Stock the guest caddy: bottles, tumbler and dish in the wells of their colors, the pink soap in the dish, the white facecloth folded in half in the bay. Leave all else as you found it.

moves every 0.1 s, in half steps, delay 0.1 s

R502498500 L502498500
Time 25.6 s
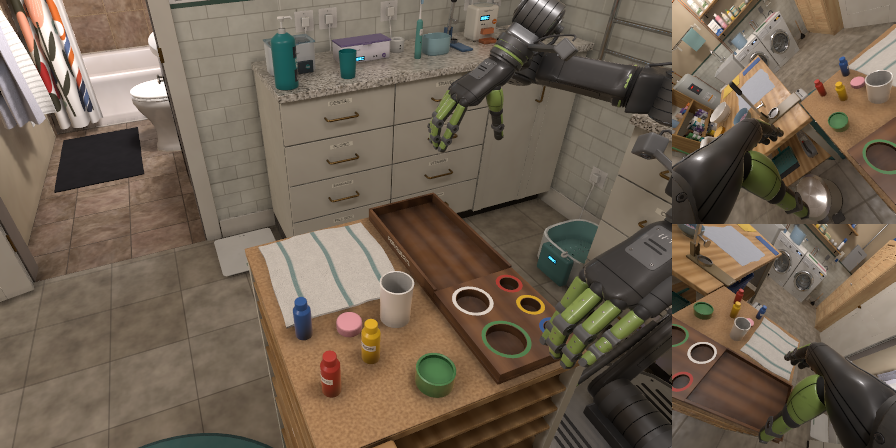C535 R558592445500600500405500470096t515488623i521606624m504606625r487607622l472604602e600581517 L571601341501600501595499531096t515512623i521394624m504394625r487393622l472396602e650584307

B503497498
B510488491
B518477483
B526467475
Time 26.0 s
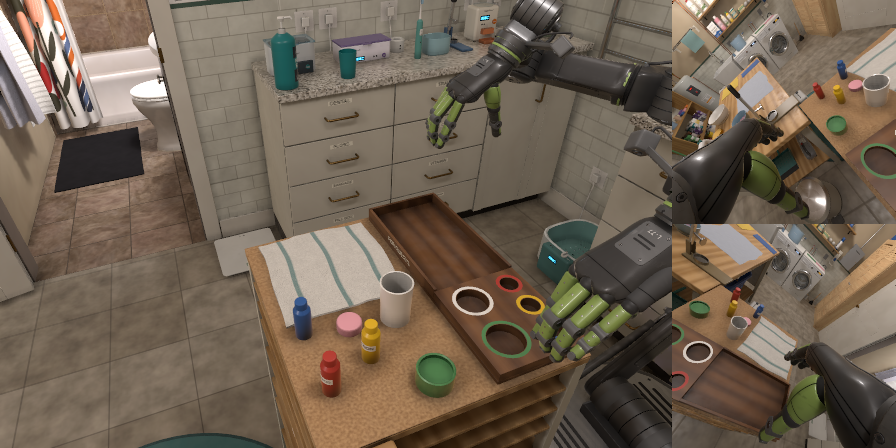C535 R556591448499600500404499471096t515488623i521606624m504606625r487607622l472604602e599581519 L567601344500600501596499529096t515512623i521394624m504394625r487393622l472396602e647584309

B532459470
B535454467
B535454467
B533458469
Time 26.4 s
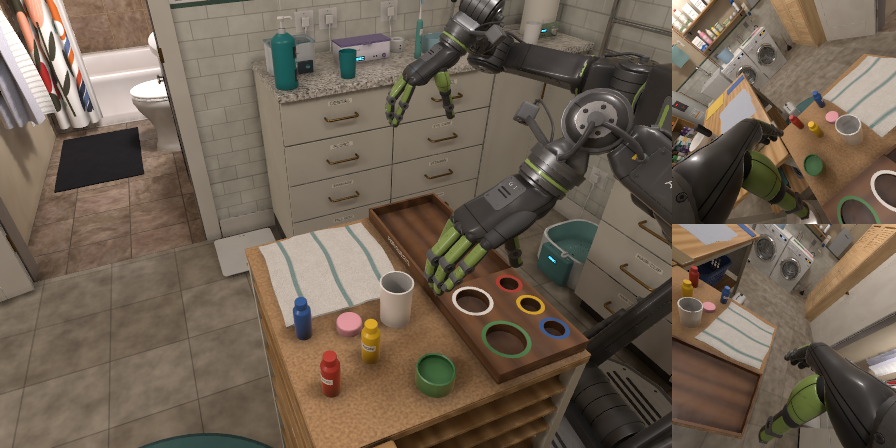C535 R538593476500600500402500480096t515488623i521606624m504606625r487607622l472604602e590581540 L539602371501600501598499520096t515512623i521394624m504394625r487393622l472396602e619584326

B528464473
B521472480
B513483488
hold
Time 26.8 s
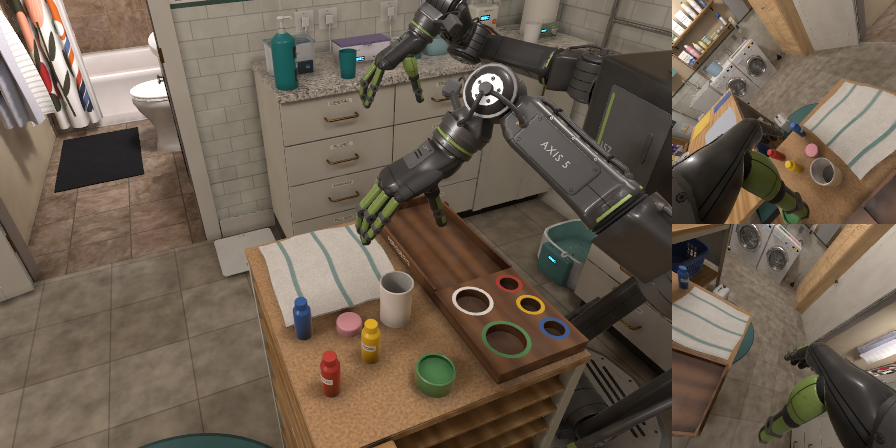C535 R527593498500600499401500488096t515488623i521606624m504606625r487607622l472604602e583581560 L521602394501600500599499513096t515512623i521394624m504394625r487393622l472396602e595584343

hold
B500500500
hold
Li501500500r500513502l500503502
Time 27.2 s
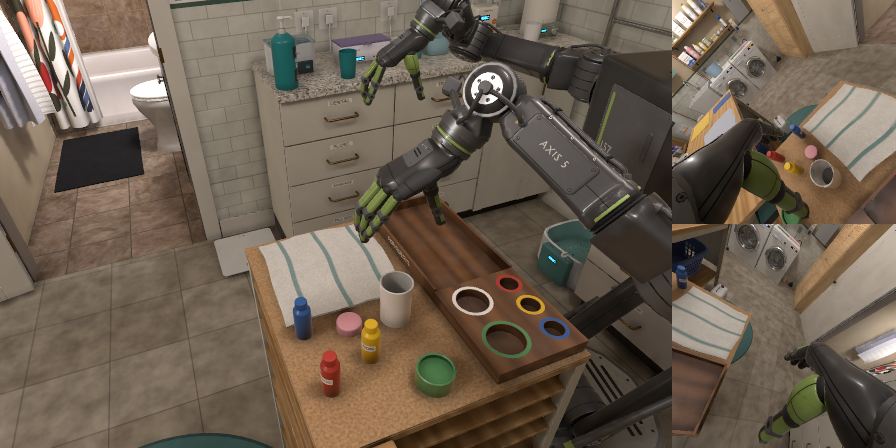C535 R528592497499600500401499488096t515488623i521606624m504606625r487607622l472604602e582581561 L522601393501600501599499513096t515512623i521394624m504394625r487393622l472396602e593584345

Li502500500m501500500r501546492l502524507
R502498502 Lm502500500r502561468l506556494
Li502500500r502550450l507561465
Lr501521456l504539454
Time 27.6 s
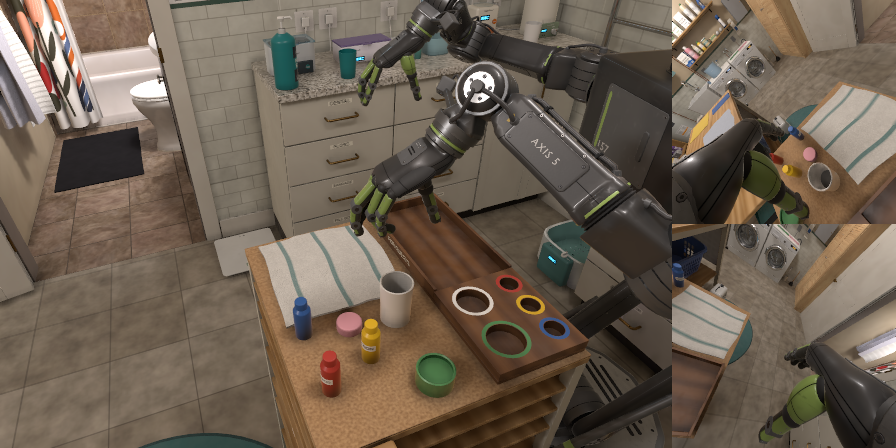C535 R527593499500600500401500488096t515488623i521606624m504606625r487607622l472604602e583581562 L520602395501600500599499513096t515512623i523395624m505394625r488449603l476438605e592584346

Lr501505475l502510464
Ll500500488
Lr501500496l501500498
Ll501500498
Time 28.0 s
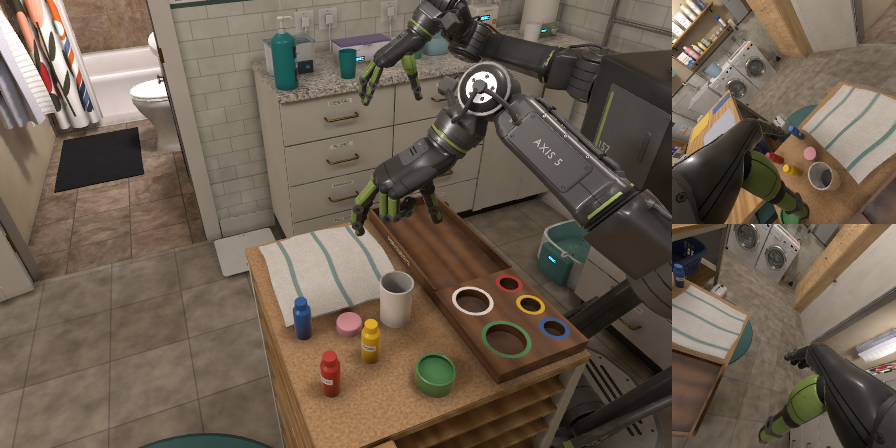C535 R527592499500600500401500488096t515488623i521606624m504606625r487607622l472604602e583581562 L521601394501600501599499513096t515512623i524395624m506394625r490460568l478462563e592584346

Ri501500500r500487501l500497502 Ll500499497
Ri502500500m501500500r500460494l502476507 Ll500499497
Rm502500500r502439468l506444494
Ri502500500m502500500r503449451l507439465
Rr502475452l504461454
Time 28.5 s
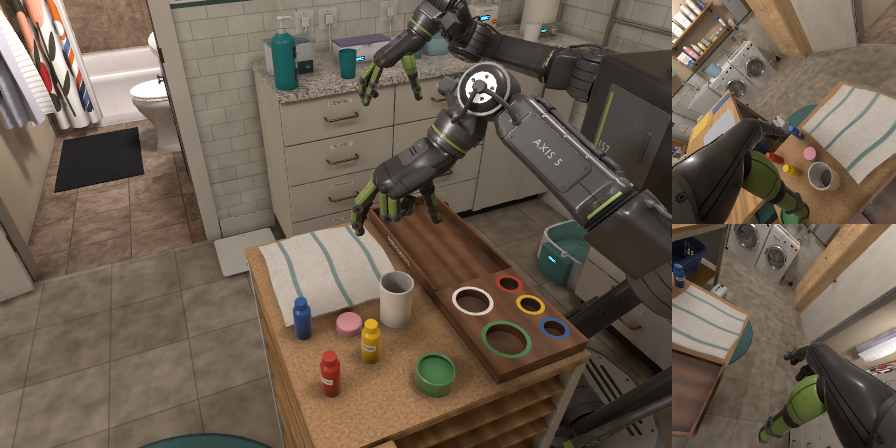C535 R527592499500600500401500488096t515488623i523605624m505606625r487565614l474577609e583581562 L521601394501600501599499513096t515512623i524395624m506394625r490460566l479461560e592584346

Rr501495473l502490464
Rl500500488
Rt500502501i500497501m500498500l501501495 Lt500498501i500503501m500502500
R495504492500498500500t500512501i500485501m500488500 L494502498t500488501i500515501m500512500
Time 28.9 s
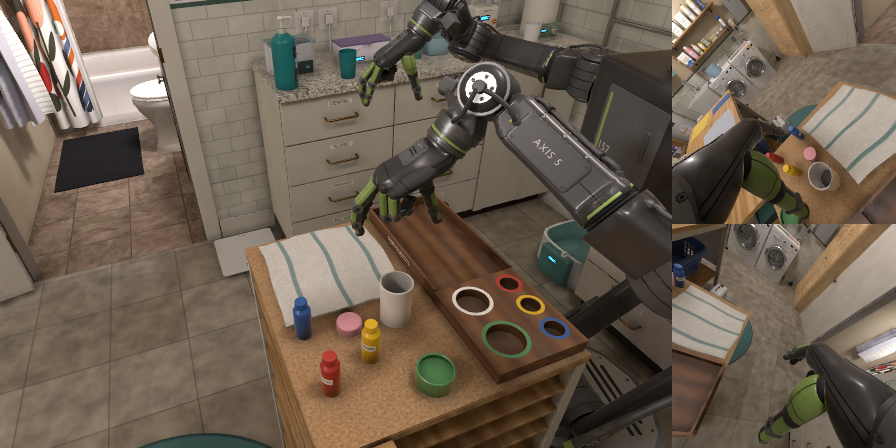C535 R527592499500600500401500488096t515488623i524605624m506606625r490540567l478538562e583581562 L521601394501600501599499513096t515512623i524395624m506394625r490460566l479461560e592584346

R487512483500496500500 L484510495500502500500t500489501
R474522474500494500500t500513501i500489500m500488500 L469520492t500487501i500511500m500512500
R465528467500492500500t500512500i500492500m500488500l500500499 L459526491500502500500t500488500i500510500m500512500
R459534461500490500500t500506500i500496500m500494500 L453530490500504502500t500488500i500511500m500512500
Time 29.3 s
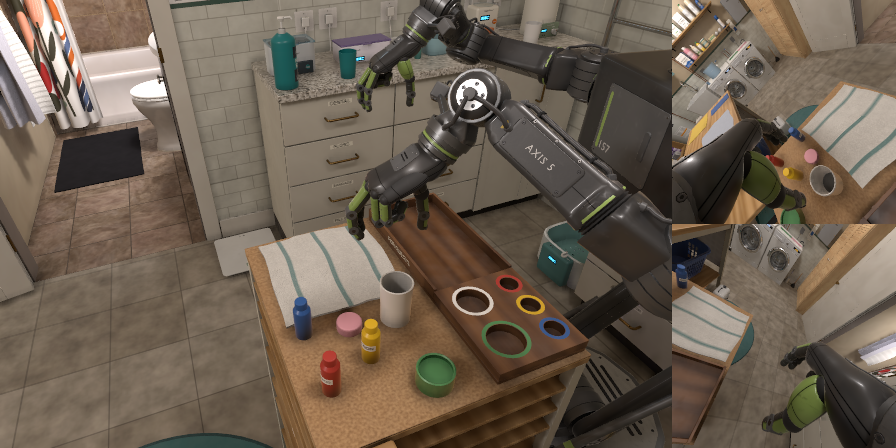C535 R524595496500600500401500485077t515500624i524590626m506594625r490540566l479539560e580582560 L517604393501600501599499512078t515500624i524410626m506406625r490460566l479461560e591585347

R457536457500488502500t500504500i500496500m500495500 L449532488498504502500t500489500i500511500m500512500
R459536457500488502500t500505500m500497500 L449534490498504502500t500489500i500511500m500512500
R459534459500488502500t500501500i500500499m500499500 L449532490500504502500t500490500i500507500m500512500
R459534459498490502500t500508500i500496500m500496500r500500499 L447532488500504502500t500491500i500506500m500505500
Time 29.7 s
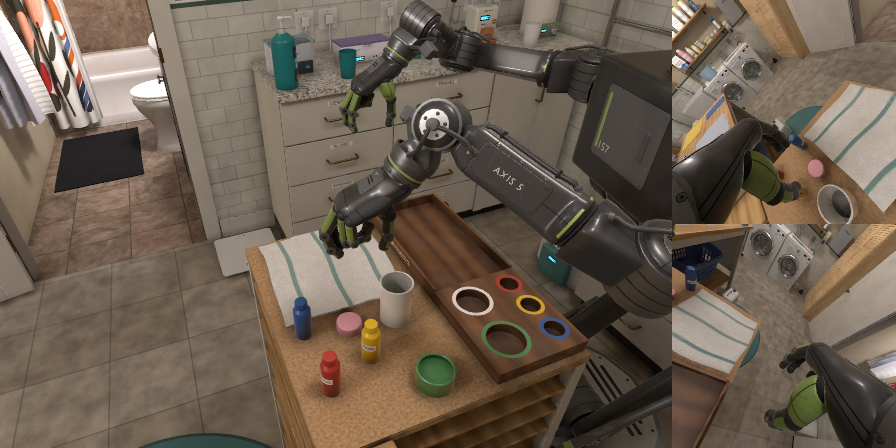C535 R514603487500600500403500477063t515508625i524585626m506586625r490540566l479539560e575586553 L505612391501600500600499509050t515486625i524423626m506421625r490460566l479461560e588588351

R459536457498490500500t499500500i500499500m500499500r500501500 L447532488t500497500i500504500m500505500
R457536457500488500500t500499500r500500501 L449532490500504502500t500497500
R457534457500488502500r500500501 L449532490t500496499i500504499m500504499r500500499
R461534461500490502500i500501500 L451530490500504502500t500499500i500501500m500501500
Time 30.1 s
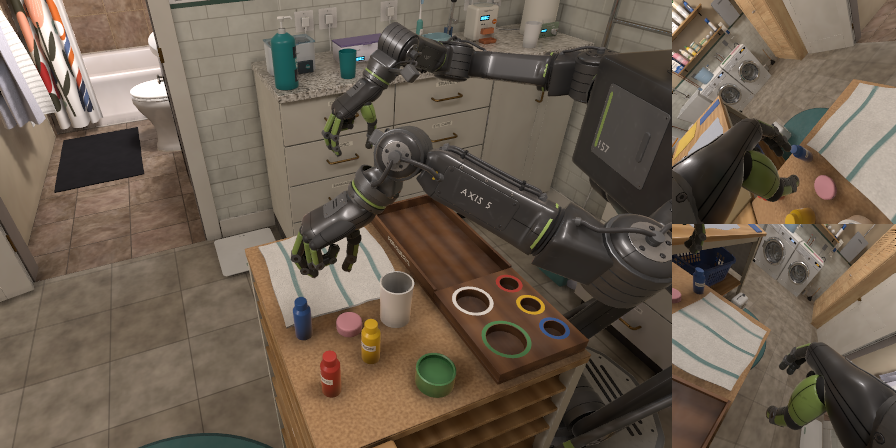C535 R504612478501600500405501468058t515511625i524583625m506584625r490541566l479539560e569589544 L493619389501600500600499506035t515479625i524429626m506429625r490460566l479461560e584591358

R465532465500490502500 L457526491t500499500
R472522472498492502500 L467520495498502502500
R480516479498496502500 L480512496i500499500r500500501
R491508489500498502500 L490504499
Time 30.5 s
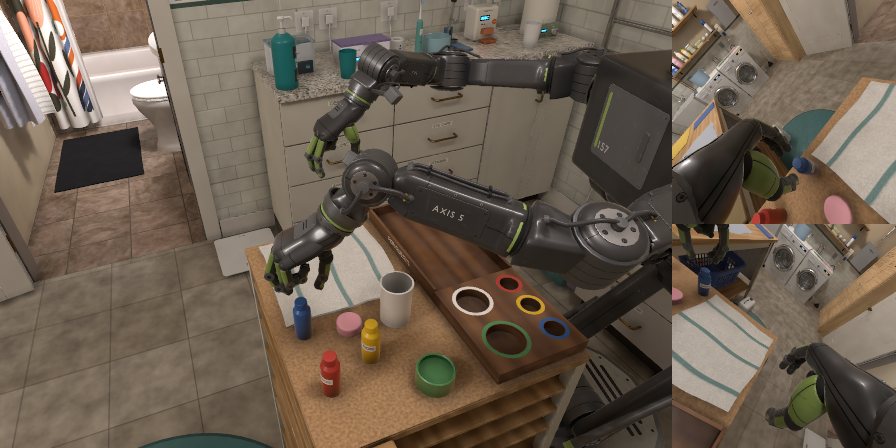C535 R495619470500600500408500461060t515509625i524584625m506584625r490540566l479539560e566591536 L483626387501600500600499504032t515477624i524430626m506430625r490460566l479461560e579591367

hold
L502498500
hold
R502498500
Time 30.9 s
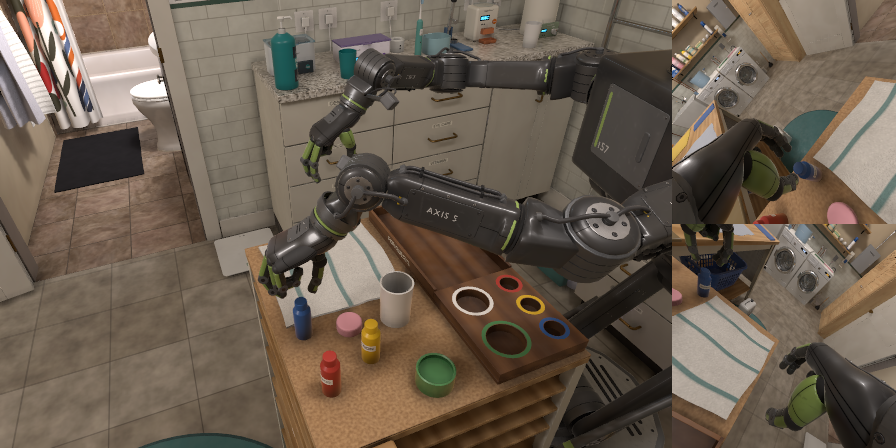C535 R494620468499600500408499461060t515509625i524584625m506584625r490540566l479539560e565592534 L481627386500600500600500503032t515477624i524429626m506430625r490460566l479461560e578591369

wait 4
R504496500 L504496500
R504494500 L506494502
hold
R504496500
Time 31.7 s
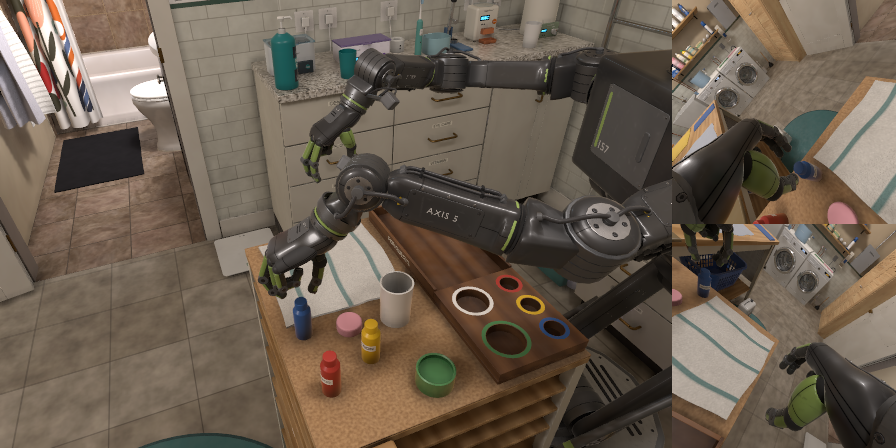C535 R494620468499600500408499461060t515509625i524584625m506584625r490540566l479539560e565592534 L481626387500600500600500503032t515477624i524429626m506430625r490460566l479461560e579591368

hold
L504498500
L504502502
L506516504
L507530508t500495500i500506500m500505500
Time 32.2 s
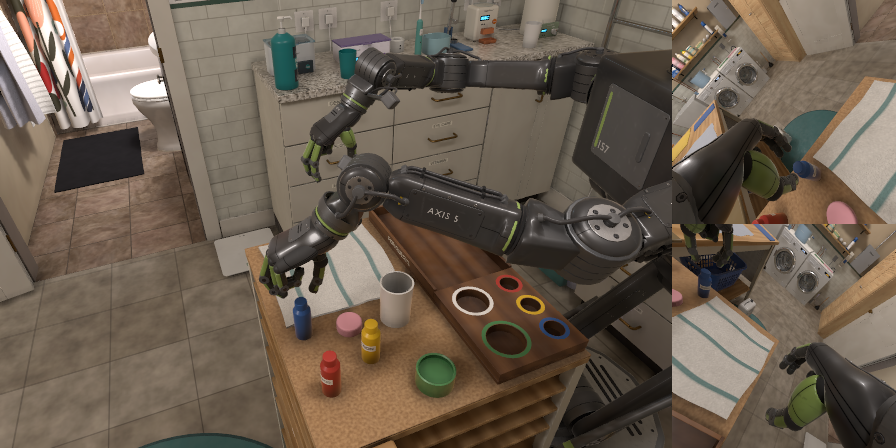C535 R494620468499600500408499461060t515509625i524584625m506584625r490540566l479539560e565592534 L481627387500600500600500504032t515477624i524429626m506430625r490460566l479461560e579591368

L504536506
L504530502t500495500i500506500m500505500e500508500
L504516500t500495500i500506500m501505500e500500500
Lt500496500i500506500m501505500e498500504
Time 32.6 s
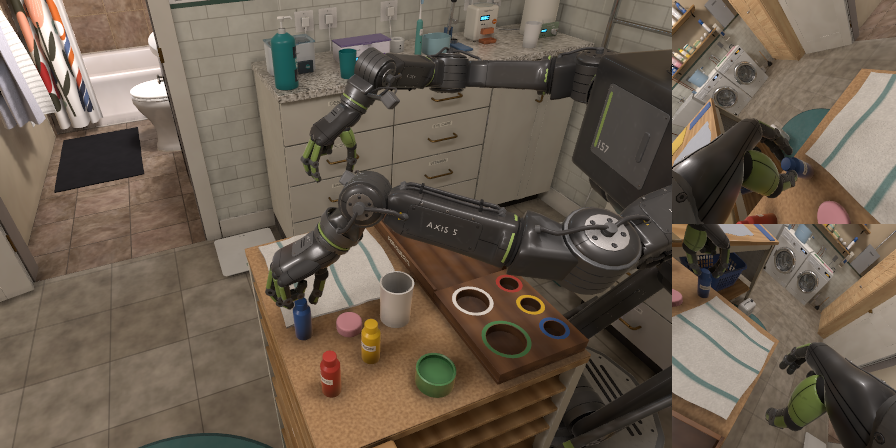C535 R494620468499600500408499461060t515509625i524584625m506584625r490540566l479539560e565592534 L482635388500600500600500504020t515471624i524437626m506436625r490460566l479461560e579595367

L504498500t500496500i500506500m500505500
Lt499500500i500506500m500501500
Li500506500
Lt500497499i499502499m500502499
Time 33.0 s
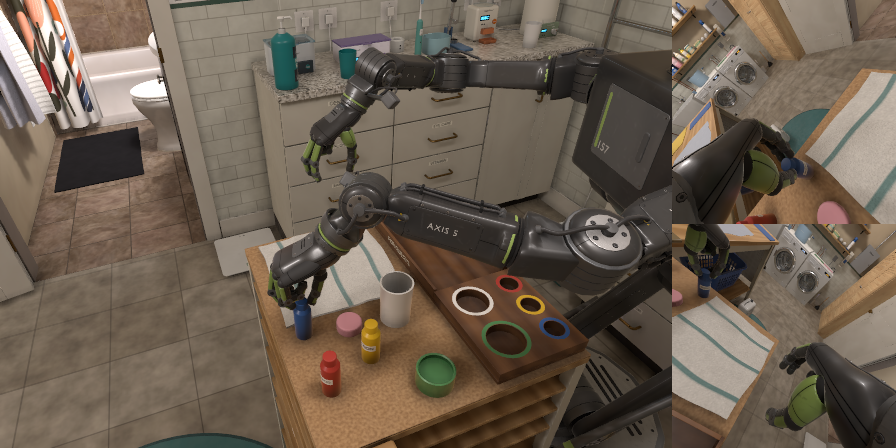C535 R494620468499600500408499461060t515509625i524584625m506584625r490540566l479539560e565592534 L482635388500600500600500504015t515470625i524442626m506438626r490460566l479461560e579595367

Lt501490497i499503498m500505498r500500499l500500499
Lt502486497i499503498m499507498r500500497l501500497
Lt502488497i499504498
Lt501489497r500500497
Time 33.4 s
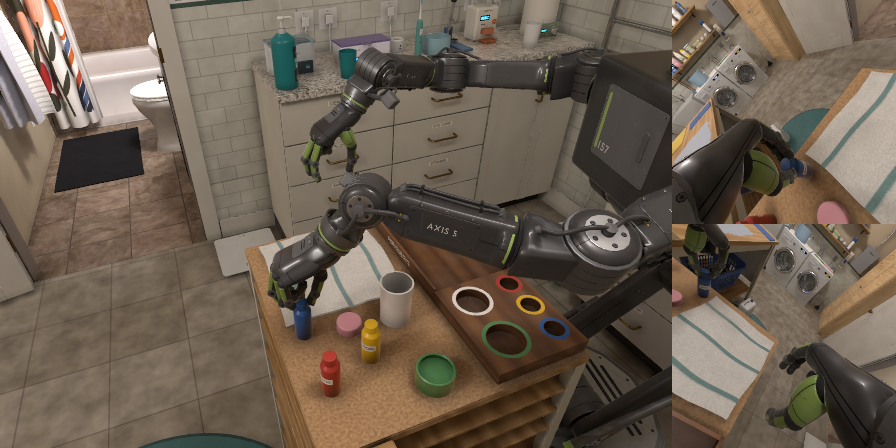C535 R494620468499600500408499461060t515509625i524584625m506584625r490540566l479539560e565592534 L482635388500600500600500504012t515468624i524443625m506439626r490460565l479461558e579595367

L504492502500502500500i499505498m500507497r500500497l501500497
L504468500500508500500
L502438500500514500500r500500497
L502412500500520500500r500500497l500500498
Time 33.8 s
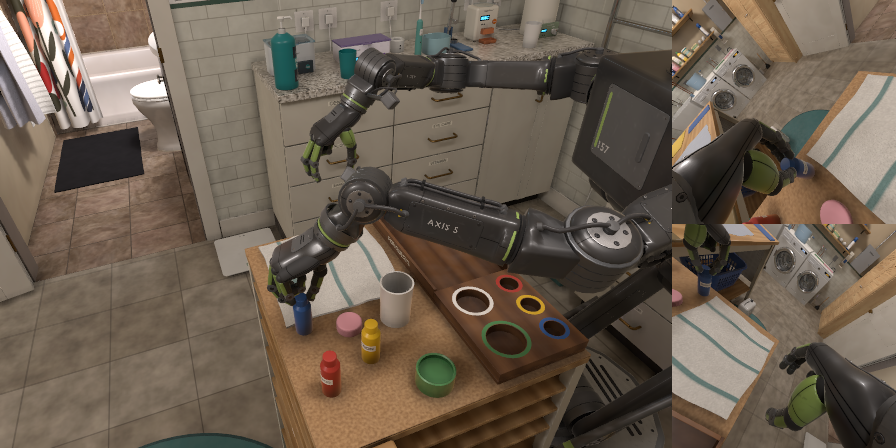C535 R494620468499600500408499461060t515509625i524584625m506584625r490540566l479539560e565592534 L482630387500600499600500499012t516468624i524443625m506439626r491460561l480461555e579594367

L506396500500526500500t500489497m500507497l500500498
L516394499500528500500t500488497r499499497l500499498
L530404500500528500500
L552436498502530500500m500508497l500499499
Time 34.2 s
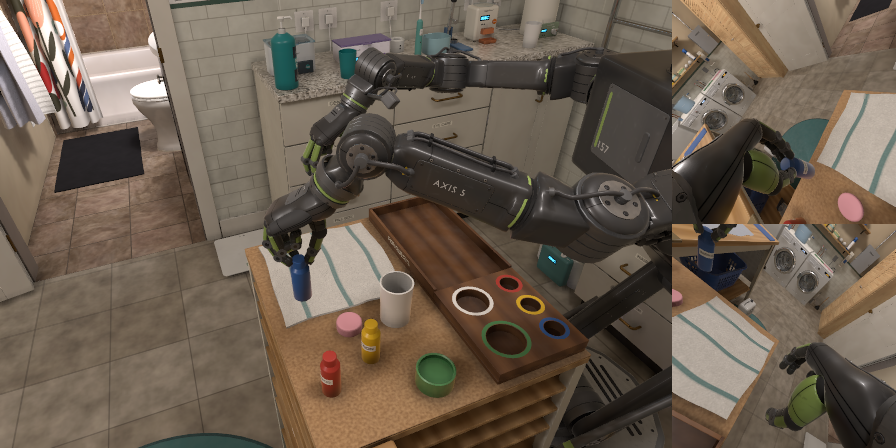C535 R494620468499600500408499461060t515509625i524584625m506584625r490540566l479539560e565592534 L484609387500600500598500480012t515468624i524444625m506439626r490460558l479460552e578583369

L574472494502532500500t501487496r500499499l500499499
L594500491500530500500t501486495i499506498m499509496e547536412
L604516492500526500500r500499499l500499499e555536409
L608522496502526498500r500499499
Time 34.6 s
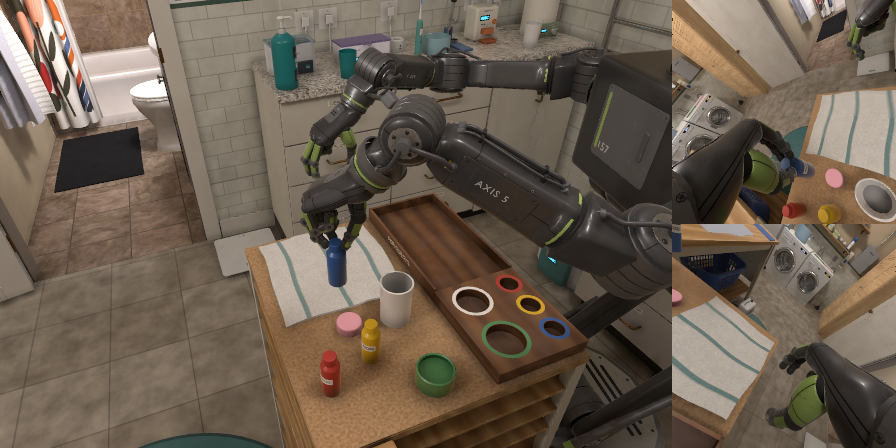C535 R494620468499600500408499461060t515509625i524584625m506584625r490540566l479539560e565592534 L500604386499600500591501458011t516468624i524444625m506439626r490459557l479459551e585585355

L610522497502528498500
L606518496500528498500
L606520496500526496500
L606522496502526496500
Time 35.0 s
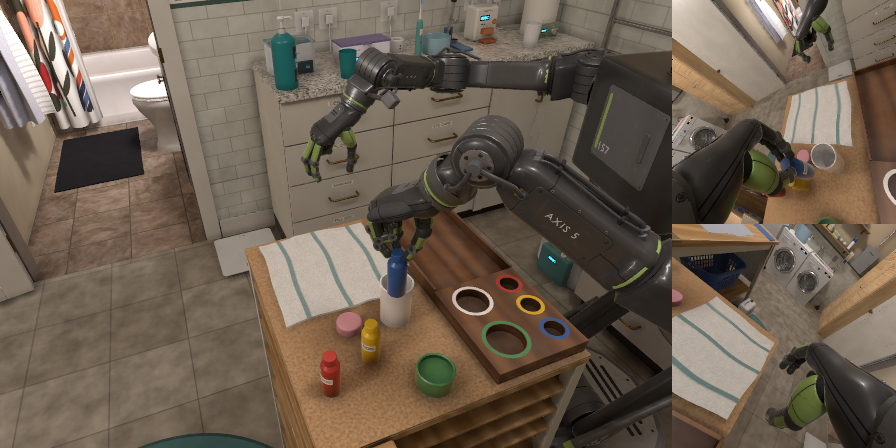C535 R494620468499600500408499461060t515509625i524584625m506584625r490540566l479539560e565592534 L526609385499600499579500439011t516468624i524444625m506439626r490458556l478459551e603594336

L608522496502528498500
L608520496502528498500
L606520496502526498500e577502460
L606522498500526498500
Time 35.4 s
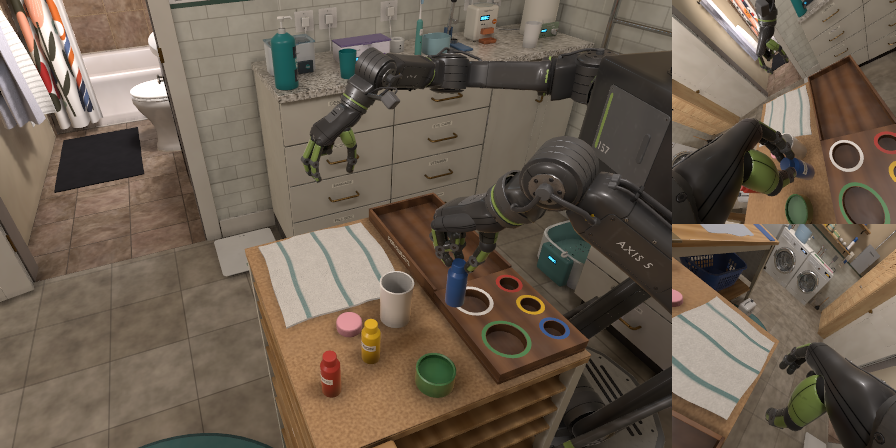C535 R494620468499600500408499461060t515509625i524584625m506584625r490540566l479539560e565592534 L546613384499600500567501425011t516468624i524444625m506439626r490458556l478459551e615597328

L608520498500526498500
L608520496502528498500
L604520496502528498500
L592520499500526498500
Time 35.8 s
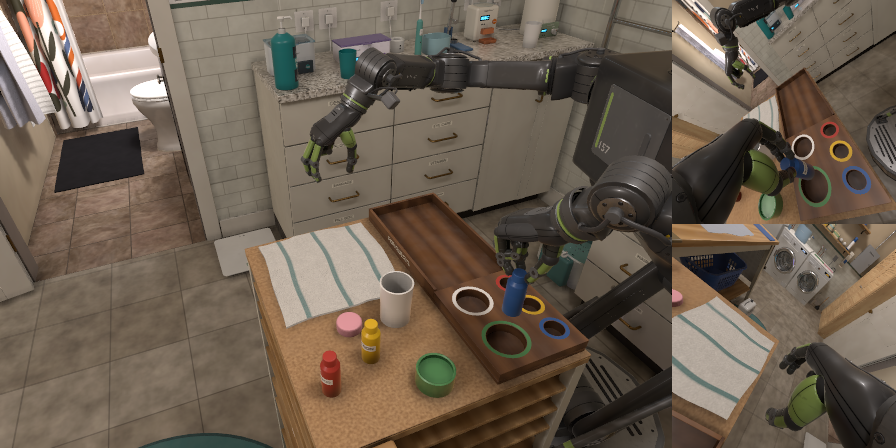C535 R494620468499600500408499461060t515509625i524584625m506584625r490540566l479539560e565592534 L570618383499600500550501413011t516468624i524444625m506439626r490458556l478459551e634596321

L576522500500524498500
L554526500502516498500
L534524499
L518516501
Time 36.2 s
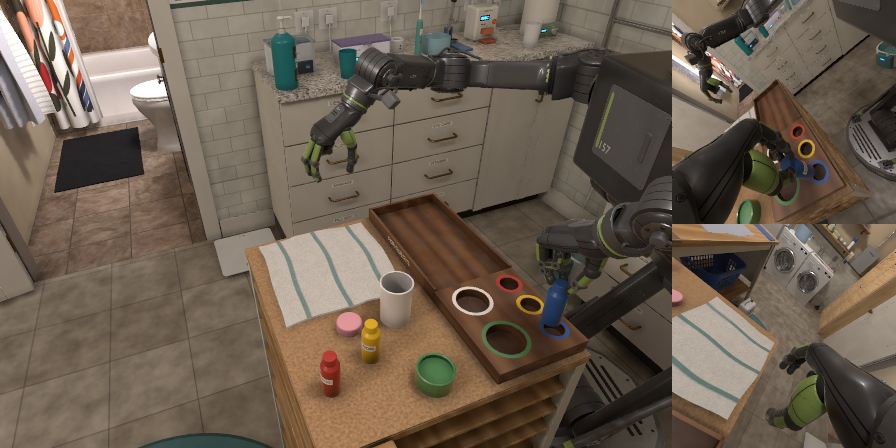C535 R494620468499600500408499461060t515509625i524584625m506584625r490540566l479539560e565592534 L584623382499600501537501407011t516468624i524444625m506439626r490458556l478459551e652590318

L508506501500500498500
hold
hold
L502498504
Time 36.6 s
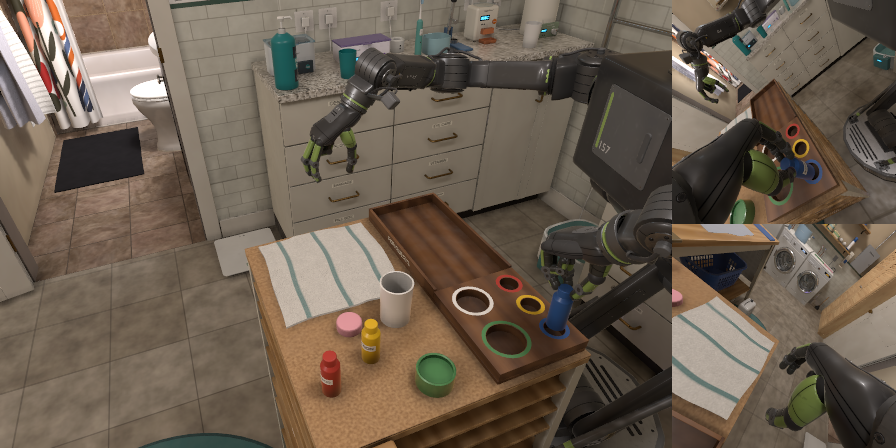C535 R494620468499600500408499461060t515509625i524584625m506584625r490540566l479539560e565592534 L585625382500600501537501407011t516468624i524444625m506439626r490458556l478459551e653589318

hold
L502498502
Lt500486496m500510495r499499499
hold
hold
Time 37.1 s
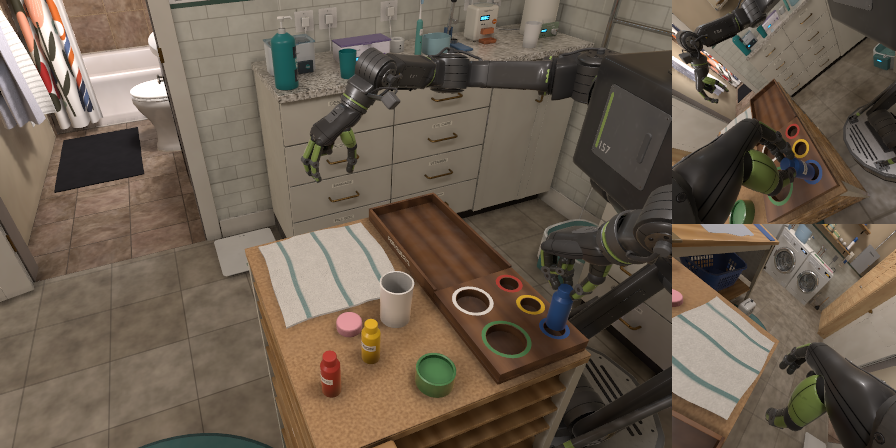C535 R494620468499600500408499461060t515509625i524584625m506584625r490540566l479539560e565592534 L585625382500600501537501407011t516468624i524444625m506439625r490457556l478459551e653589318

L500498502
hold
L500498504
hold
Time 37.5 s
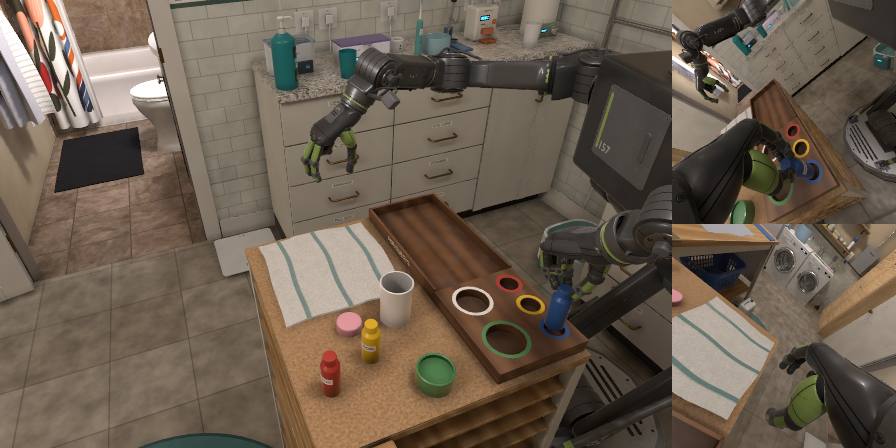C535 R494620468499600500408499461060t515509625i524584625m506584625r490540566l479539560e565592534 L585625382500600501537501407011t515468624i524445625m506439625r489457556l478458551e653589318

hold
hold
L504498504498500502500
L508502505
L510504505496500502500
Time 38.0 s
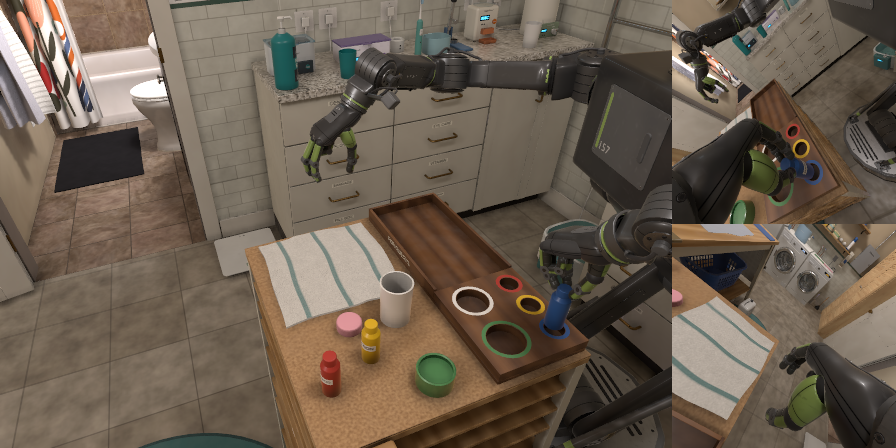C535 R494620468499600500408499461060t515509625i524584625m506584625r490540566l479539560e565592534 L585625382500600500537500407011t515468624i524445625m506439625r489457556l478458551e653589318

L508506505496500502500
L504506504498500502500
L502508504
L502508502t499485496i498504499m500509496
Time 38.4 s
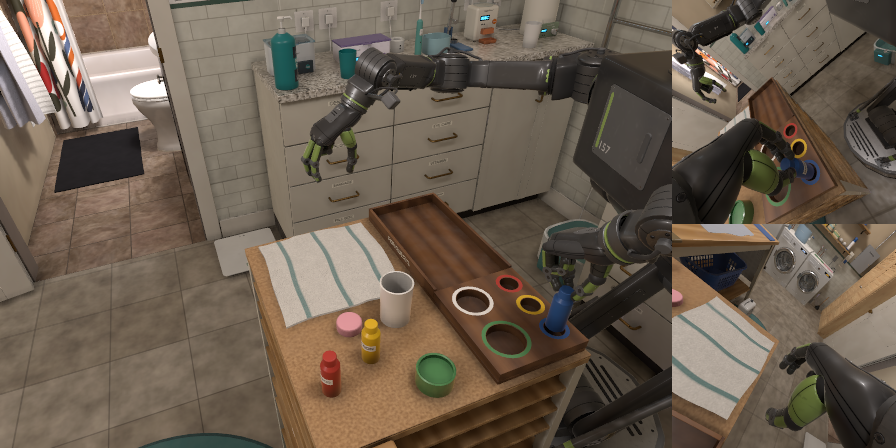C535 R494620468499600500408499461060t515509625i524584625m506584625r490540566l479539560e565592534 L586627383498600498537499407011t515468624i524445625m506439625r489457556l478458551e654589318

L502508502
L502510502
L502510502
L502508502
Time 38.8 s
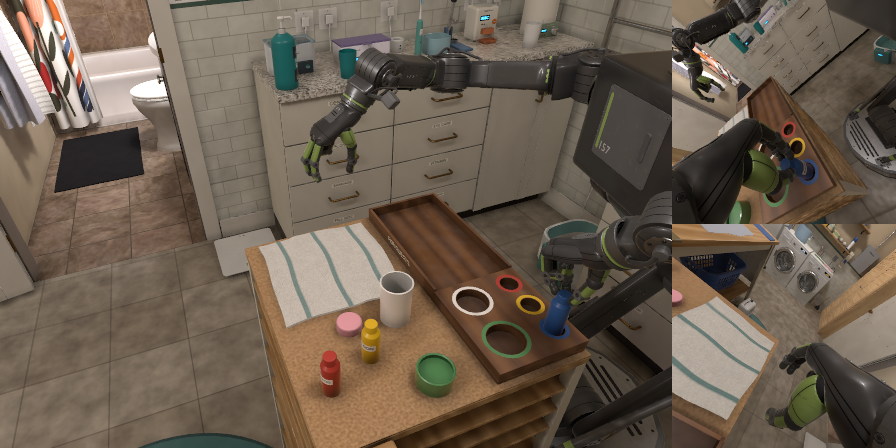C535 R494620468499600500408499461060t515509625i524584625m506584625r490540566l479539560e565592534 L586629383498600499537499407011t514468625i523444625m506439625r489457556l478458551e655589318

L502508502
L502508502
L502508502
L502508502
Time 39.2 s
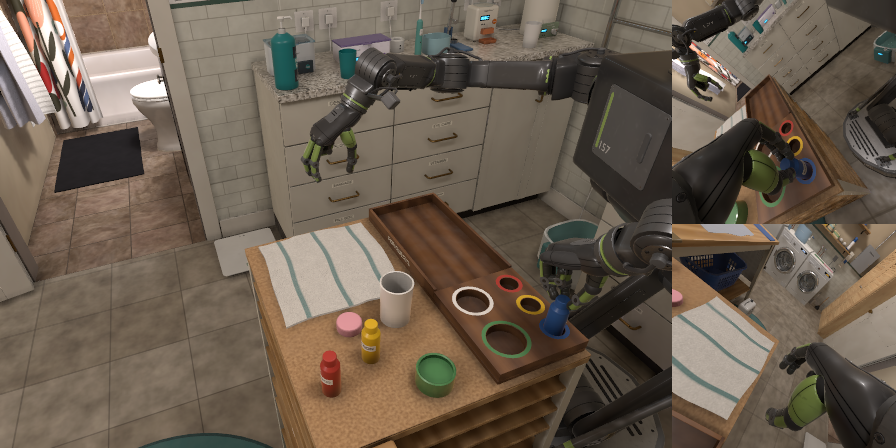C535 R494620468499600500408499461060t515509625i524584625m506584625r490540566l479539560e565592534 L587632383498600498537499407011t514468625i523444625m506439625r489457556l478458551e655589318

L502508502t501486495
L502498502
L502496502
hold
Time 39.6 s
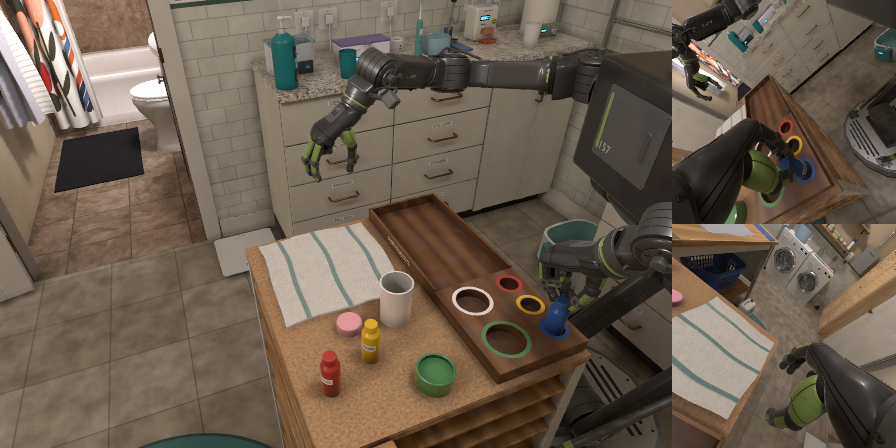C535 R494620468499600500408499461060t515509625i524584625m506584625r490540566l479539560e565592534 L587632383498600498537499407011t514468624i523444625m506439625r489457556l478458551e655589318

hold
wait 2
Lt501490497i500503499m500507497
Lt500497499i500501499m500502499
Lt500501500i500499500m500499500
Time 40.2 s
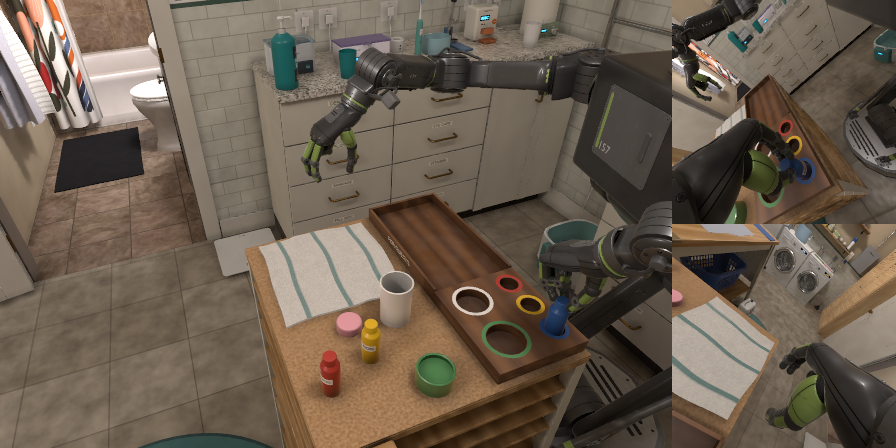C535 R494620468499600500408499461060t515509625i524584625m506584625r490540566l479539560e565592534 L587632383498600498537499407012t514468624i523444625m506439625r489457556l478458551e655589318

Lt500503500i500496500m500497500
Lt500505500i500493500m500495500r500500501
Lt500506500i500489500m500494500r500501502l500501501
Lt501503500i500492500m500497500r500502506l500502505
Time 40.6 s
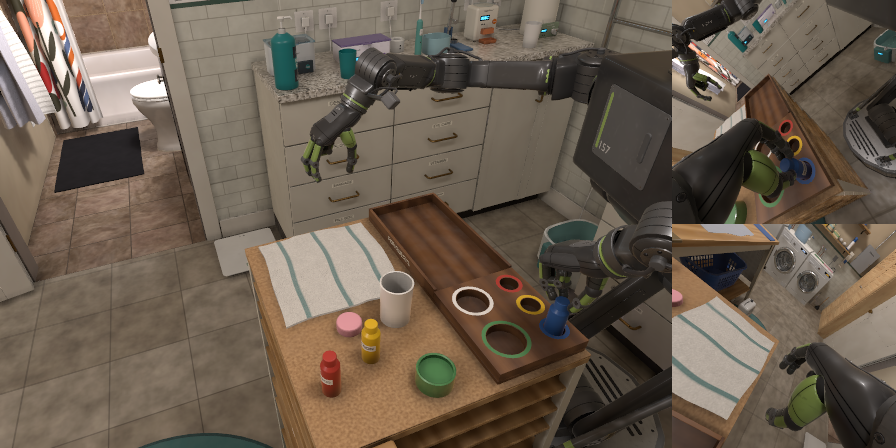C535 R494620468499600500408499461060t515509625i524584625m506584625r490540566l479539560e565592534 L587632383498600498537499407018t514472624i524441625m506436625r490457556l478458551e655589318

Lt501500500r500501504l500501504
L500494502500498500500r500501506l501501506
L490474499500494500500r500501505
L478458496500488500500t500503500i500497500m500497500l501501504
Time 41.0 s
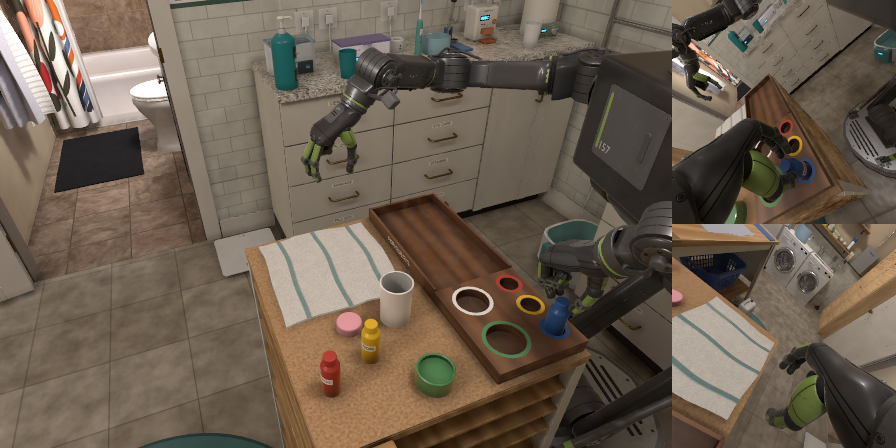C535 R494620468499600500408499461060t515509625i524584625m506584625r490540566l479539560e565592534 L586632383498600499537499407026t515474624i524433625m506433625r490459561l478460555e655589318

L457464489500480500500l500500502
L435478485500476500500r500500501
L416490480500474500500
L406498477500474500500
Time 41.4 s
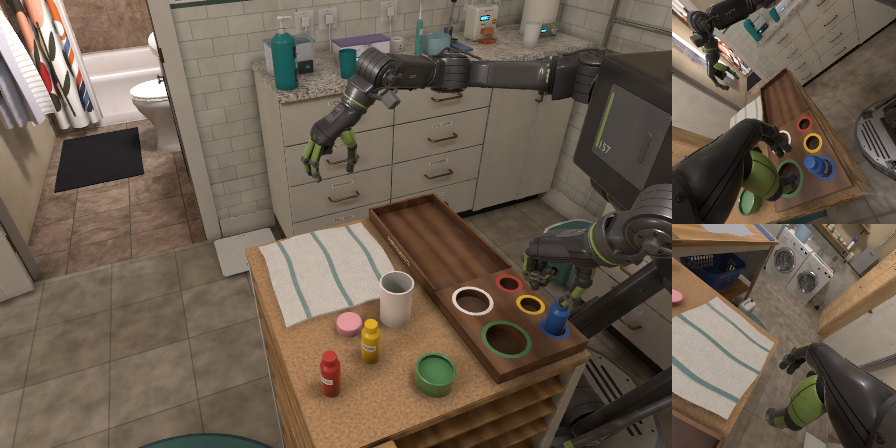C535 R494619468499600500408499461060t515509625i524584625m506584625r490540566l479539560e565592534 L577625380499600499549499413032t515477624i524430625m506430625r490460565l478461559e648593319

L404500475500474500500
L404500475500474502500
L402500478500474502500
L402498478500474502500e430512526
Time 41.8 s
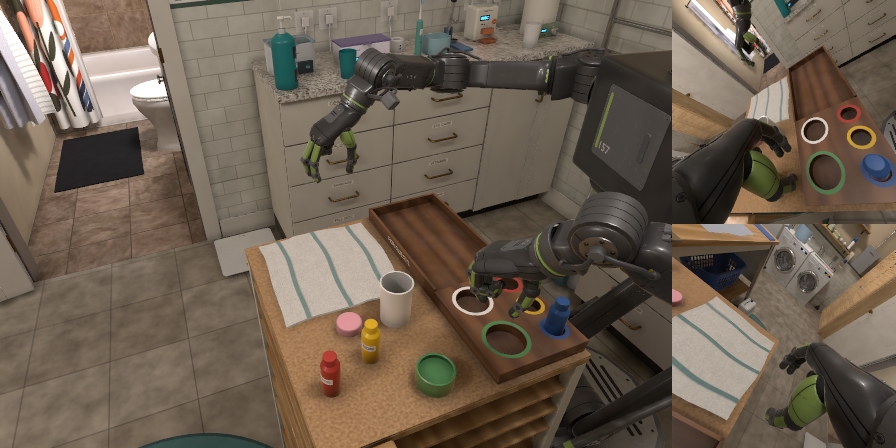C535 R494620468499600500408499461060t515509625i524584625m506584625r490540566l479539560e565592534 L555625375500600499566500425032t515477624i524430625m506430626r490460566l478461559e632600322

L402500476498476502500e432504527
L402500476498476502500
L400500476500474502500
L402500476500474500500
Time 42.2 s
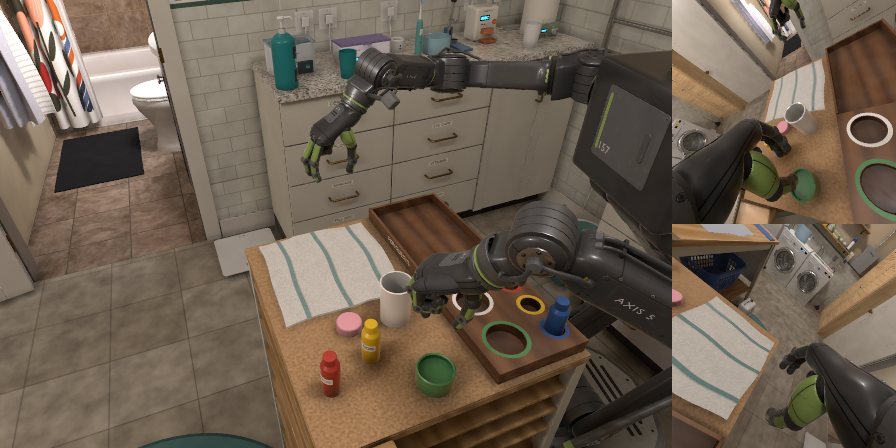C535 R494620468499600500408499461060t515509625i524584625m506584625r490540566l479539560e565592534 L533626369500600500579500438032t515477624i524430625m506430626r490460566l478461559e617602328

L402500476498474500500
L402498476498474502500
L406498475498476502500
L412500477498478502500
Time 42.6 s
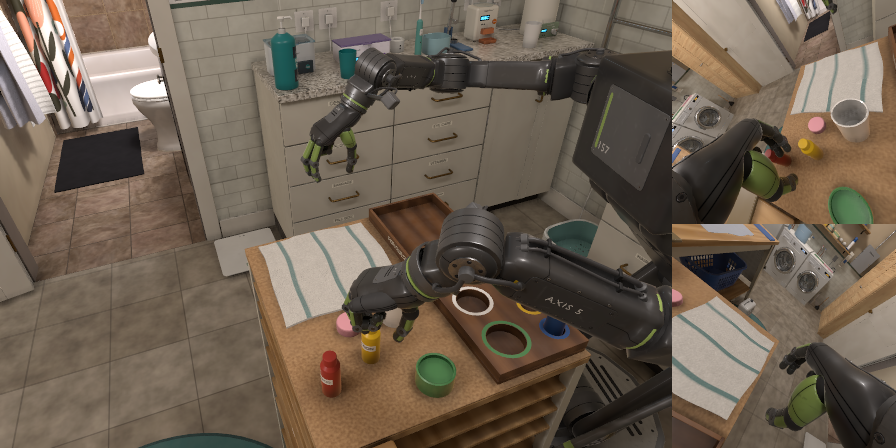C535 R494620468499600500408499461060t515509625i524584625m506584625r490540566l479539560e565592534 L511626363501600500589499455032t515477624i524430625m506430626r490460566l478461559e601601338

L430500481498482504500
L453498488498486504500
L477496492498492502500
L494496496
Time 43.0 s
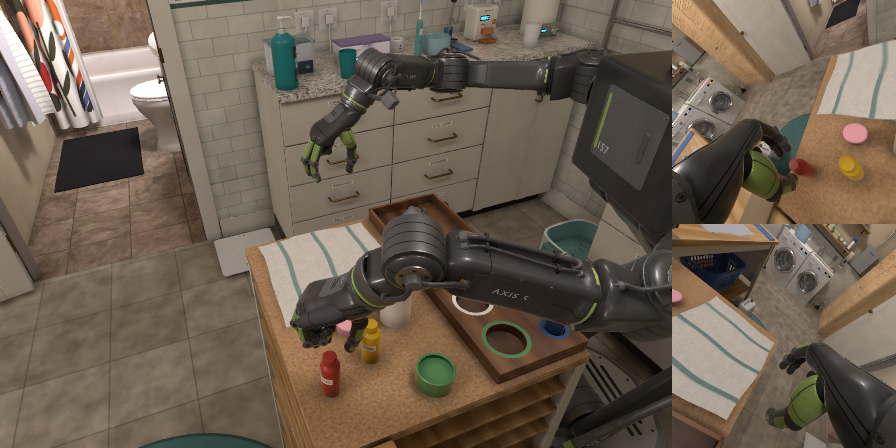C535 R494620468499600500408499461060t515509625i524584625m506584625r490540566l479539560e565592534 L495627359500600501595500468032t515477624i524430625m506430626r490460566l478461559e590596349

hold
hold
hold
L504514506
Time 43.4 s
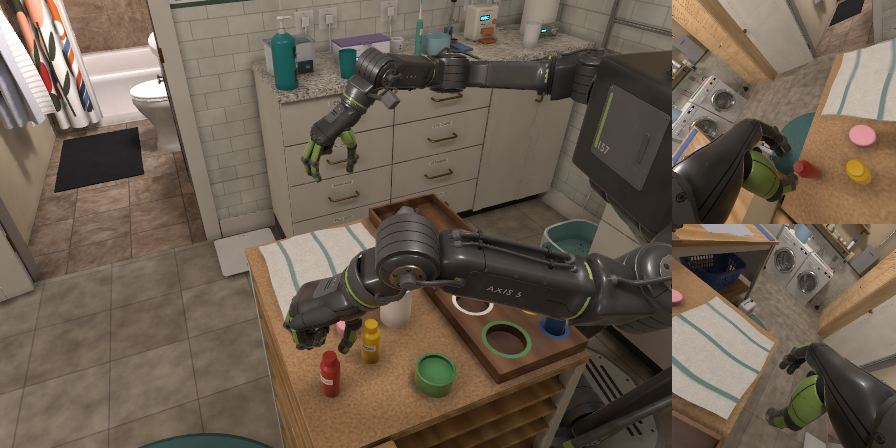C535 R494620468499600500408499461060t515509625i524584625m506584625r490540566l479539560e565592534 L494627359500600500595500469032t515477624i524430625m506430626r490460566l478461559e589595351

L507530510t500495500i500504500m500506500
L505536508
L502532504t500495500
L502516502t500496500i500504500m500506499
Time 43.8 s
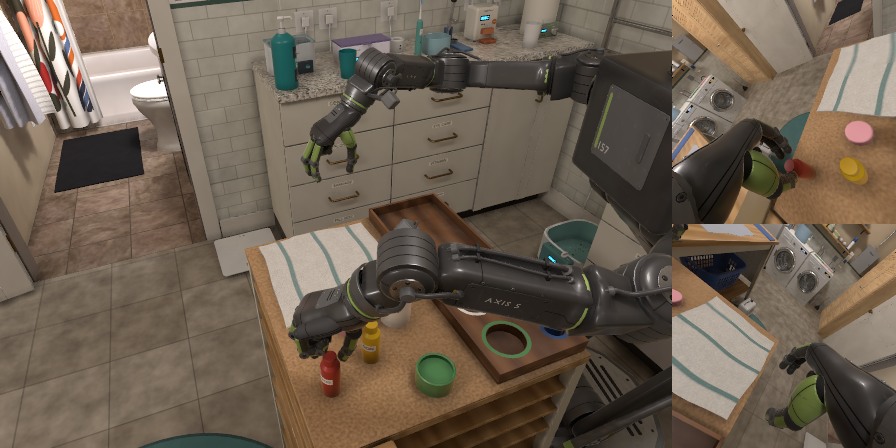C535 R494620468499600500408499461060t515509625i524584625m506584625r490540566l479539560e565592534 L494634360500600500595500469023t515472624i524434625m506435626r490460566l478461559e590600350

Lt500496500m500506500
Lt500496500i500504500
Lt500501500i500504500m500499500
hold
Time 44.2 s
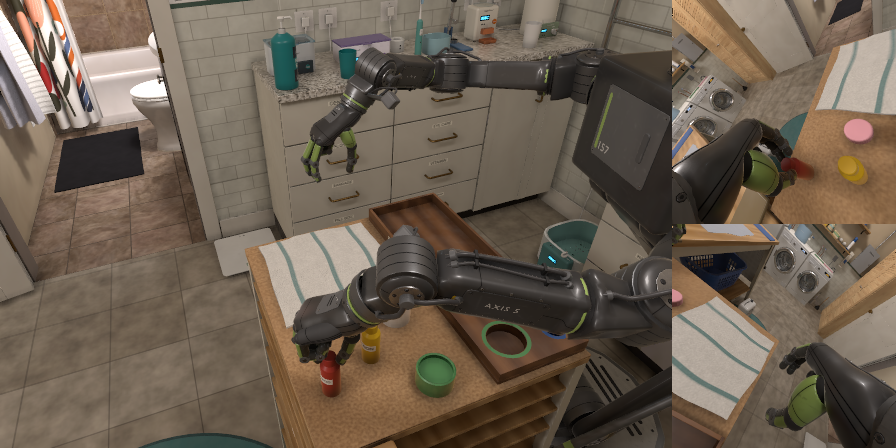C535 R494620468499600500408499461060t515509625i524584625m506584625r490540566l479539560e565592534 L494635360500600500595500469017t515470625i524437625m506439626r490460566l478461559e590600350

Li500504500m500499499
Li500504500
Li500504500
Li500504500
Lt500497500i499500500
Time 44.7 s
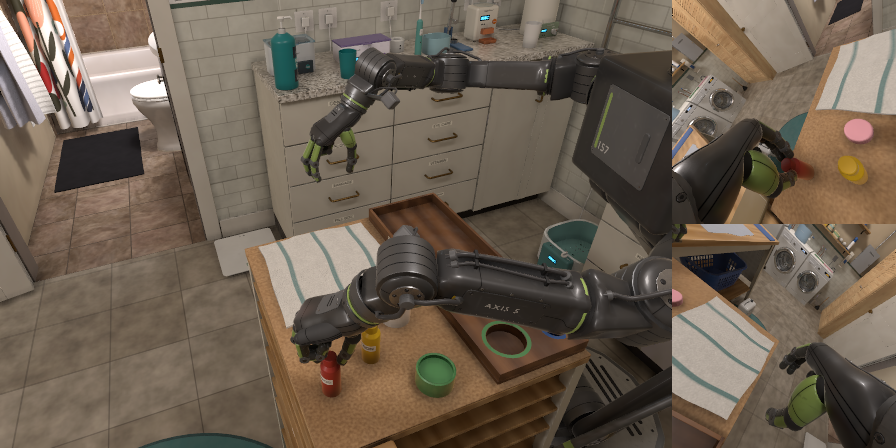C535 R494620468499600500408499461060t515509625i524584625m506584625r490540566l479539560e565592534 L494635360500600500595500469017t515472624i524442625m506438625r490460566l478461559e590600350

Lt501492498i499501499m500502499r500500499l501500499
Lt501491498i499501499m500503499r500500497l501500497
Li500504498
Li499506498m500504499r500500497
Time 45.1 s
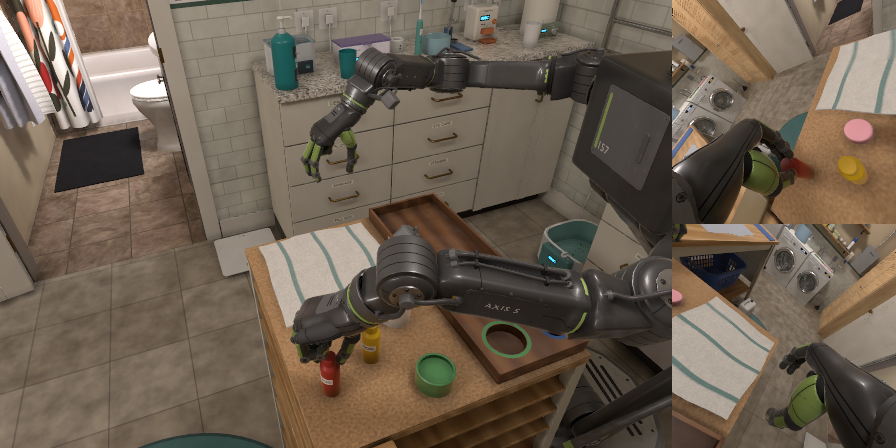C535 R494620468499600500408499461060t515509625i524584625m506584625r490540566l479539560e565592534 L494635360500600500595500469014t515469624i524442625m507438625r490460564l479461558e590600350

Lt500492498r500500497l501500498
Lt501491498m499505499l501499498
Lr500500497l501499498
L504494502r500499497l500500498
L504472502500506500500m500504498l500500498
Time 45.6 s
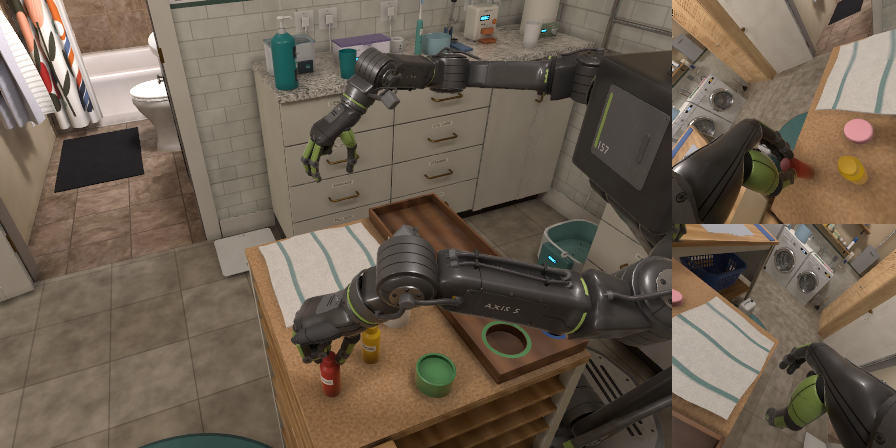C535 R494620468499600500408499461060t515509625i524584625m506584625r490540566l479539560e565592534 L494635360500600500595500469013t515469624i523443625m506439625r490460560l479460555e590600350

L502444500500512500500
L502416502500520500500t500491498r500499498l500499498
L506400506500524500500
Re498500496 L521402514500524500500e489440511
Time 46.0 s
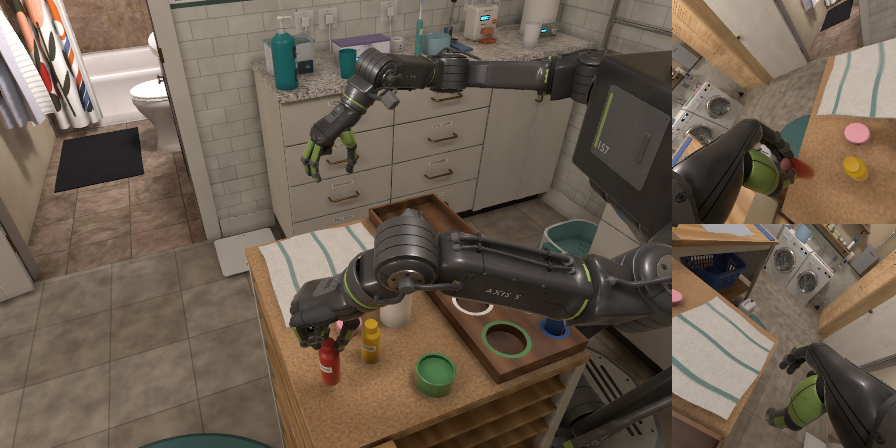C535 R494620468499600500408499461060t515509625i524584625m506584625r490540566l479539560e565592534 L494624360500600500592500461013t515469624i523443625m506440625r490459558l479460552e588594352

L538416523500524500500r500499499l500499499
L559452532498528500500
L574486544500530500500t500489497i499506499m500505498r500499499
L584508550502528500500t501487496i499506498m500506497
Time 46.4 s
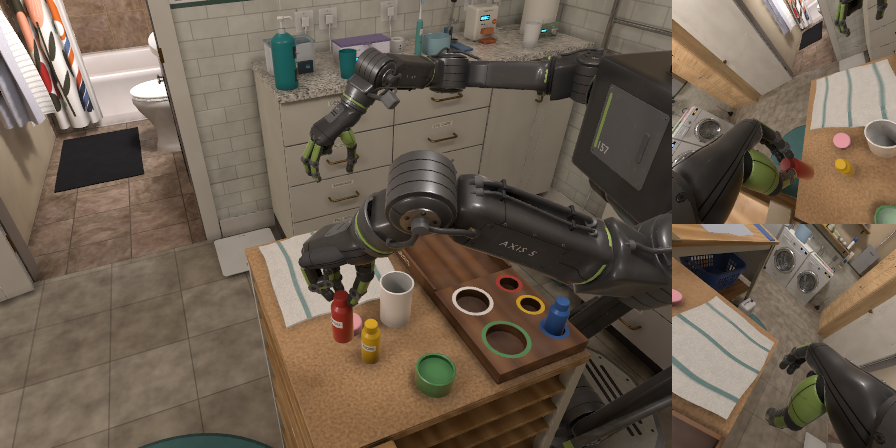C535 R494620468499600500408499461060t515509625i524584625m506584625r490540566l479539560e565592534 L501607364499600499582500443013t515469624i523443625m506439625r490458556l478458551e589587350

L588516553502526498500i499507498
L591518555500526498500r499499500
L591518557500526498500i499506498e545528464
L591520557502524498500
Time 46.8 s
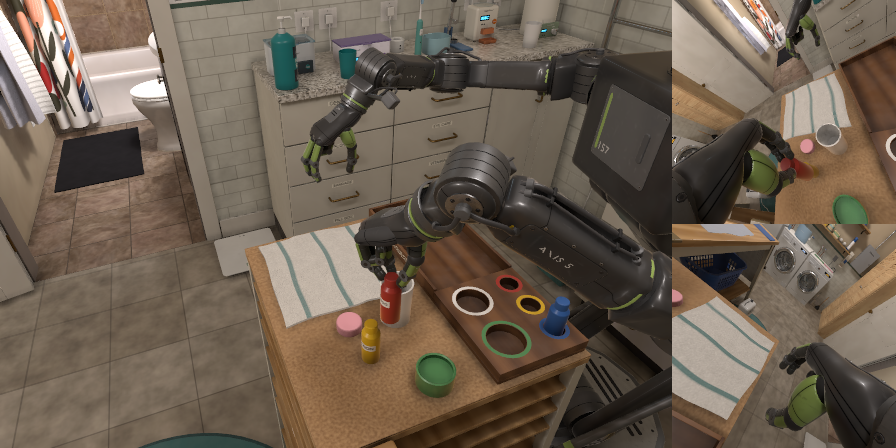C535 R494620468499600500408499461060t515509625i524584625m506584625r490540566l479539560e565592534 L520610375499600499569500427012t515469624i524444625m506439625r490457556l478458551e599596340

L591520557502524498500
L591520555502524498500
L591518555502526500500
L591518557502526500500
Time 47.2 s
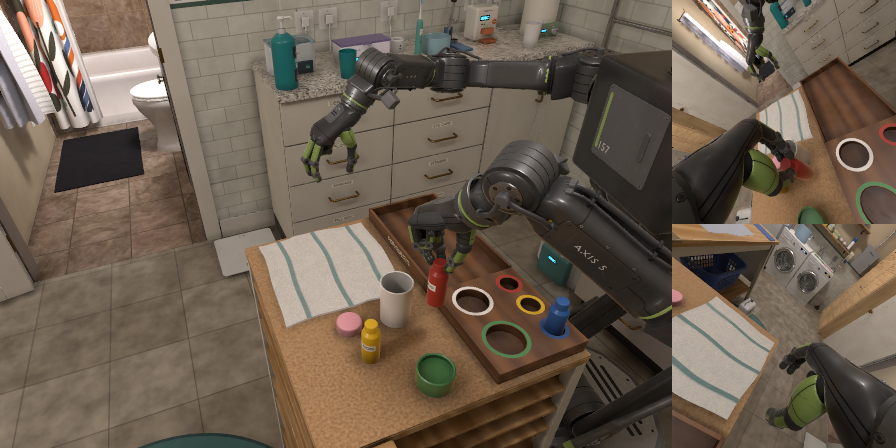C535 R494620468499600500408499461060t515509625i524584625m506584625r490540566l479539560e565592534 L540615387499600499554500416012t515468624i524444625m506439625r489457556l478458551e608601333

L591518557502524498500
L591518557500524498500
L589518555500524498500
L580520550502526498500
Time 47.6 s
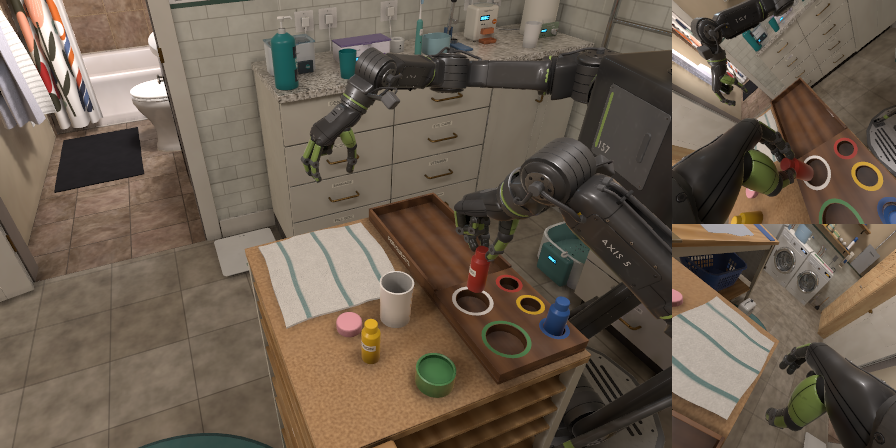C535 R494620468499600500408499461060t515509625i524584625m506584625r490540566l479539560e565592534 L559619399499600499537500407012t515468624i524444625m506439625r489457556l478458551e614604330

L570520545502524498500e508508497
L551522532500516500500
L532524520
L517518511t501490497i499505498m500506498
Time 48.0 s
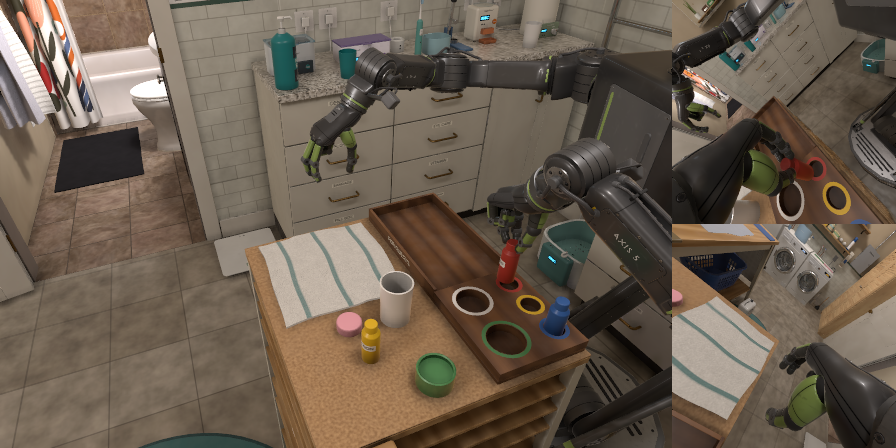C535 R494620468499600500408499461060t515509625i524584625m506584625r490540566l479539560e565592534 L574624409499600499521499402012t515468624i524444625m506439625r489457556l478458551e616606330

L508506505502500498500t500492498i499504499m500504499
L504500502
hold
Li499504498m500505498
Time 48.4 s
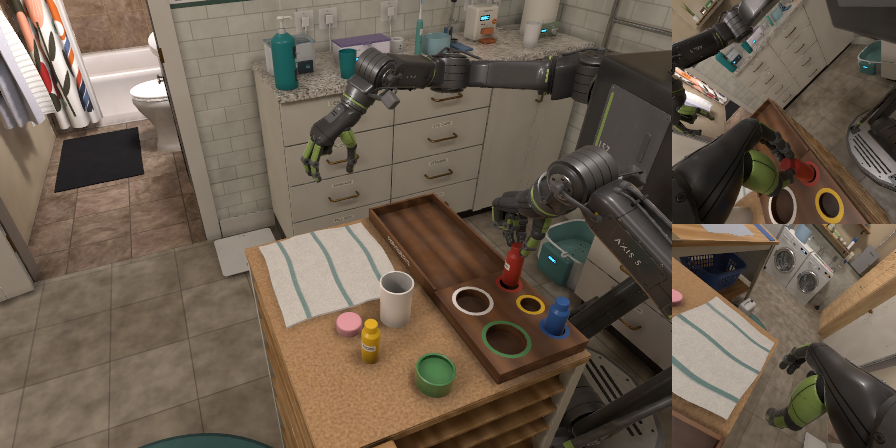C535 R494620468499600500408499461060t515509625i524584625m506584625r490540566l479539560e565592534 L576626410500600500521500402013t515469624i524444626m506439625r489457556l478458551e617607329

hold
hold
L502500502
L502504500504500502500
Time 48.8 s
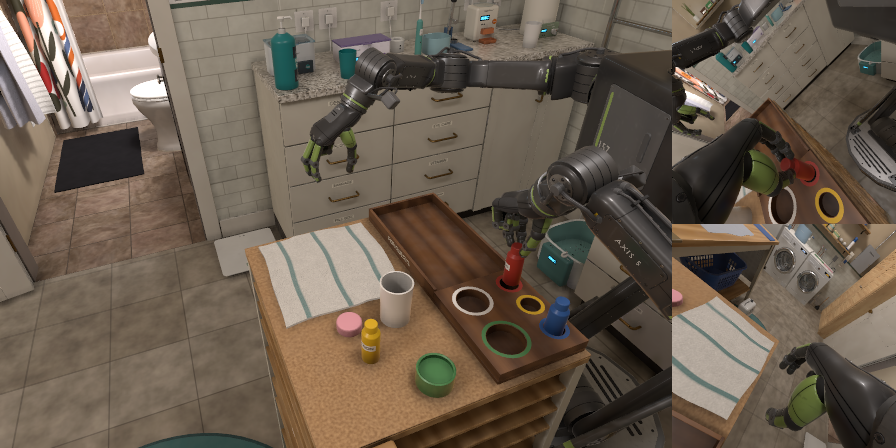C535 R494620468499600500408499461060t515509625i524584625m506584625r490540566l479539560e565592534 L576626410500600500521500402013t514469624i524444625m507439625r489457556l478458551e617607329

L502508500
L502508500502500502500
L502508502
L502508502
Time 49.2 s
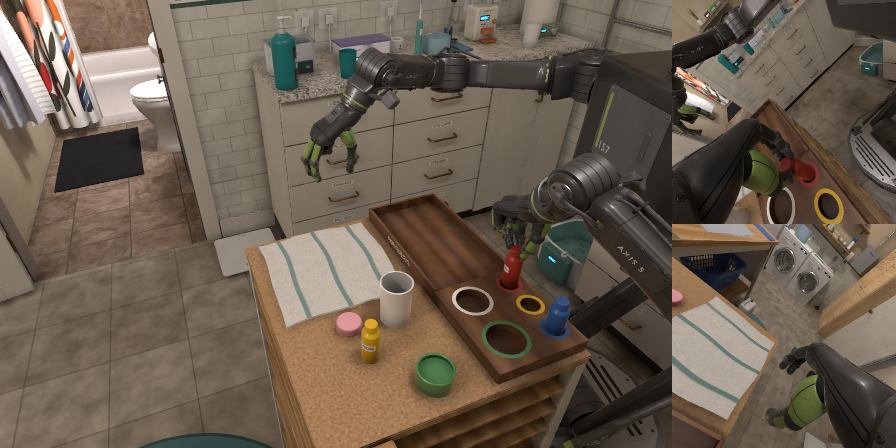C535 R494620468499600500408499461060t515509625i524584625m506584625r490540566l479539560e565592534 L576628410499600502521503402013t514469624i524444625m507439625r489457556l478458551e619608329

L502508502t502491498
L502508500
L502508500
L502508502
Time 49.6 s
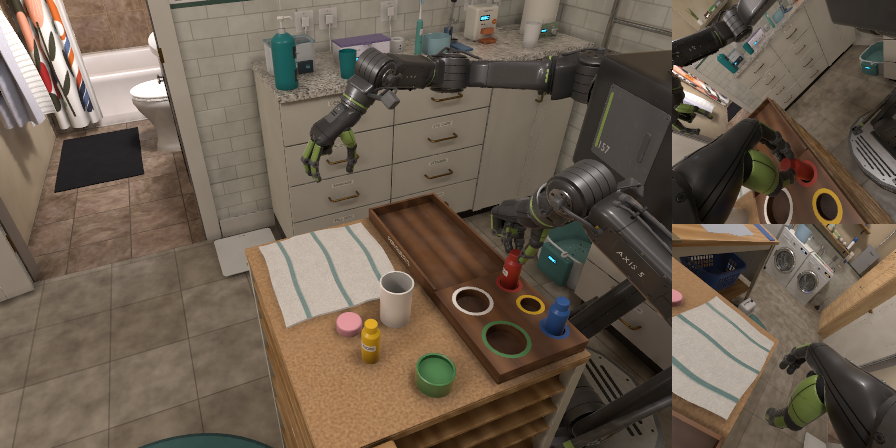C535 R494620468499600500408499461060t515509625i524584625m506584625r490540566l479539560e565592534 L576630410499600502521503402013t515469624i524444625m507439625r489457556l478458551e620609328

L500506502
L500506502
L502508502
L502508502
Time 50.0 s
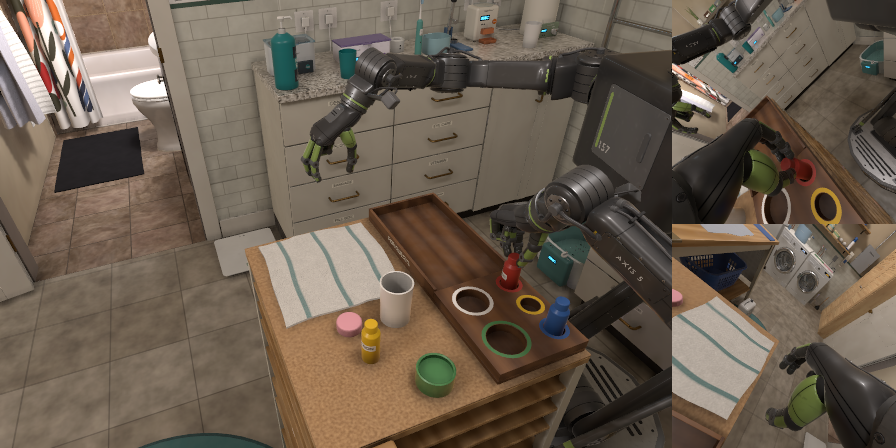C535 R494620468499600500408499461060t515509625i524584625m506584625r490540566l479539560e565592534 L576632410499600503521503402013t515469624i524444625m507439625r489457556l478458551e621610328

L502496500t501489497i499505499m499506498
hold
hold
Lm500506497
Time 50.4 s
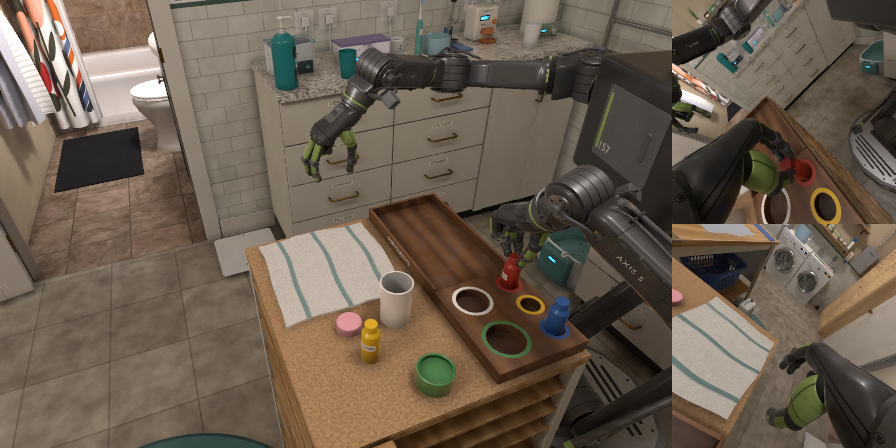C535 R494620468499600500408499461060t515509625i524584625m506584625r490540566l479539560e565592534 L576632410499600502521503402012t515469624i524444625m506439625r489457556l478458551e620610328

hold
hold
Lt500493498i499503499m500503499
Lt500499500i500501500m500501500
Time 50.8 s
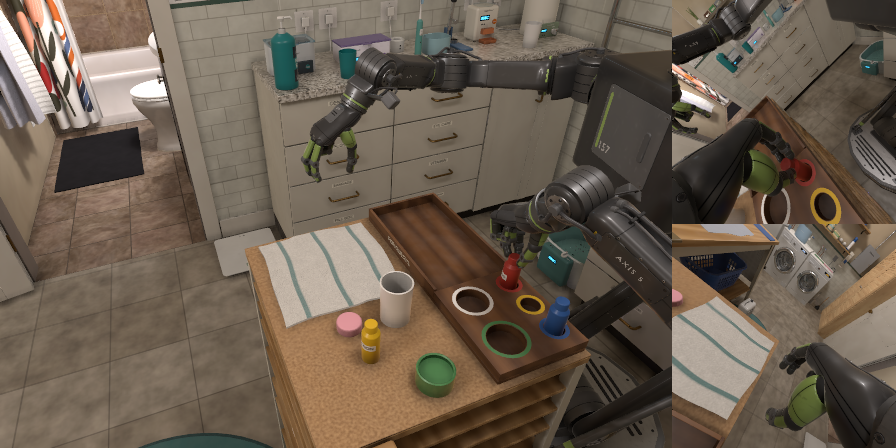C535 R494620468499600500408499461060t515509625i524584625m506584625r490540566l479539560e565592534 L576632410499600502521503402012t515469624i524444625m506440625r489457556l478458551e620610328

Lt500502500i500498500m500498500
Lt500504500i500496500m500496500
Lt500505500i501490500m500494500r500501501l500501501
Li500490500m500495500r500500503
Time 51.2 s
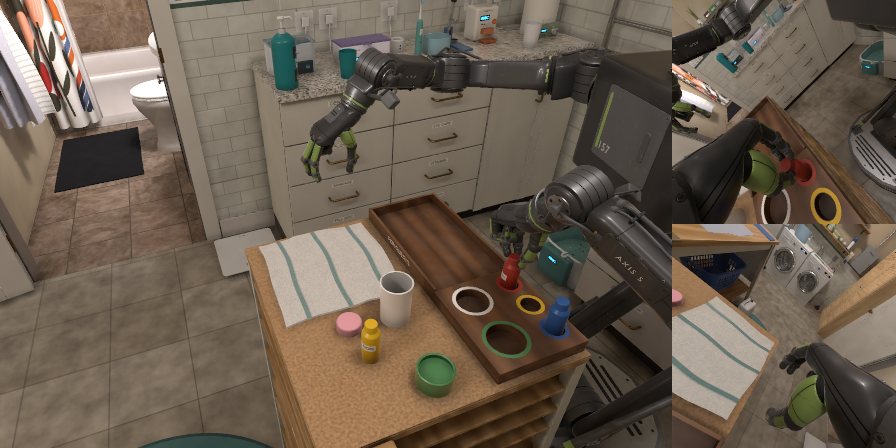C535 R494620468499600500408499461060t515509625i524584625m506584625r490540566l479539560e565592534 L576632410499600502521503402018t515472625i524441625m506437625r489457556l478458551e620610328

Lt500501500i500493500m500498500r500502506l501502505
Lt500499500i499498500r500501503l501501504
L498490500r501503504l501502504
L490470495500496500500r501502504l501501503
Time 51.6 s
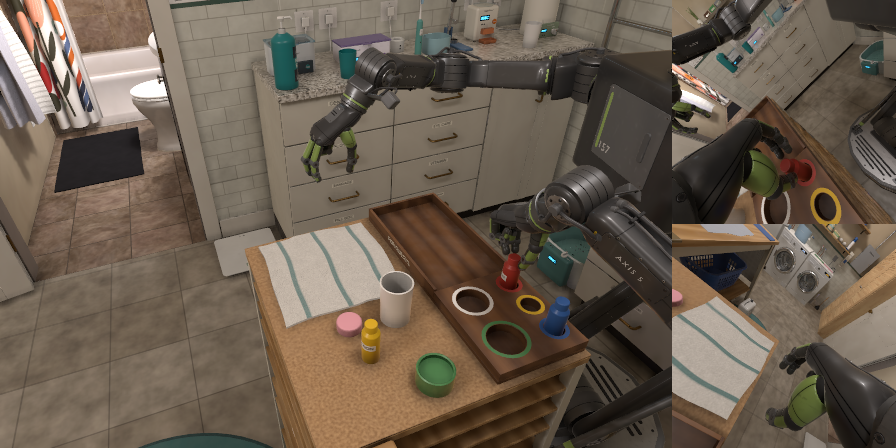C535 R494620468499600500408499461060t515509625i524584625m506584625r490540566l479539560e565592534 L576632410499600502521503402026t515474625i524433626m506433625r490459561l478460555e620610328

L473458484500492500500t500503500i500497500m500496500
L443464468500488500500r500500502l500500502
L418476456498486500500i500497500r499499501
L410488451498486500500r499499501l500500501
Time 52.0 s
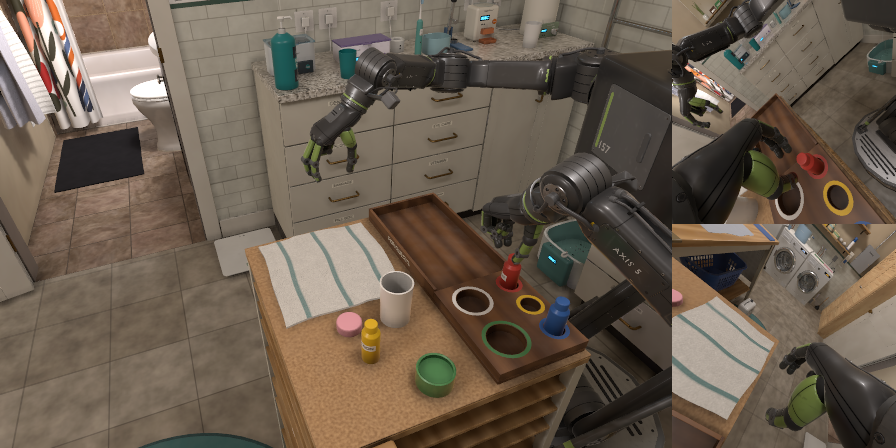C535 R494620468499600500408499461060t515509625i524584625m506584625r490540566l479539560e565592534 L569626406499600503526503404030t515476625i524431626m506431625r491461565l479461558e618607329

L410496451498486500500l500500501
L410496451498486500500r500500501
L410496453498488500500
L408494453498488502500
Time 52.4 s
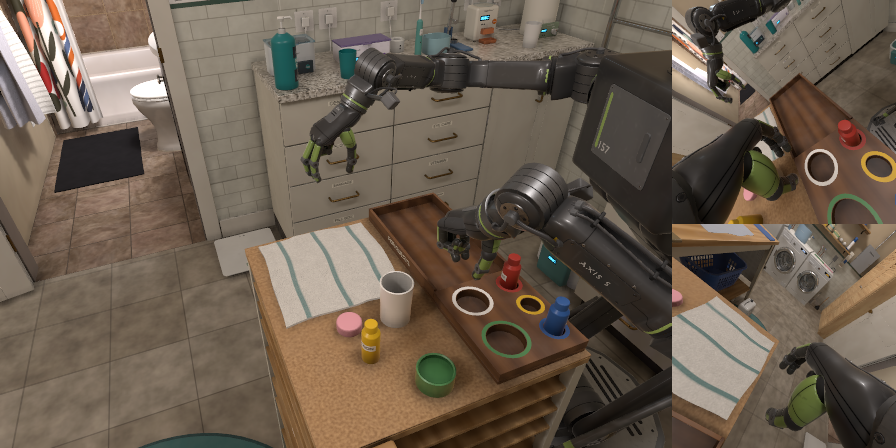C535 R494620468499600500408499461060t515509625i524584625m506584625r490540566l479539560e565592534 L546624393500600502537501407032t515477625i524430626m506430625r490460566l478461559e608606334

L410496451498486500500
L410496451498486500500
L410496453498488502500
L412498453496486502500
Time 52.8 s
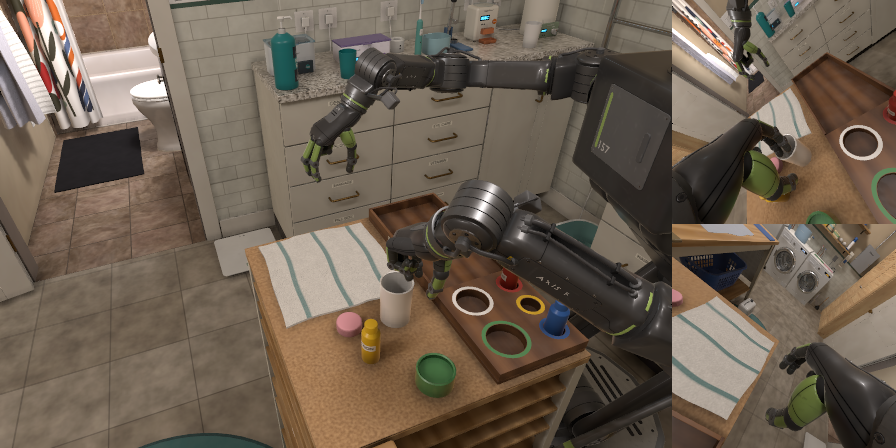C535 R494620468499600500408499461060t515509625i524584625m506584625r490540566l479539560e565592534 L528624384501600501545501411032t515477625i524430626m506430625r490460566l478461559e601604339

L425502460496486502500
L448512472498492502500
L471516484
L489510493
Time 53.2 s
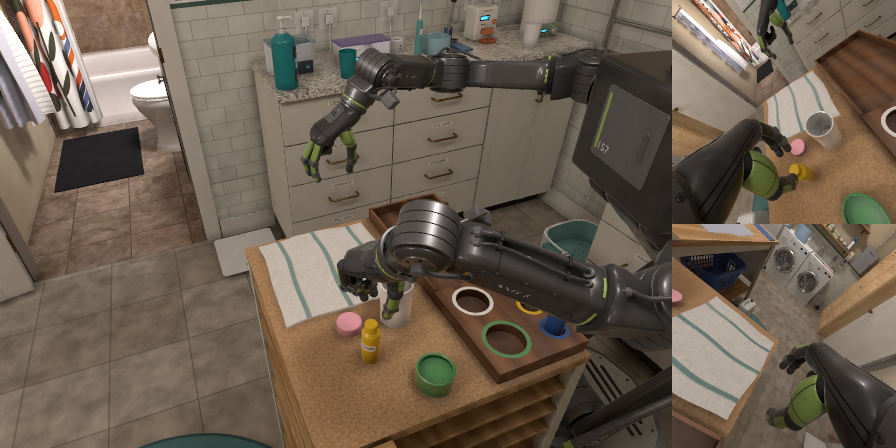C535 R494620468499600500408499461060t515509625i524584625m506584625r490540566l479539560e565592534 L511625375501600501552500415032t515477625i524430626m506430625r490460566l478461559e592599348

L498502498
hold
hold
hold
L506514506e504504496
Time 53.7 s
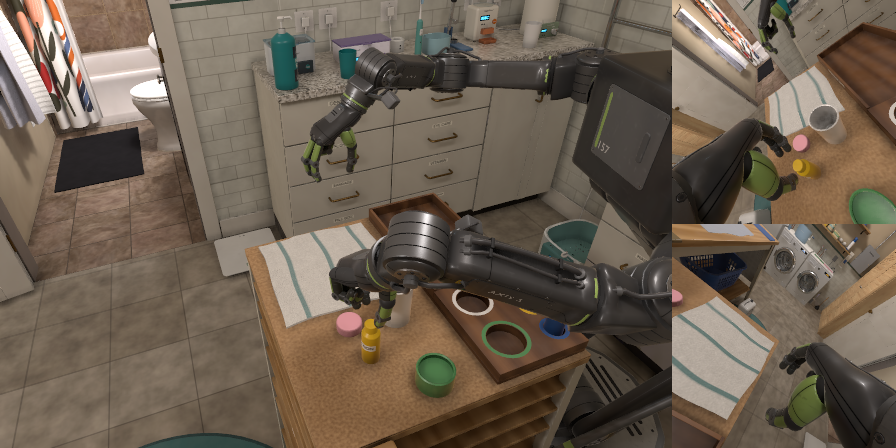C535 R494620468499600500408499461060t515509625i524584625m506584625r490540566l479539560e565592534 L509627374500600500553500415032t515477625i524430626m506430625r490460566l478461559e591599349

L509528507t500494500i500506500m500505500
L508534503
L504530502i500506500
L502518502t500495500i500506500m500505500
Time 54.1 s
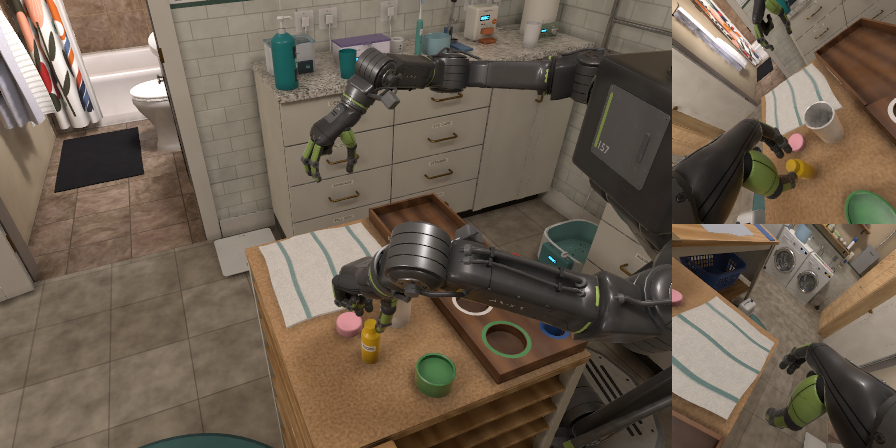C535 R494620468499600500408499461060t515509625i524584625m506584625r490540566l479539560e565592534 L510633374500600500553500415023t515472625i524435626m506434625r490460566l478461559e593603348

Lt500495500i500506500
Li500506500m500505500
Lt500500499i500507500m500505500
Lt500495498i499503499m500501499
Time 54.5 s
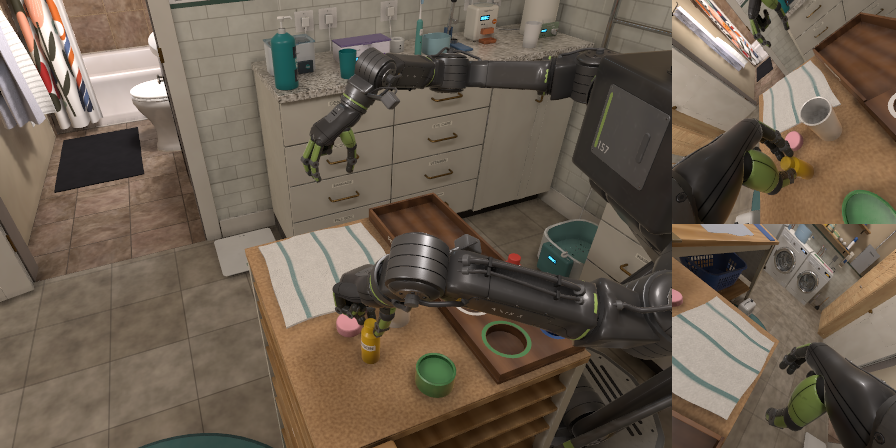C535 R494620468499600500408499461060t515509625i524584625m506584625r490540566l479539560e565592534 L510635375500600500553500415015t515469625i524440626m506437625r490460566l478461559e593603348

Lt501488497i499504498m500502498r500499498l501499498
Lt502482495i499504498m500504498r500500497
Li499506497l501499497
Li498508497m500508497r500500497
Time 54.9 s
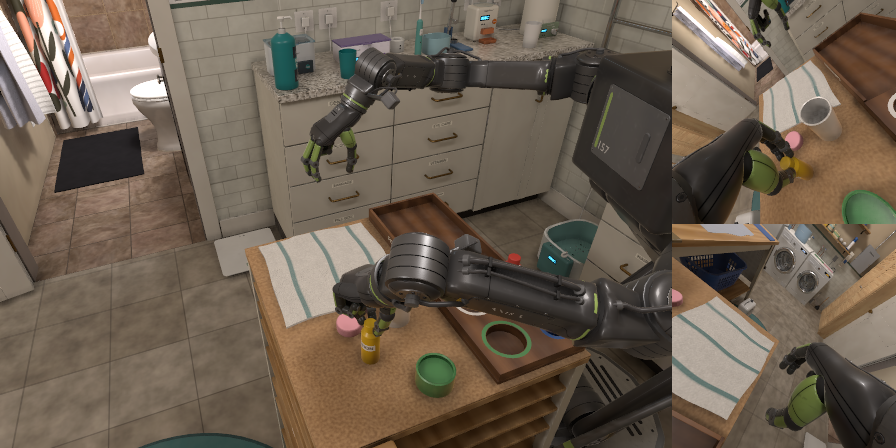C535 R494620468499600500408499461060t515509625i524584625m506584625r490540566l479539560e565592534 L510635375500600500553500415013t515467624i524441626m506437625r490460564l479461558e593603348

Lr500500497l500500498
L504492502r500500497l500500498
L506470502500502500500
L516448505500506500500r500499497l500499498
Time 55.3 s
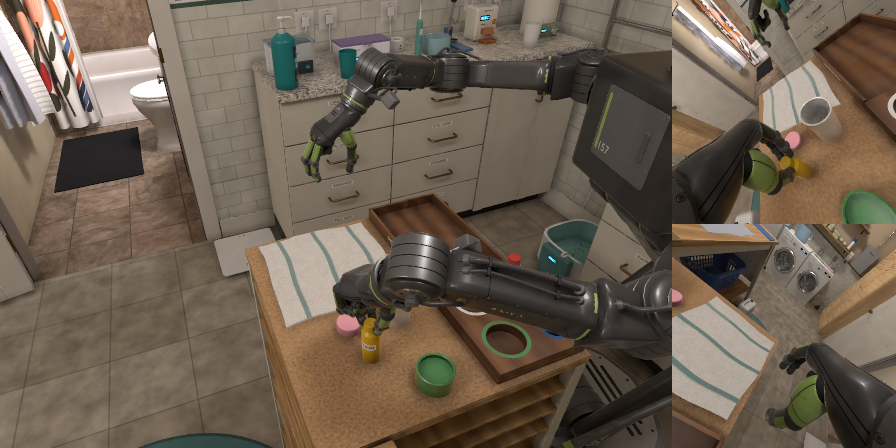C535 R494620468499600500408499461060t515509625i524584625m506584625r490540566l479539560e565592534 L510634375500600500553500415012t515467624i524441625m507438625r490460561l479460555e593603347

L547444516500512500500
L578454524500514500500
L597474529500514500500r500499498l500499498
L605490530500514498500e557514453
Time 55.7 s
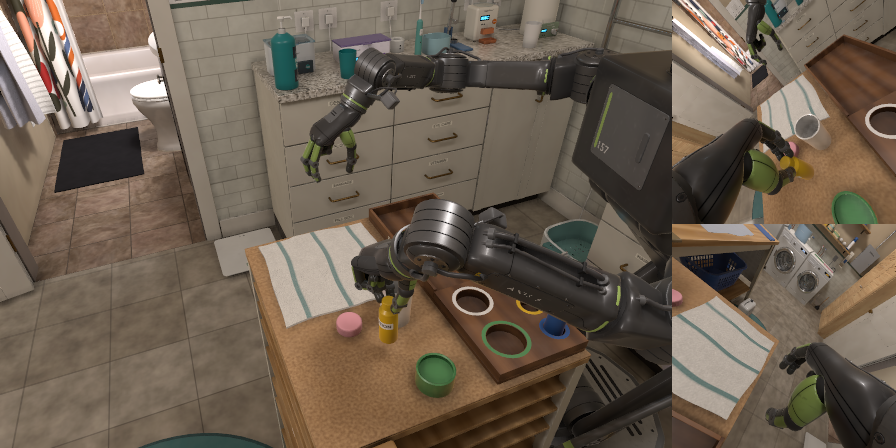C535 R494620468499600500408499461060t515509625i524584625m506584625r490540566l479539560e565592534 L520624377499600500546500411012t515467624i524441625m507438625r490459558l478459553e597602343

L607496532500514498500e559510455
L605496534502512498500m499508497r500499499
L605496534502512498500
L605498534500514498500
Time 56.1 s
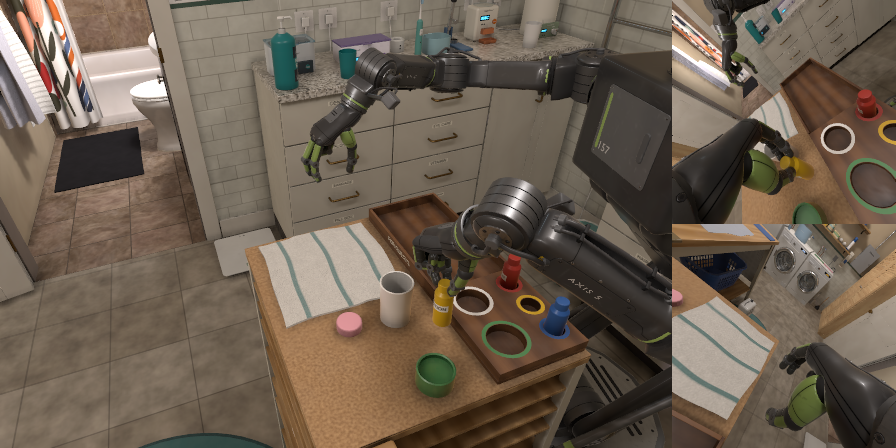C535 R494620468499600500408499461060t515509625i524584625m506584625r490540566l479539560e565592534 L545623385500600500536500407012t515467624i524441625m506438625r490458557l478459551e613605331

L605498534500514498500
L605498534502512498500
L603498532502514498500
L597502531502514498500e550486478
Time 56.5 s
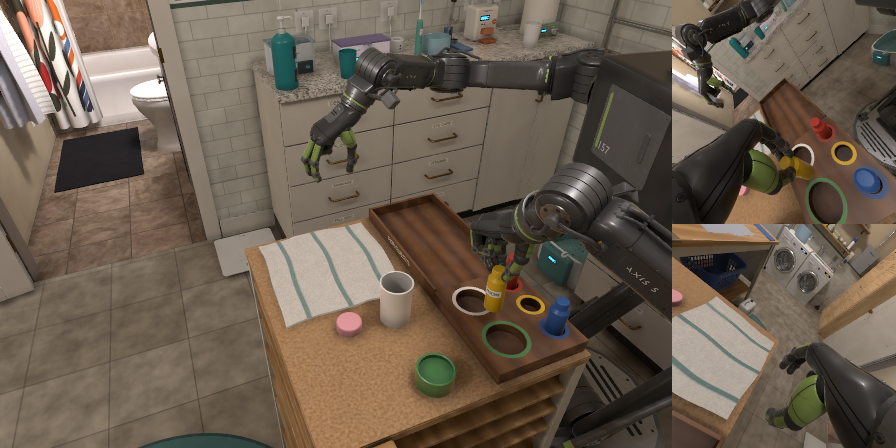C535 R494620468499600500408499461060t515509625i524584625m506584625r490540566l479539560e565592534 L565623391500600499528499404012t515467624i524441625m506438625r490458556l478459551e622604326

L572512524502510500500
L545518515
L521514508
L508506503500500498500
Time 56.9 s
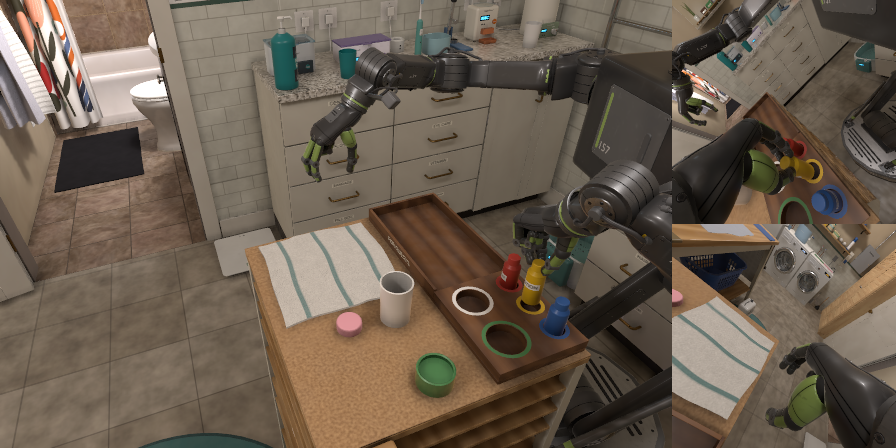C535 R494620468499600500408499461060t515509625i524584625m506584625r490540566l479539560e565592534 L581625396499600500521500402012t515467624i524441625m506438625r490458556l478459551e632602322

hold
Lt500487496r499499499
hold
hold
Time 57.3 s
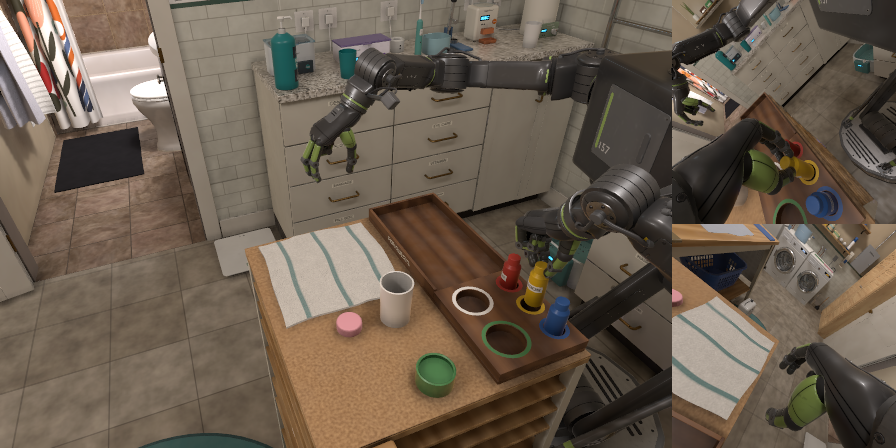C535 R494620468499600500408499461060t515509625i524584625m506584625r490540566l479539560e565592534 L581626396500600500521500402012t515467624i524441625m506438625r490457556l478458551e633602322

L502500502502500502500
L502504500504500506500
L502506500504500506500
L502508500
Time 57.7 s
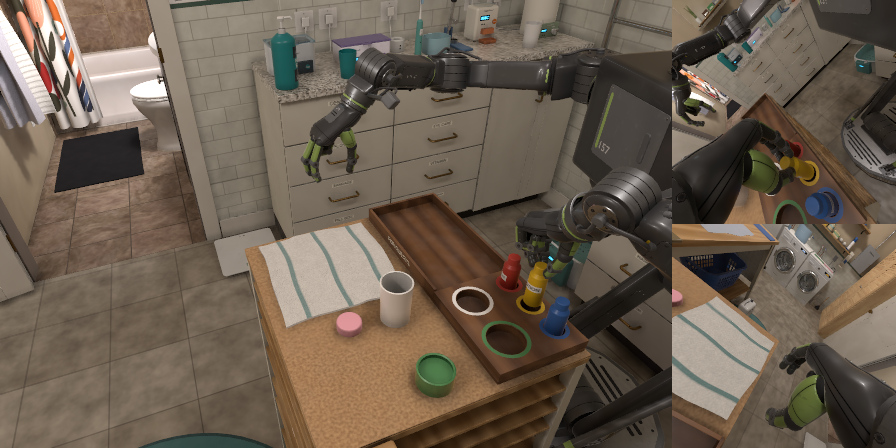C535 R494620468499600500408499461060t515509625i524584625m506584625r490540566l479539560e565592534 L581627396499600501521502402012t515467624i524441625m506438625r490457556l478458551e635602322

L502508502502500500500
L500508502
L502508502
L502508502
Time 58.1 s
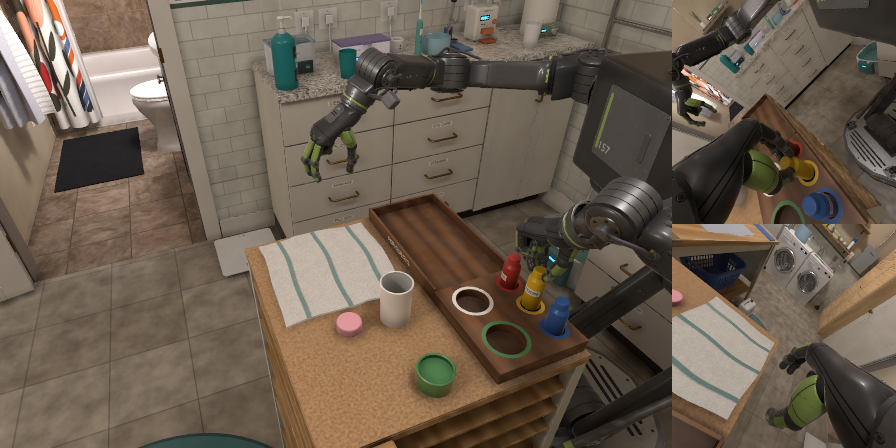C535 R494620468499600500408499461060t515509625i524584625m506584625r490540566l479539560e565592534 L581629396498600503521504402012t515467624i524441625m506438625r490457556l478458551e637602321

L502508502
L502508502
L502508502
L502508502
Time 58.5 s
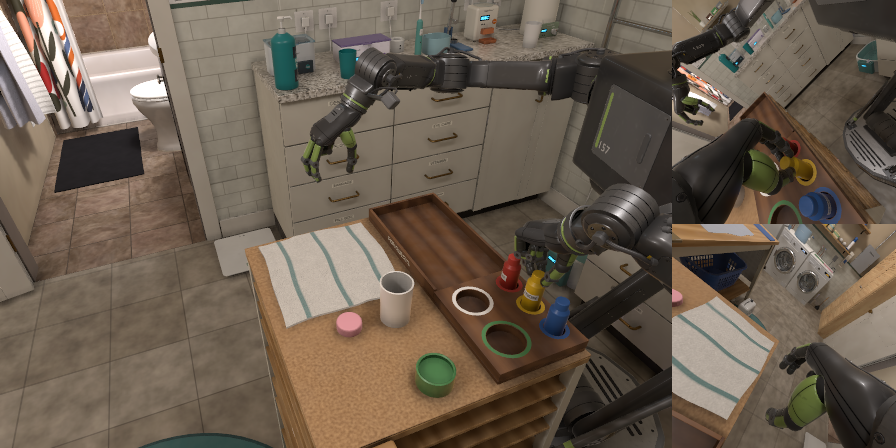C535 R494620468499600500408499461060t515509625i524584625m506584625r490540566l479539560e565592534 L581631396498600503521504402012t515467624i524441625m506438625r490457556l478458551e637603321

L502508502
L502508502
L502498502
hold
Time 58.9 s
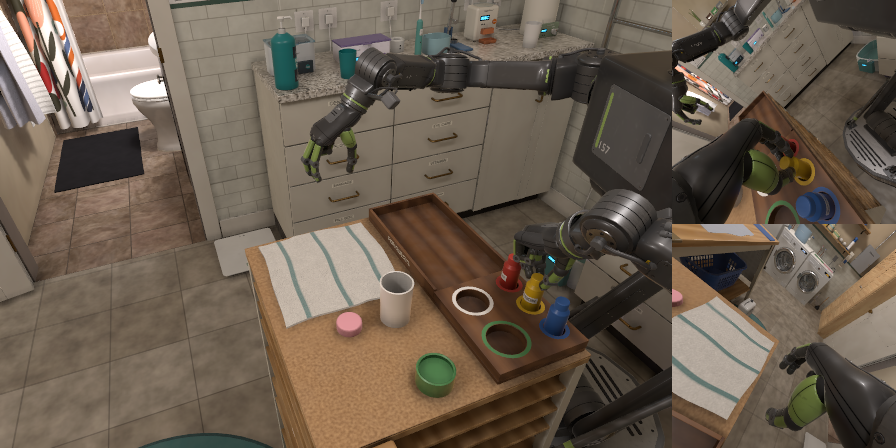C535 R494620468499600500408499461060t515509625i524584625m506584625r490540566l479539560e565592534 L581633396498600503521504402012t515467624i524441625m506438625r490457556l478458551e638603321

hold
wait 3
Lt500487496i499507498
L502498500t500494498i500503499m500503498
Lt500501500i500499500m500499500
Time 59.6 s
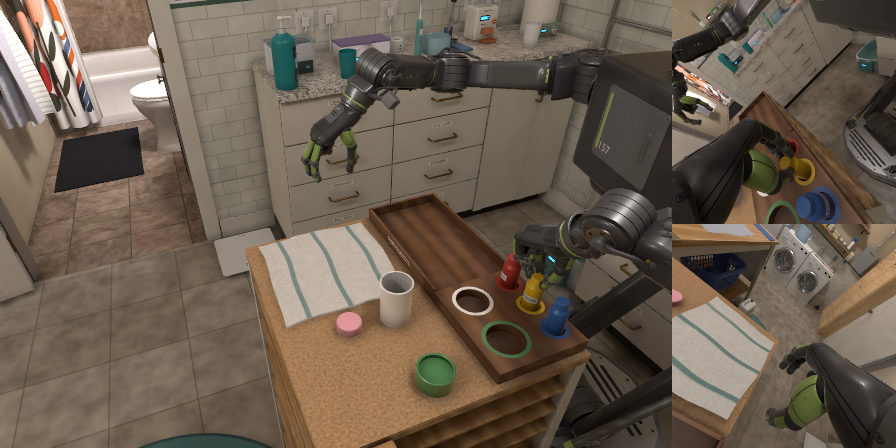C535 R494620468499600500408499461060t515509625i524584625m506584625r490540566l479539560e565592534 L581633396498600503521504402012t515467624i524441626m506438625r490457556l478458551e638603321

Lt500502500i500497500m500498500
Lt500504500i500496500m500496500
Lt500505500i500493500m500495500r500502502l500501502
Lm500495500r500501504l501503503
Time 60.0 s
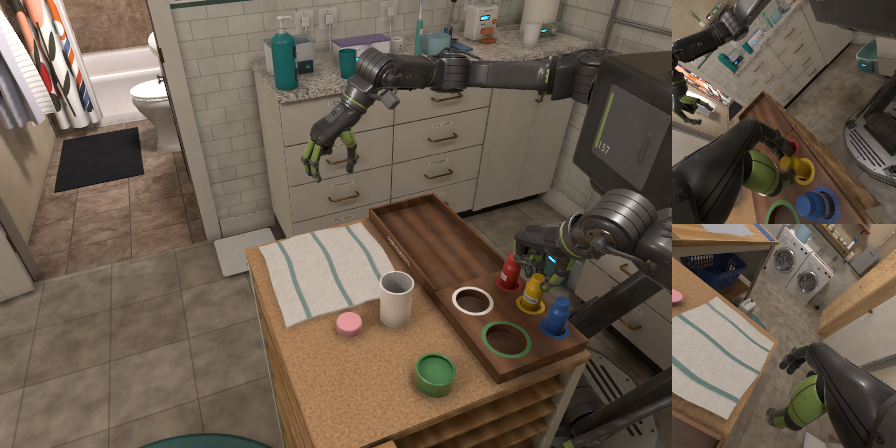C535 R494620468499600500408499461060t515509625i524584625m506584625r490540566l479539560e565592534 L581633396498600503521504402021t515471624i524437626m506434625r490457556l478459552e638603321

Lm500499500r501503504l501502505
Li500499500r500501505l501501503
L500482502l500500502
L496458502t500501500i500499500m500499500l500500502
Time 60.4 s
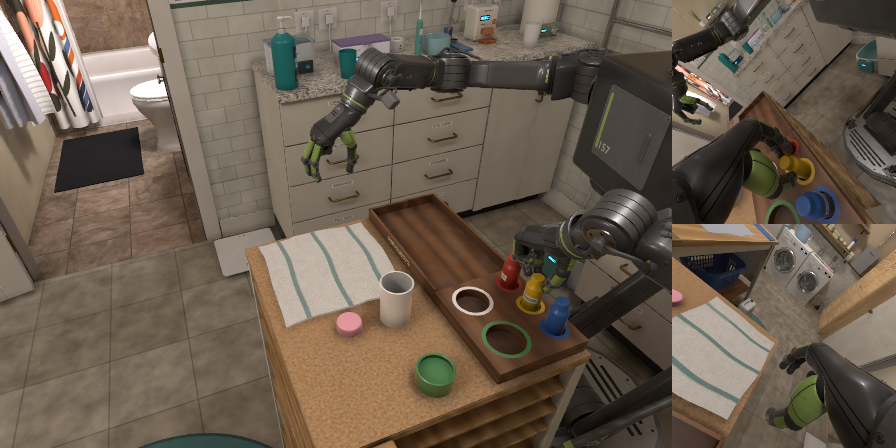C535 R494620468499600500408499461060t515509625i524584625m506584625r490540566l479539560e565592534 L581632396498600503521503402026t515473624i524433626m506433625r490460561l479461556e638603321

L472450502498500500500t500513500i500487500m500487500r500500502
L438456503t500522500i500478500m500478500r500500502l501500502
L414472503498500498500r500500502l501500502
L404492501r500500502
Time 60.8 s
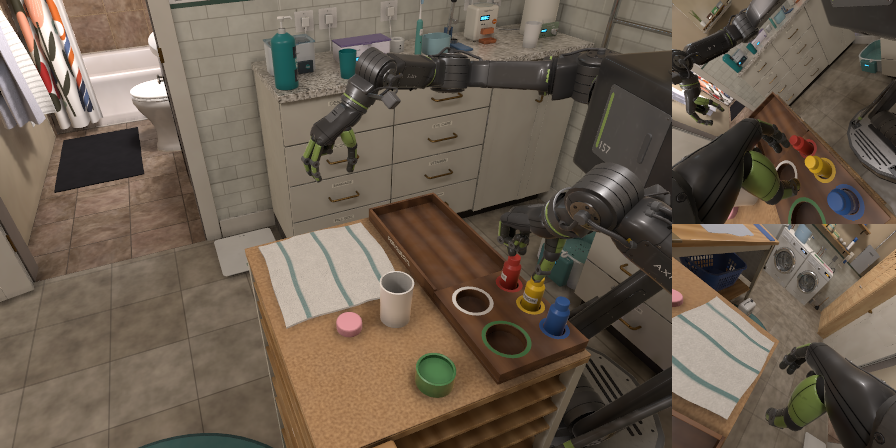C535 R494619468499600500408499461060t515509625i524584625m506584625r490540566l479539560e565592534 L572623396498600503521503402056t515488625i524417626m506417625r490460564l479461558e628604324

L402502502498500500500
L402504502498500500500r500500501
L402506502498500500500
L402506502
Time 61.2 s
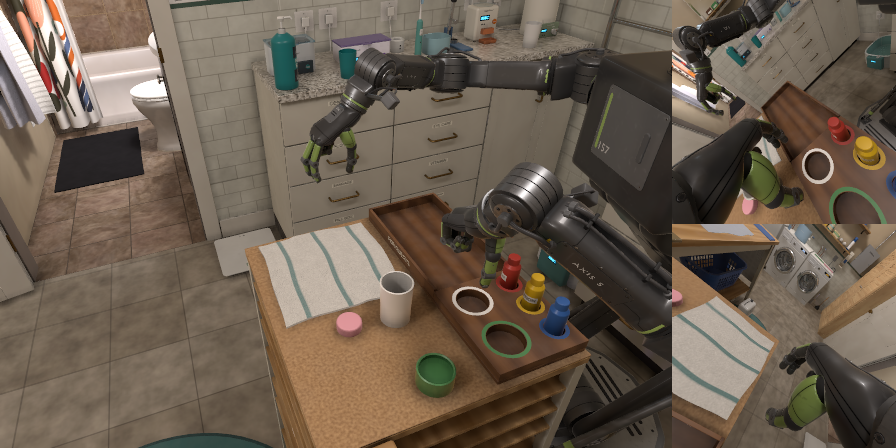C535 R494620468499600500408499461060t515509625i524584625m506584625r490540566l479539560e565592534 L550624396500600502521502402070t515495624i524411626m506411625r490460566l479461559e610607333

L404506501496500502500
L404506501
L420504500498500500500
L442504501e463476537
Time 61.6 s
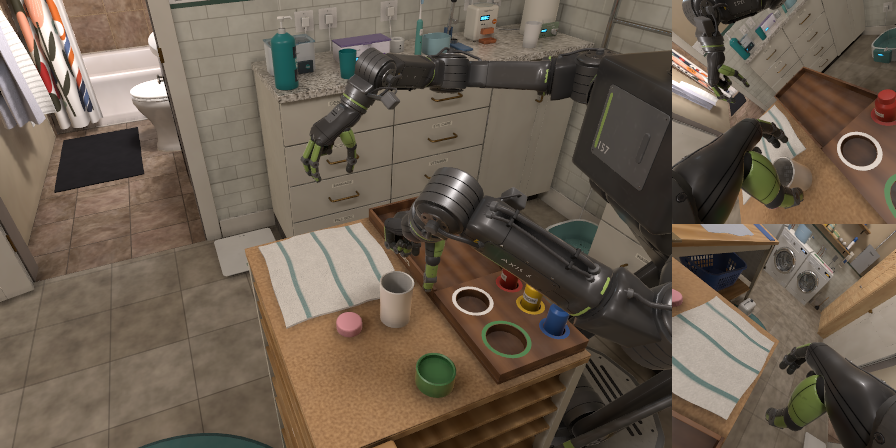C535 R494620468499600500408499461060t515509625i524584625m506584625r490540566l479539560e565592534 L528625396500600501520500402070t515496624i524411626m506411625r490460566l479461559e595605345

L466502499e480484522
L486498497
hold
hold
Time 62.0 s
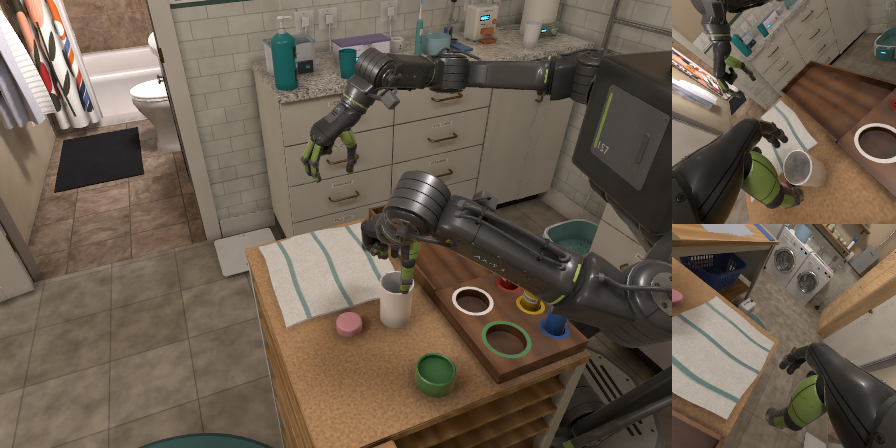C535 R494620468499600500408499461060t515509625i524584625m506584625r490540566l479539560e565592534 L521626396500600500520500402070t515496624i524411626m506411625r490460566l479461559e590602351

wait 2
L502500502
L506510502
L508522503
L508530503
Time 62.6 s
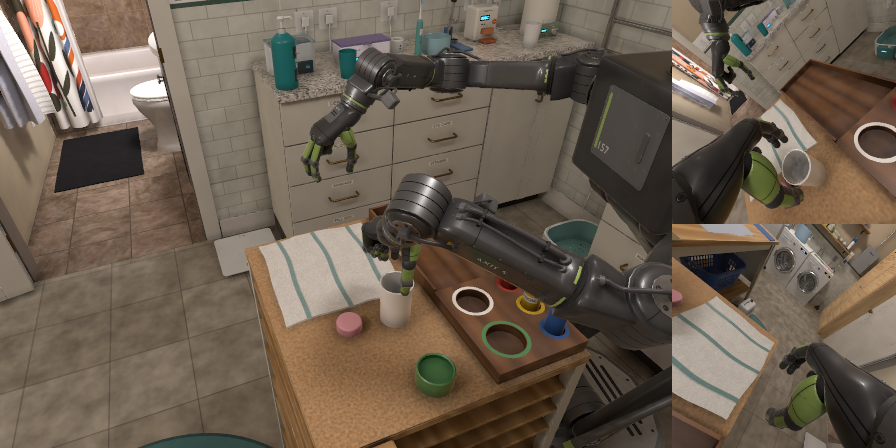C535 R494620468499600500408499461060t515509625i524584625m506584625r490540566l479539560e565592534 L522628396500600500521500402070t515496624i524411626m506411625r490460566l479461559e590603351

L506532502t500494500i500504500m500505500
L502530500
L502526500i500504500m500505500
L502514502t500495500i500504500m500505500
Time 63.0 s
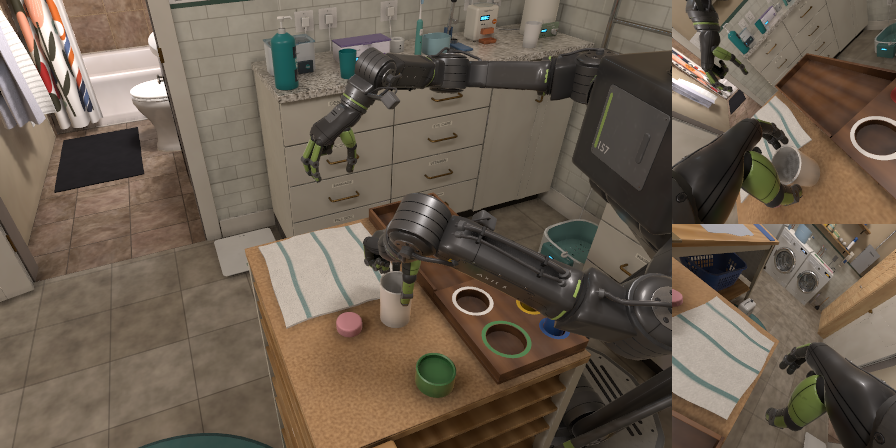C535 R494620468499600500408499461060t515509625i524584625m506584625r490540566l479539560e565592534 L522635396500600500521500402061t515491624i524414626m506415625r490460566l479461559e592607350

Lt500495500i500505500m500505500
Lm500505500
Lt500501500i500505500m500505500
Li500505500m500499500
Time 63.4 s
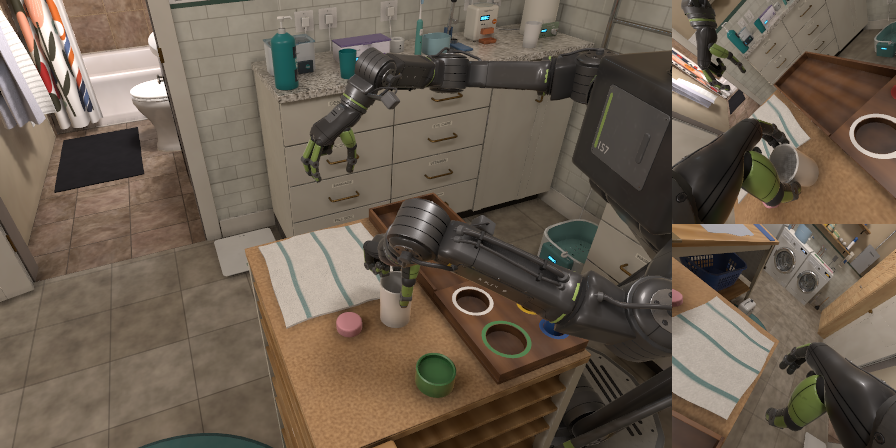C535 R494620468499600500408499461060t515509625i524584625m506584625r490540566l479539560e565592534 L522636396500600500521500402054t515488624i524419626m506419625r490460566l479461559e592608350

Li500505500
Li500502500
Lt501493500i499502500m500504500
Lt501487499i499505499m500507499r500500497l500500498
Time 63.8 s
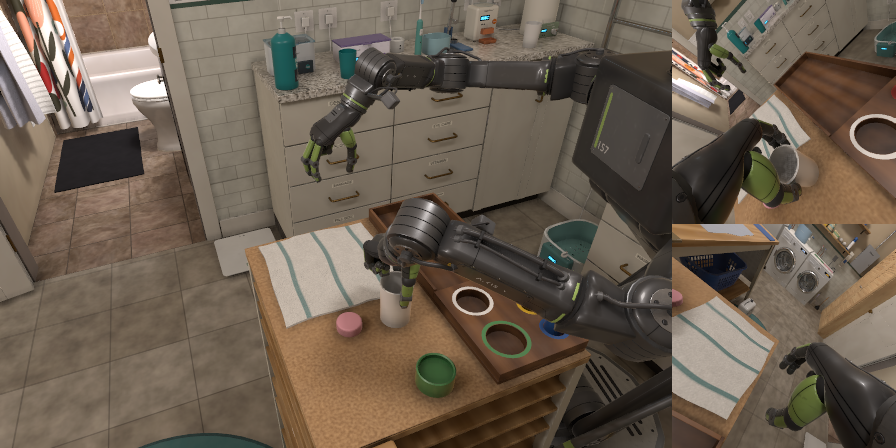C535 R494620468499600500408499461060t515509625i524584625m506584625r490540566l479539560e565592534 L522636396500600500520500402054t515490624i524422626m506418625r490460566l479461559e592608350

Lt501484499i499507499m500508499l501500497
Li499508499r500500497
Lt501485498i499509498m500508498r500500497l501499497
L504496500i499509499
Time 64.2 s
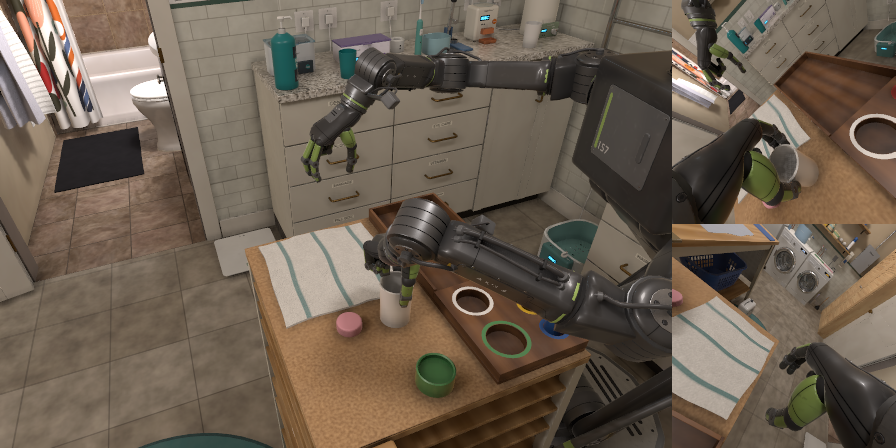C535 R494620468499600500408499461060t515509625i524584625m506584625r490540566l479539560e565592534 L522636396500600500520500402050t515487625i524422626m506421625r490460563l479461556e592608350

L504496498r500500497l500500498
Lm500507499r500499497l500500498
hold
Lt500485498r500499497l500499498
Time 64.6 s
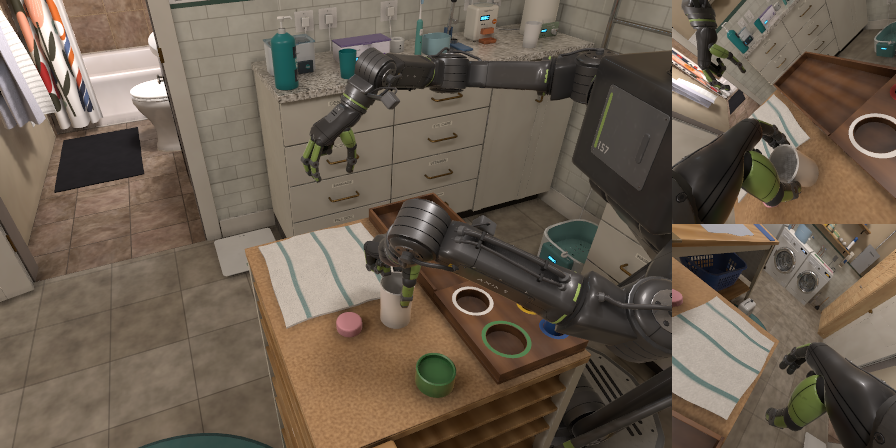C535 R494620468499600500408499461060t515509625i524584625m506584625r490540566l479539560e565592534 L523636396500600500521500402050t515487624i524423626m506421625r490459559l479460554e592608350

hold
L504484502
L506462502r500499499l500499499
L526446504
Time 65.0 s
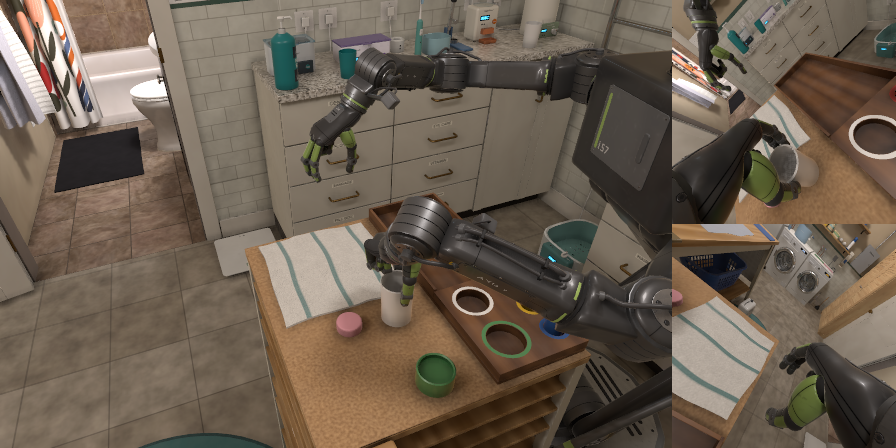C535 R494620468499600500408499461060t515509625i524584625m506584625r490540566l479539560e565592534 L523634396500600500521500402050t515487624i524423626m506421625r490459557l478459552e592607350

L557444506
L583456508
L597476508e550502450
L599492508500500500500
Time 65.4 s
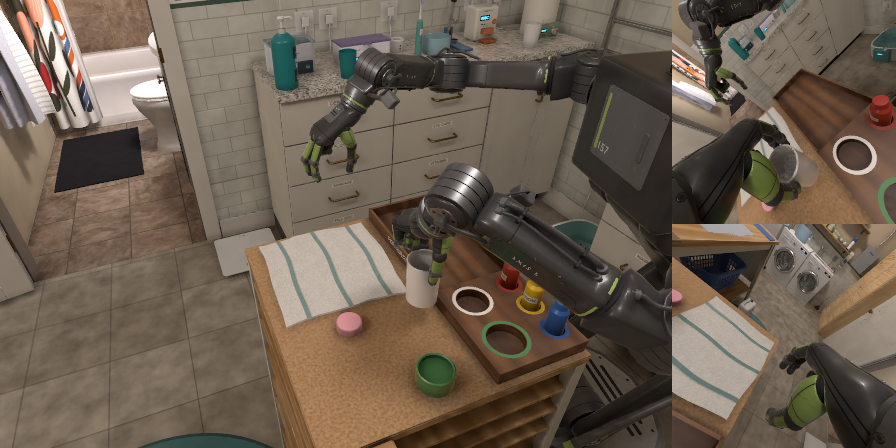C535 R494620468499600500408499461060t515509625i524584625m506584625r490540566l479539560e565592534 L536624397499600500521500402050t515487624i524423626m506421625r490458557l478459551e597606344

L599500508
L581506508
L553514506
L528516504
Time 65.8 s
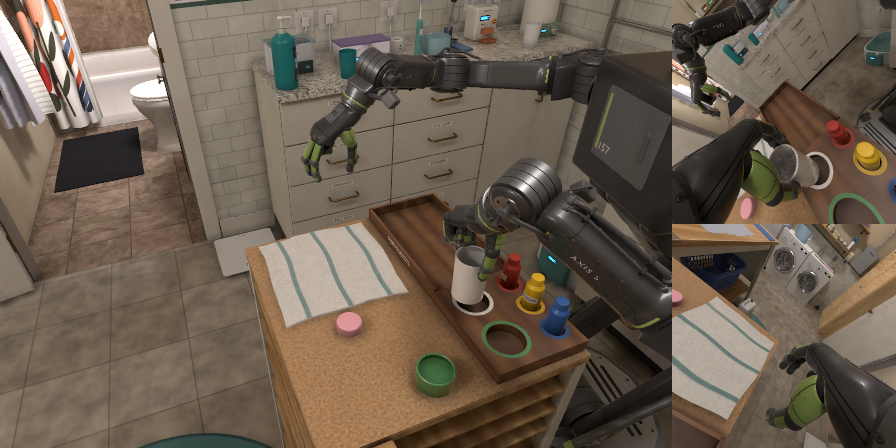C535 R494619468499600500408499461060t515509625i524584625m506584625r490540566l479539560e565592534 L555625399499600499521500402050t515487624i524423626m506421625r490458557l478459551e609607334

L512508503
L504502502
hold
L502498502
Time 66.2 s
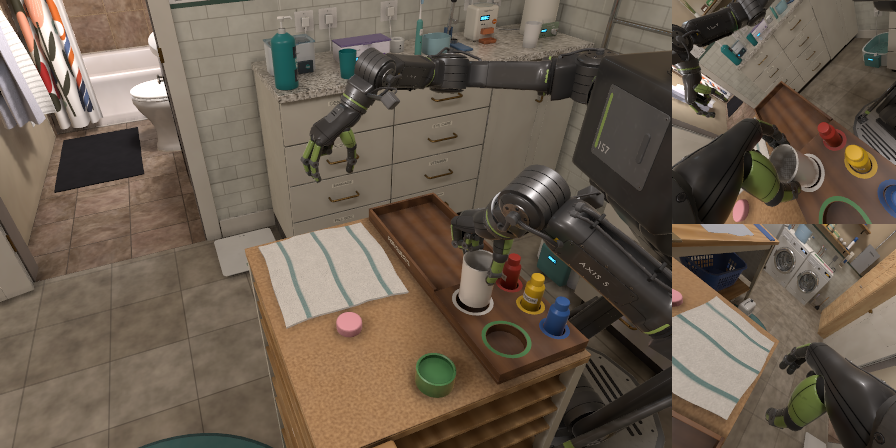C535 R494620468499600500408499461060t515509625i524584625m506584625r490540566l479539560e565592534 L557627399500600500521500402050t515487624i524423626m506421625r490458557l478459551e612608332

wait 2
L502498502
L502502504500500502500
L502506504
L502508502500500502500
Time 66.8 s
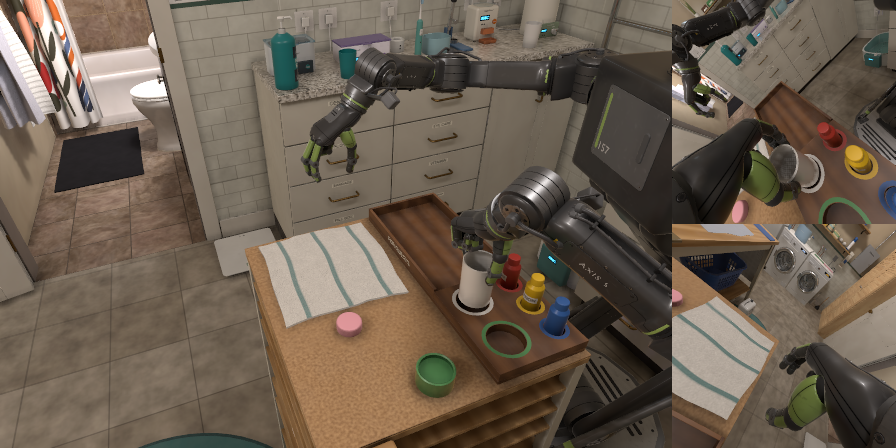C535 R494620468499600500408499461060t515509625i524584625m506584625r490540566l479539560e565592534 L557628399499600500521500402050t515487624i524423626m506421625r490458557l478459551e613608332

L502508502
L502508502
L502508502
L502506500
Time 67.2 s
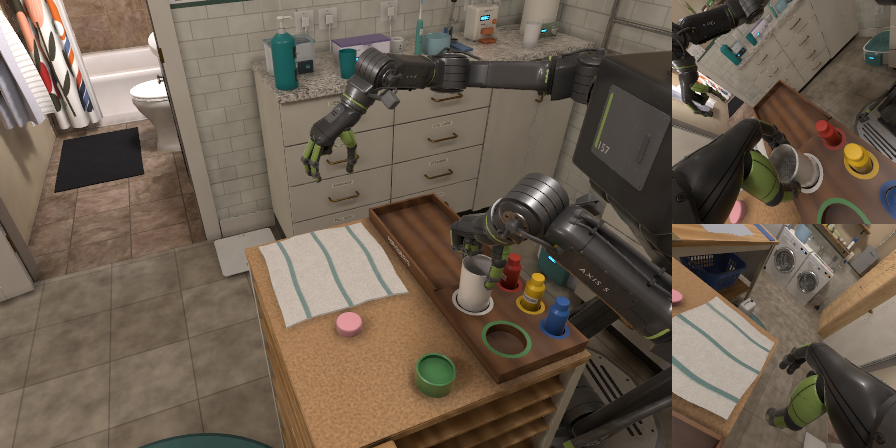C535 R494620468499600500408499461060t515509625i524584625m506584625r490540566l479539560e565592534 L557631399499600500521500402050t515487624i524423626m506421625r490458557l478459551e613609332

L502506500
L502508502
L502508502
L502506502
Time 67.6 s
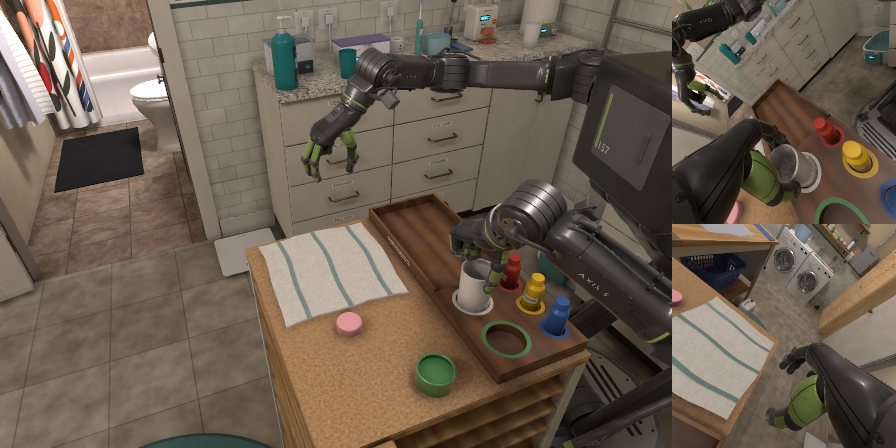C535 R494620468499600500408499461060t515509625i524584625m506584625r490540566l479539560e565592534 L557633399499600500520500402050t515487624i524423626m506421625r490458557l478459551e614611332

L502506502
L502508502
L502506500
L502496500
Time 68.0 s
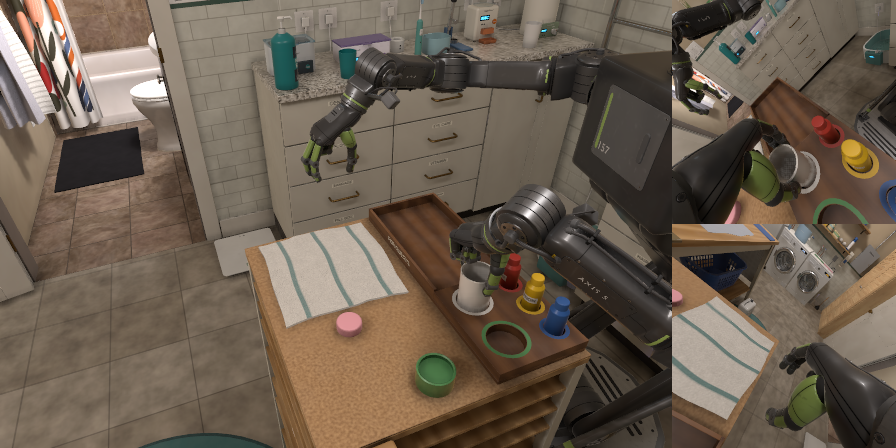C535 R494620468499600500408499461060t515509625i524584625m506584625r490540566l479539560e565592534 L557634399498600500521500402050t514487624i524423626m506421625r490458557l478459551e615611332

hold
hold
L502498502
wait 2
Lt501489499i500505499m500505499r500499499
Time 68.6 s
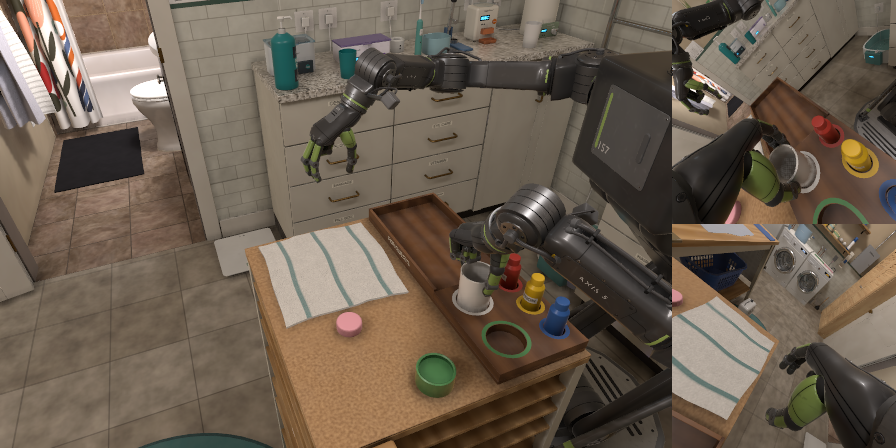C535 R494620468499600500408499461060t515509625i524584625m506584625r490540566l479539560e565592534 L557634399499600500521500402050t514487624i524423626m506421625r490458557l478459551e615611332

Lt500497500i500502500m500502500r500499500
Lt500501500i500499500m500499500r500501500
Lt500503500i500496500m500496500r500501500
Lt500505500i500493500m500494500r500501501
Lt501506500i500492500m500494500r500501502l500501504
Lt501503500i500495500r500501506l500501503
L502498500t501500500m500499500l501503504
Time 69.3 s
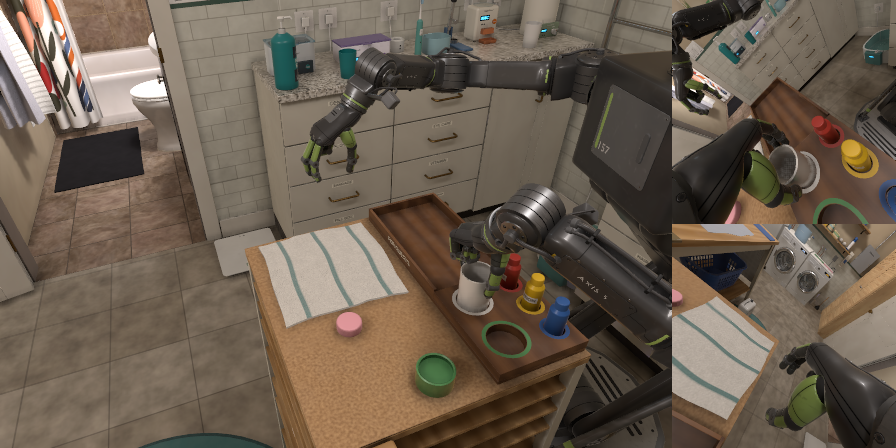C535 R494620468499600500408499461060t515509625i524584625m506584625r490540566l479539560e565592534 L557634399499600500520500402062t514492624i524416626m506415625r490459557l478459552e614611332

L502492500l501501504
L500468496500496500500r500500502l501501504
L493448487500494500500t500504500i500496500m500496500r500500502
L474454456500492500500l500500502
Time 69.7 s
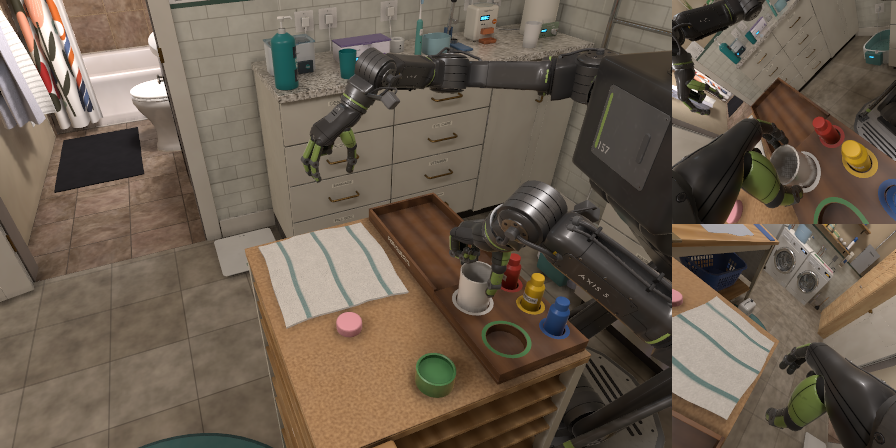C535 R494620468499600500408499461060t515509625i524584625m506584625r490540566l479539560e565592534 L557631399499600500522500402064t515493624i524414626m506414625r490459563l479461557e614610332

L456470429500490500500r500500502
L447490414500490498500
L445506410500490498500r500500502
L445512410500492500500
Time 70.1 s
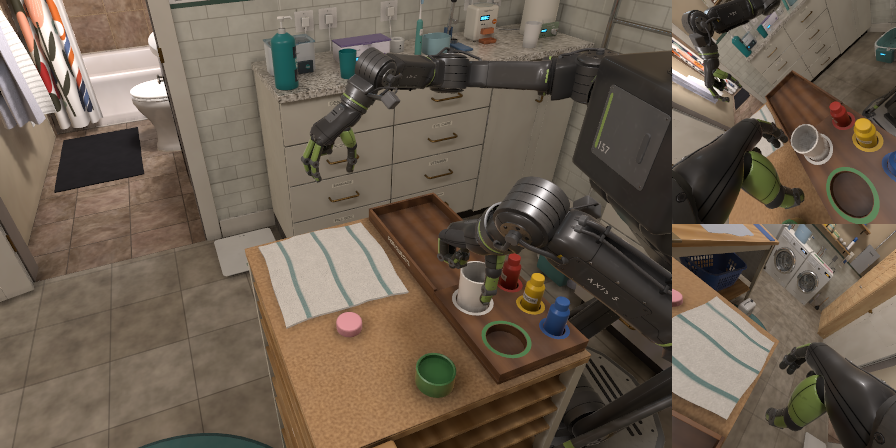C535 R494620468499600500408499461060t515509625i524584625m506584625r490540566l479539560e565592534 L548625385499600500528500404071t515497624i524410626m506410625r491459565l479461559e613606331

L447516414498492500500
L454532427498492500500
L466546445498492500500
L482550469498494500500
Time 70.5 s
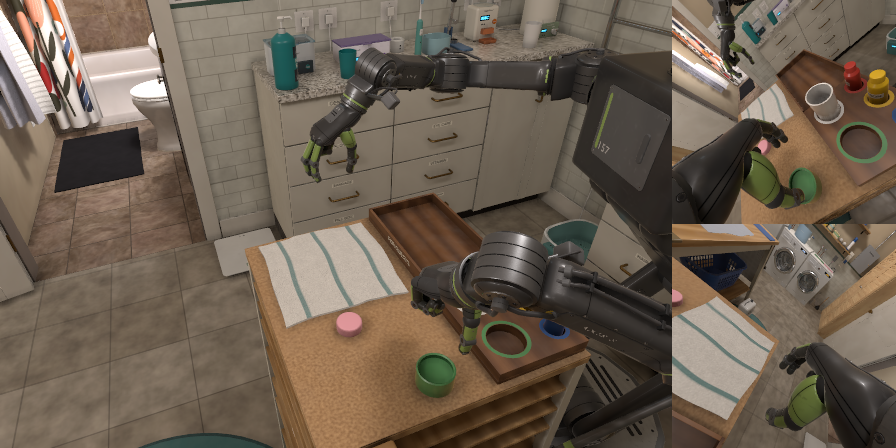C535 R494620468499600500408499461060t515509625i524584625m506584625r490540566l479539560e565592534 L537630366500600501534501406072t515497624i524410626m506410625r491459566l479461559e611606333

L495544490
L500524500498498502500
L502508502
hold
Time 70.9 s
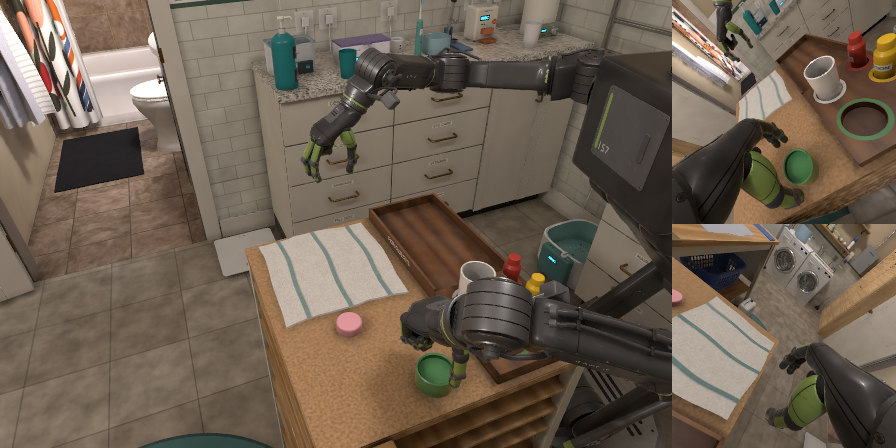C535 R494620468499600500408499461060t515509625i524584625m506584625r490540566l479539560e565592534 L534639362500600500537500407072t515497624i524410626m506410625r491459566l479461559e612609333

hold
hold
L504512506
L507528508t500494500i500504500m500505500
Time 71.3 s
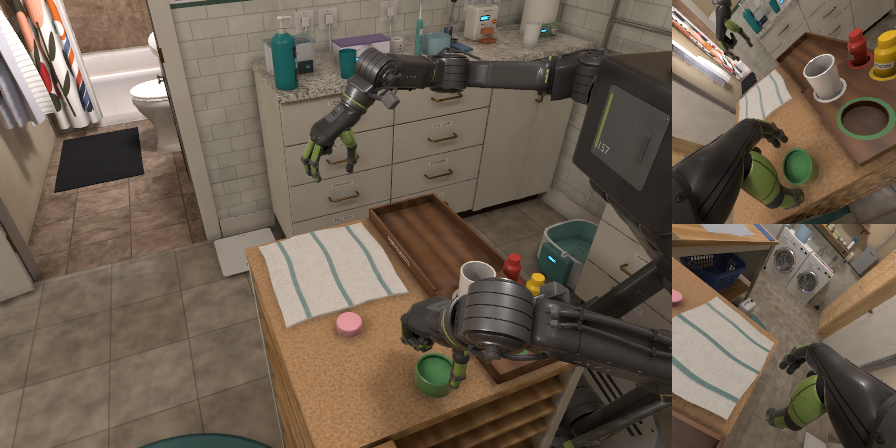C535 R494620468499600500408499461060t515509625i524584625m506584625r490540566l479539560e565592534 L534640362499600500538500407072t515497624i524410626m506410625r491459566l479461559e612609333

L506534506
L504528504i500504500m500505500e504506500
L502516502t500495500i500504500m500505500
Lt500495500i500504500m500505500
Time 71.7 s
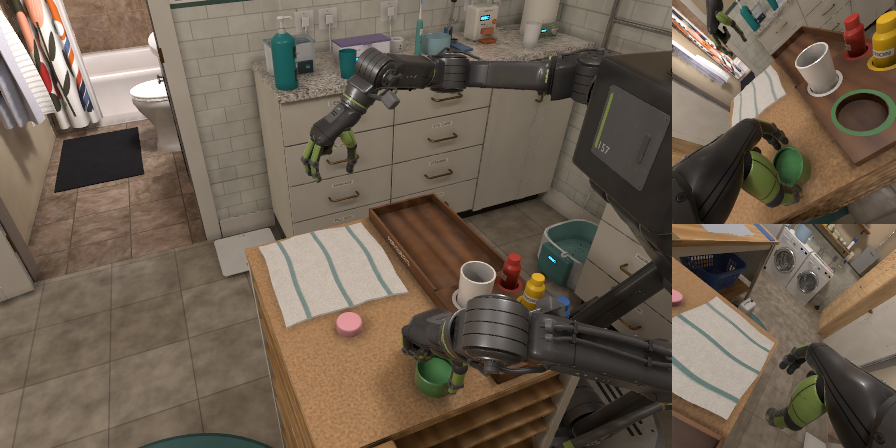C535 R494620468499600500408499461060t515509625i524584625m506584625r490540566l479539560e565592534 L535647363500600500537500407060t515491624i524415626m506416625r491459566l479461559e613611333

Li500504500m500505500
Lt500501500i500505500m501500500
Lt500501500i500505500
Li500505500
Lt500495500i499501500m500503500
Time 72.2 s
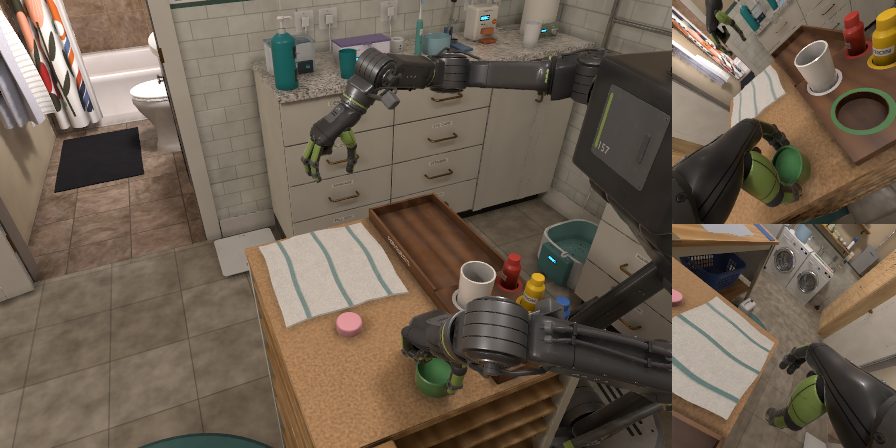C535 R494620468499600500408499461060t515509625i524584625m506584625r490540566l479539560e565592534 L535647363500600500538500407056t515490624i524421626m507418626r491459566l479461559e613611333

Lt500489499i499503499m499506499r500500498l500500498
Lt501484499i499506499m499508499r500500497l501500497
Lm500507498
Lt501485498i499508499m500508498r499500497l501499497
Lr499500497
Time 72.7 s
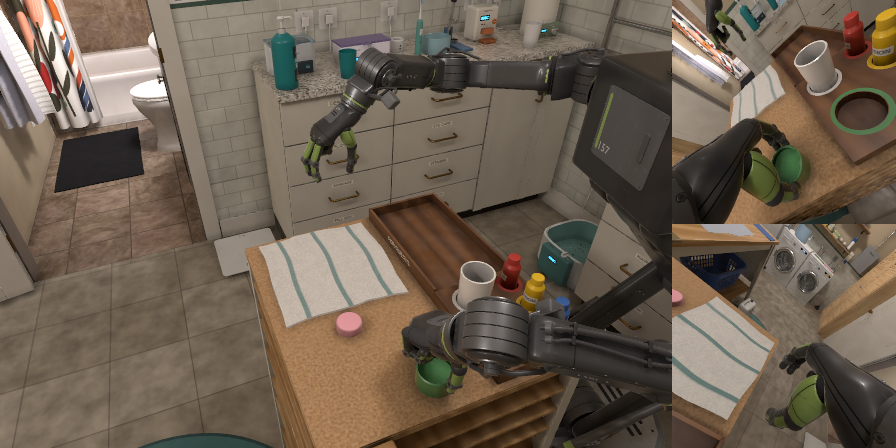C535 R494620468499600500408499461060t515509625i524584625m506584625r490540566l479539560e565592534 L535647363500600500538500407053t515488624i524421625m506419625r490460563l479461556e614611333

Lt500485498l500500498
L500496504r500500497l500500498
hold
Li500508499r500499497l500499498
hold
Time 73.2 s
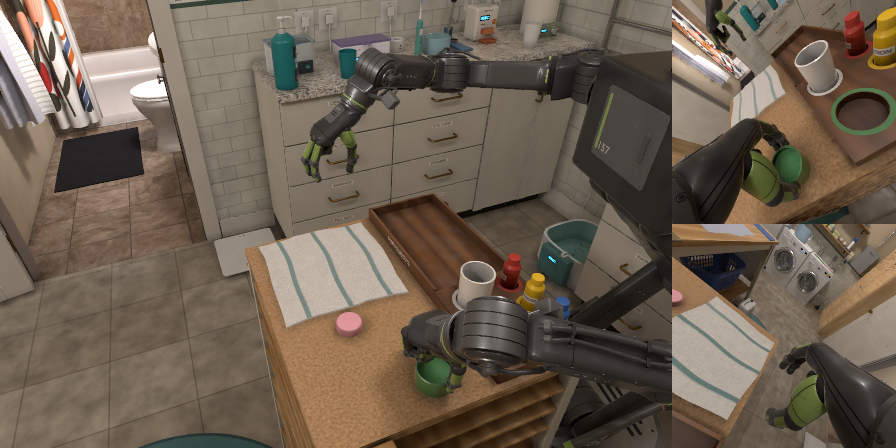C535 R494620468499600500408499461060t515509625i524584625m506584625r490540566l479539560e565592534 L534647363500600500538500407052t515488624i524421625m506419625r490460559l479460553e613612333

hold
L506472504r500499498l500499499
L513450507
L537442517
L565448531
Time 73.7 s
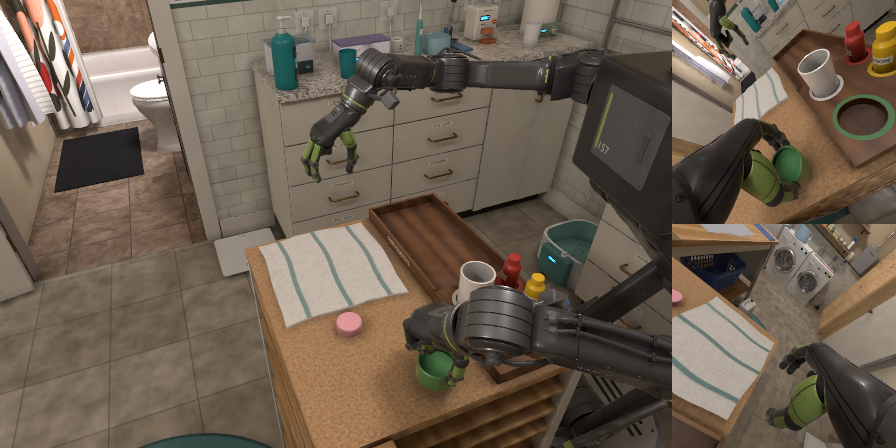C535 R494620468499600500408499461060t515509625i524584625m506584625r490540566l479539560e565592534 L535642363499600500538500407052t515488624i524421625m506419625r490458557l478459552e614610332

L583466538r500499499l500500499
L589484541
L592494543
L585500541502502498500e562480475
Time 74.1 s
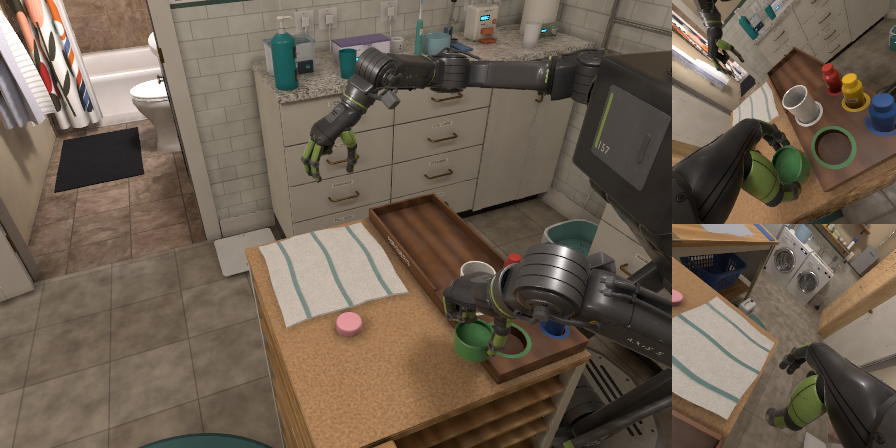C535 R494619468499600500408499461060t515509625i524584625m506584625r490540566l479539560e565592534 L552635371499600499538500407052t515488624i524421625m506419625r490457556l478459551e626607325

L563510531
L535516517
L517512509
hold
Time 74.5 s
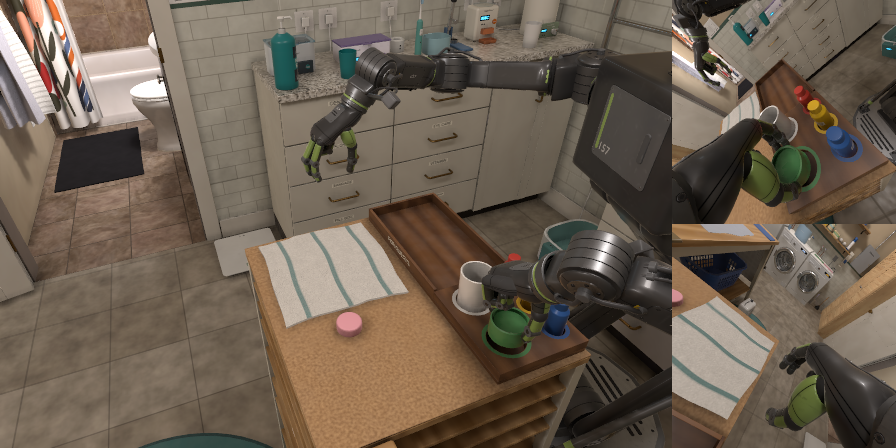C535 R494620468499600500408499461060t515509625i524584625m506584625r490540566l479539560e565592534 L565637377500600500537500407052t515488624i524421625m506419625r490457556l478459551e636604322

L502500502
L502498502
hold
hold
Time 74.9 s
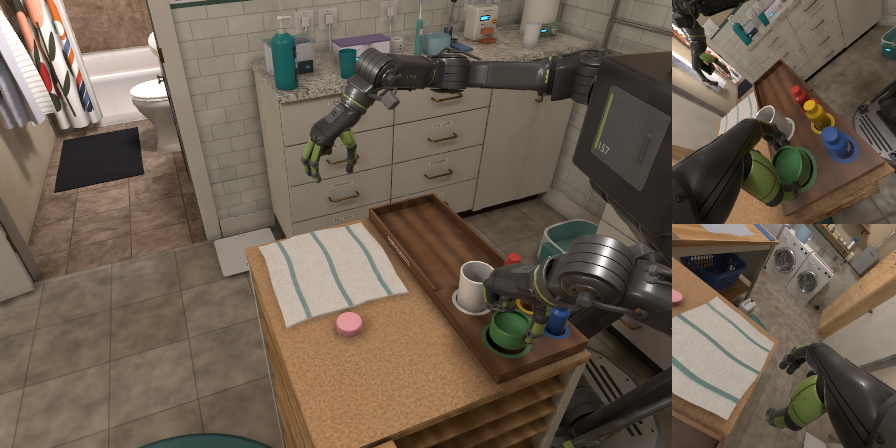C535 R494620468499600500408499461060t515509625i524584625m506584625r490540566l479539560e565592534 L566638377500600500537500407052t515488624i524421625m506419625r490457556l478459551e637604321

L500498502
L500502504498500504500
L500506506
L502508504
L502508502500500502500
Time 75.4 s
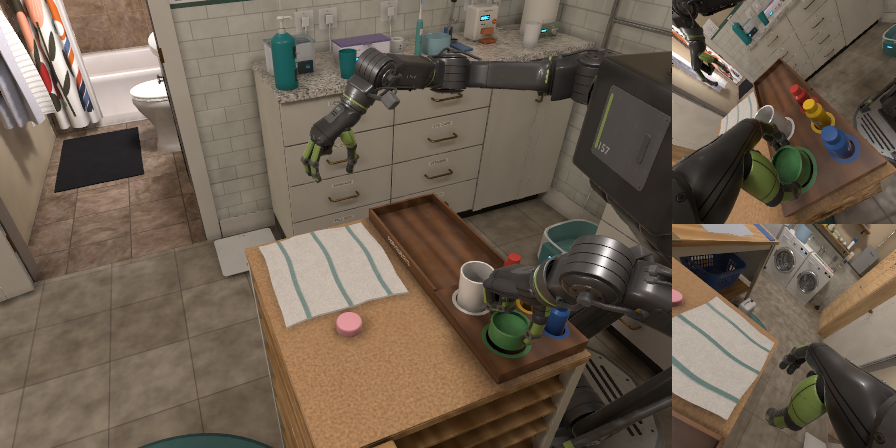C535 R494620468499600500408499461060t515509625i524584625m506584625r490540566l479539560e565592534 L566639378499600500537500407052t515488624i524421625m506419625r490457556l478459551e638604321

L502506500
L502506502
L502508502
L500508502
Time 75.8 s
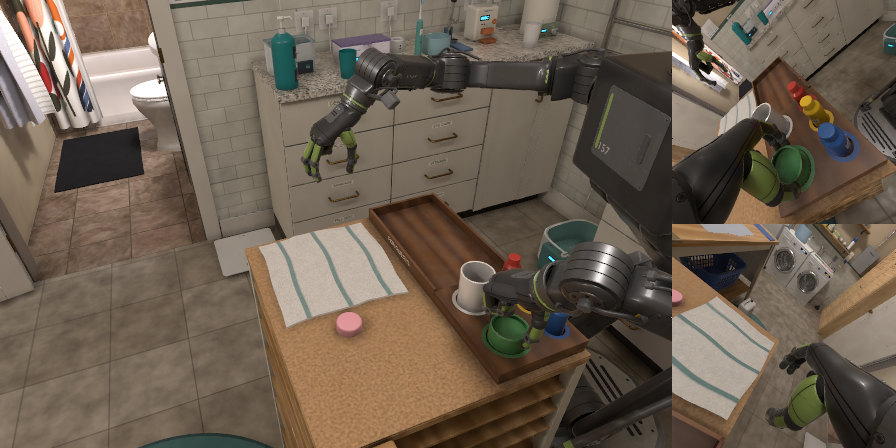C535 R494620468499600500408499461060t515509625i524584625m506584625r490540566l479539560e565592534 L566641378498600500537500407052t515488624i524421625m506419625r490457556l478459551e638604321

L500508502
L502508504
L502506502
L502506502
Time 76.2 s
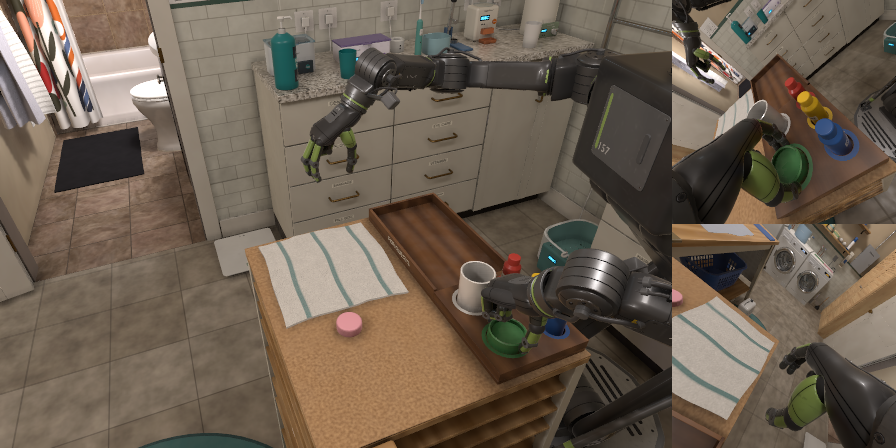C535 R494620468499600500408499461060t515509625i524584625m506584625r490540566l479539560e565592534 L566644378498600500537501407052t515488624i524421625m506419625r490457556l478459551e639605321

L502508502
L502506502
L502496502
hold
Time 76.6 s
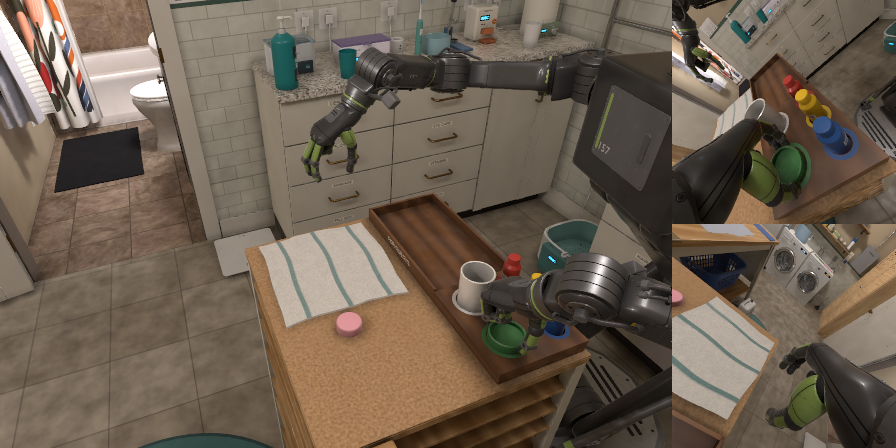C535 R494619468499600500408499461060t515509625i524584625m506584625r490540566l479539560e565592534 L565645378498600500537501407052t514488624i524422625m506420625r490457556l478459551e639605321

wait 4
L502498502t501490499i499505499m500505499
Lt500498500i500501500m500501500
Lt500502500i500498500m500498500
Lt500503500i500496500m500496500
Lt500506500i500493500m500494500r500500501l500500501
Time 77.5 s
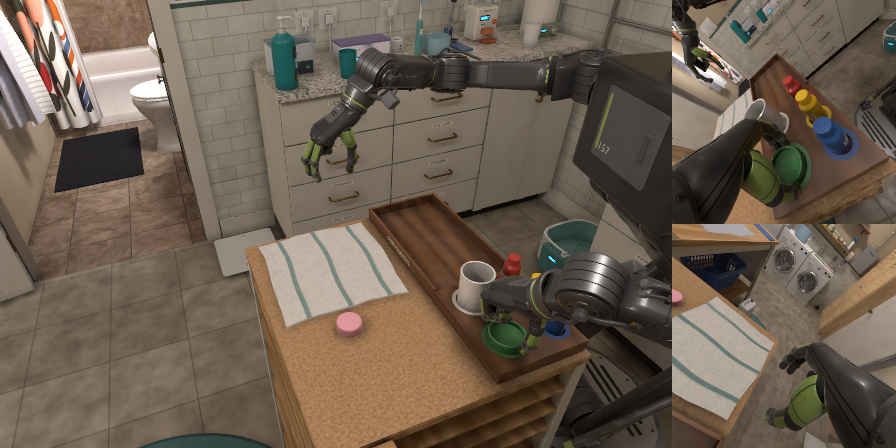C535 R494620468499600500408499461060t515509625i524584625m506584625r490540566l479539560e565592534 L566645378498600500537500407055t514489624i524420625m506418625r490457556l478459551e639605321

Lr500500503l501501503
Lt501502500r500501504l501503504
Lr500502507l500501504
L502490502500498500500r500501504l500501503
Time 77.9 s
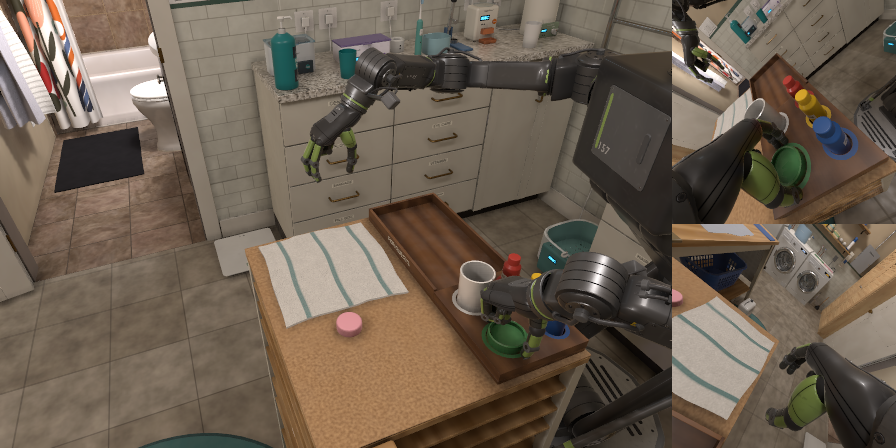C535 R494620468499600500408499461060t515509625i524584625m506584625r490540566l479539560e565592534 L566645378498600500537500407066t514494624i524414625m506413625r490458558l478460553e639605321

L502464502500496500500r500499504
L498436502500492500500r500500502l501500502
L488414505500490500500
L471414508500488498500t500498500i499501500r500501502l501500503
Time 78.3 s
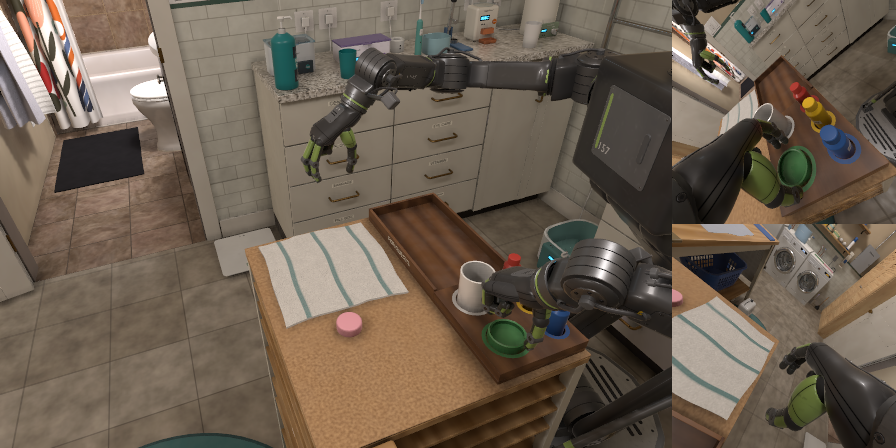C535 R494620468499600500408499461060t515509625i524584625m506584625r490540566l479539560e565592534 L565638378498600500540501408065t515493624i524414625m506413625r490458564l478461556e638604321

L435448515500484498500t500493500i499504500m500503500r500501501l500500502
L407490519500482500500t500496500m500505500r500501501l500500502
L399516522500486500500t500494500i500503500m500503500
L399526522500488500500t499500500
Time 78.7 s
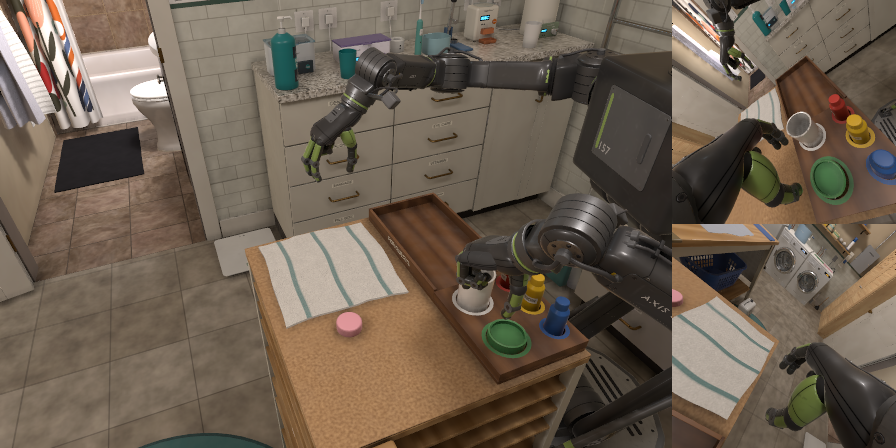C535 R494620468499600500408499461060t515509625i524584625m506584625r490540566l479539560e565592534 L552627380499600500550501413058t515489624i523417625m506415625r490460565l479461559e623606326

L401530522498488500500t500501500m500501500
L401530520498488500500t500501500
L399530520500488502500
L399532520500488502500e432498559
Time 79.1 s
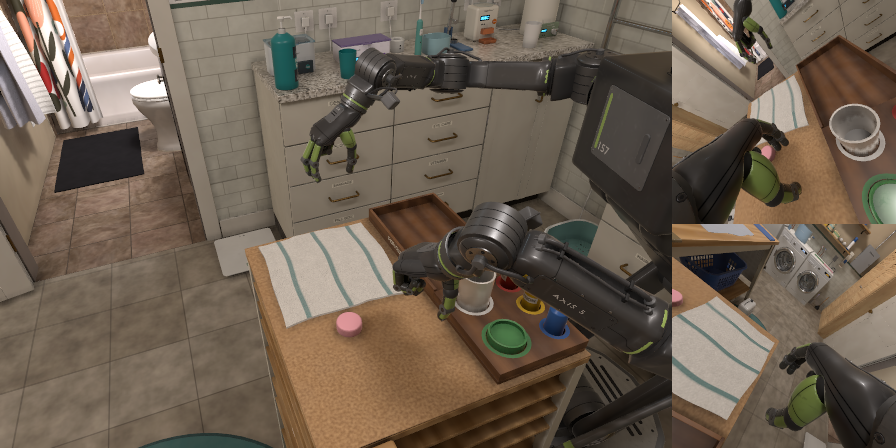C535 R494620468499600500408499461060t515509625i524584625m506584625r490540566l479539560e565592534 L530633384501600500558500418056t515489624i524418625m506417625r490460566l479461560e606610337

L399532520498488502500
L407528519498488502500
L431522515498492502500
L454514508498494502500
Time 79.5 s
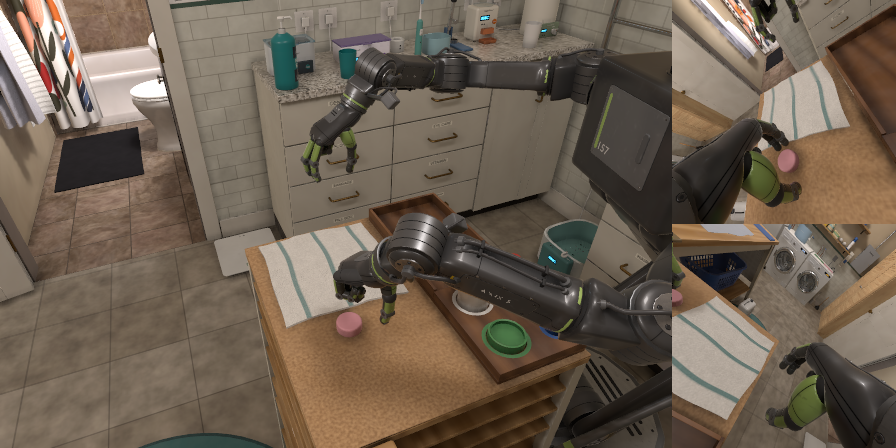C535 R494620468499600500408499461060t515509625i524584625m506584625r490540566l479539560e565592534 L508640389501600500565499424056t515488624i524418625m506417625r490460566l479461560e591608351

L478508502
L492502501
hold
hold
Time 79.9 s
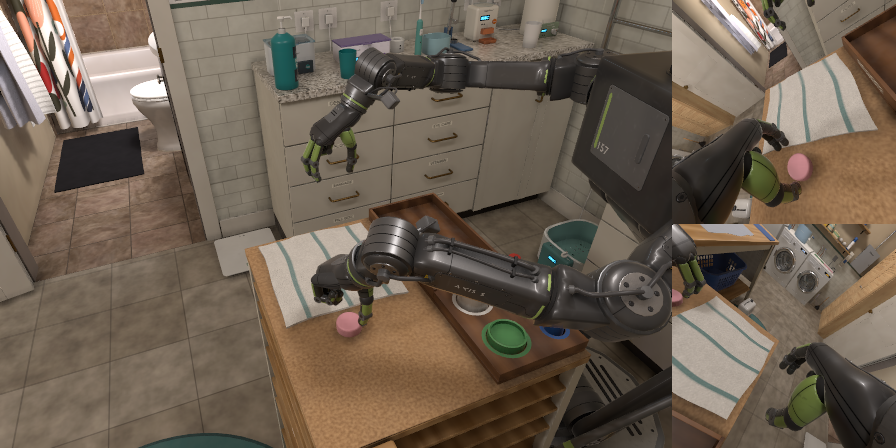C535 R494620468499600500408499461060t515509625i524584625m506584625r490540566l479539560e565592534 L501642390501600500567499426056t515488624i524418625m506417625r490460566l479461560e587607357

hold
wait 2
L504498500
hold
hold
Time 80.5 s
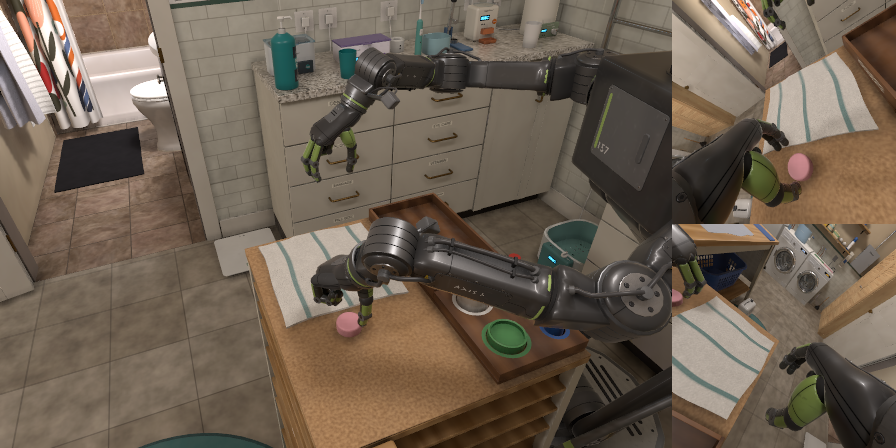C535 R494620468499600500408499461060t515509625i524584625m506584625r490540566l479539560e565592534 L501642389500600500567499426056t515488624i524418625m506417625r490460566l479461560e587607357

L506514504
L510528505t500495500i500505500m500505500
L508532503
L504528502t500495500i500505500m500505500
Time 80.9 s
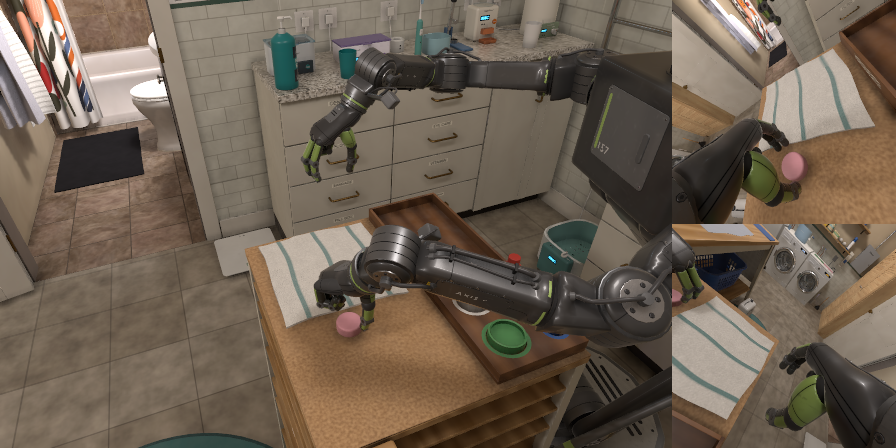C535 R494620468499600500408499461060t515509625i524584625m506584625r490540566l479539560e565592534 L502647390500600499567499426052t515486624i524420625m506420625r490460566l479461560e588609356

L504516502t500496500i500505500m500505500
Lt500496500m500505500
L502498500i500504500m500505500
Lt500496500i500504500m500505500
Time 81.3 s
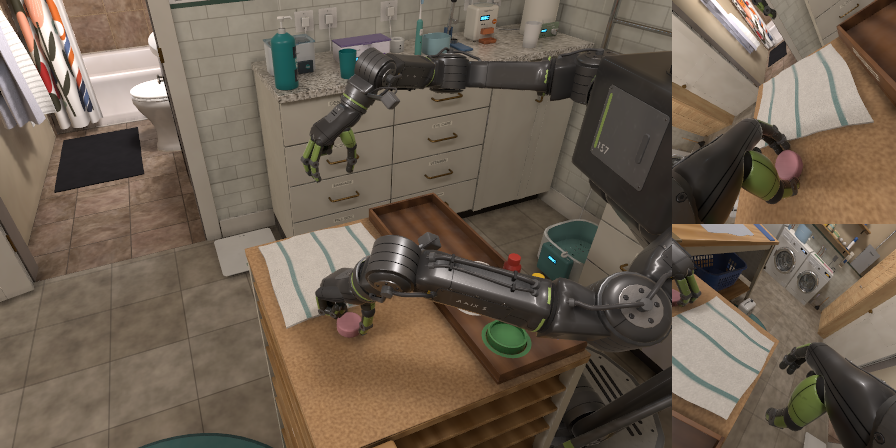C535 R494620468499600500408499461060t515509625i524584625m506584625r490540566l479539560e565592534 L502650390500600500567499426041t515481624i523426625m506426625r490460566l479461560e589612357

Li500504500m500501500
Lt500501500i500504500
Lt500499500i501500500m500502499
Lt500493499i500502500m500505499r500500499l500500499
Lt501486498i499504499m500507498r500500497l500500497
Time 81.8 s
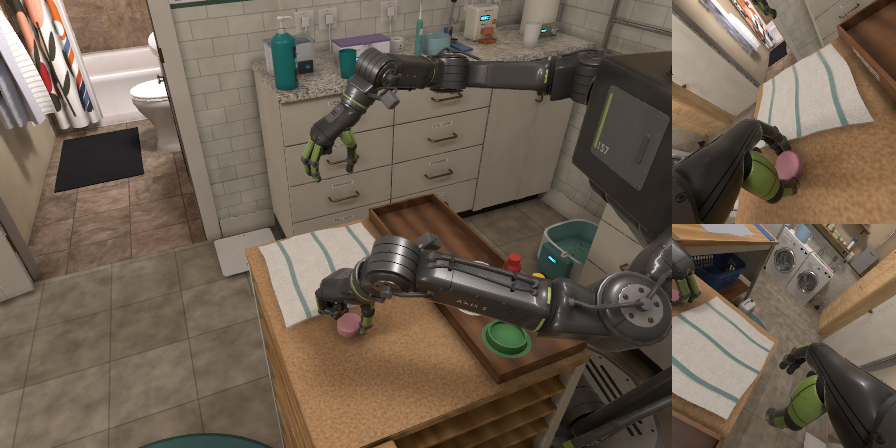C535 R494620468499600500408499461060t515509625i524584625m506584625r490540566l479539560e565592534 L502650390500600500567499426039t515482624i524429625m506427625r490460566l479461560e589612357

Lt501484497i499506499m500507498l501500497
L504494502m500507498r500500497
L514474499500498502500t501485497i499507499m500508498r500500497l501499498
L528454494500496502500m500509498l500500498
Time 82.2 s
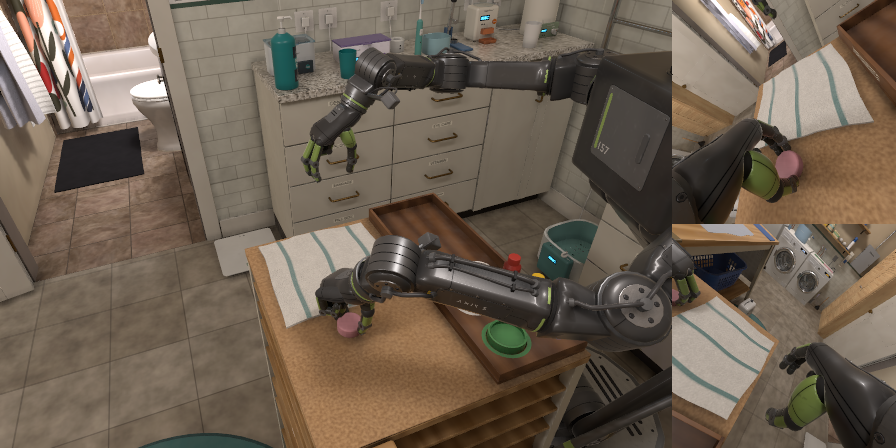C535 R494620468499600500408499461060t515509625i524584625m506584625r490540566l479539560e565592534 L502649390500600500567499426036t515479624i524429625m506428625r490460562l479461557e590611355

L559452487500494500500r500500497l500500498
L589462483502492500500r500500497l500500498e562502427
L603476480502492500500
L607484480502492498500r500499498l500499498
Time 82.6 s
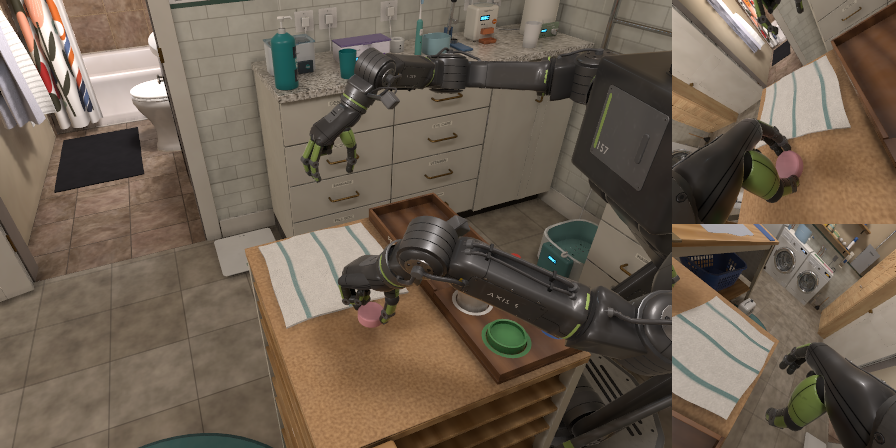C535 R494620468499600500408499461060t515509625i524584625m506584625r490540566l479539560e565592534 L514641388499600500570500429035t516479624i524429626m506428626r491460559l479460554e598611345

L607484480502492498500
L607484480500492500500
L607484480500494500500r499499499l500499499
L607486480502494498500
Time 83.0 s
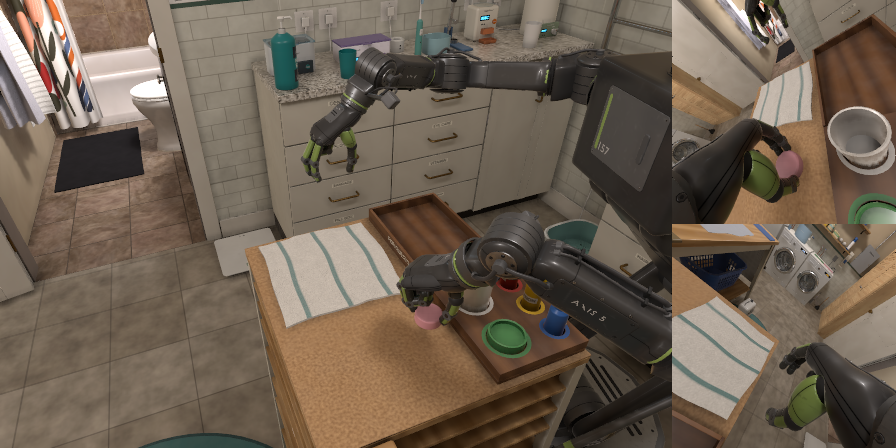C535 R494620468499600500408499461060t515509625i524584625m506584625r490540566l479539560e565592534 L537638383499600500574501433035t516479624i524429626m506428626r491459558l479459552e617611330

L603488480502492498500
L597492482500492498500r500499499
L573502486500494498500
L546512492
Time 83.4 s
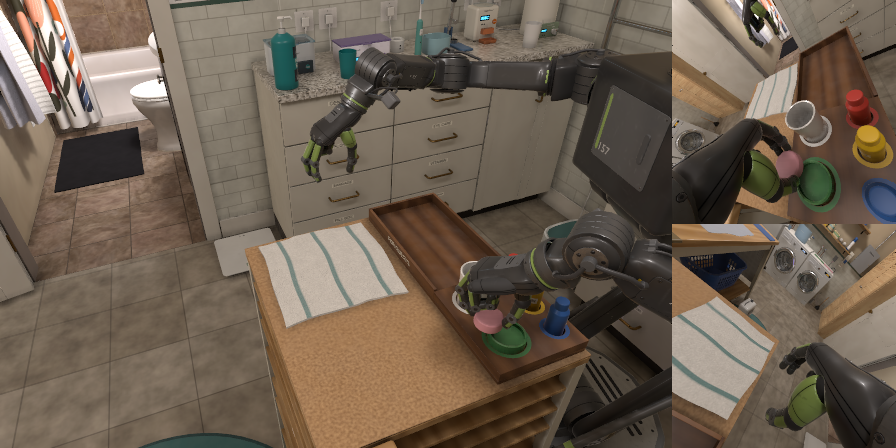C535 R494619468499600500408499461060t515509625i524584625m506584625r490540566l479539560e565592534 L559636379499600500578501438035t516479624i524429626m506428626r490459557l478458552e638603321

L522512496
L508506499
hold
hold
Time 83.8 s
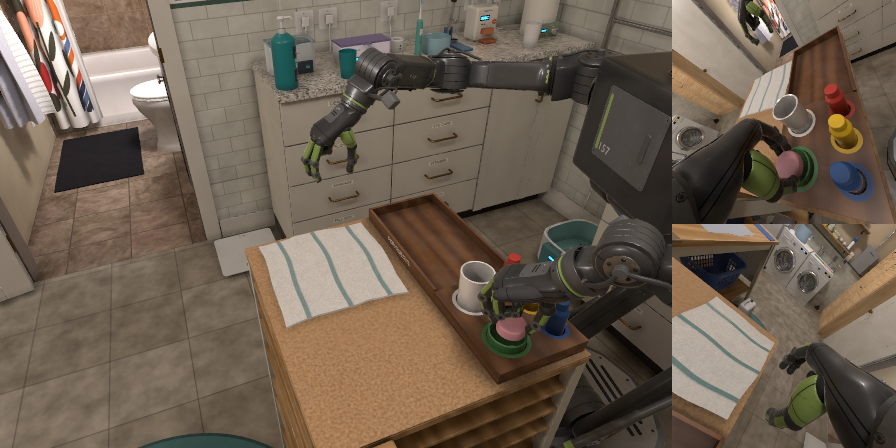C535 R494620468499600500408499461060t515509625i524584625m506584625r490540566l479539560e565592534 L566638377500600500579500438035t516479624i524429626m506428626r490458556l478458551e645599319

hold
L502498504
L500502506
L498506506
L498508502
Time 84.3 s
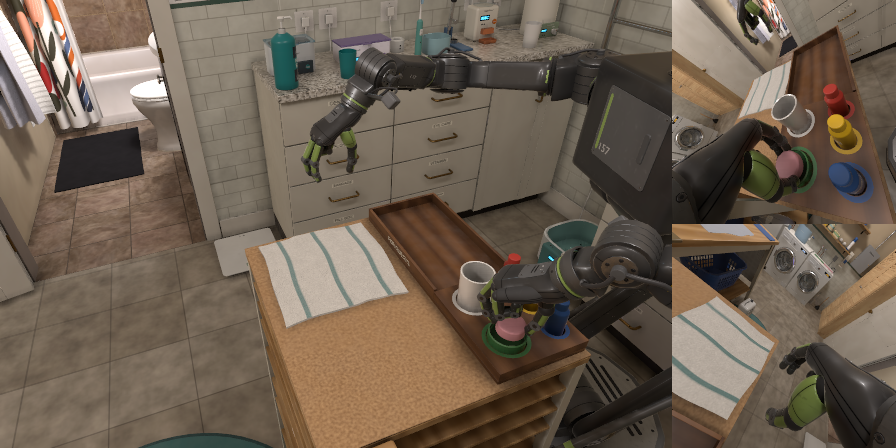C535 R494620468499600500408499461060t515509625i524584625m506584625r490540566l479539560e565592534 L566639378500600500579500438035t516479624i524429626m506428626r490458556l478458551e645599319

L500508502
L502508502
L502508502
L502508502
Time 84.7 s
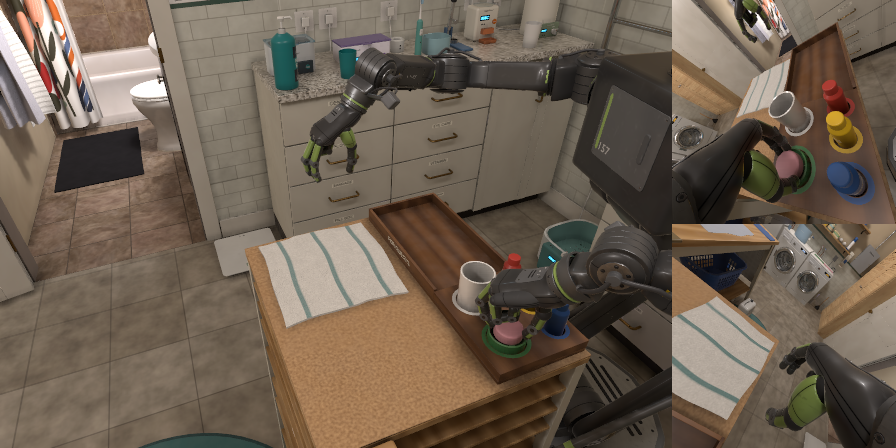C535 R494620468499600500408499461060t515509625i524584625m506584625r490540566l479539560e565592534 L565641378500600500579500438035t516479624i524429626m506428626r490458556l478458551e645600319

L502506502
L502498502
hold
hold
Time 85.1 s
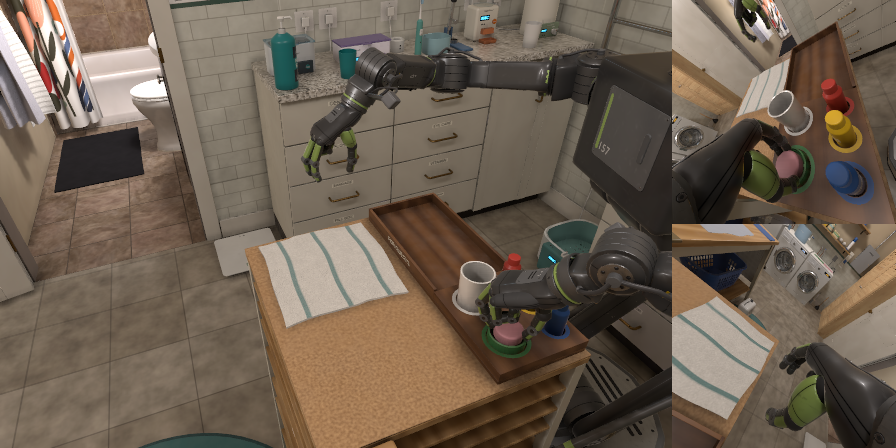C535 R494620468499600500408499461060t515509625i524584625m506584625r490540566l479539560e565592534 L565641378500600500579500438035t516479624i524430626m506428626r490458556l478458551e645600319

hold
L502498502
hold
Lt500489498i500505499m500506498r500499500
Lt500496500i500502500m500502500
Lt500501500i500499500m500499500r500501500
Lt500503500i500497500m500497500r500501500
Lt500505500i500495500m500495500
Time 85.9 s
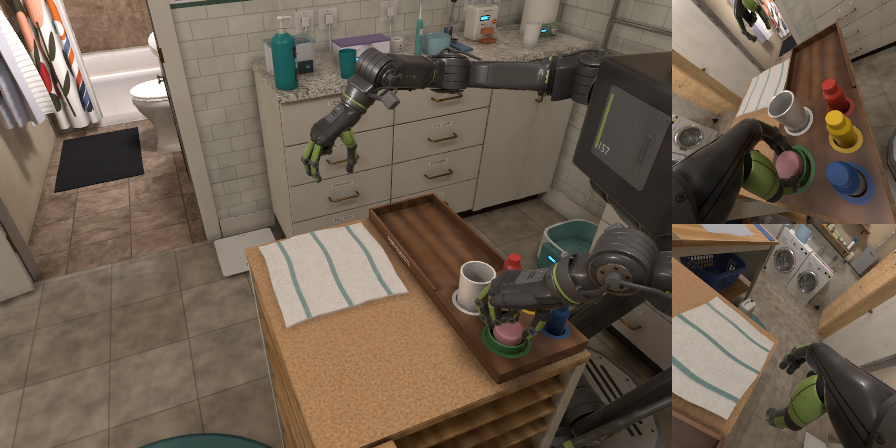C535 R494620468499600500408499461060t515509625i524584625m506584625r490540566l479539560e565592534 L565641378500600500579500438037t515481625i524429626m506428626r490458556l478458552e645600319

Lt500506500i500492500m500493500r500500503l500501501
Lt500503500i500495500m500496500r500501504l501502505
Lr500501508
L502492502t500499500r500501506l500501503
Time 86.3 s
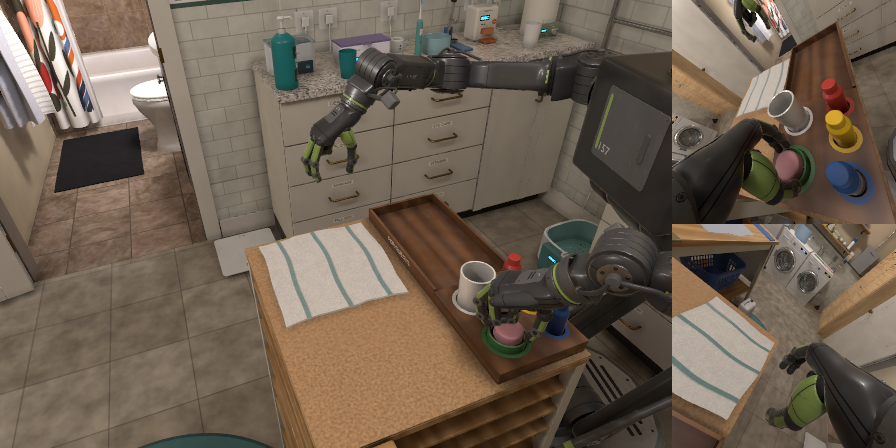C535 R494620468499600500408499461060t515509625i524584625m506584625r490540566l479539560e565592534 L565641378500600500579500438050t515486625i524422626m506421626r490459559l478460553e645600319

R500504498 L502470502500496502500l500500502
R496510494 L498444502500490502500r500500502l500500502
R493516489 L487422509500486500500
R491520487 L467418519500482500500t500503500i500497500m500498500l500500502
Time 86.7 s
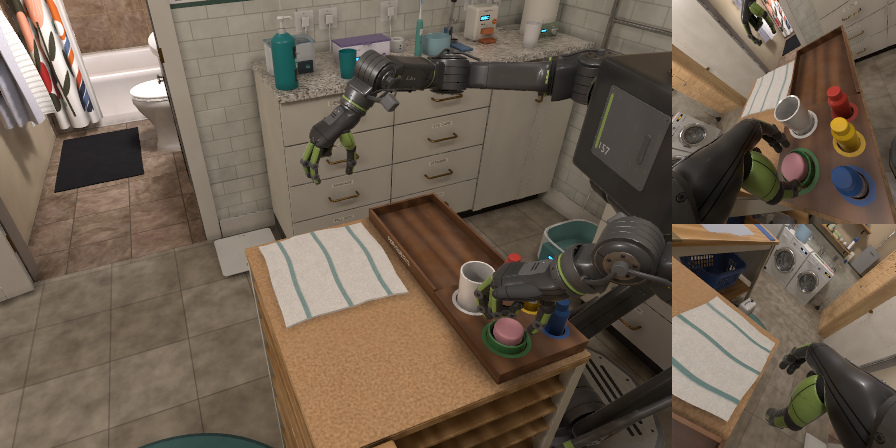C535 R494621467499600500408499461060t515509625i524584625m506584625r490540566l479539560e565593533 L565635378499600500581501441049t515485625i524422626m506421626r490460565l479461557e645599319

R489524483 L440450529500478500500r500500501
R486528481 L419488536500476500500
R486530479 L409512541500478500500
R486530479 L409520543500480500500
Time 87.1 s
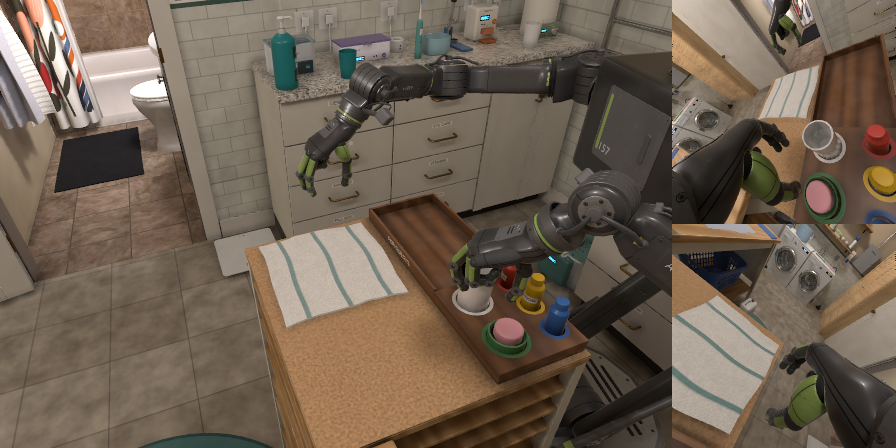C535 R491626463500600500408500461060t515509625i524584625m506584625r490540566l479539560e563595529 L553625383499600500589501455054t515488625i524419626m506419626r490460566l478461559e626605325

R486530479 L409524543500480500500
R488530477 L407524543498482502500
R488530479 L407526543498482502500
R486530479 L407524543500482502500
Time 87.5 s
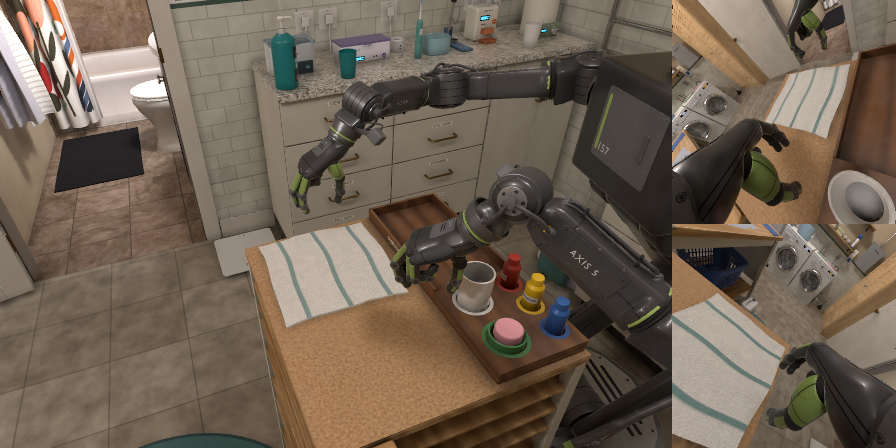C535 R487634458500600500408500461060t515509625i524584625m506584625r490540566l479539560e562597523 L532630392500600501595500468054t515488625i524419626m506419626r490460566l478461559e606611337

R486530479 L407526543500482502500
R488526481 L409526541498482504500e439498571
R491520485 L413526539498480504500e443494573
R495514486 L420526534498480502500e451494572
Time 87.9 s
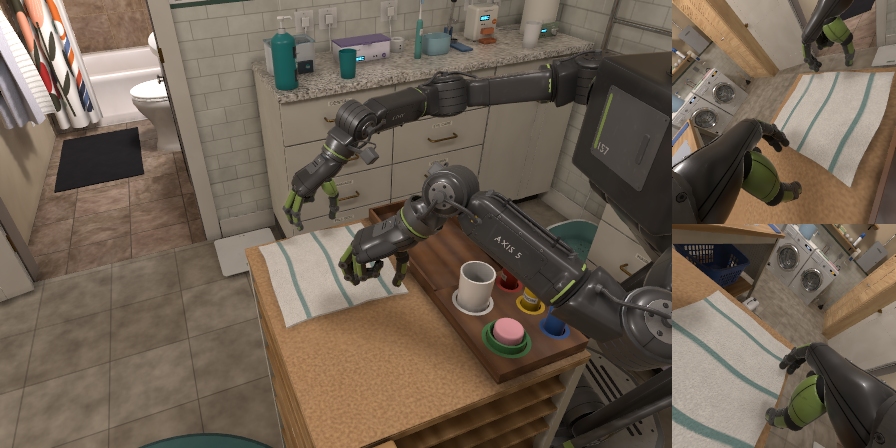C535 R484641453500600500408500461060t515509625i524584625m506584625r490540566l479539560e561599516 L511636401500600501598500482054t515488625i524419626m506419626r490460566l478461559e592612352

R497512490 L444530524500486502500
R498506494 L467530515
R500502498 L484520505
L496508502
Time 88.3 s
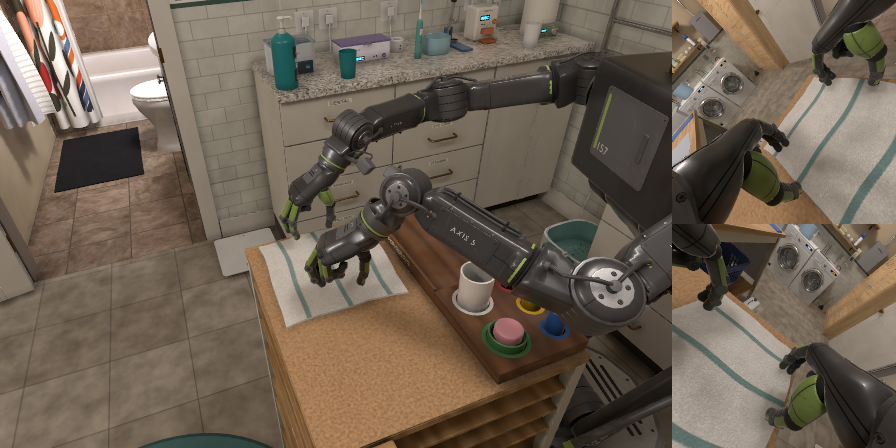C535 R482644451499600500408499461060t515509625i524584625m506584625r490540566l479539560e561601513 L497642407500600500600500492054t515488625i524419626m506419626r490460566l478461559e584612364

R504498500
L502500500
hold
hold
hold
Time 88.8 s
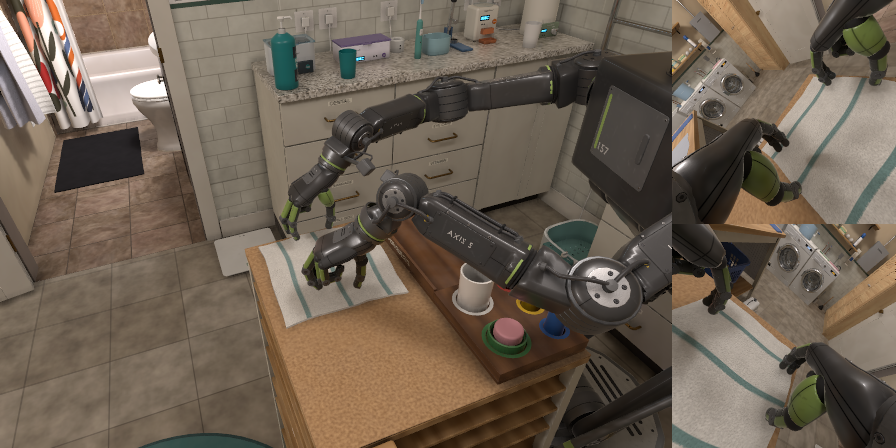C535 R482644450499600500408499461060t515509625i524584625m506584625r490540566l479539560e561601512 L497644407499600500600501492054t515488625i524419626m506419626r490460566l478461559e584612365

Le498490498
Le497472488
Le495460484
Le495458486
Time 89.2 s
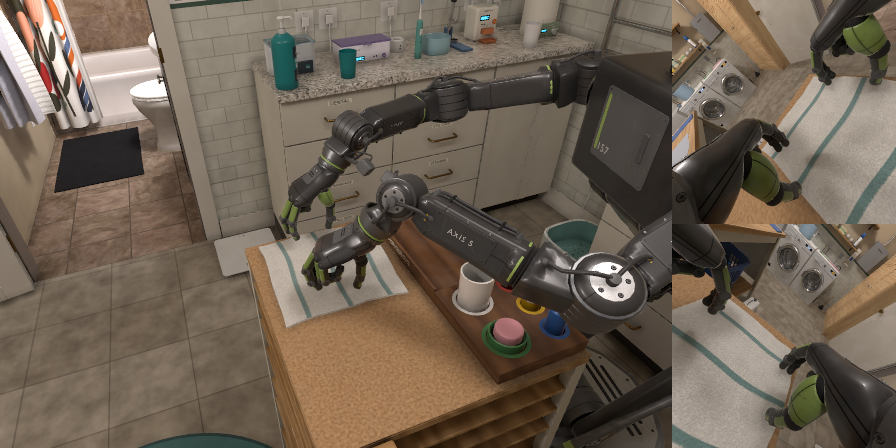C535 R482644450499600500408499461060t515509625i524584625m506584625r490540566l479539560e561601513 L497644407499600500600501492054t515488625i524419626m506419626r490460566l478461559e584609363

Le493456490
L502496502e495456492
Le496456494
Le494458498
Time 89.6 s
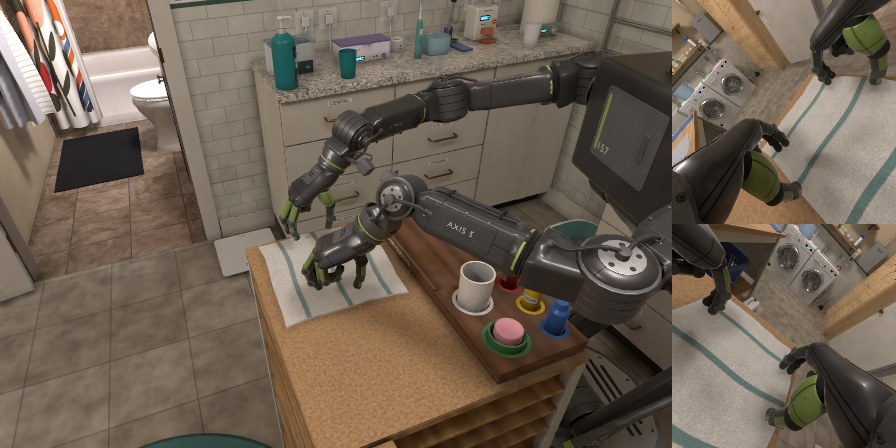C535 R482644450499600500408499461060t515509625i524584625m506584625r490540566l479539560e561601513 L497644407499600500600501492054t515488625i524419626m506419626r490460566l478461559e584600360

hold
hold
hold
hold
R502506500 L504508504
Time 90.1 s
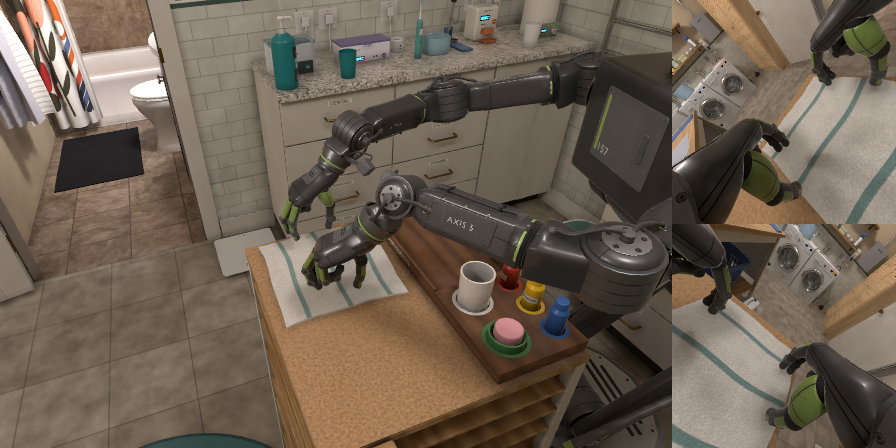C535 R482644450499600500408499461060t515509625i524584625m506584625r490540566l479539560e561601512 L497644407499600500600501492054t515488625i524419626m506419626r490460566l478461559e583594359

R502516500 L507518508498502500500
R504522500 L507522508
R504520500 L504518506
R502518500 L504516504
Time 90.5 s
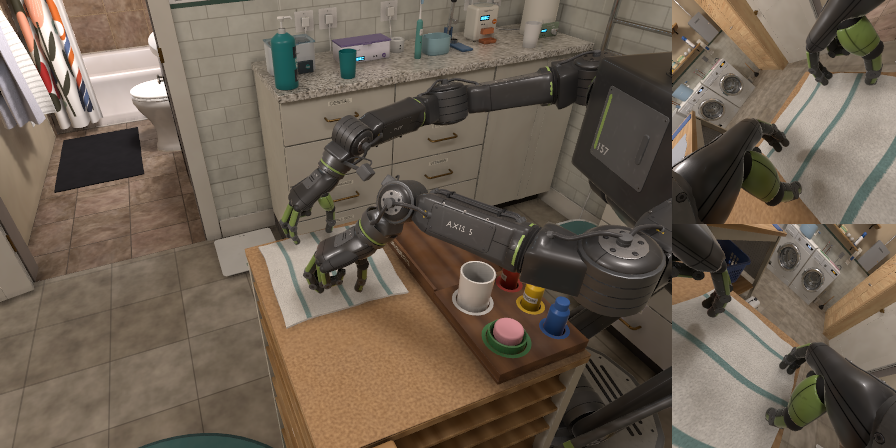C535 R482647450499600500408499461060t515509625i524584625m506584625r490540566l479539560e561602512 L497647408499600500600501491054t515488625i524419626m506419626r490460566l478461559e583596360

R502516500 L504514502
L502508500e498500504
hold
R502504502500500498500
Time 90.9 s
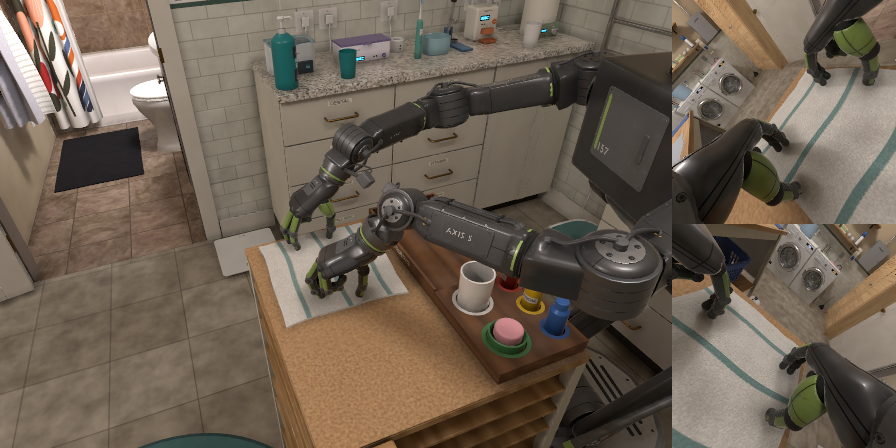C535 R482650450499600500408499461060t515509625i524584625m506584625r490540566l479539560e562604512 L498651409500600500600500491054t515488625i524419626m506419626r490460566l478461559e583597360

Rm501500500
R504502502t500501500
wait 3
L502500500
hold
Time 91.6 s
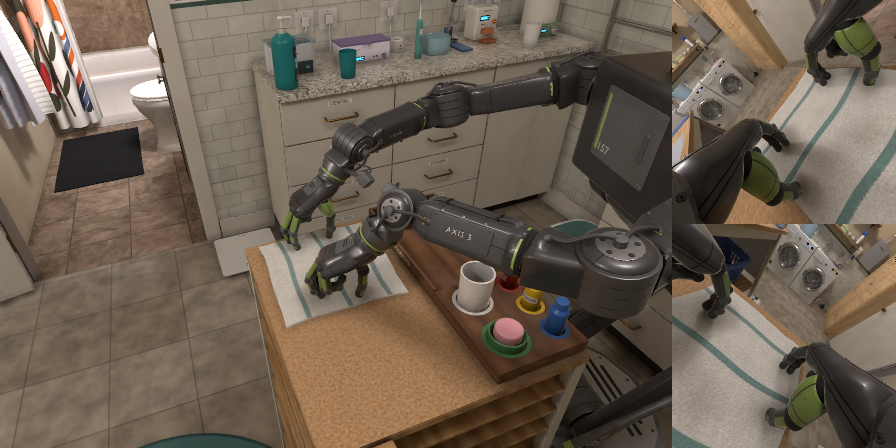C535 R482650450500600500408500461060t515509624i524584625m506584625r490540566l479539560e562604512 L497651409499600500600501491054t515488625i524419626m506419626r490460566l478461559e583597360

L502500500
R504500500 L502500500
hold
hold
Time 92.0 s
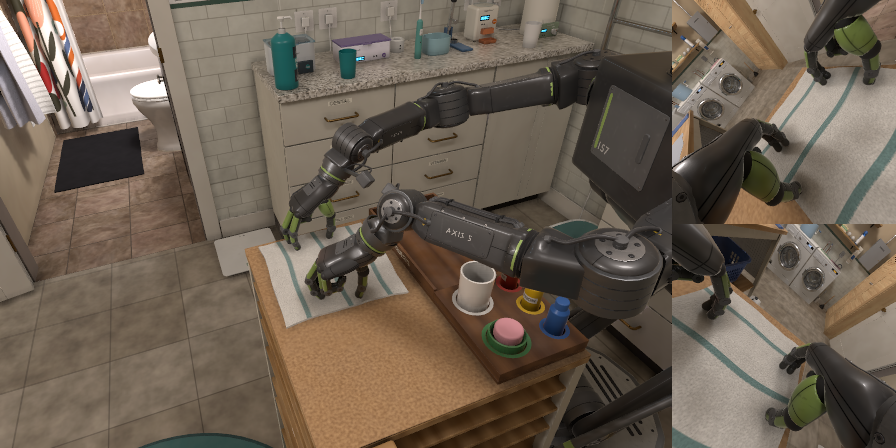C535 R482650450500600500408500461060t515509624i524584625m506584625r490540566l479539560e561603512 L497651408499600500600501491054t515488625i524419626m506419626r490460566l478461559e583597360

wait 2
L502500502
Rm500501501
L502502500
hold
Rt500501499 Lm500499500
Lm500499499
hold
Rm500500499
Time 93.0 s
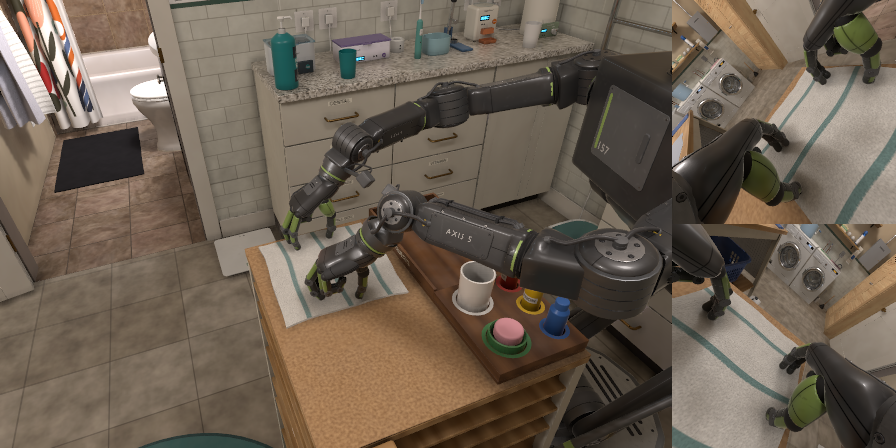C535 R482650450500600500408500461060t515510624i524584625m506585626r490540566l479539560e561603512 L497652408499600500600501491054t515488625i524419626m506419625r490460566l478461559e583598360

Rt500499501 Lt499499500
Li500500499
Rt500506501i500495500m500495501 Lt500495500i500505500m500504501
Rt500505500
Rm500495500 Li500505500m500505500
R502502502t500504500i500495500m500495500 Lt500495500i500506500m500506500
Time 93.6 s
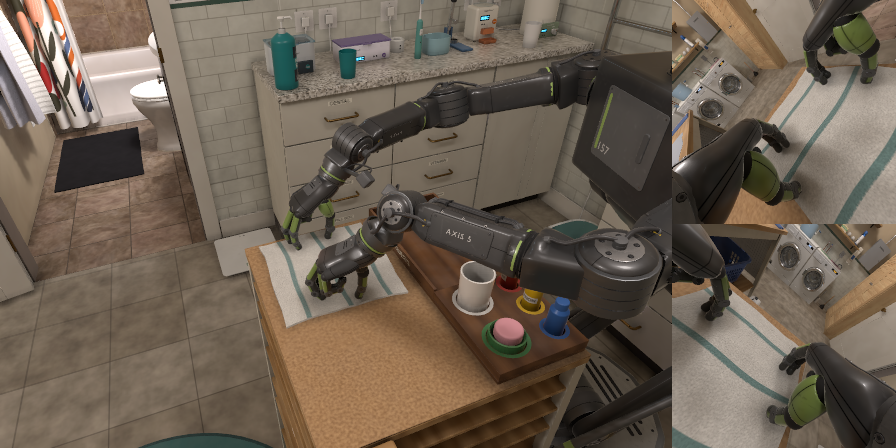C535 R482650450500600500408499461054t515513625i524581625m506583626r490540566l479539560e561603511 L497652408499600500600500491050t515487625i524422626m506421626r490460566l478461559e583598360

Rt500504500i500495500m500494500 Lm500506500
Ri500495500m500495500 Lt500495500i500505500m500505500
Rt500504500i500495500m500494500 Li500506500m500506500
R504500502t500504500i500494500m500494500 Lt500495500i500506500m500506500
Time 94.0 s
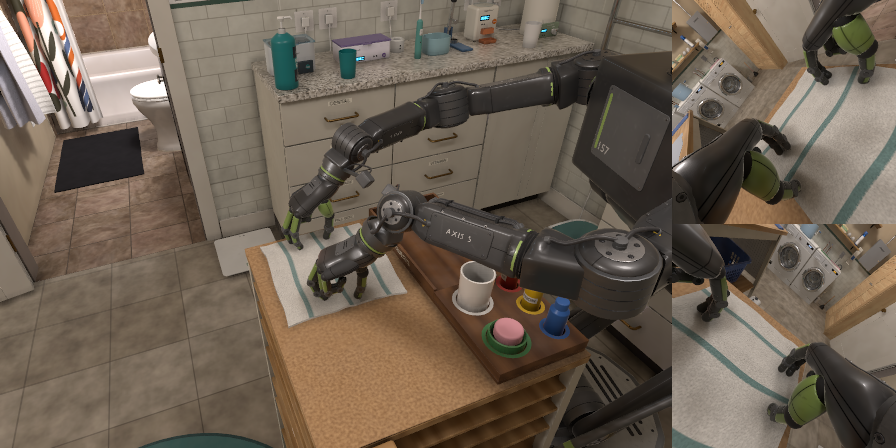C535 R482650450499600500408499460049t515515625i524577626m506580626r490540566l479539560e561603511 L497652408499600500600501491044t515485625i524426626m506426626r490460566l478461559e583598360

Rt500504500i500494500 Lt500494500i499506500m500506500
Rt500505500i500494500m500494499 Li499507499m500507499
Rt500505500i500494500m500493499 Lt500493499i499507499m500507499
Rt500505500i500493500 Lt500492499i500507499m500507499
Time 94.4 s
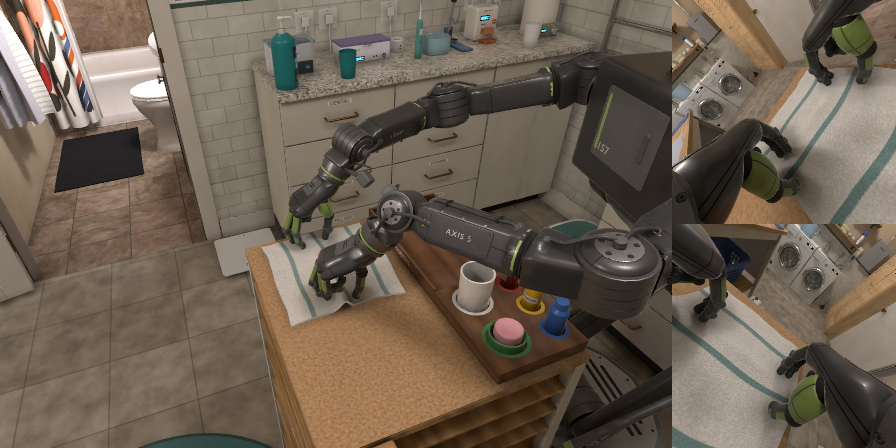C535 R482650450500600500408500460040t515519625i524572626m506575626r490540566l479539560e561603511 L497652409499600500600501491035t515483625i524433626m507432626r490460566l478461559e583598360

Rt500506500i500493500m500495500 Li500505500m500506499
Ri499492499m500495500 Lt500494500i500504500m500506499
Rt500506499i499491499m500495500 Lt500495500i500504500m499506499
Rt500507499i499491499m500494500 Lt500494500i500505500m499506500
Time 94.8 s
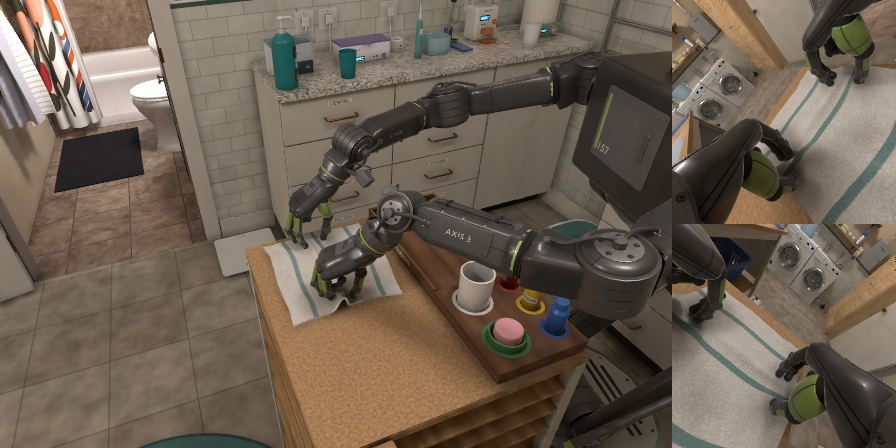C535 R482650450500600500408500460029t515523625i524564626m506568626r490540566l479539560e561603511 L497652409499600500600501491023t515477625i524439626m507439625r490460566l478461559e583598360

R502502504m500494500 Lt500493500i500506500m500505500
Rt500506500i500493500m500494500 Lt500493499i500506499m500505500
Ri500493500m500494500 Lt500493500i500507500m500505500
Rt500506500i500493500m500494500 Lt500493500i499507500m500505500
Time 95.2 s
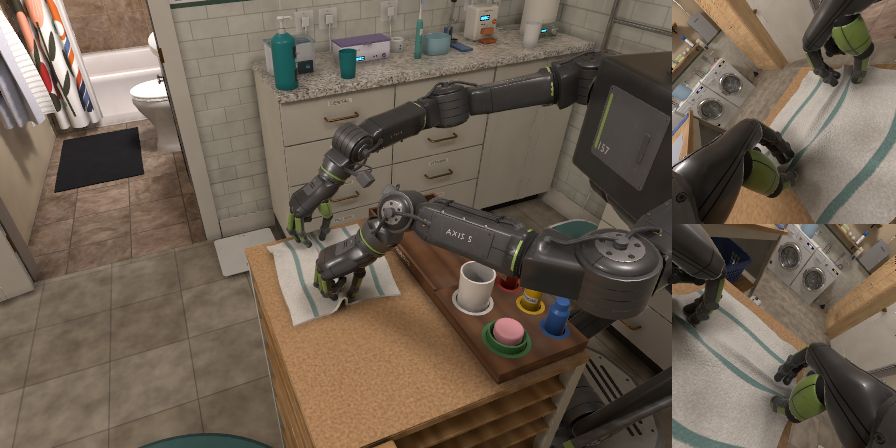C535 R482650450500600500408500460020t515526625i524559626m506563626r490540566l479539560e561603511 L497652408499600500600501491014t515472625i524443626m506444625r490460566l478461559e583598360

R502502504t500508499i499492499m500494499 Lt500494500i499507499m500506500
Rt500503499i499492498m500494499 Lt500492499i499509497m500506499
R500502504i499492498m500494499 Lt500491499m500506499
R500500504m500495500 Lt500495499i499503499m500502499
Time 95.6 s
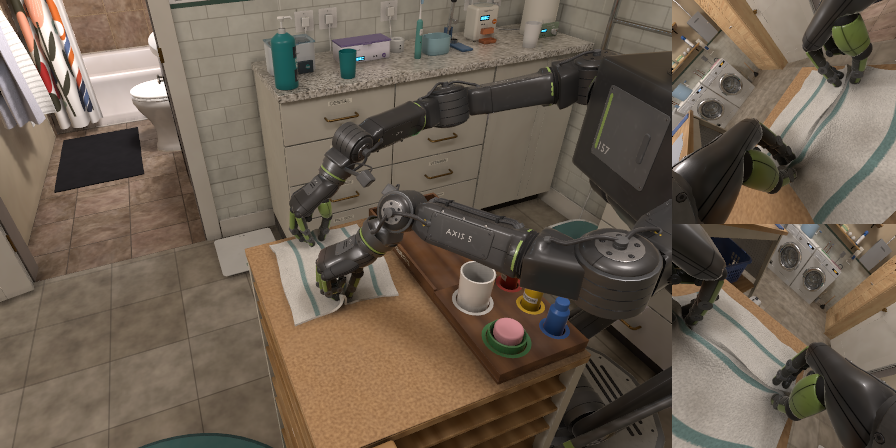C535 R482650450500600500408500460011t515528625i524552626m506556625r490540566l479539560e561603511 L497651408499600500600501491005t515468625i525449626m507448626r490460566l478461559e583598360

Rm500495500 Lt501484495i497507498m499507496r500500499l501500499
Rt500502500m500494500 Lt502474490i496512495m498513493r500500497l501500497
Rm500493499 Lt504467486i495516493m498516491
Rt500508499i499496499m499496498r500500499 L502500500r500500497
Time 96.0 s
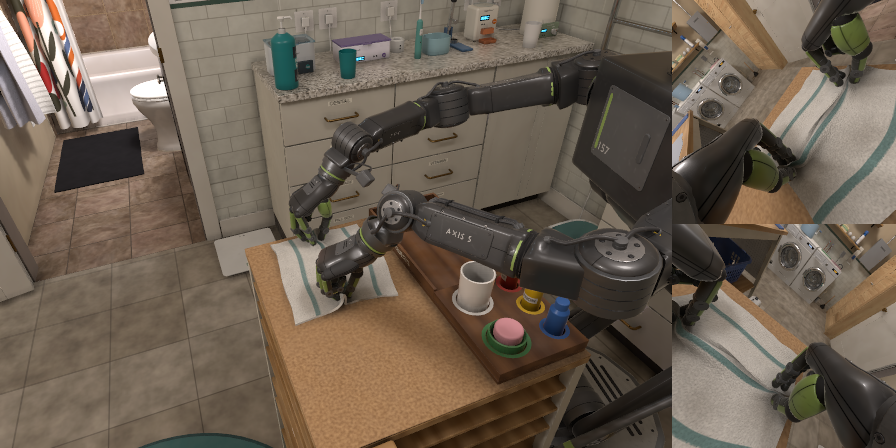C535 R482650450500600500408500460007t515528625i524548625m507551627r490540566l479539560e561603511 L497652409499600500600501491002t515467625i524451625m506450626r490460564l479461557e583598360

Rt501519495i497491497m499492495r500500497l500501498 Lr500500497l500500498
Rt502528490i495487494m498487492l501500497 Ll500500498
Rt503528489i495487494m498486492r500500497l501501497 Lr500500497l500499498
Rt503527489r500500497l501501497 Lr500500497l500499498
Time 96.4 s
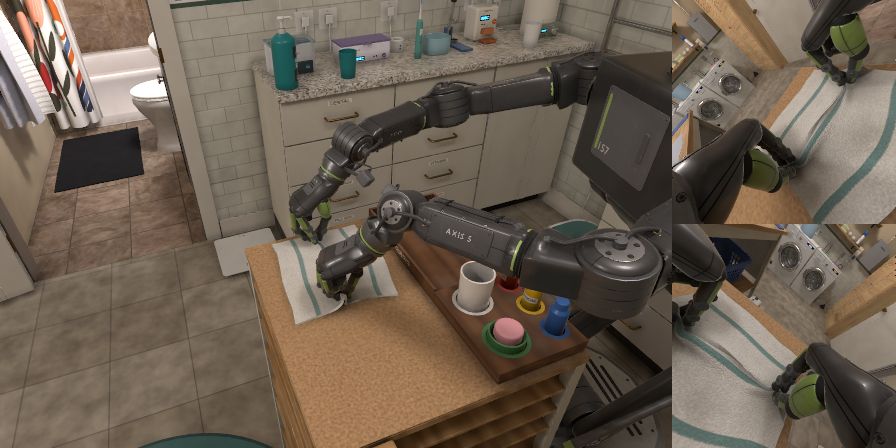C535 R482650450500600500408500460000t515534624i523542623m507549625r490540564l479539557e561603511 L497651409499600500600501491001t514466625i524450625m506450626r491460561l479460555e583598360

Rt503527489i497494497m498486492r500500497 Ll500499498
Rr500500497l500500498 Lr500499497l500499498
Rt503527489r500500497l500500498 Ll500499498
Ri498493496m498485492l500500498
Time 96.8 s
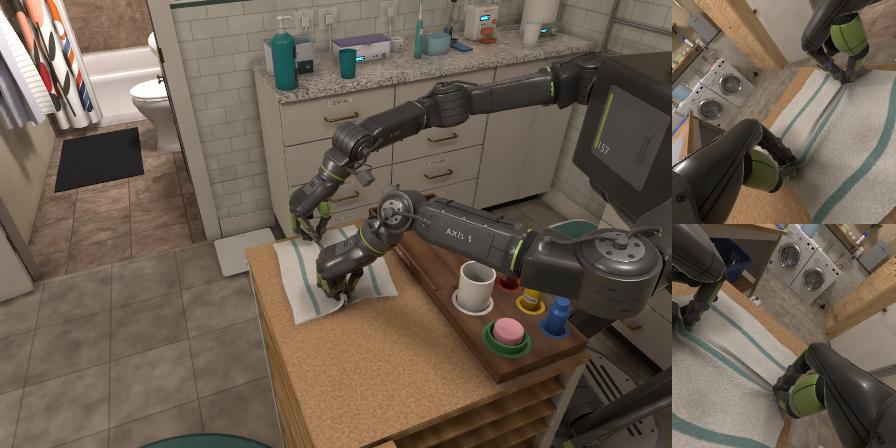C535 R482650450500600500408500460000t514535624i521541622m506549625r490540560l479540554e561603511 L497651409499600500600501491001t515466625i524450626m506450626r491459558l478459552e583598360

R502494504r500501497l500501498 L502492502r499499499
R502480500l500501498 L500476504
R502460498 L500456504r499499499
R504440500r500501499l500501499 L502438504r500498499
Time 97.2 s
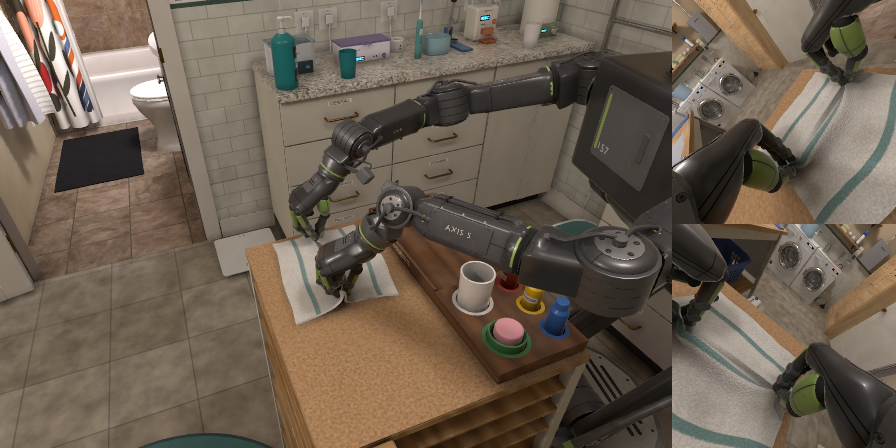C535 R482647449500600500408500461000t514538623i522544623m506544624r490541557l478541552e561602511 L497649409500600500600500491001t514466625i524450625m506450626r490459557l478458551e583597360

R504438502t504524489 L504438502
R504452502r499501499 L504448500
R504470500r499501499 L502466500
R502484500i498493496m499494494r499501499
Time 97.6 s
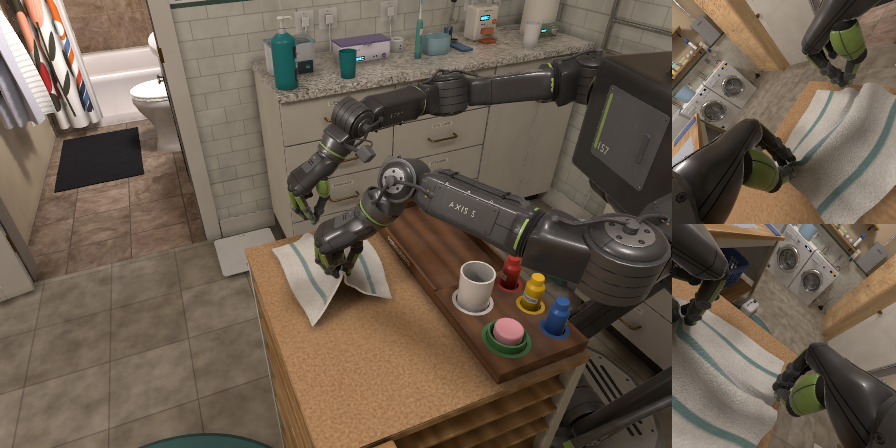C535 R482636450500600500408500461000t514538623i522544623m506544624r490542556l478542551e560597512 L497637409499600500600501491001t514466625i524450625m506450626r490457556l478458551e583592360

hold
R502498500
Rt503515494i498495497m501496497r500501498l500501498
Rt502505498i500499499m502501500
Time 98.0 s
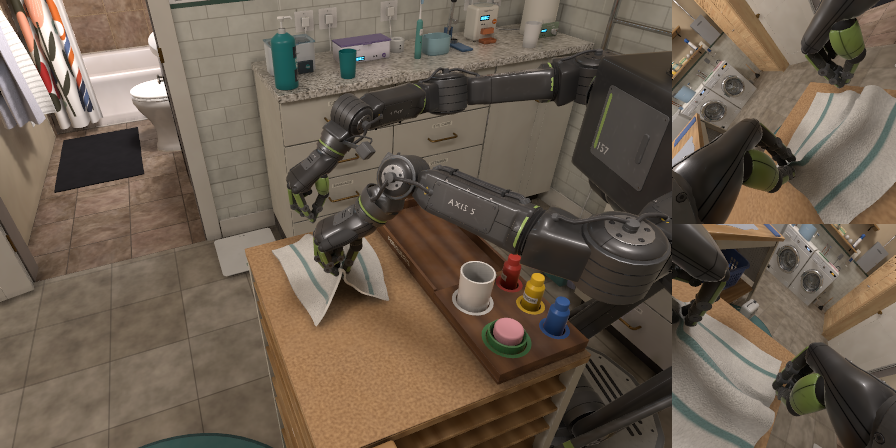C535 R482635449500600500408500461000t514542622i523546624m503545622r489543556l478542551e560596512 L497636409499600500600501491001t514466625i524450625m506450626r490457556l478458551e583591360

Rt501496501i501503501m502504502r500501498
Rt500494501i502505502m501505502r500501500
R504502500t500486502i503515503m501516503r500499504l501498503
R506504500t500478501i502523502m501527502r500497508l501497508
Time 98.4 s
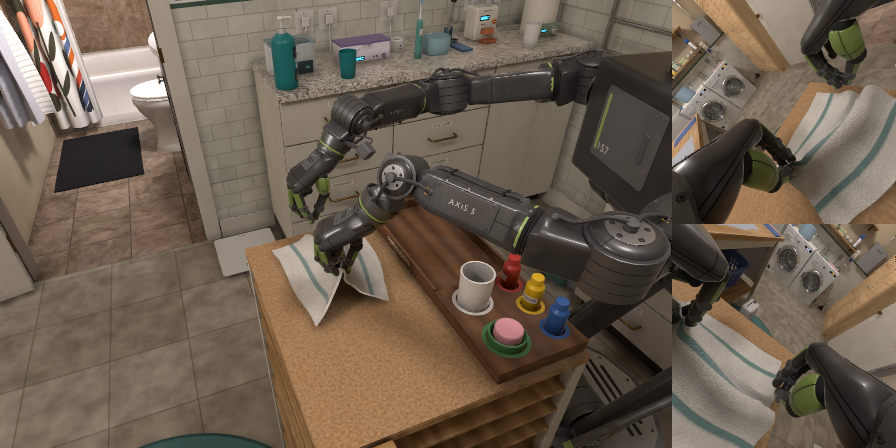C535 R482635449500600500408500461000t515537623i524551625m505550625r490544554l478543549e560596512 L497636409499600500600501491001t514466625i524450625m506450626r490457556l478458551e583591360

R508506499t500478500i501525500m500528500r500497510l501497507
R506506500t500485500
R506506498i498511498m500508499r500500504l500500502
R506506498i498505499r500500502l500500502
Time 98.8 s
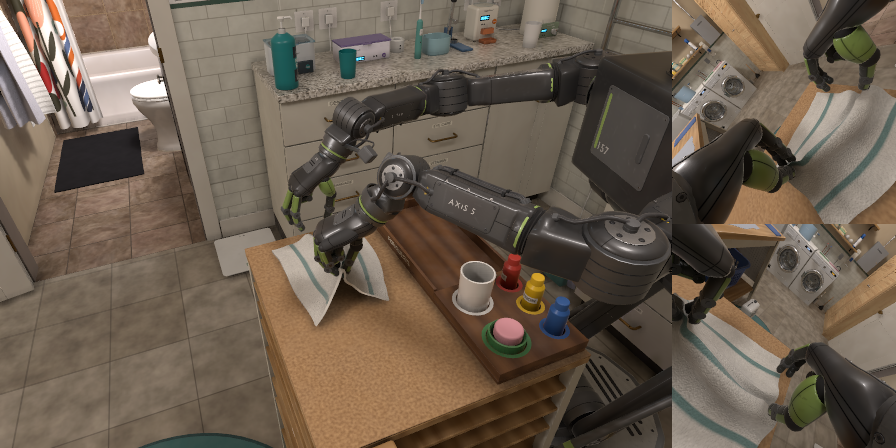C535 R483637449500600500408500461049t514514624i526577626m506579625r490540564l478540557e560597512 L497636409499600500600501491001t514466625i524450625m506450626r490457556l478458551e583591360

R508506497t501500500
R506504500
R506504500l501500501 L502496502
R506506498
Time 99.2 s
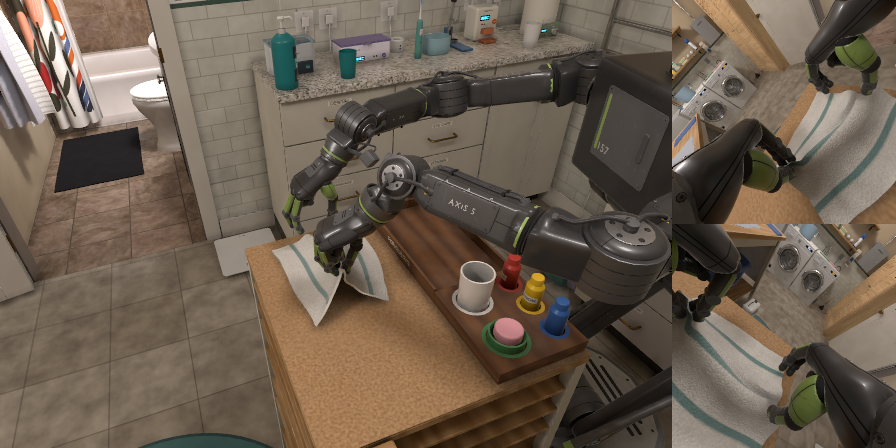C535 R484639448500600500408500461052t515513624i524580625m506580625r490540566l478540558e561598512 L497636409499600500600501491001t514466625i524450625m506450626r490457556l478458551e583591360

R506506498
R508506497
R508506499
R506506500
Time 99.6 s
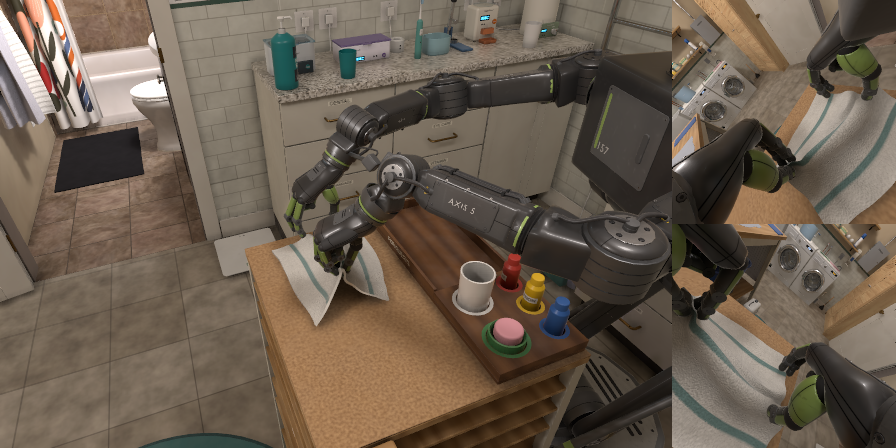C535 R485641447500600500408500461052t515513624i524580625m506580625r490540566l479540559e561599512 L497636409499600500600501491001t514466625i524450625m506450626r490457556l478458551e583591360

R506504500
R506502498
R504502500
R504506500
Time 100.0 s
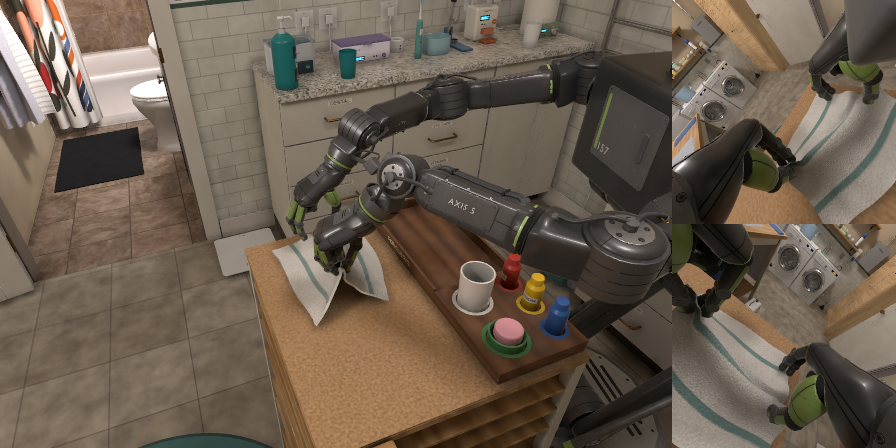C535 R486642447500600500408500461052t515513624i524580625m506580625r490540566l479540559e561599513 L497636409499600500600501491001t514466625i524450625m506450626r490457556l478458551e583591360

R504514500
R502520502
R502524502
R502522502
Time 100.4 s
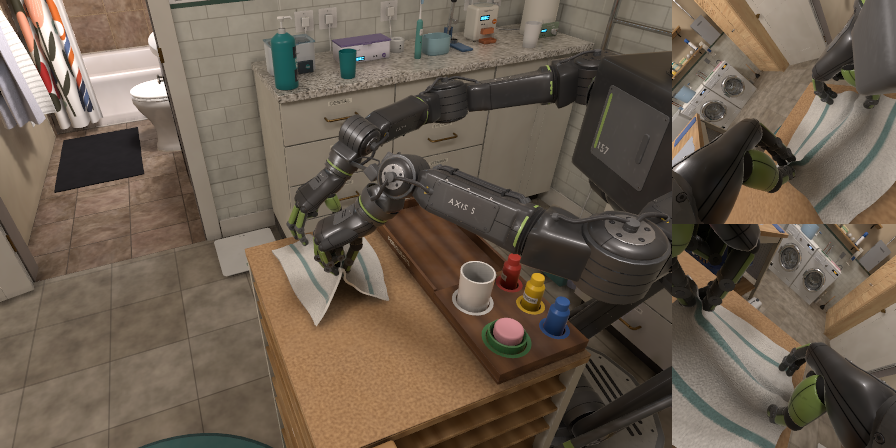C535 R486646447500600500408500461052t515513624i524580625m506580625r490540566l479540559e561601513 L497636409499600500600501491001t514466625i524450626m506450626r490457556l478458551e583591360

R504522500
R504514500
R502506500
L502498500
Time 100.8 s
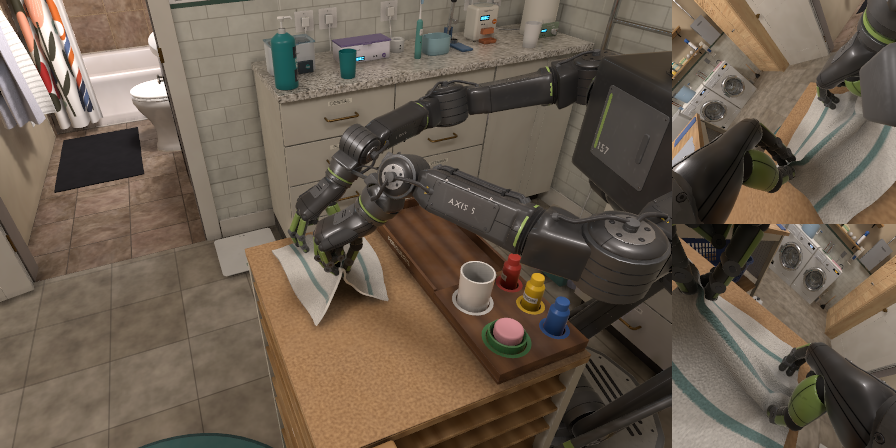C535 R486650447500600500408500461052t515513624i524580625m506580625r490540566l479540559e562603513 L497636409499600500600501491001t514466625i524450626m506450626r490457556l478458551e583591360

hold
hold
R502500502
hold
hold
Rt499501501
Rt499502501
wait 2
Rt500505499i500495500m500495500
hold
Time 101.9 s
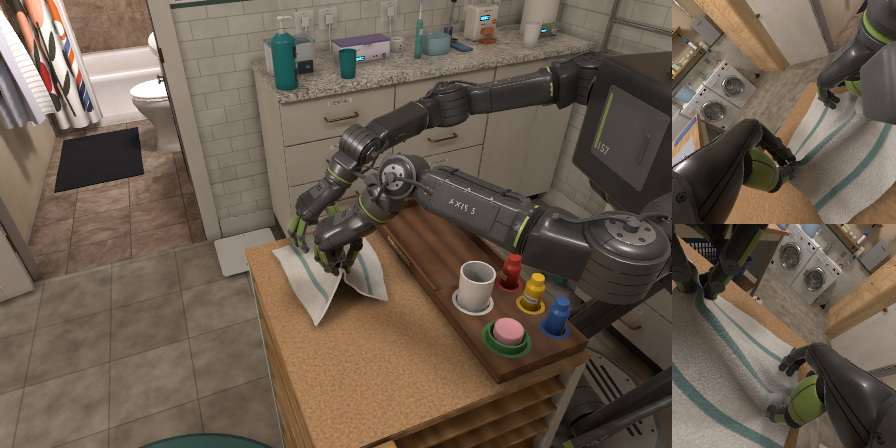C535 R486650447500600500408500461052t515513625i524580625m506580625r490540566l479540559e561603512 L497636409499600500600501491001t514466625i524450626m506450626r490457556l478458551e583591360

Ri500495500
Rt500505500i500495500m500495500
Ri500495500m500495500
Ri500495500m500495500
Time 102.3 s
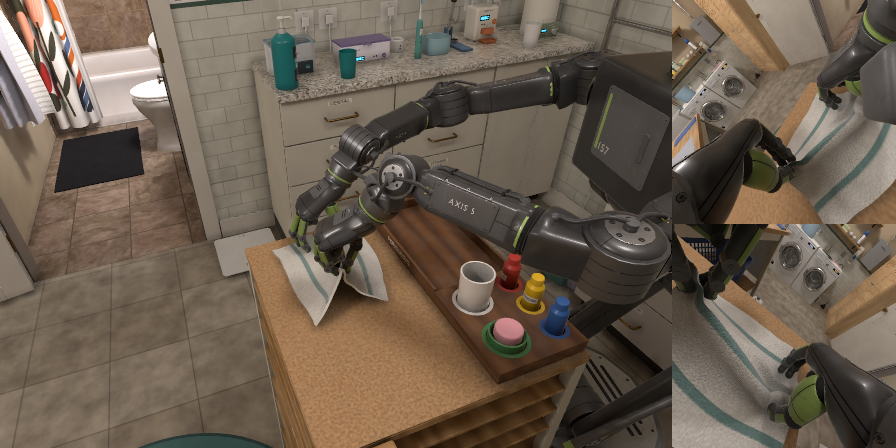C535 R486650447500600500408500461045t515516624i524575625m506575625r490540566l479540559e561603512 L497636409499600500600501491001t514466625i524450626m506450626r490457556l478458551e583591360

Rt500505500i500495500m500495500
R502500500t500506500i500495500m500495500
Ri500495500m500495500
Rt500506500i500495500m500495500
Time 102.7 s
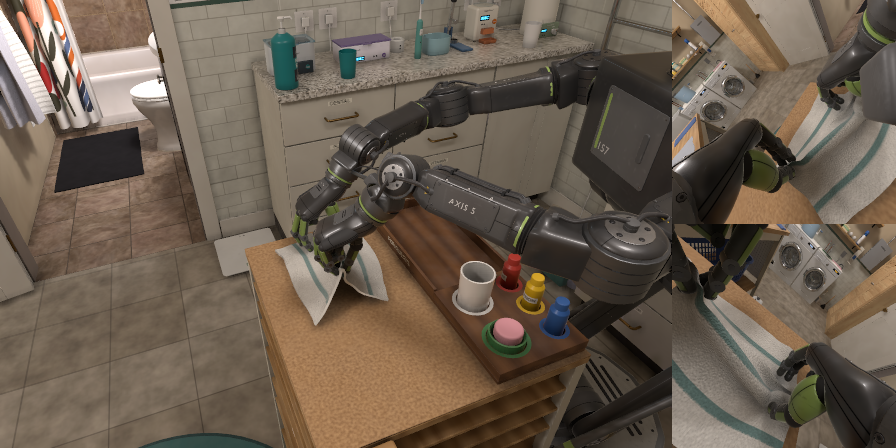C535 R486650447500600500408500461037t515517625i524570626m506570625r490540566l479540559e561603512 L497636409499600500600501491001t514466625i524450625m506450626r490457556l478458551e583591360

Rt500507500i500494500m500495500
Rt500507500i500494500m500494500
Rt500508500i500494500m500494500
Rt500503499i500493500m500494500
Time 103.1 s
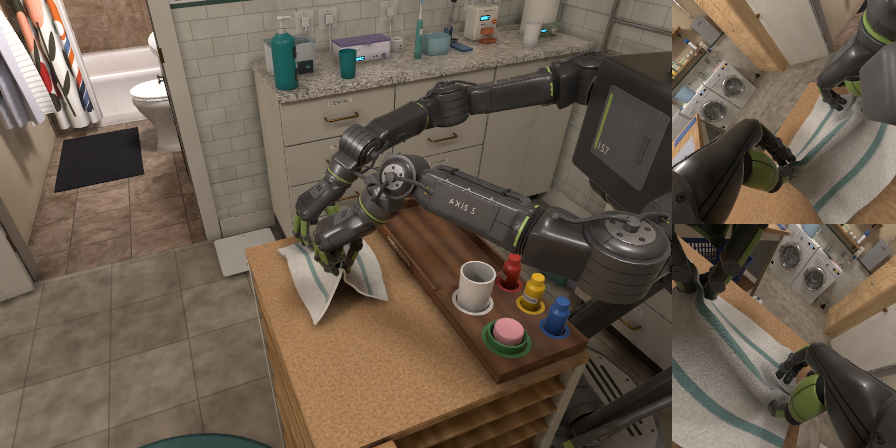C535 R486650447500600500408500461029t515520625i524564626m506564626r490540566l479540559e561603512 L497636409499600500600501491001t514466625i524450625m506450626r490457556l478458551e583591360

Ri500493500m500494500
Ri500493499m500494499
Ri500492499m500493499
Ri499493499m500494499
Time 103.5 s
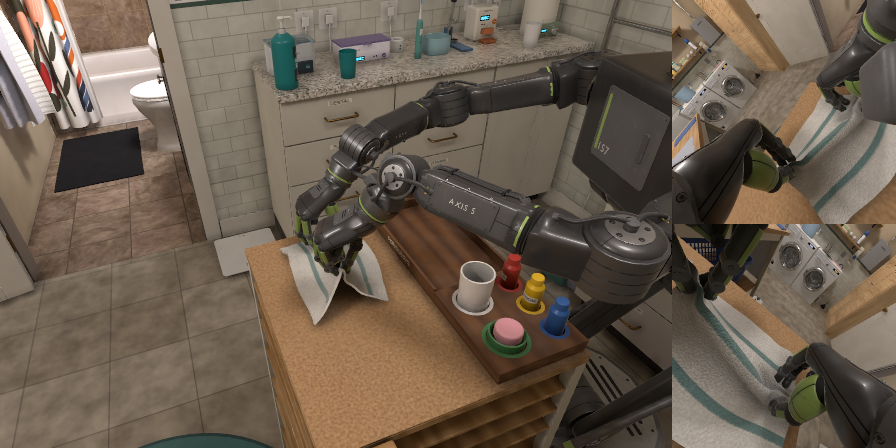C535 R486650447500600500408500461022t515520625i524557626m506558626r490540566l479540559e561603512 L497636409499600500600501491001t514466625i524450625m506450626r490457556l478458551e583591360

R504498502i499494500m500495500
Ri499494499m500495500
R502500502m500494500
Rt500509499m500497498
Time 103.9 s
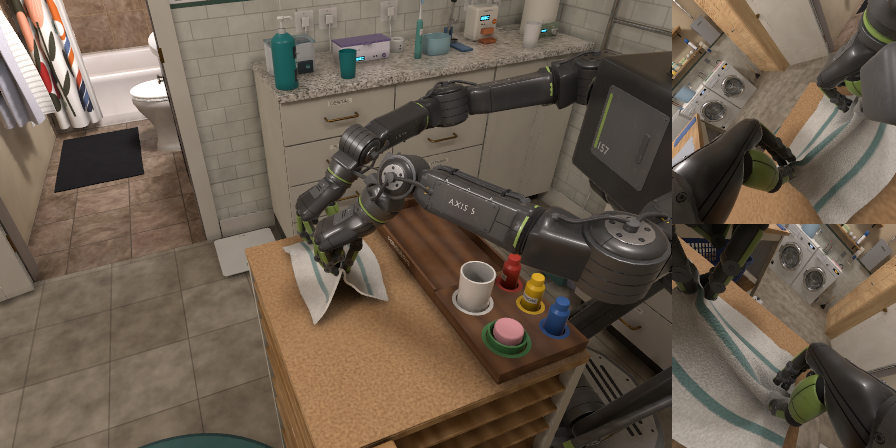C535 R486650447500600500408500461016t515521625i524551626m506552626r490540566l479540559e561603513 L497636409499600500600501491001t514466625i524450625m506450626r490457556l478458551e583591360

Rt501520496i497491497m499493496r500500498l500500499
Rt502531491i495486494m498489492r500500497l500500497
Rt503533489i495485493m498487492
Ri495486493m498488493r500500497
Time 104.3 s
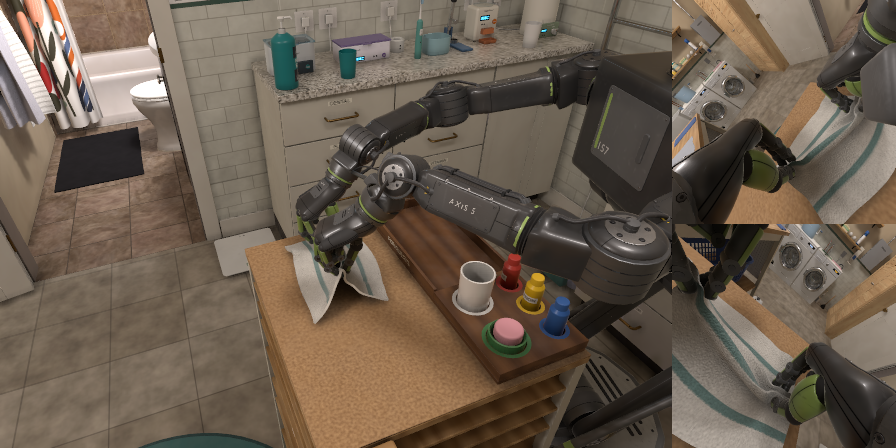C535 R486650447500600500408500461007t514526624i523547625m507548624r490540564l479540558e561603513 L497636409499600500600501491001t514466625i524450625m506450626r490457556l478458551e583591360

Rt504530490m497488494r500500497l501501498
Rl501501498
Rt504531490i495487494m498486493r500500497l501501498
R502500500t504531489l500500498
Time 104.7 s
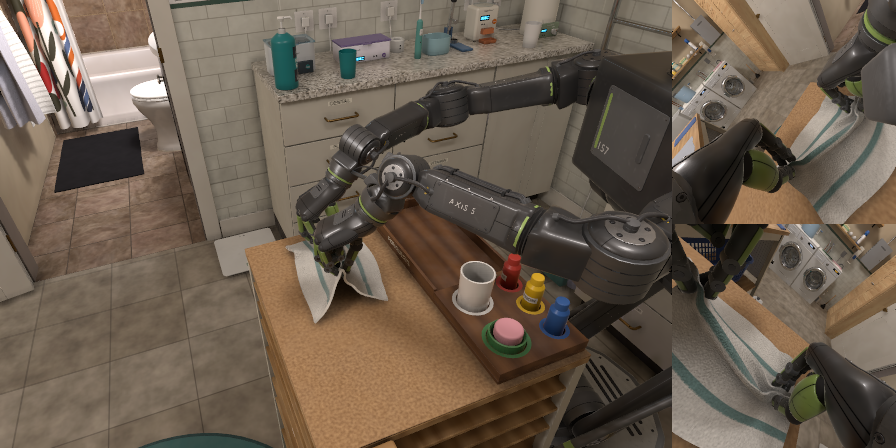C535 R486650447500600500408500461005t514527624i524546624m506548625r490540561l479541555e562603512 L497636409499600500600501491001t514466625i524450625m506450626r490457556l478458551e583591360

R500490500m498486492r500501497l500500498 L504496500
R498470502t504532489l500500498 L506494500
R496452502r500501498 L508492497
R494440502r500501498l500501499 L512492497
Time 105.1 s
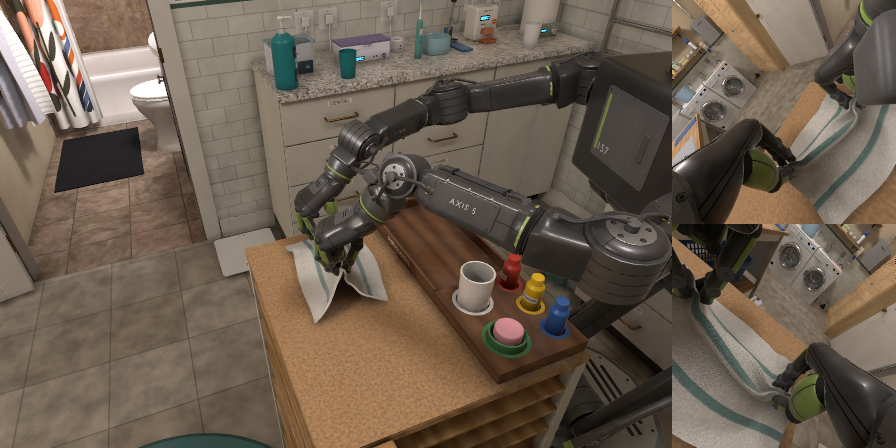C535 R485646447500600500408500461005t514527624i523547625m507547625r490541558l479541552e561602512 L498636409499600500600501491001t514466625i524450625m506450626r490457556l478458551e583591360

R496440502l500501499 L512492499
R496444502t504532488r500501499 L508492499
R498458502r499502499 L506494500
R500480502
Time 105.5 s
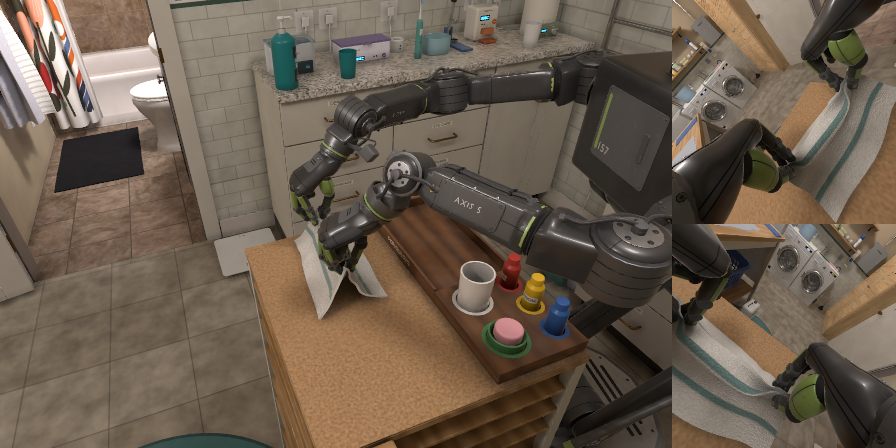C535 R484634448500600500408500461005t514527625i523547625m507547625r490542556l478542551e560595511 L499635408499600500600501491001t514466625i524450625m506450626r490457556l478458551e584590358

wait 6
R502498502
hold
hold
R512474499 L512474497500498500500
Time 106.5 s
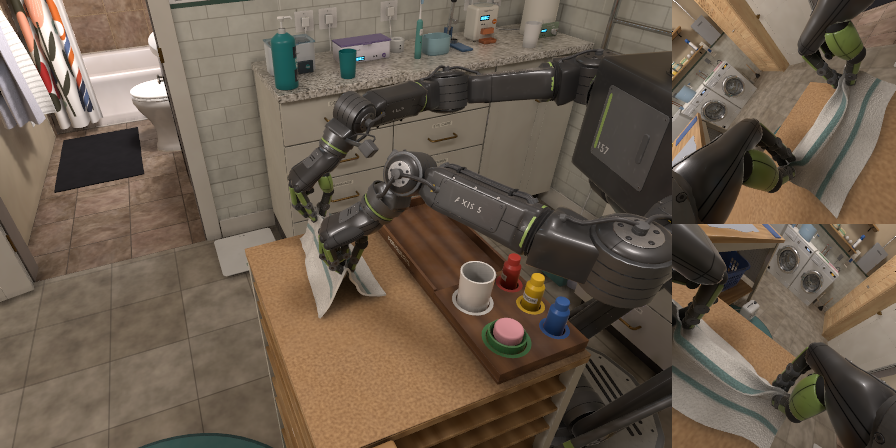C535 R483634448500600500408500461005t514527625i523547625m507547625r490543556l478542551e560594511 L499635409499600500600501491001t514466625i524450625m506450626r490457556l478458551e584590358

R522448494500496500500e500490502 L521448492500496500500e507472487
R533428491498494502500e499476510 L533428489500494500500e511462483
R546428494498494500500 L544428493502492500500e513464481
R559452507500496500500 L559454505
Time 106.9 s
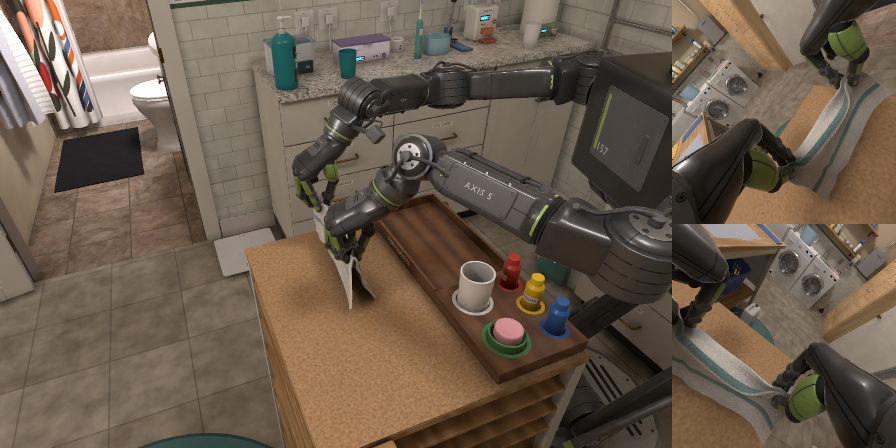C535 R487625447500600500409499458005t514527625i523547625m507547625r490543556l478542551e560592514 L503626407499600500600501494001t514466625i524450625m506450626r490457556l478458551e586585355

R572490520 L572490518
R576514528 L576512528
R575520530 L575520530
R573524530 L572522528
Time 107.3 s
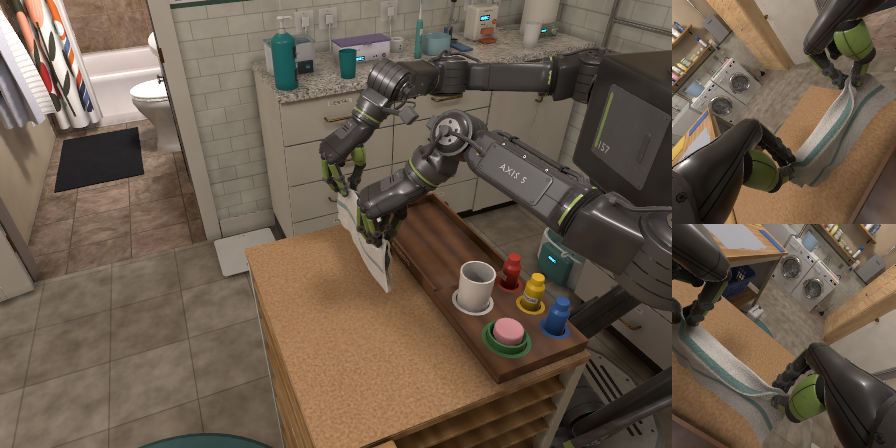C535 R502620450499600499410499457005t514527625i523547625m507547625r489543556l478542551e562590525 L518621410499600501600501496001t514466625i524450625m506450626r490457556l478458551e590583349

R570522529 L570520527e507504491
R570520529 L568520527e506500494
R570520529 L568520527
R564520525 L564520527
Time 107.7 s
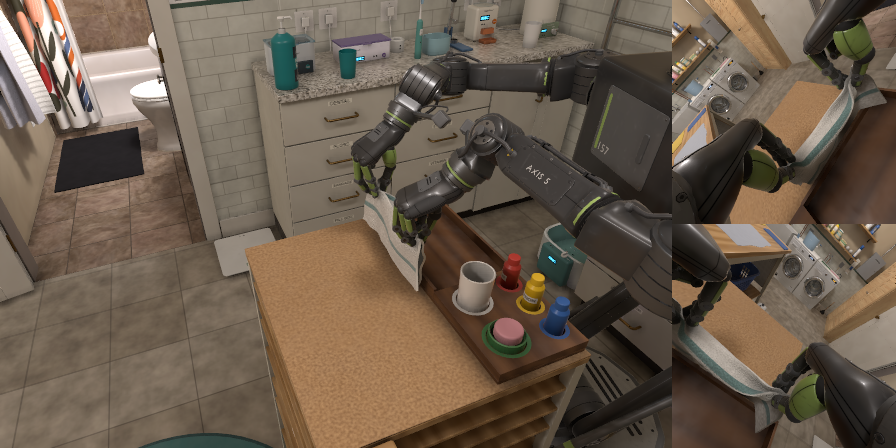C535 R517625456499600499410499457005t514527625i523547625m507547625r490543556l478542551e566594537 L533626416499600500600501496001t514466625i524450625m506450626r490457556l478458551e592585346

R560524523 L558520524
R556524524 L556522522
R556524522 L556524522
R554526520 L554524522
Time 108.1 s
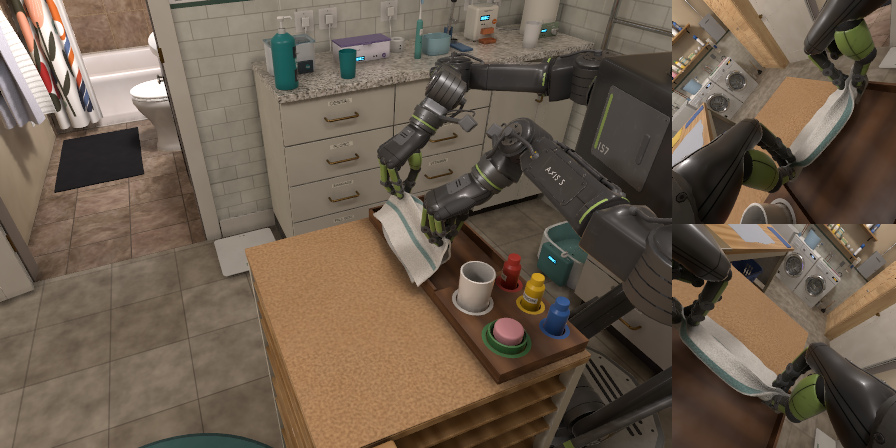C535 R532631462499600499410499457005t514527625i523547625m507547625r489543556l478542551e572598548 L547632422499600500600501496001t514466625i524450625m506450626r490457556l478458551e591588347

R550526518 L548526518e491508511
R543528517 L541530517
R537532515 L537530515
R531532510 L531530512
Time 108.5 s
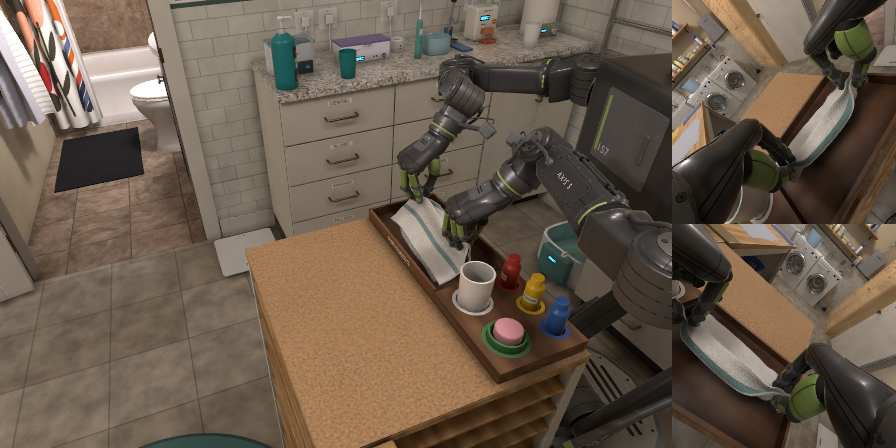C535 R541637466499600499410499457005t514527625i523547625m507547625r490543556l478542551e575601552 L556637426499600500600501496001t514466625i524450625m506450626r490457556l478458551e590590348

R525530508 L525532508
R516530505 L518530505
R510526503 L512526503
R506514502 L506516502
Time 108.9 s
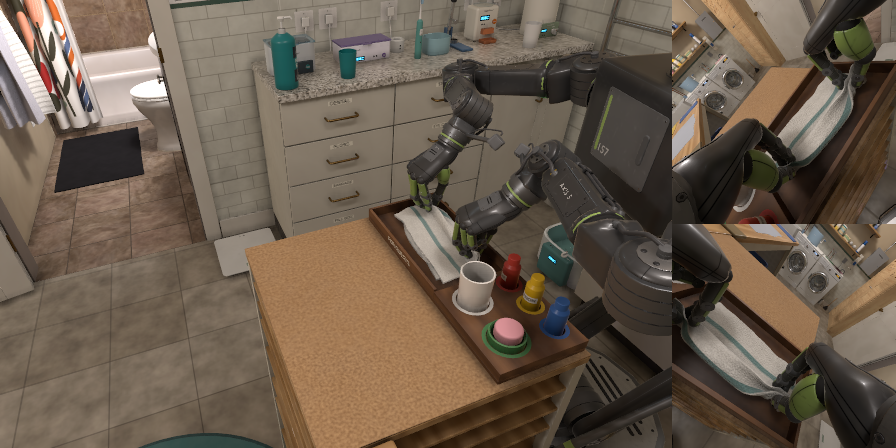C535 R546644468500600499410499457005t514527625i523547625m507547625r489543556l478542551e578604555 L562644428499600500600501496001t514466625i524450625m506450626r490457556l478458551e589594350

hold
hold
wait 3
R500498498
hold
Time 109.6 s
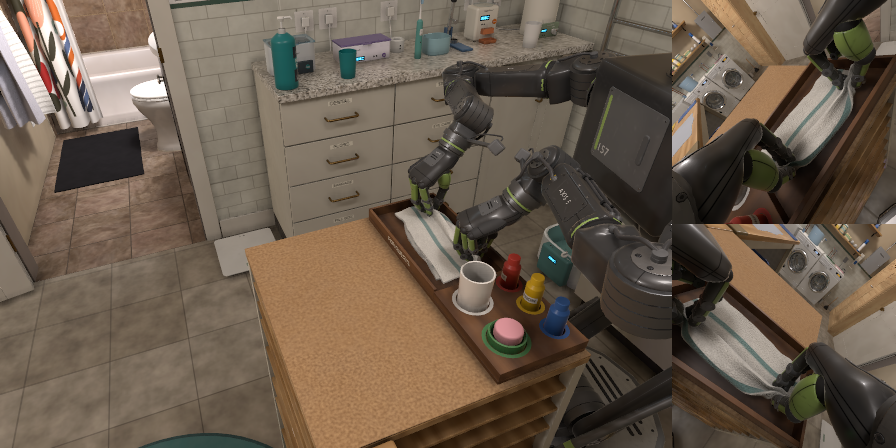C535 R546646468500600499410500457005t514527625i523547625m507547625r489543556l478542551e579605555 L562647428499600500600501496001t514466625i524450625m506450626r490457556l478458551e589596350

R502498498
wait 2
Rt504531489
Rt503525492i498493497m499494495r500499502l500499501 Lt503476491i497509496m499509494r500501502l500500501
Rt502512497i501507500m500507499r500499504l500499503 Lt502491496i500497499m500497498r500501504l501502505
Rt501503500i501516501m500516500r501497507l501497506 Lt501501499i500487501m501489500r500503507
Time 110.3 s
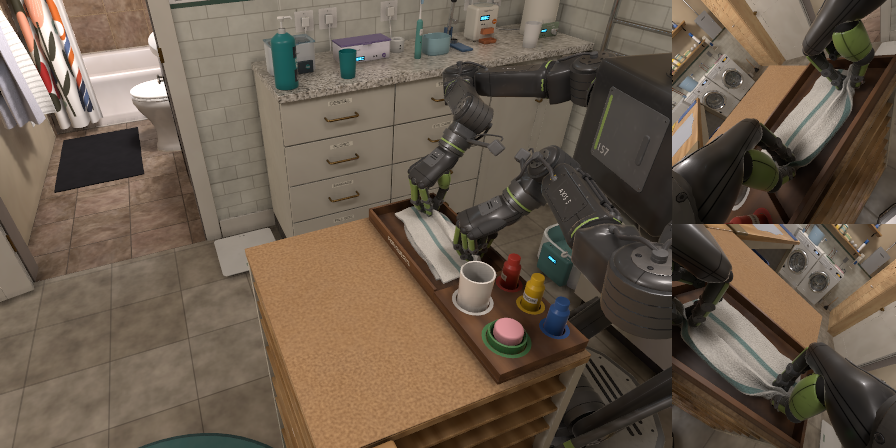C535 R546646468500600499410500457006t514528625i523548625m507548625r490542557l478541552e578605555 L562647428499600500600501496002t514466625i523450626m505449625r490458557l478458552e589596350

Rt501500500i501516500m499516500r500498508l501498507 Lt501503500i500488500m501488500r500502508l501502506
Ri499514499m499513500 Lt501505500i500489499m501490500r500501505l500501504
Ri499507499m499505500r500500502 Li500496499m500495500r500500502l500500503
Ri500501500m500500501r500500501 Lt500501500i500499500m500499500r500500501
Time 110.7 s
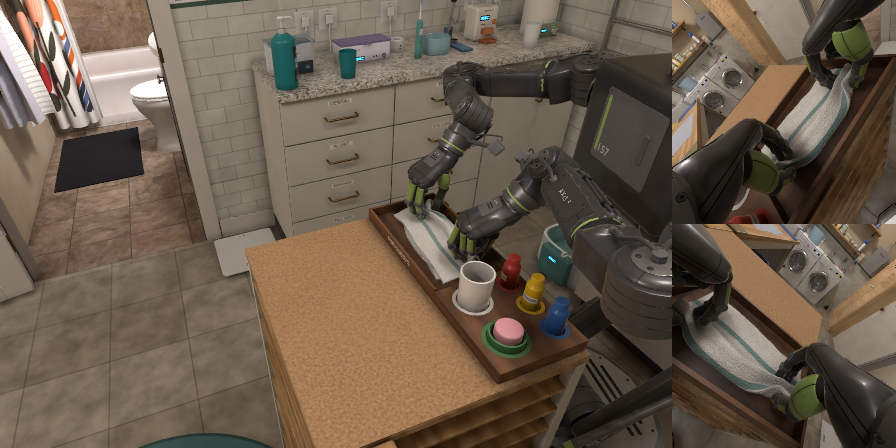C535 R546646467500600499410500457023t515529624i523567625m506567625r490540565l479539559e578605555 L562647428500600500600500496018t515469624i524436625m507436625r490460565l479461559e589596350

R502496500t500497500i500501500m500502500 L502494500t500503500i500498500m500498500r500500501
R500480498t500497500m500502500 L500480500i500498500
R498464498t500494500i500505500m500505500 L498464498t500507500i500494500m500494500
R496454496t500488500i500512500m500512500 L496456496t500515500i500485500m500486500
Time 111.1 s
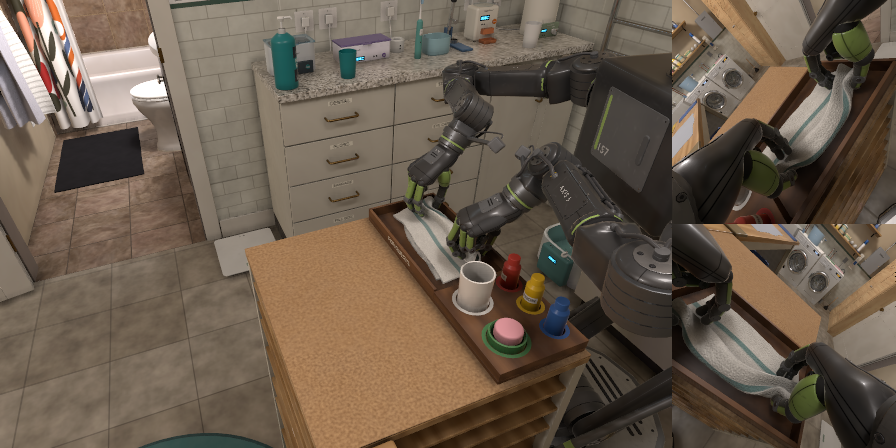C535 R546643467500600499410500457027t515526624i523568625m506568625r490540566l479539559e578605555 L562644428500600500600500496022t515472624i524435625m507434625r490460566l479461559e589595350

R494450494t500489500 L494450494e502468496
R489436493i500507500 L489436493i500491500
R483422491m500502500 L483422491
R481416491 L481416491
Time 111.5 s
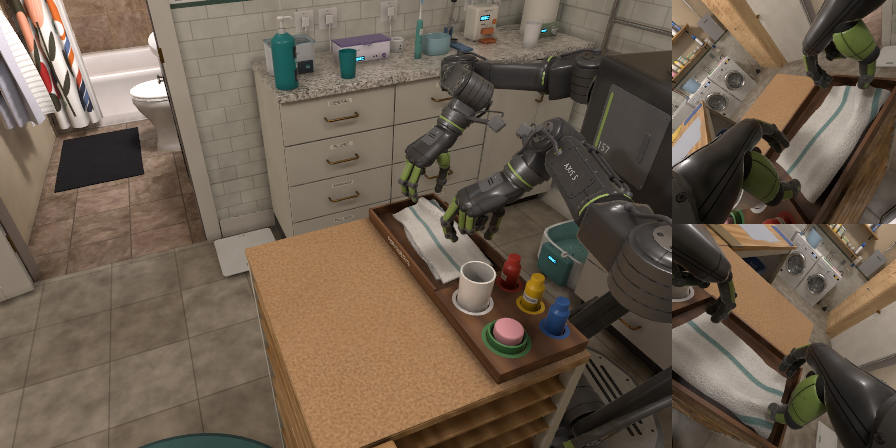C535 R544631466500600499410499457049t515515624i524579625m506579625r490540566l479539559e576598553 L559632427499600500600501496049t515485624i524421625m507421625r490460566l479461559e589588349

R483416491 L483416493e506450498
R487432493 L487432493
R492452497 L492454495
R496474498 L496476498
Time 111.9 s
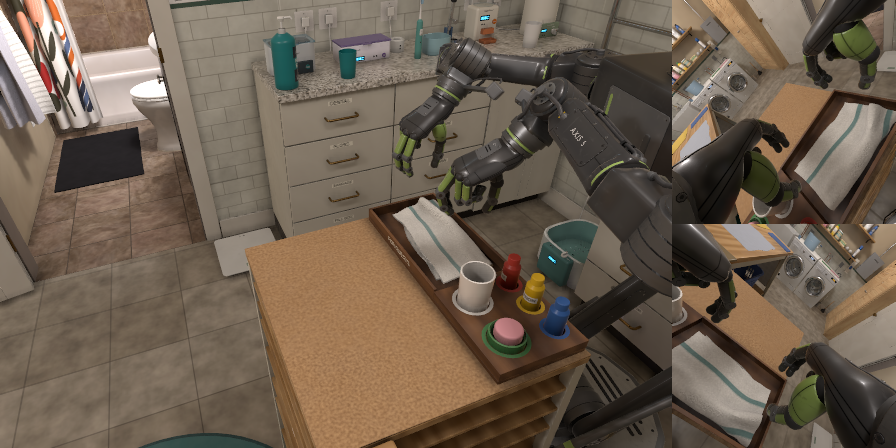C535 R540614465500600499410500457050t515514624i524579625m506579625r490540566l479539559e572589549 L555615425499600500600501496050t515486624i524421625m507421625r490460566l479461559e591577349

L500492500
R502498500
hold
hold
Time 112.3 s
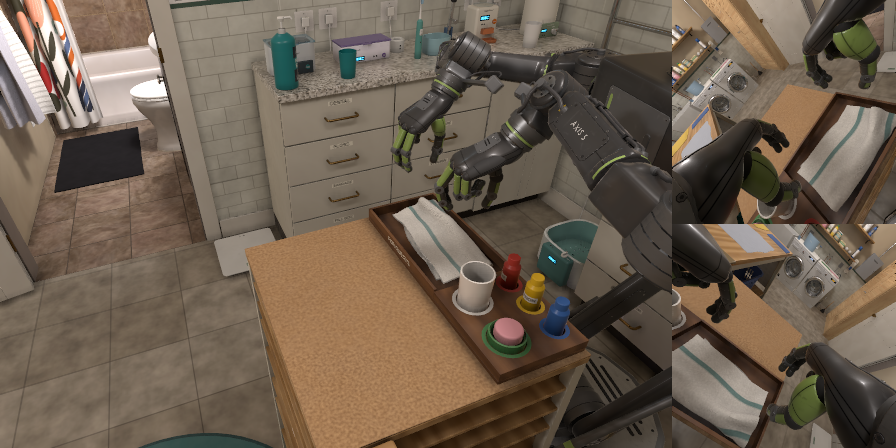C535 R539613465500600499410500457050t515514624i524579625m506579625r490540566l479539559e572589548 L555614425500600500600500496050t515486624i524421625m507421625r490460566l479461559e591577349

hold
hold
hold
hold
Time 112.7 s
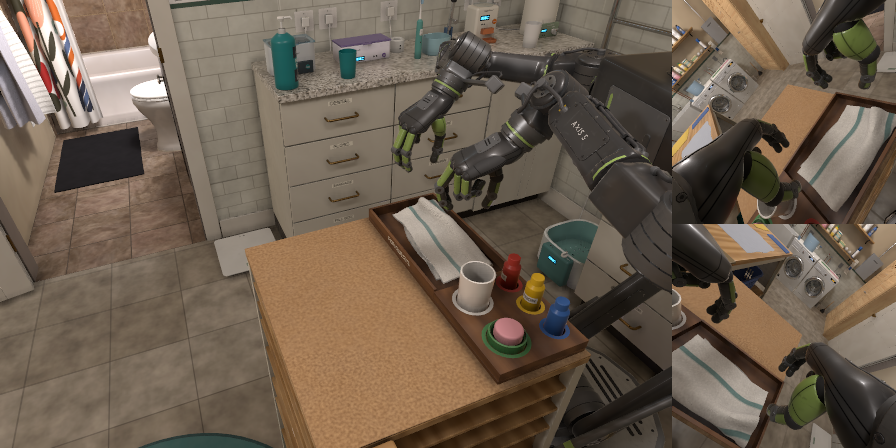C535 R539613465500600499410500457050t515514624i524579625m506579625r490540566l479539559e572589548 L555614425500600500600500496050t515486624i524421625m507421625r490460566l479461559e591577349

done
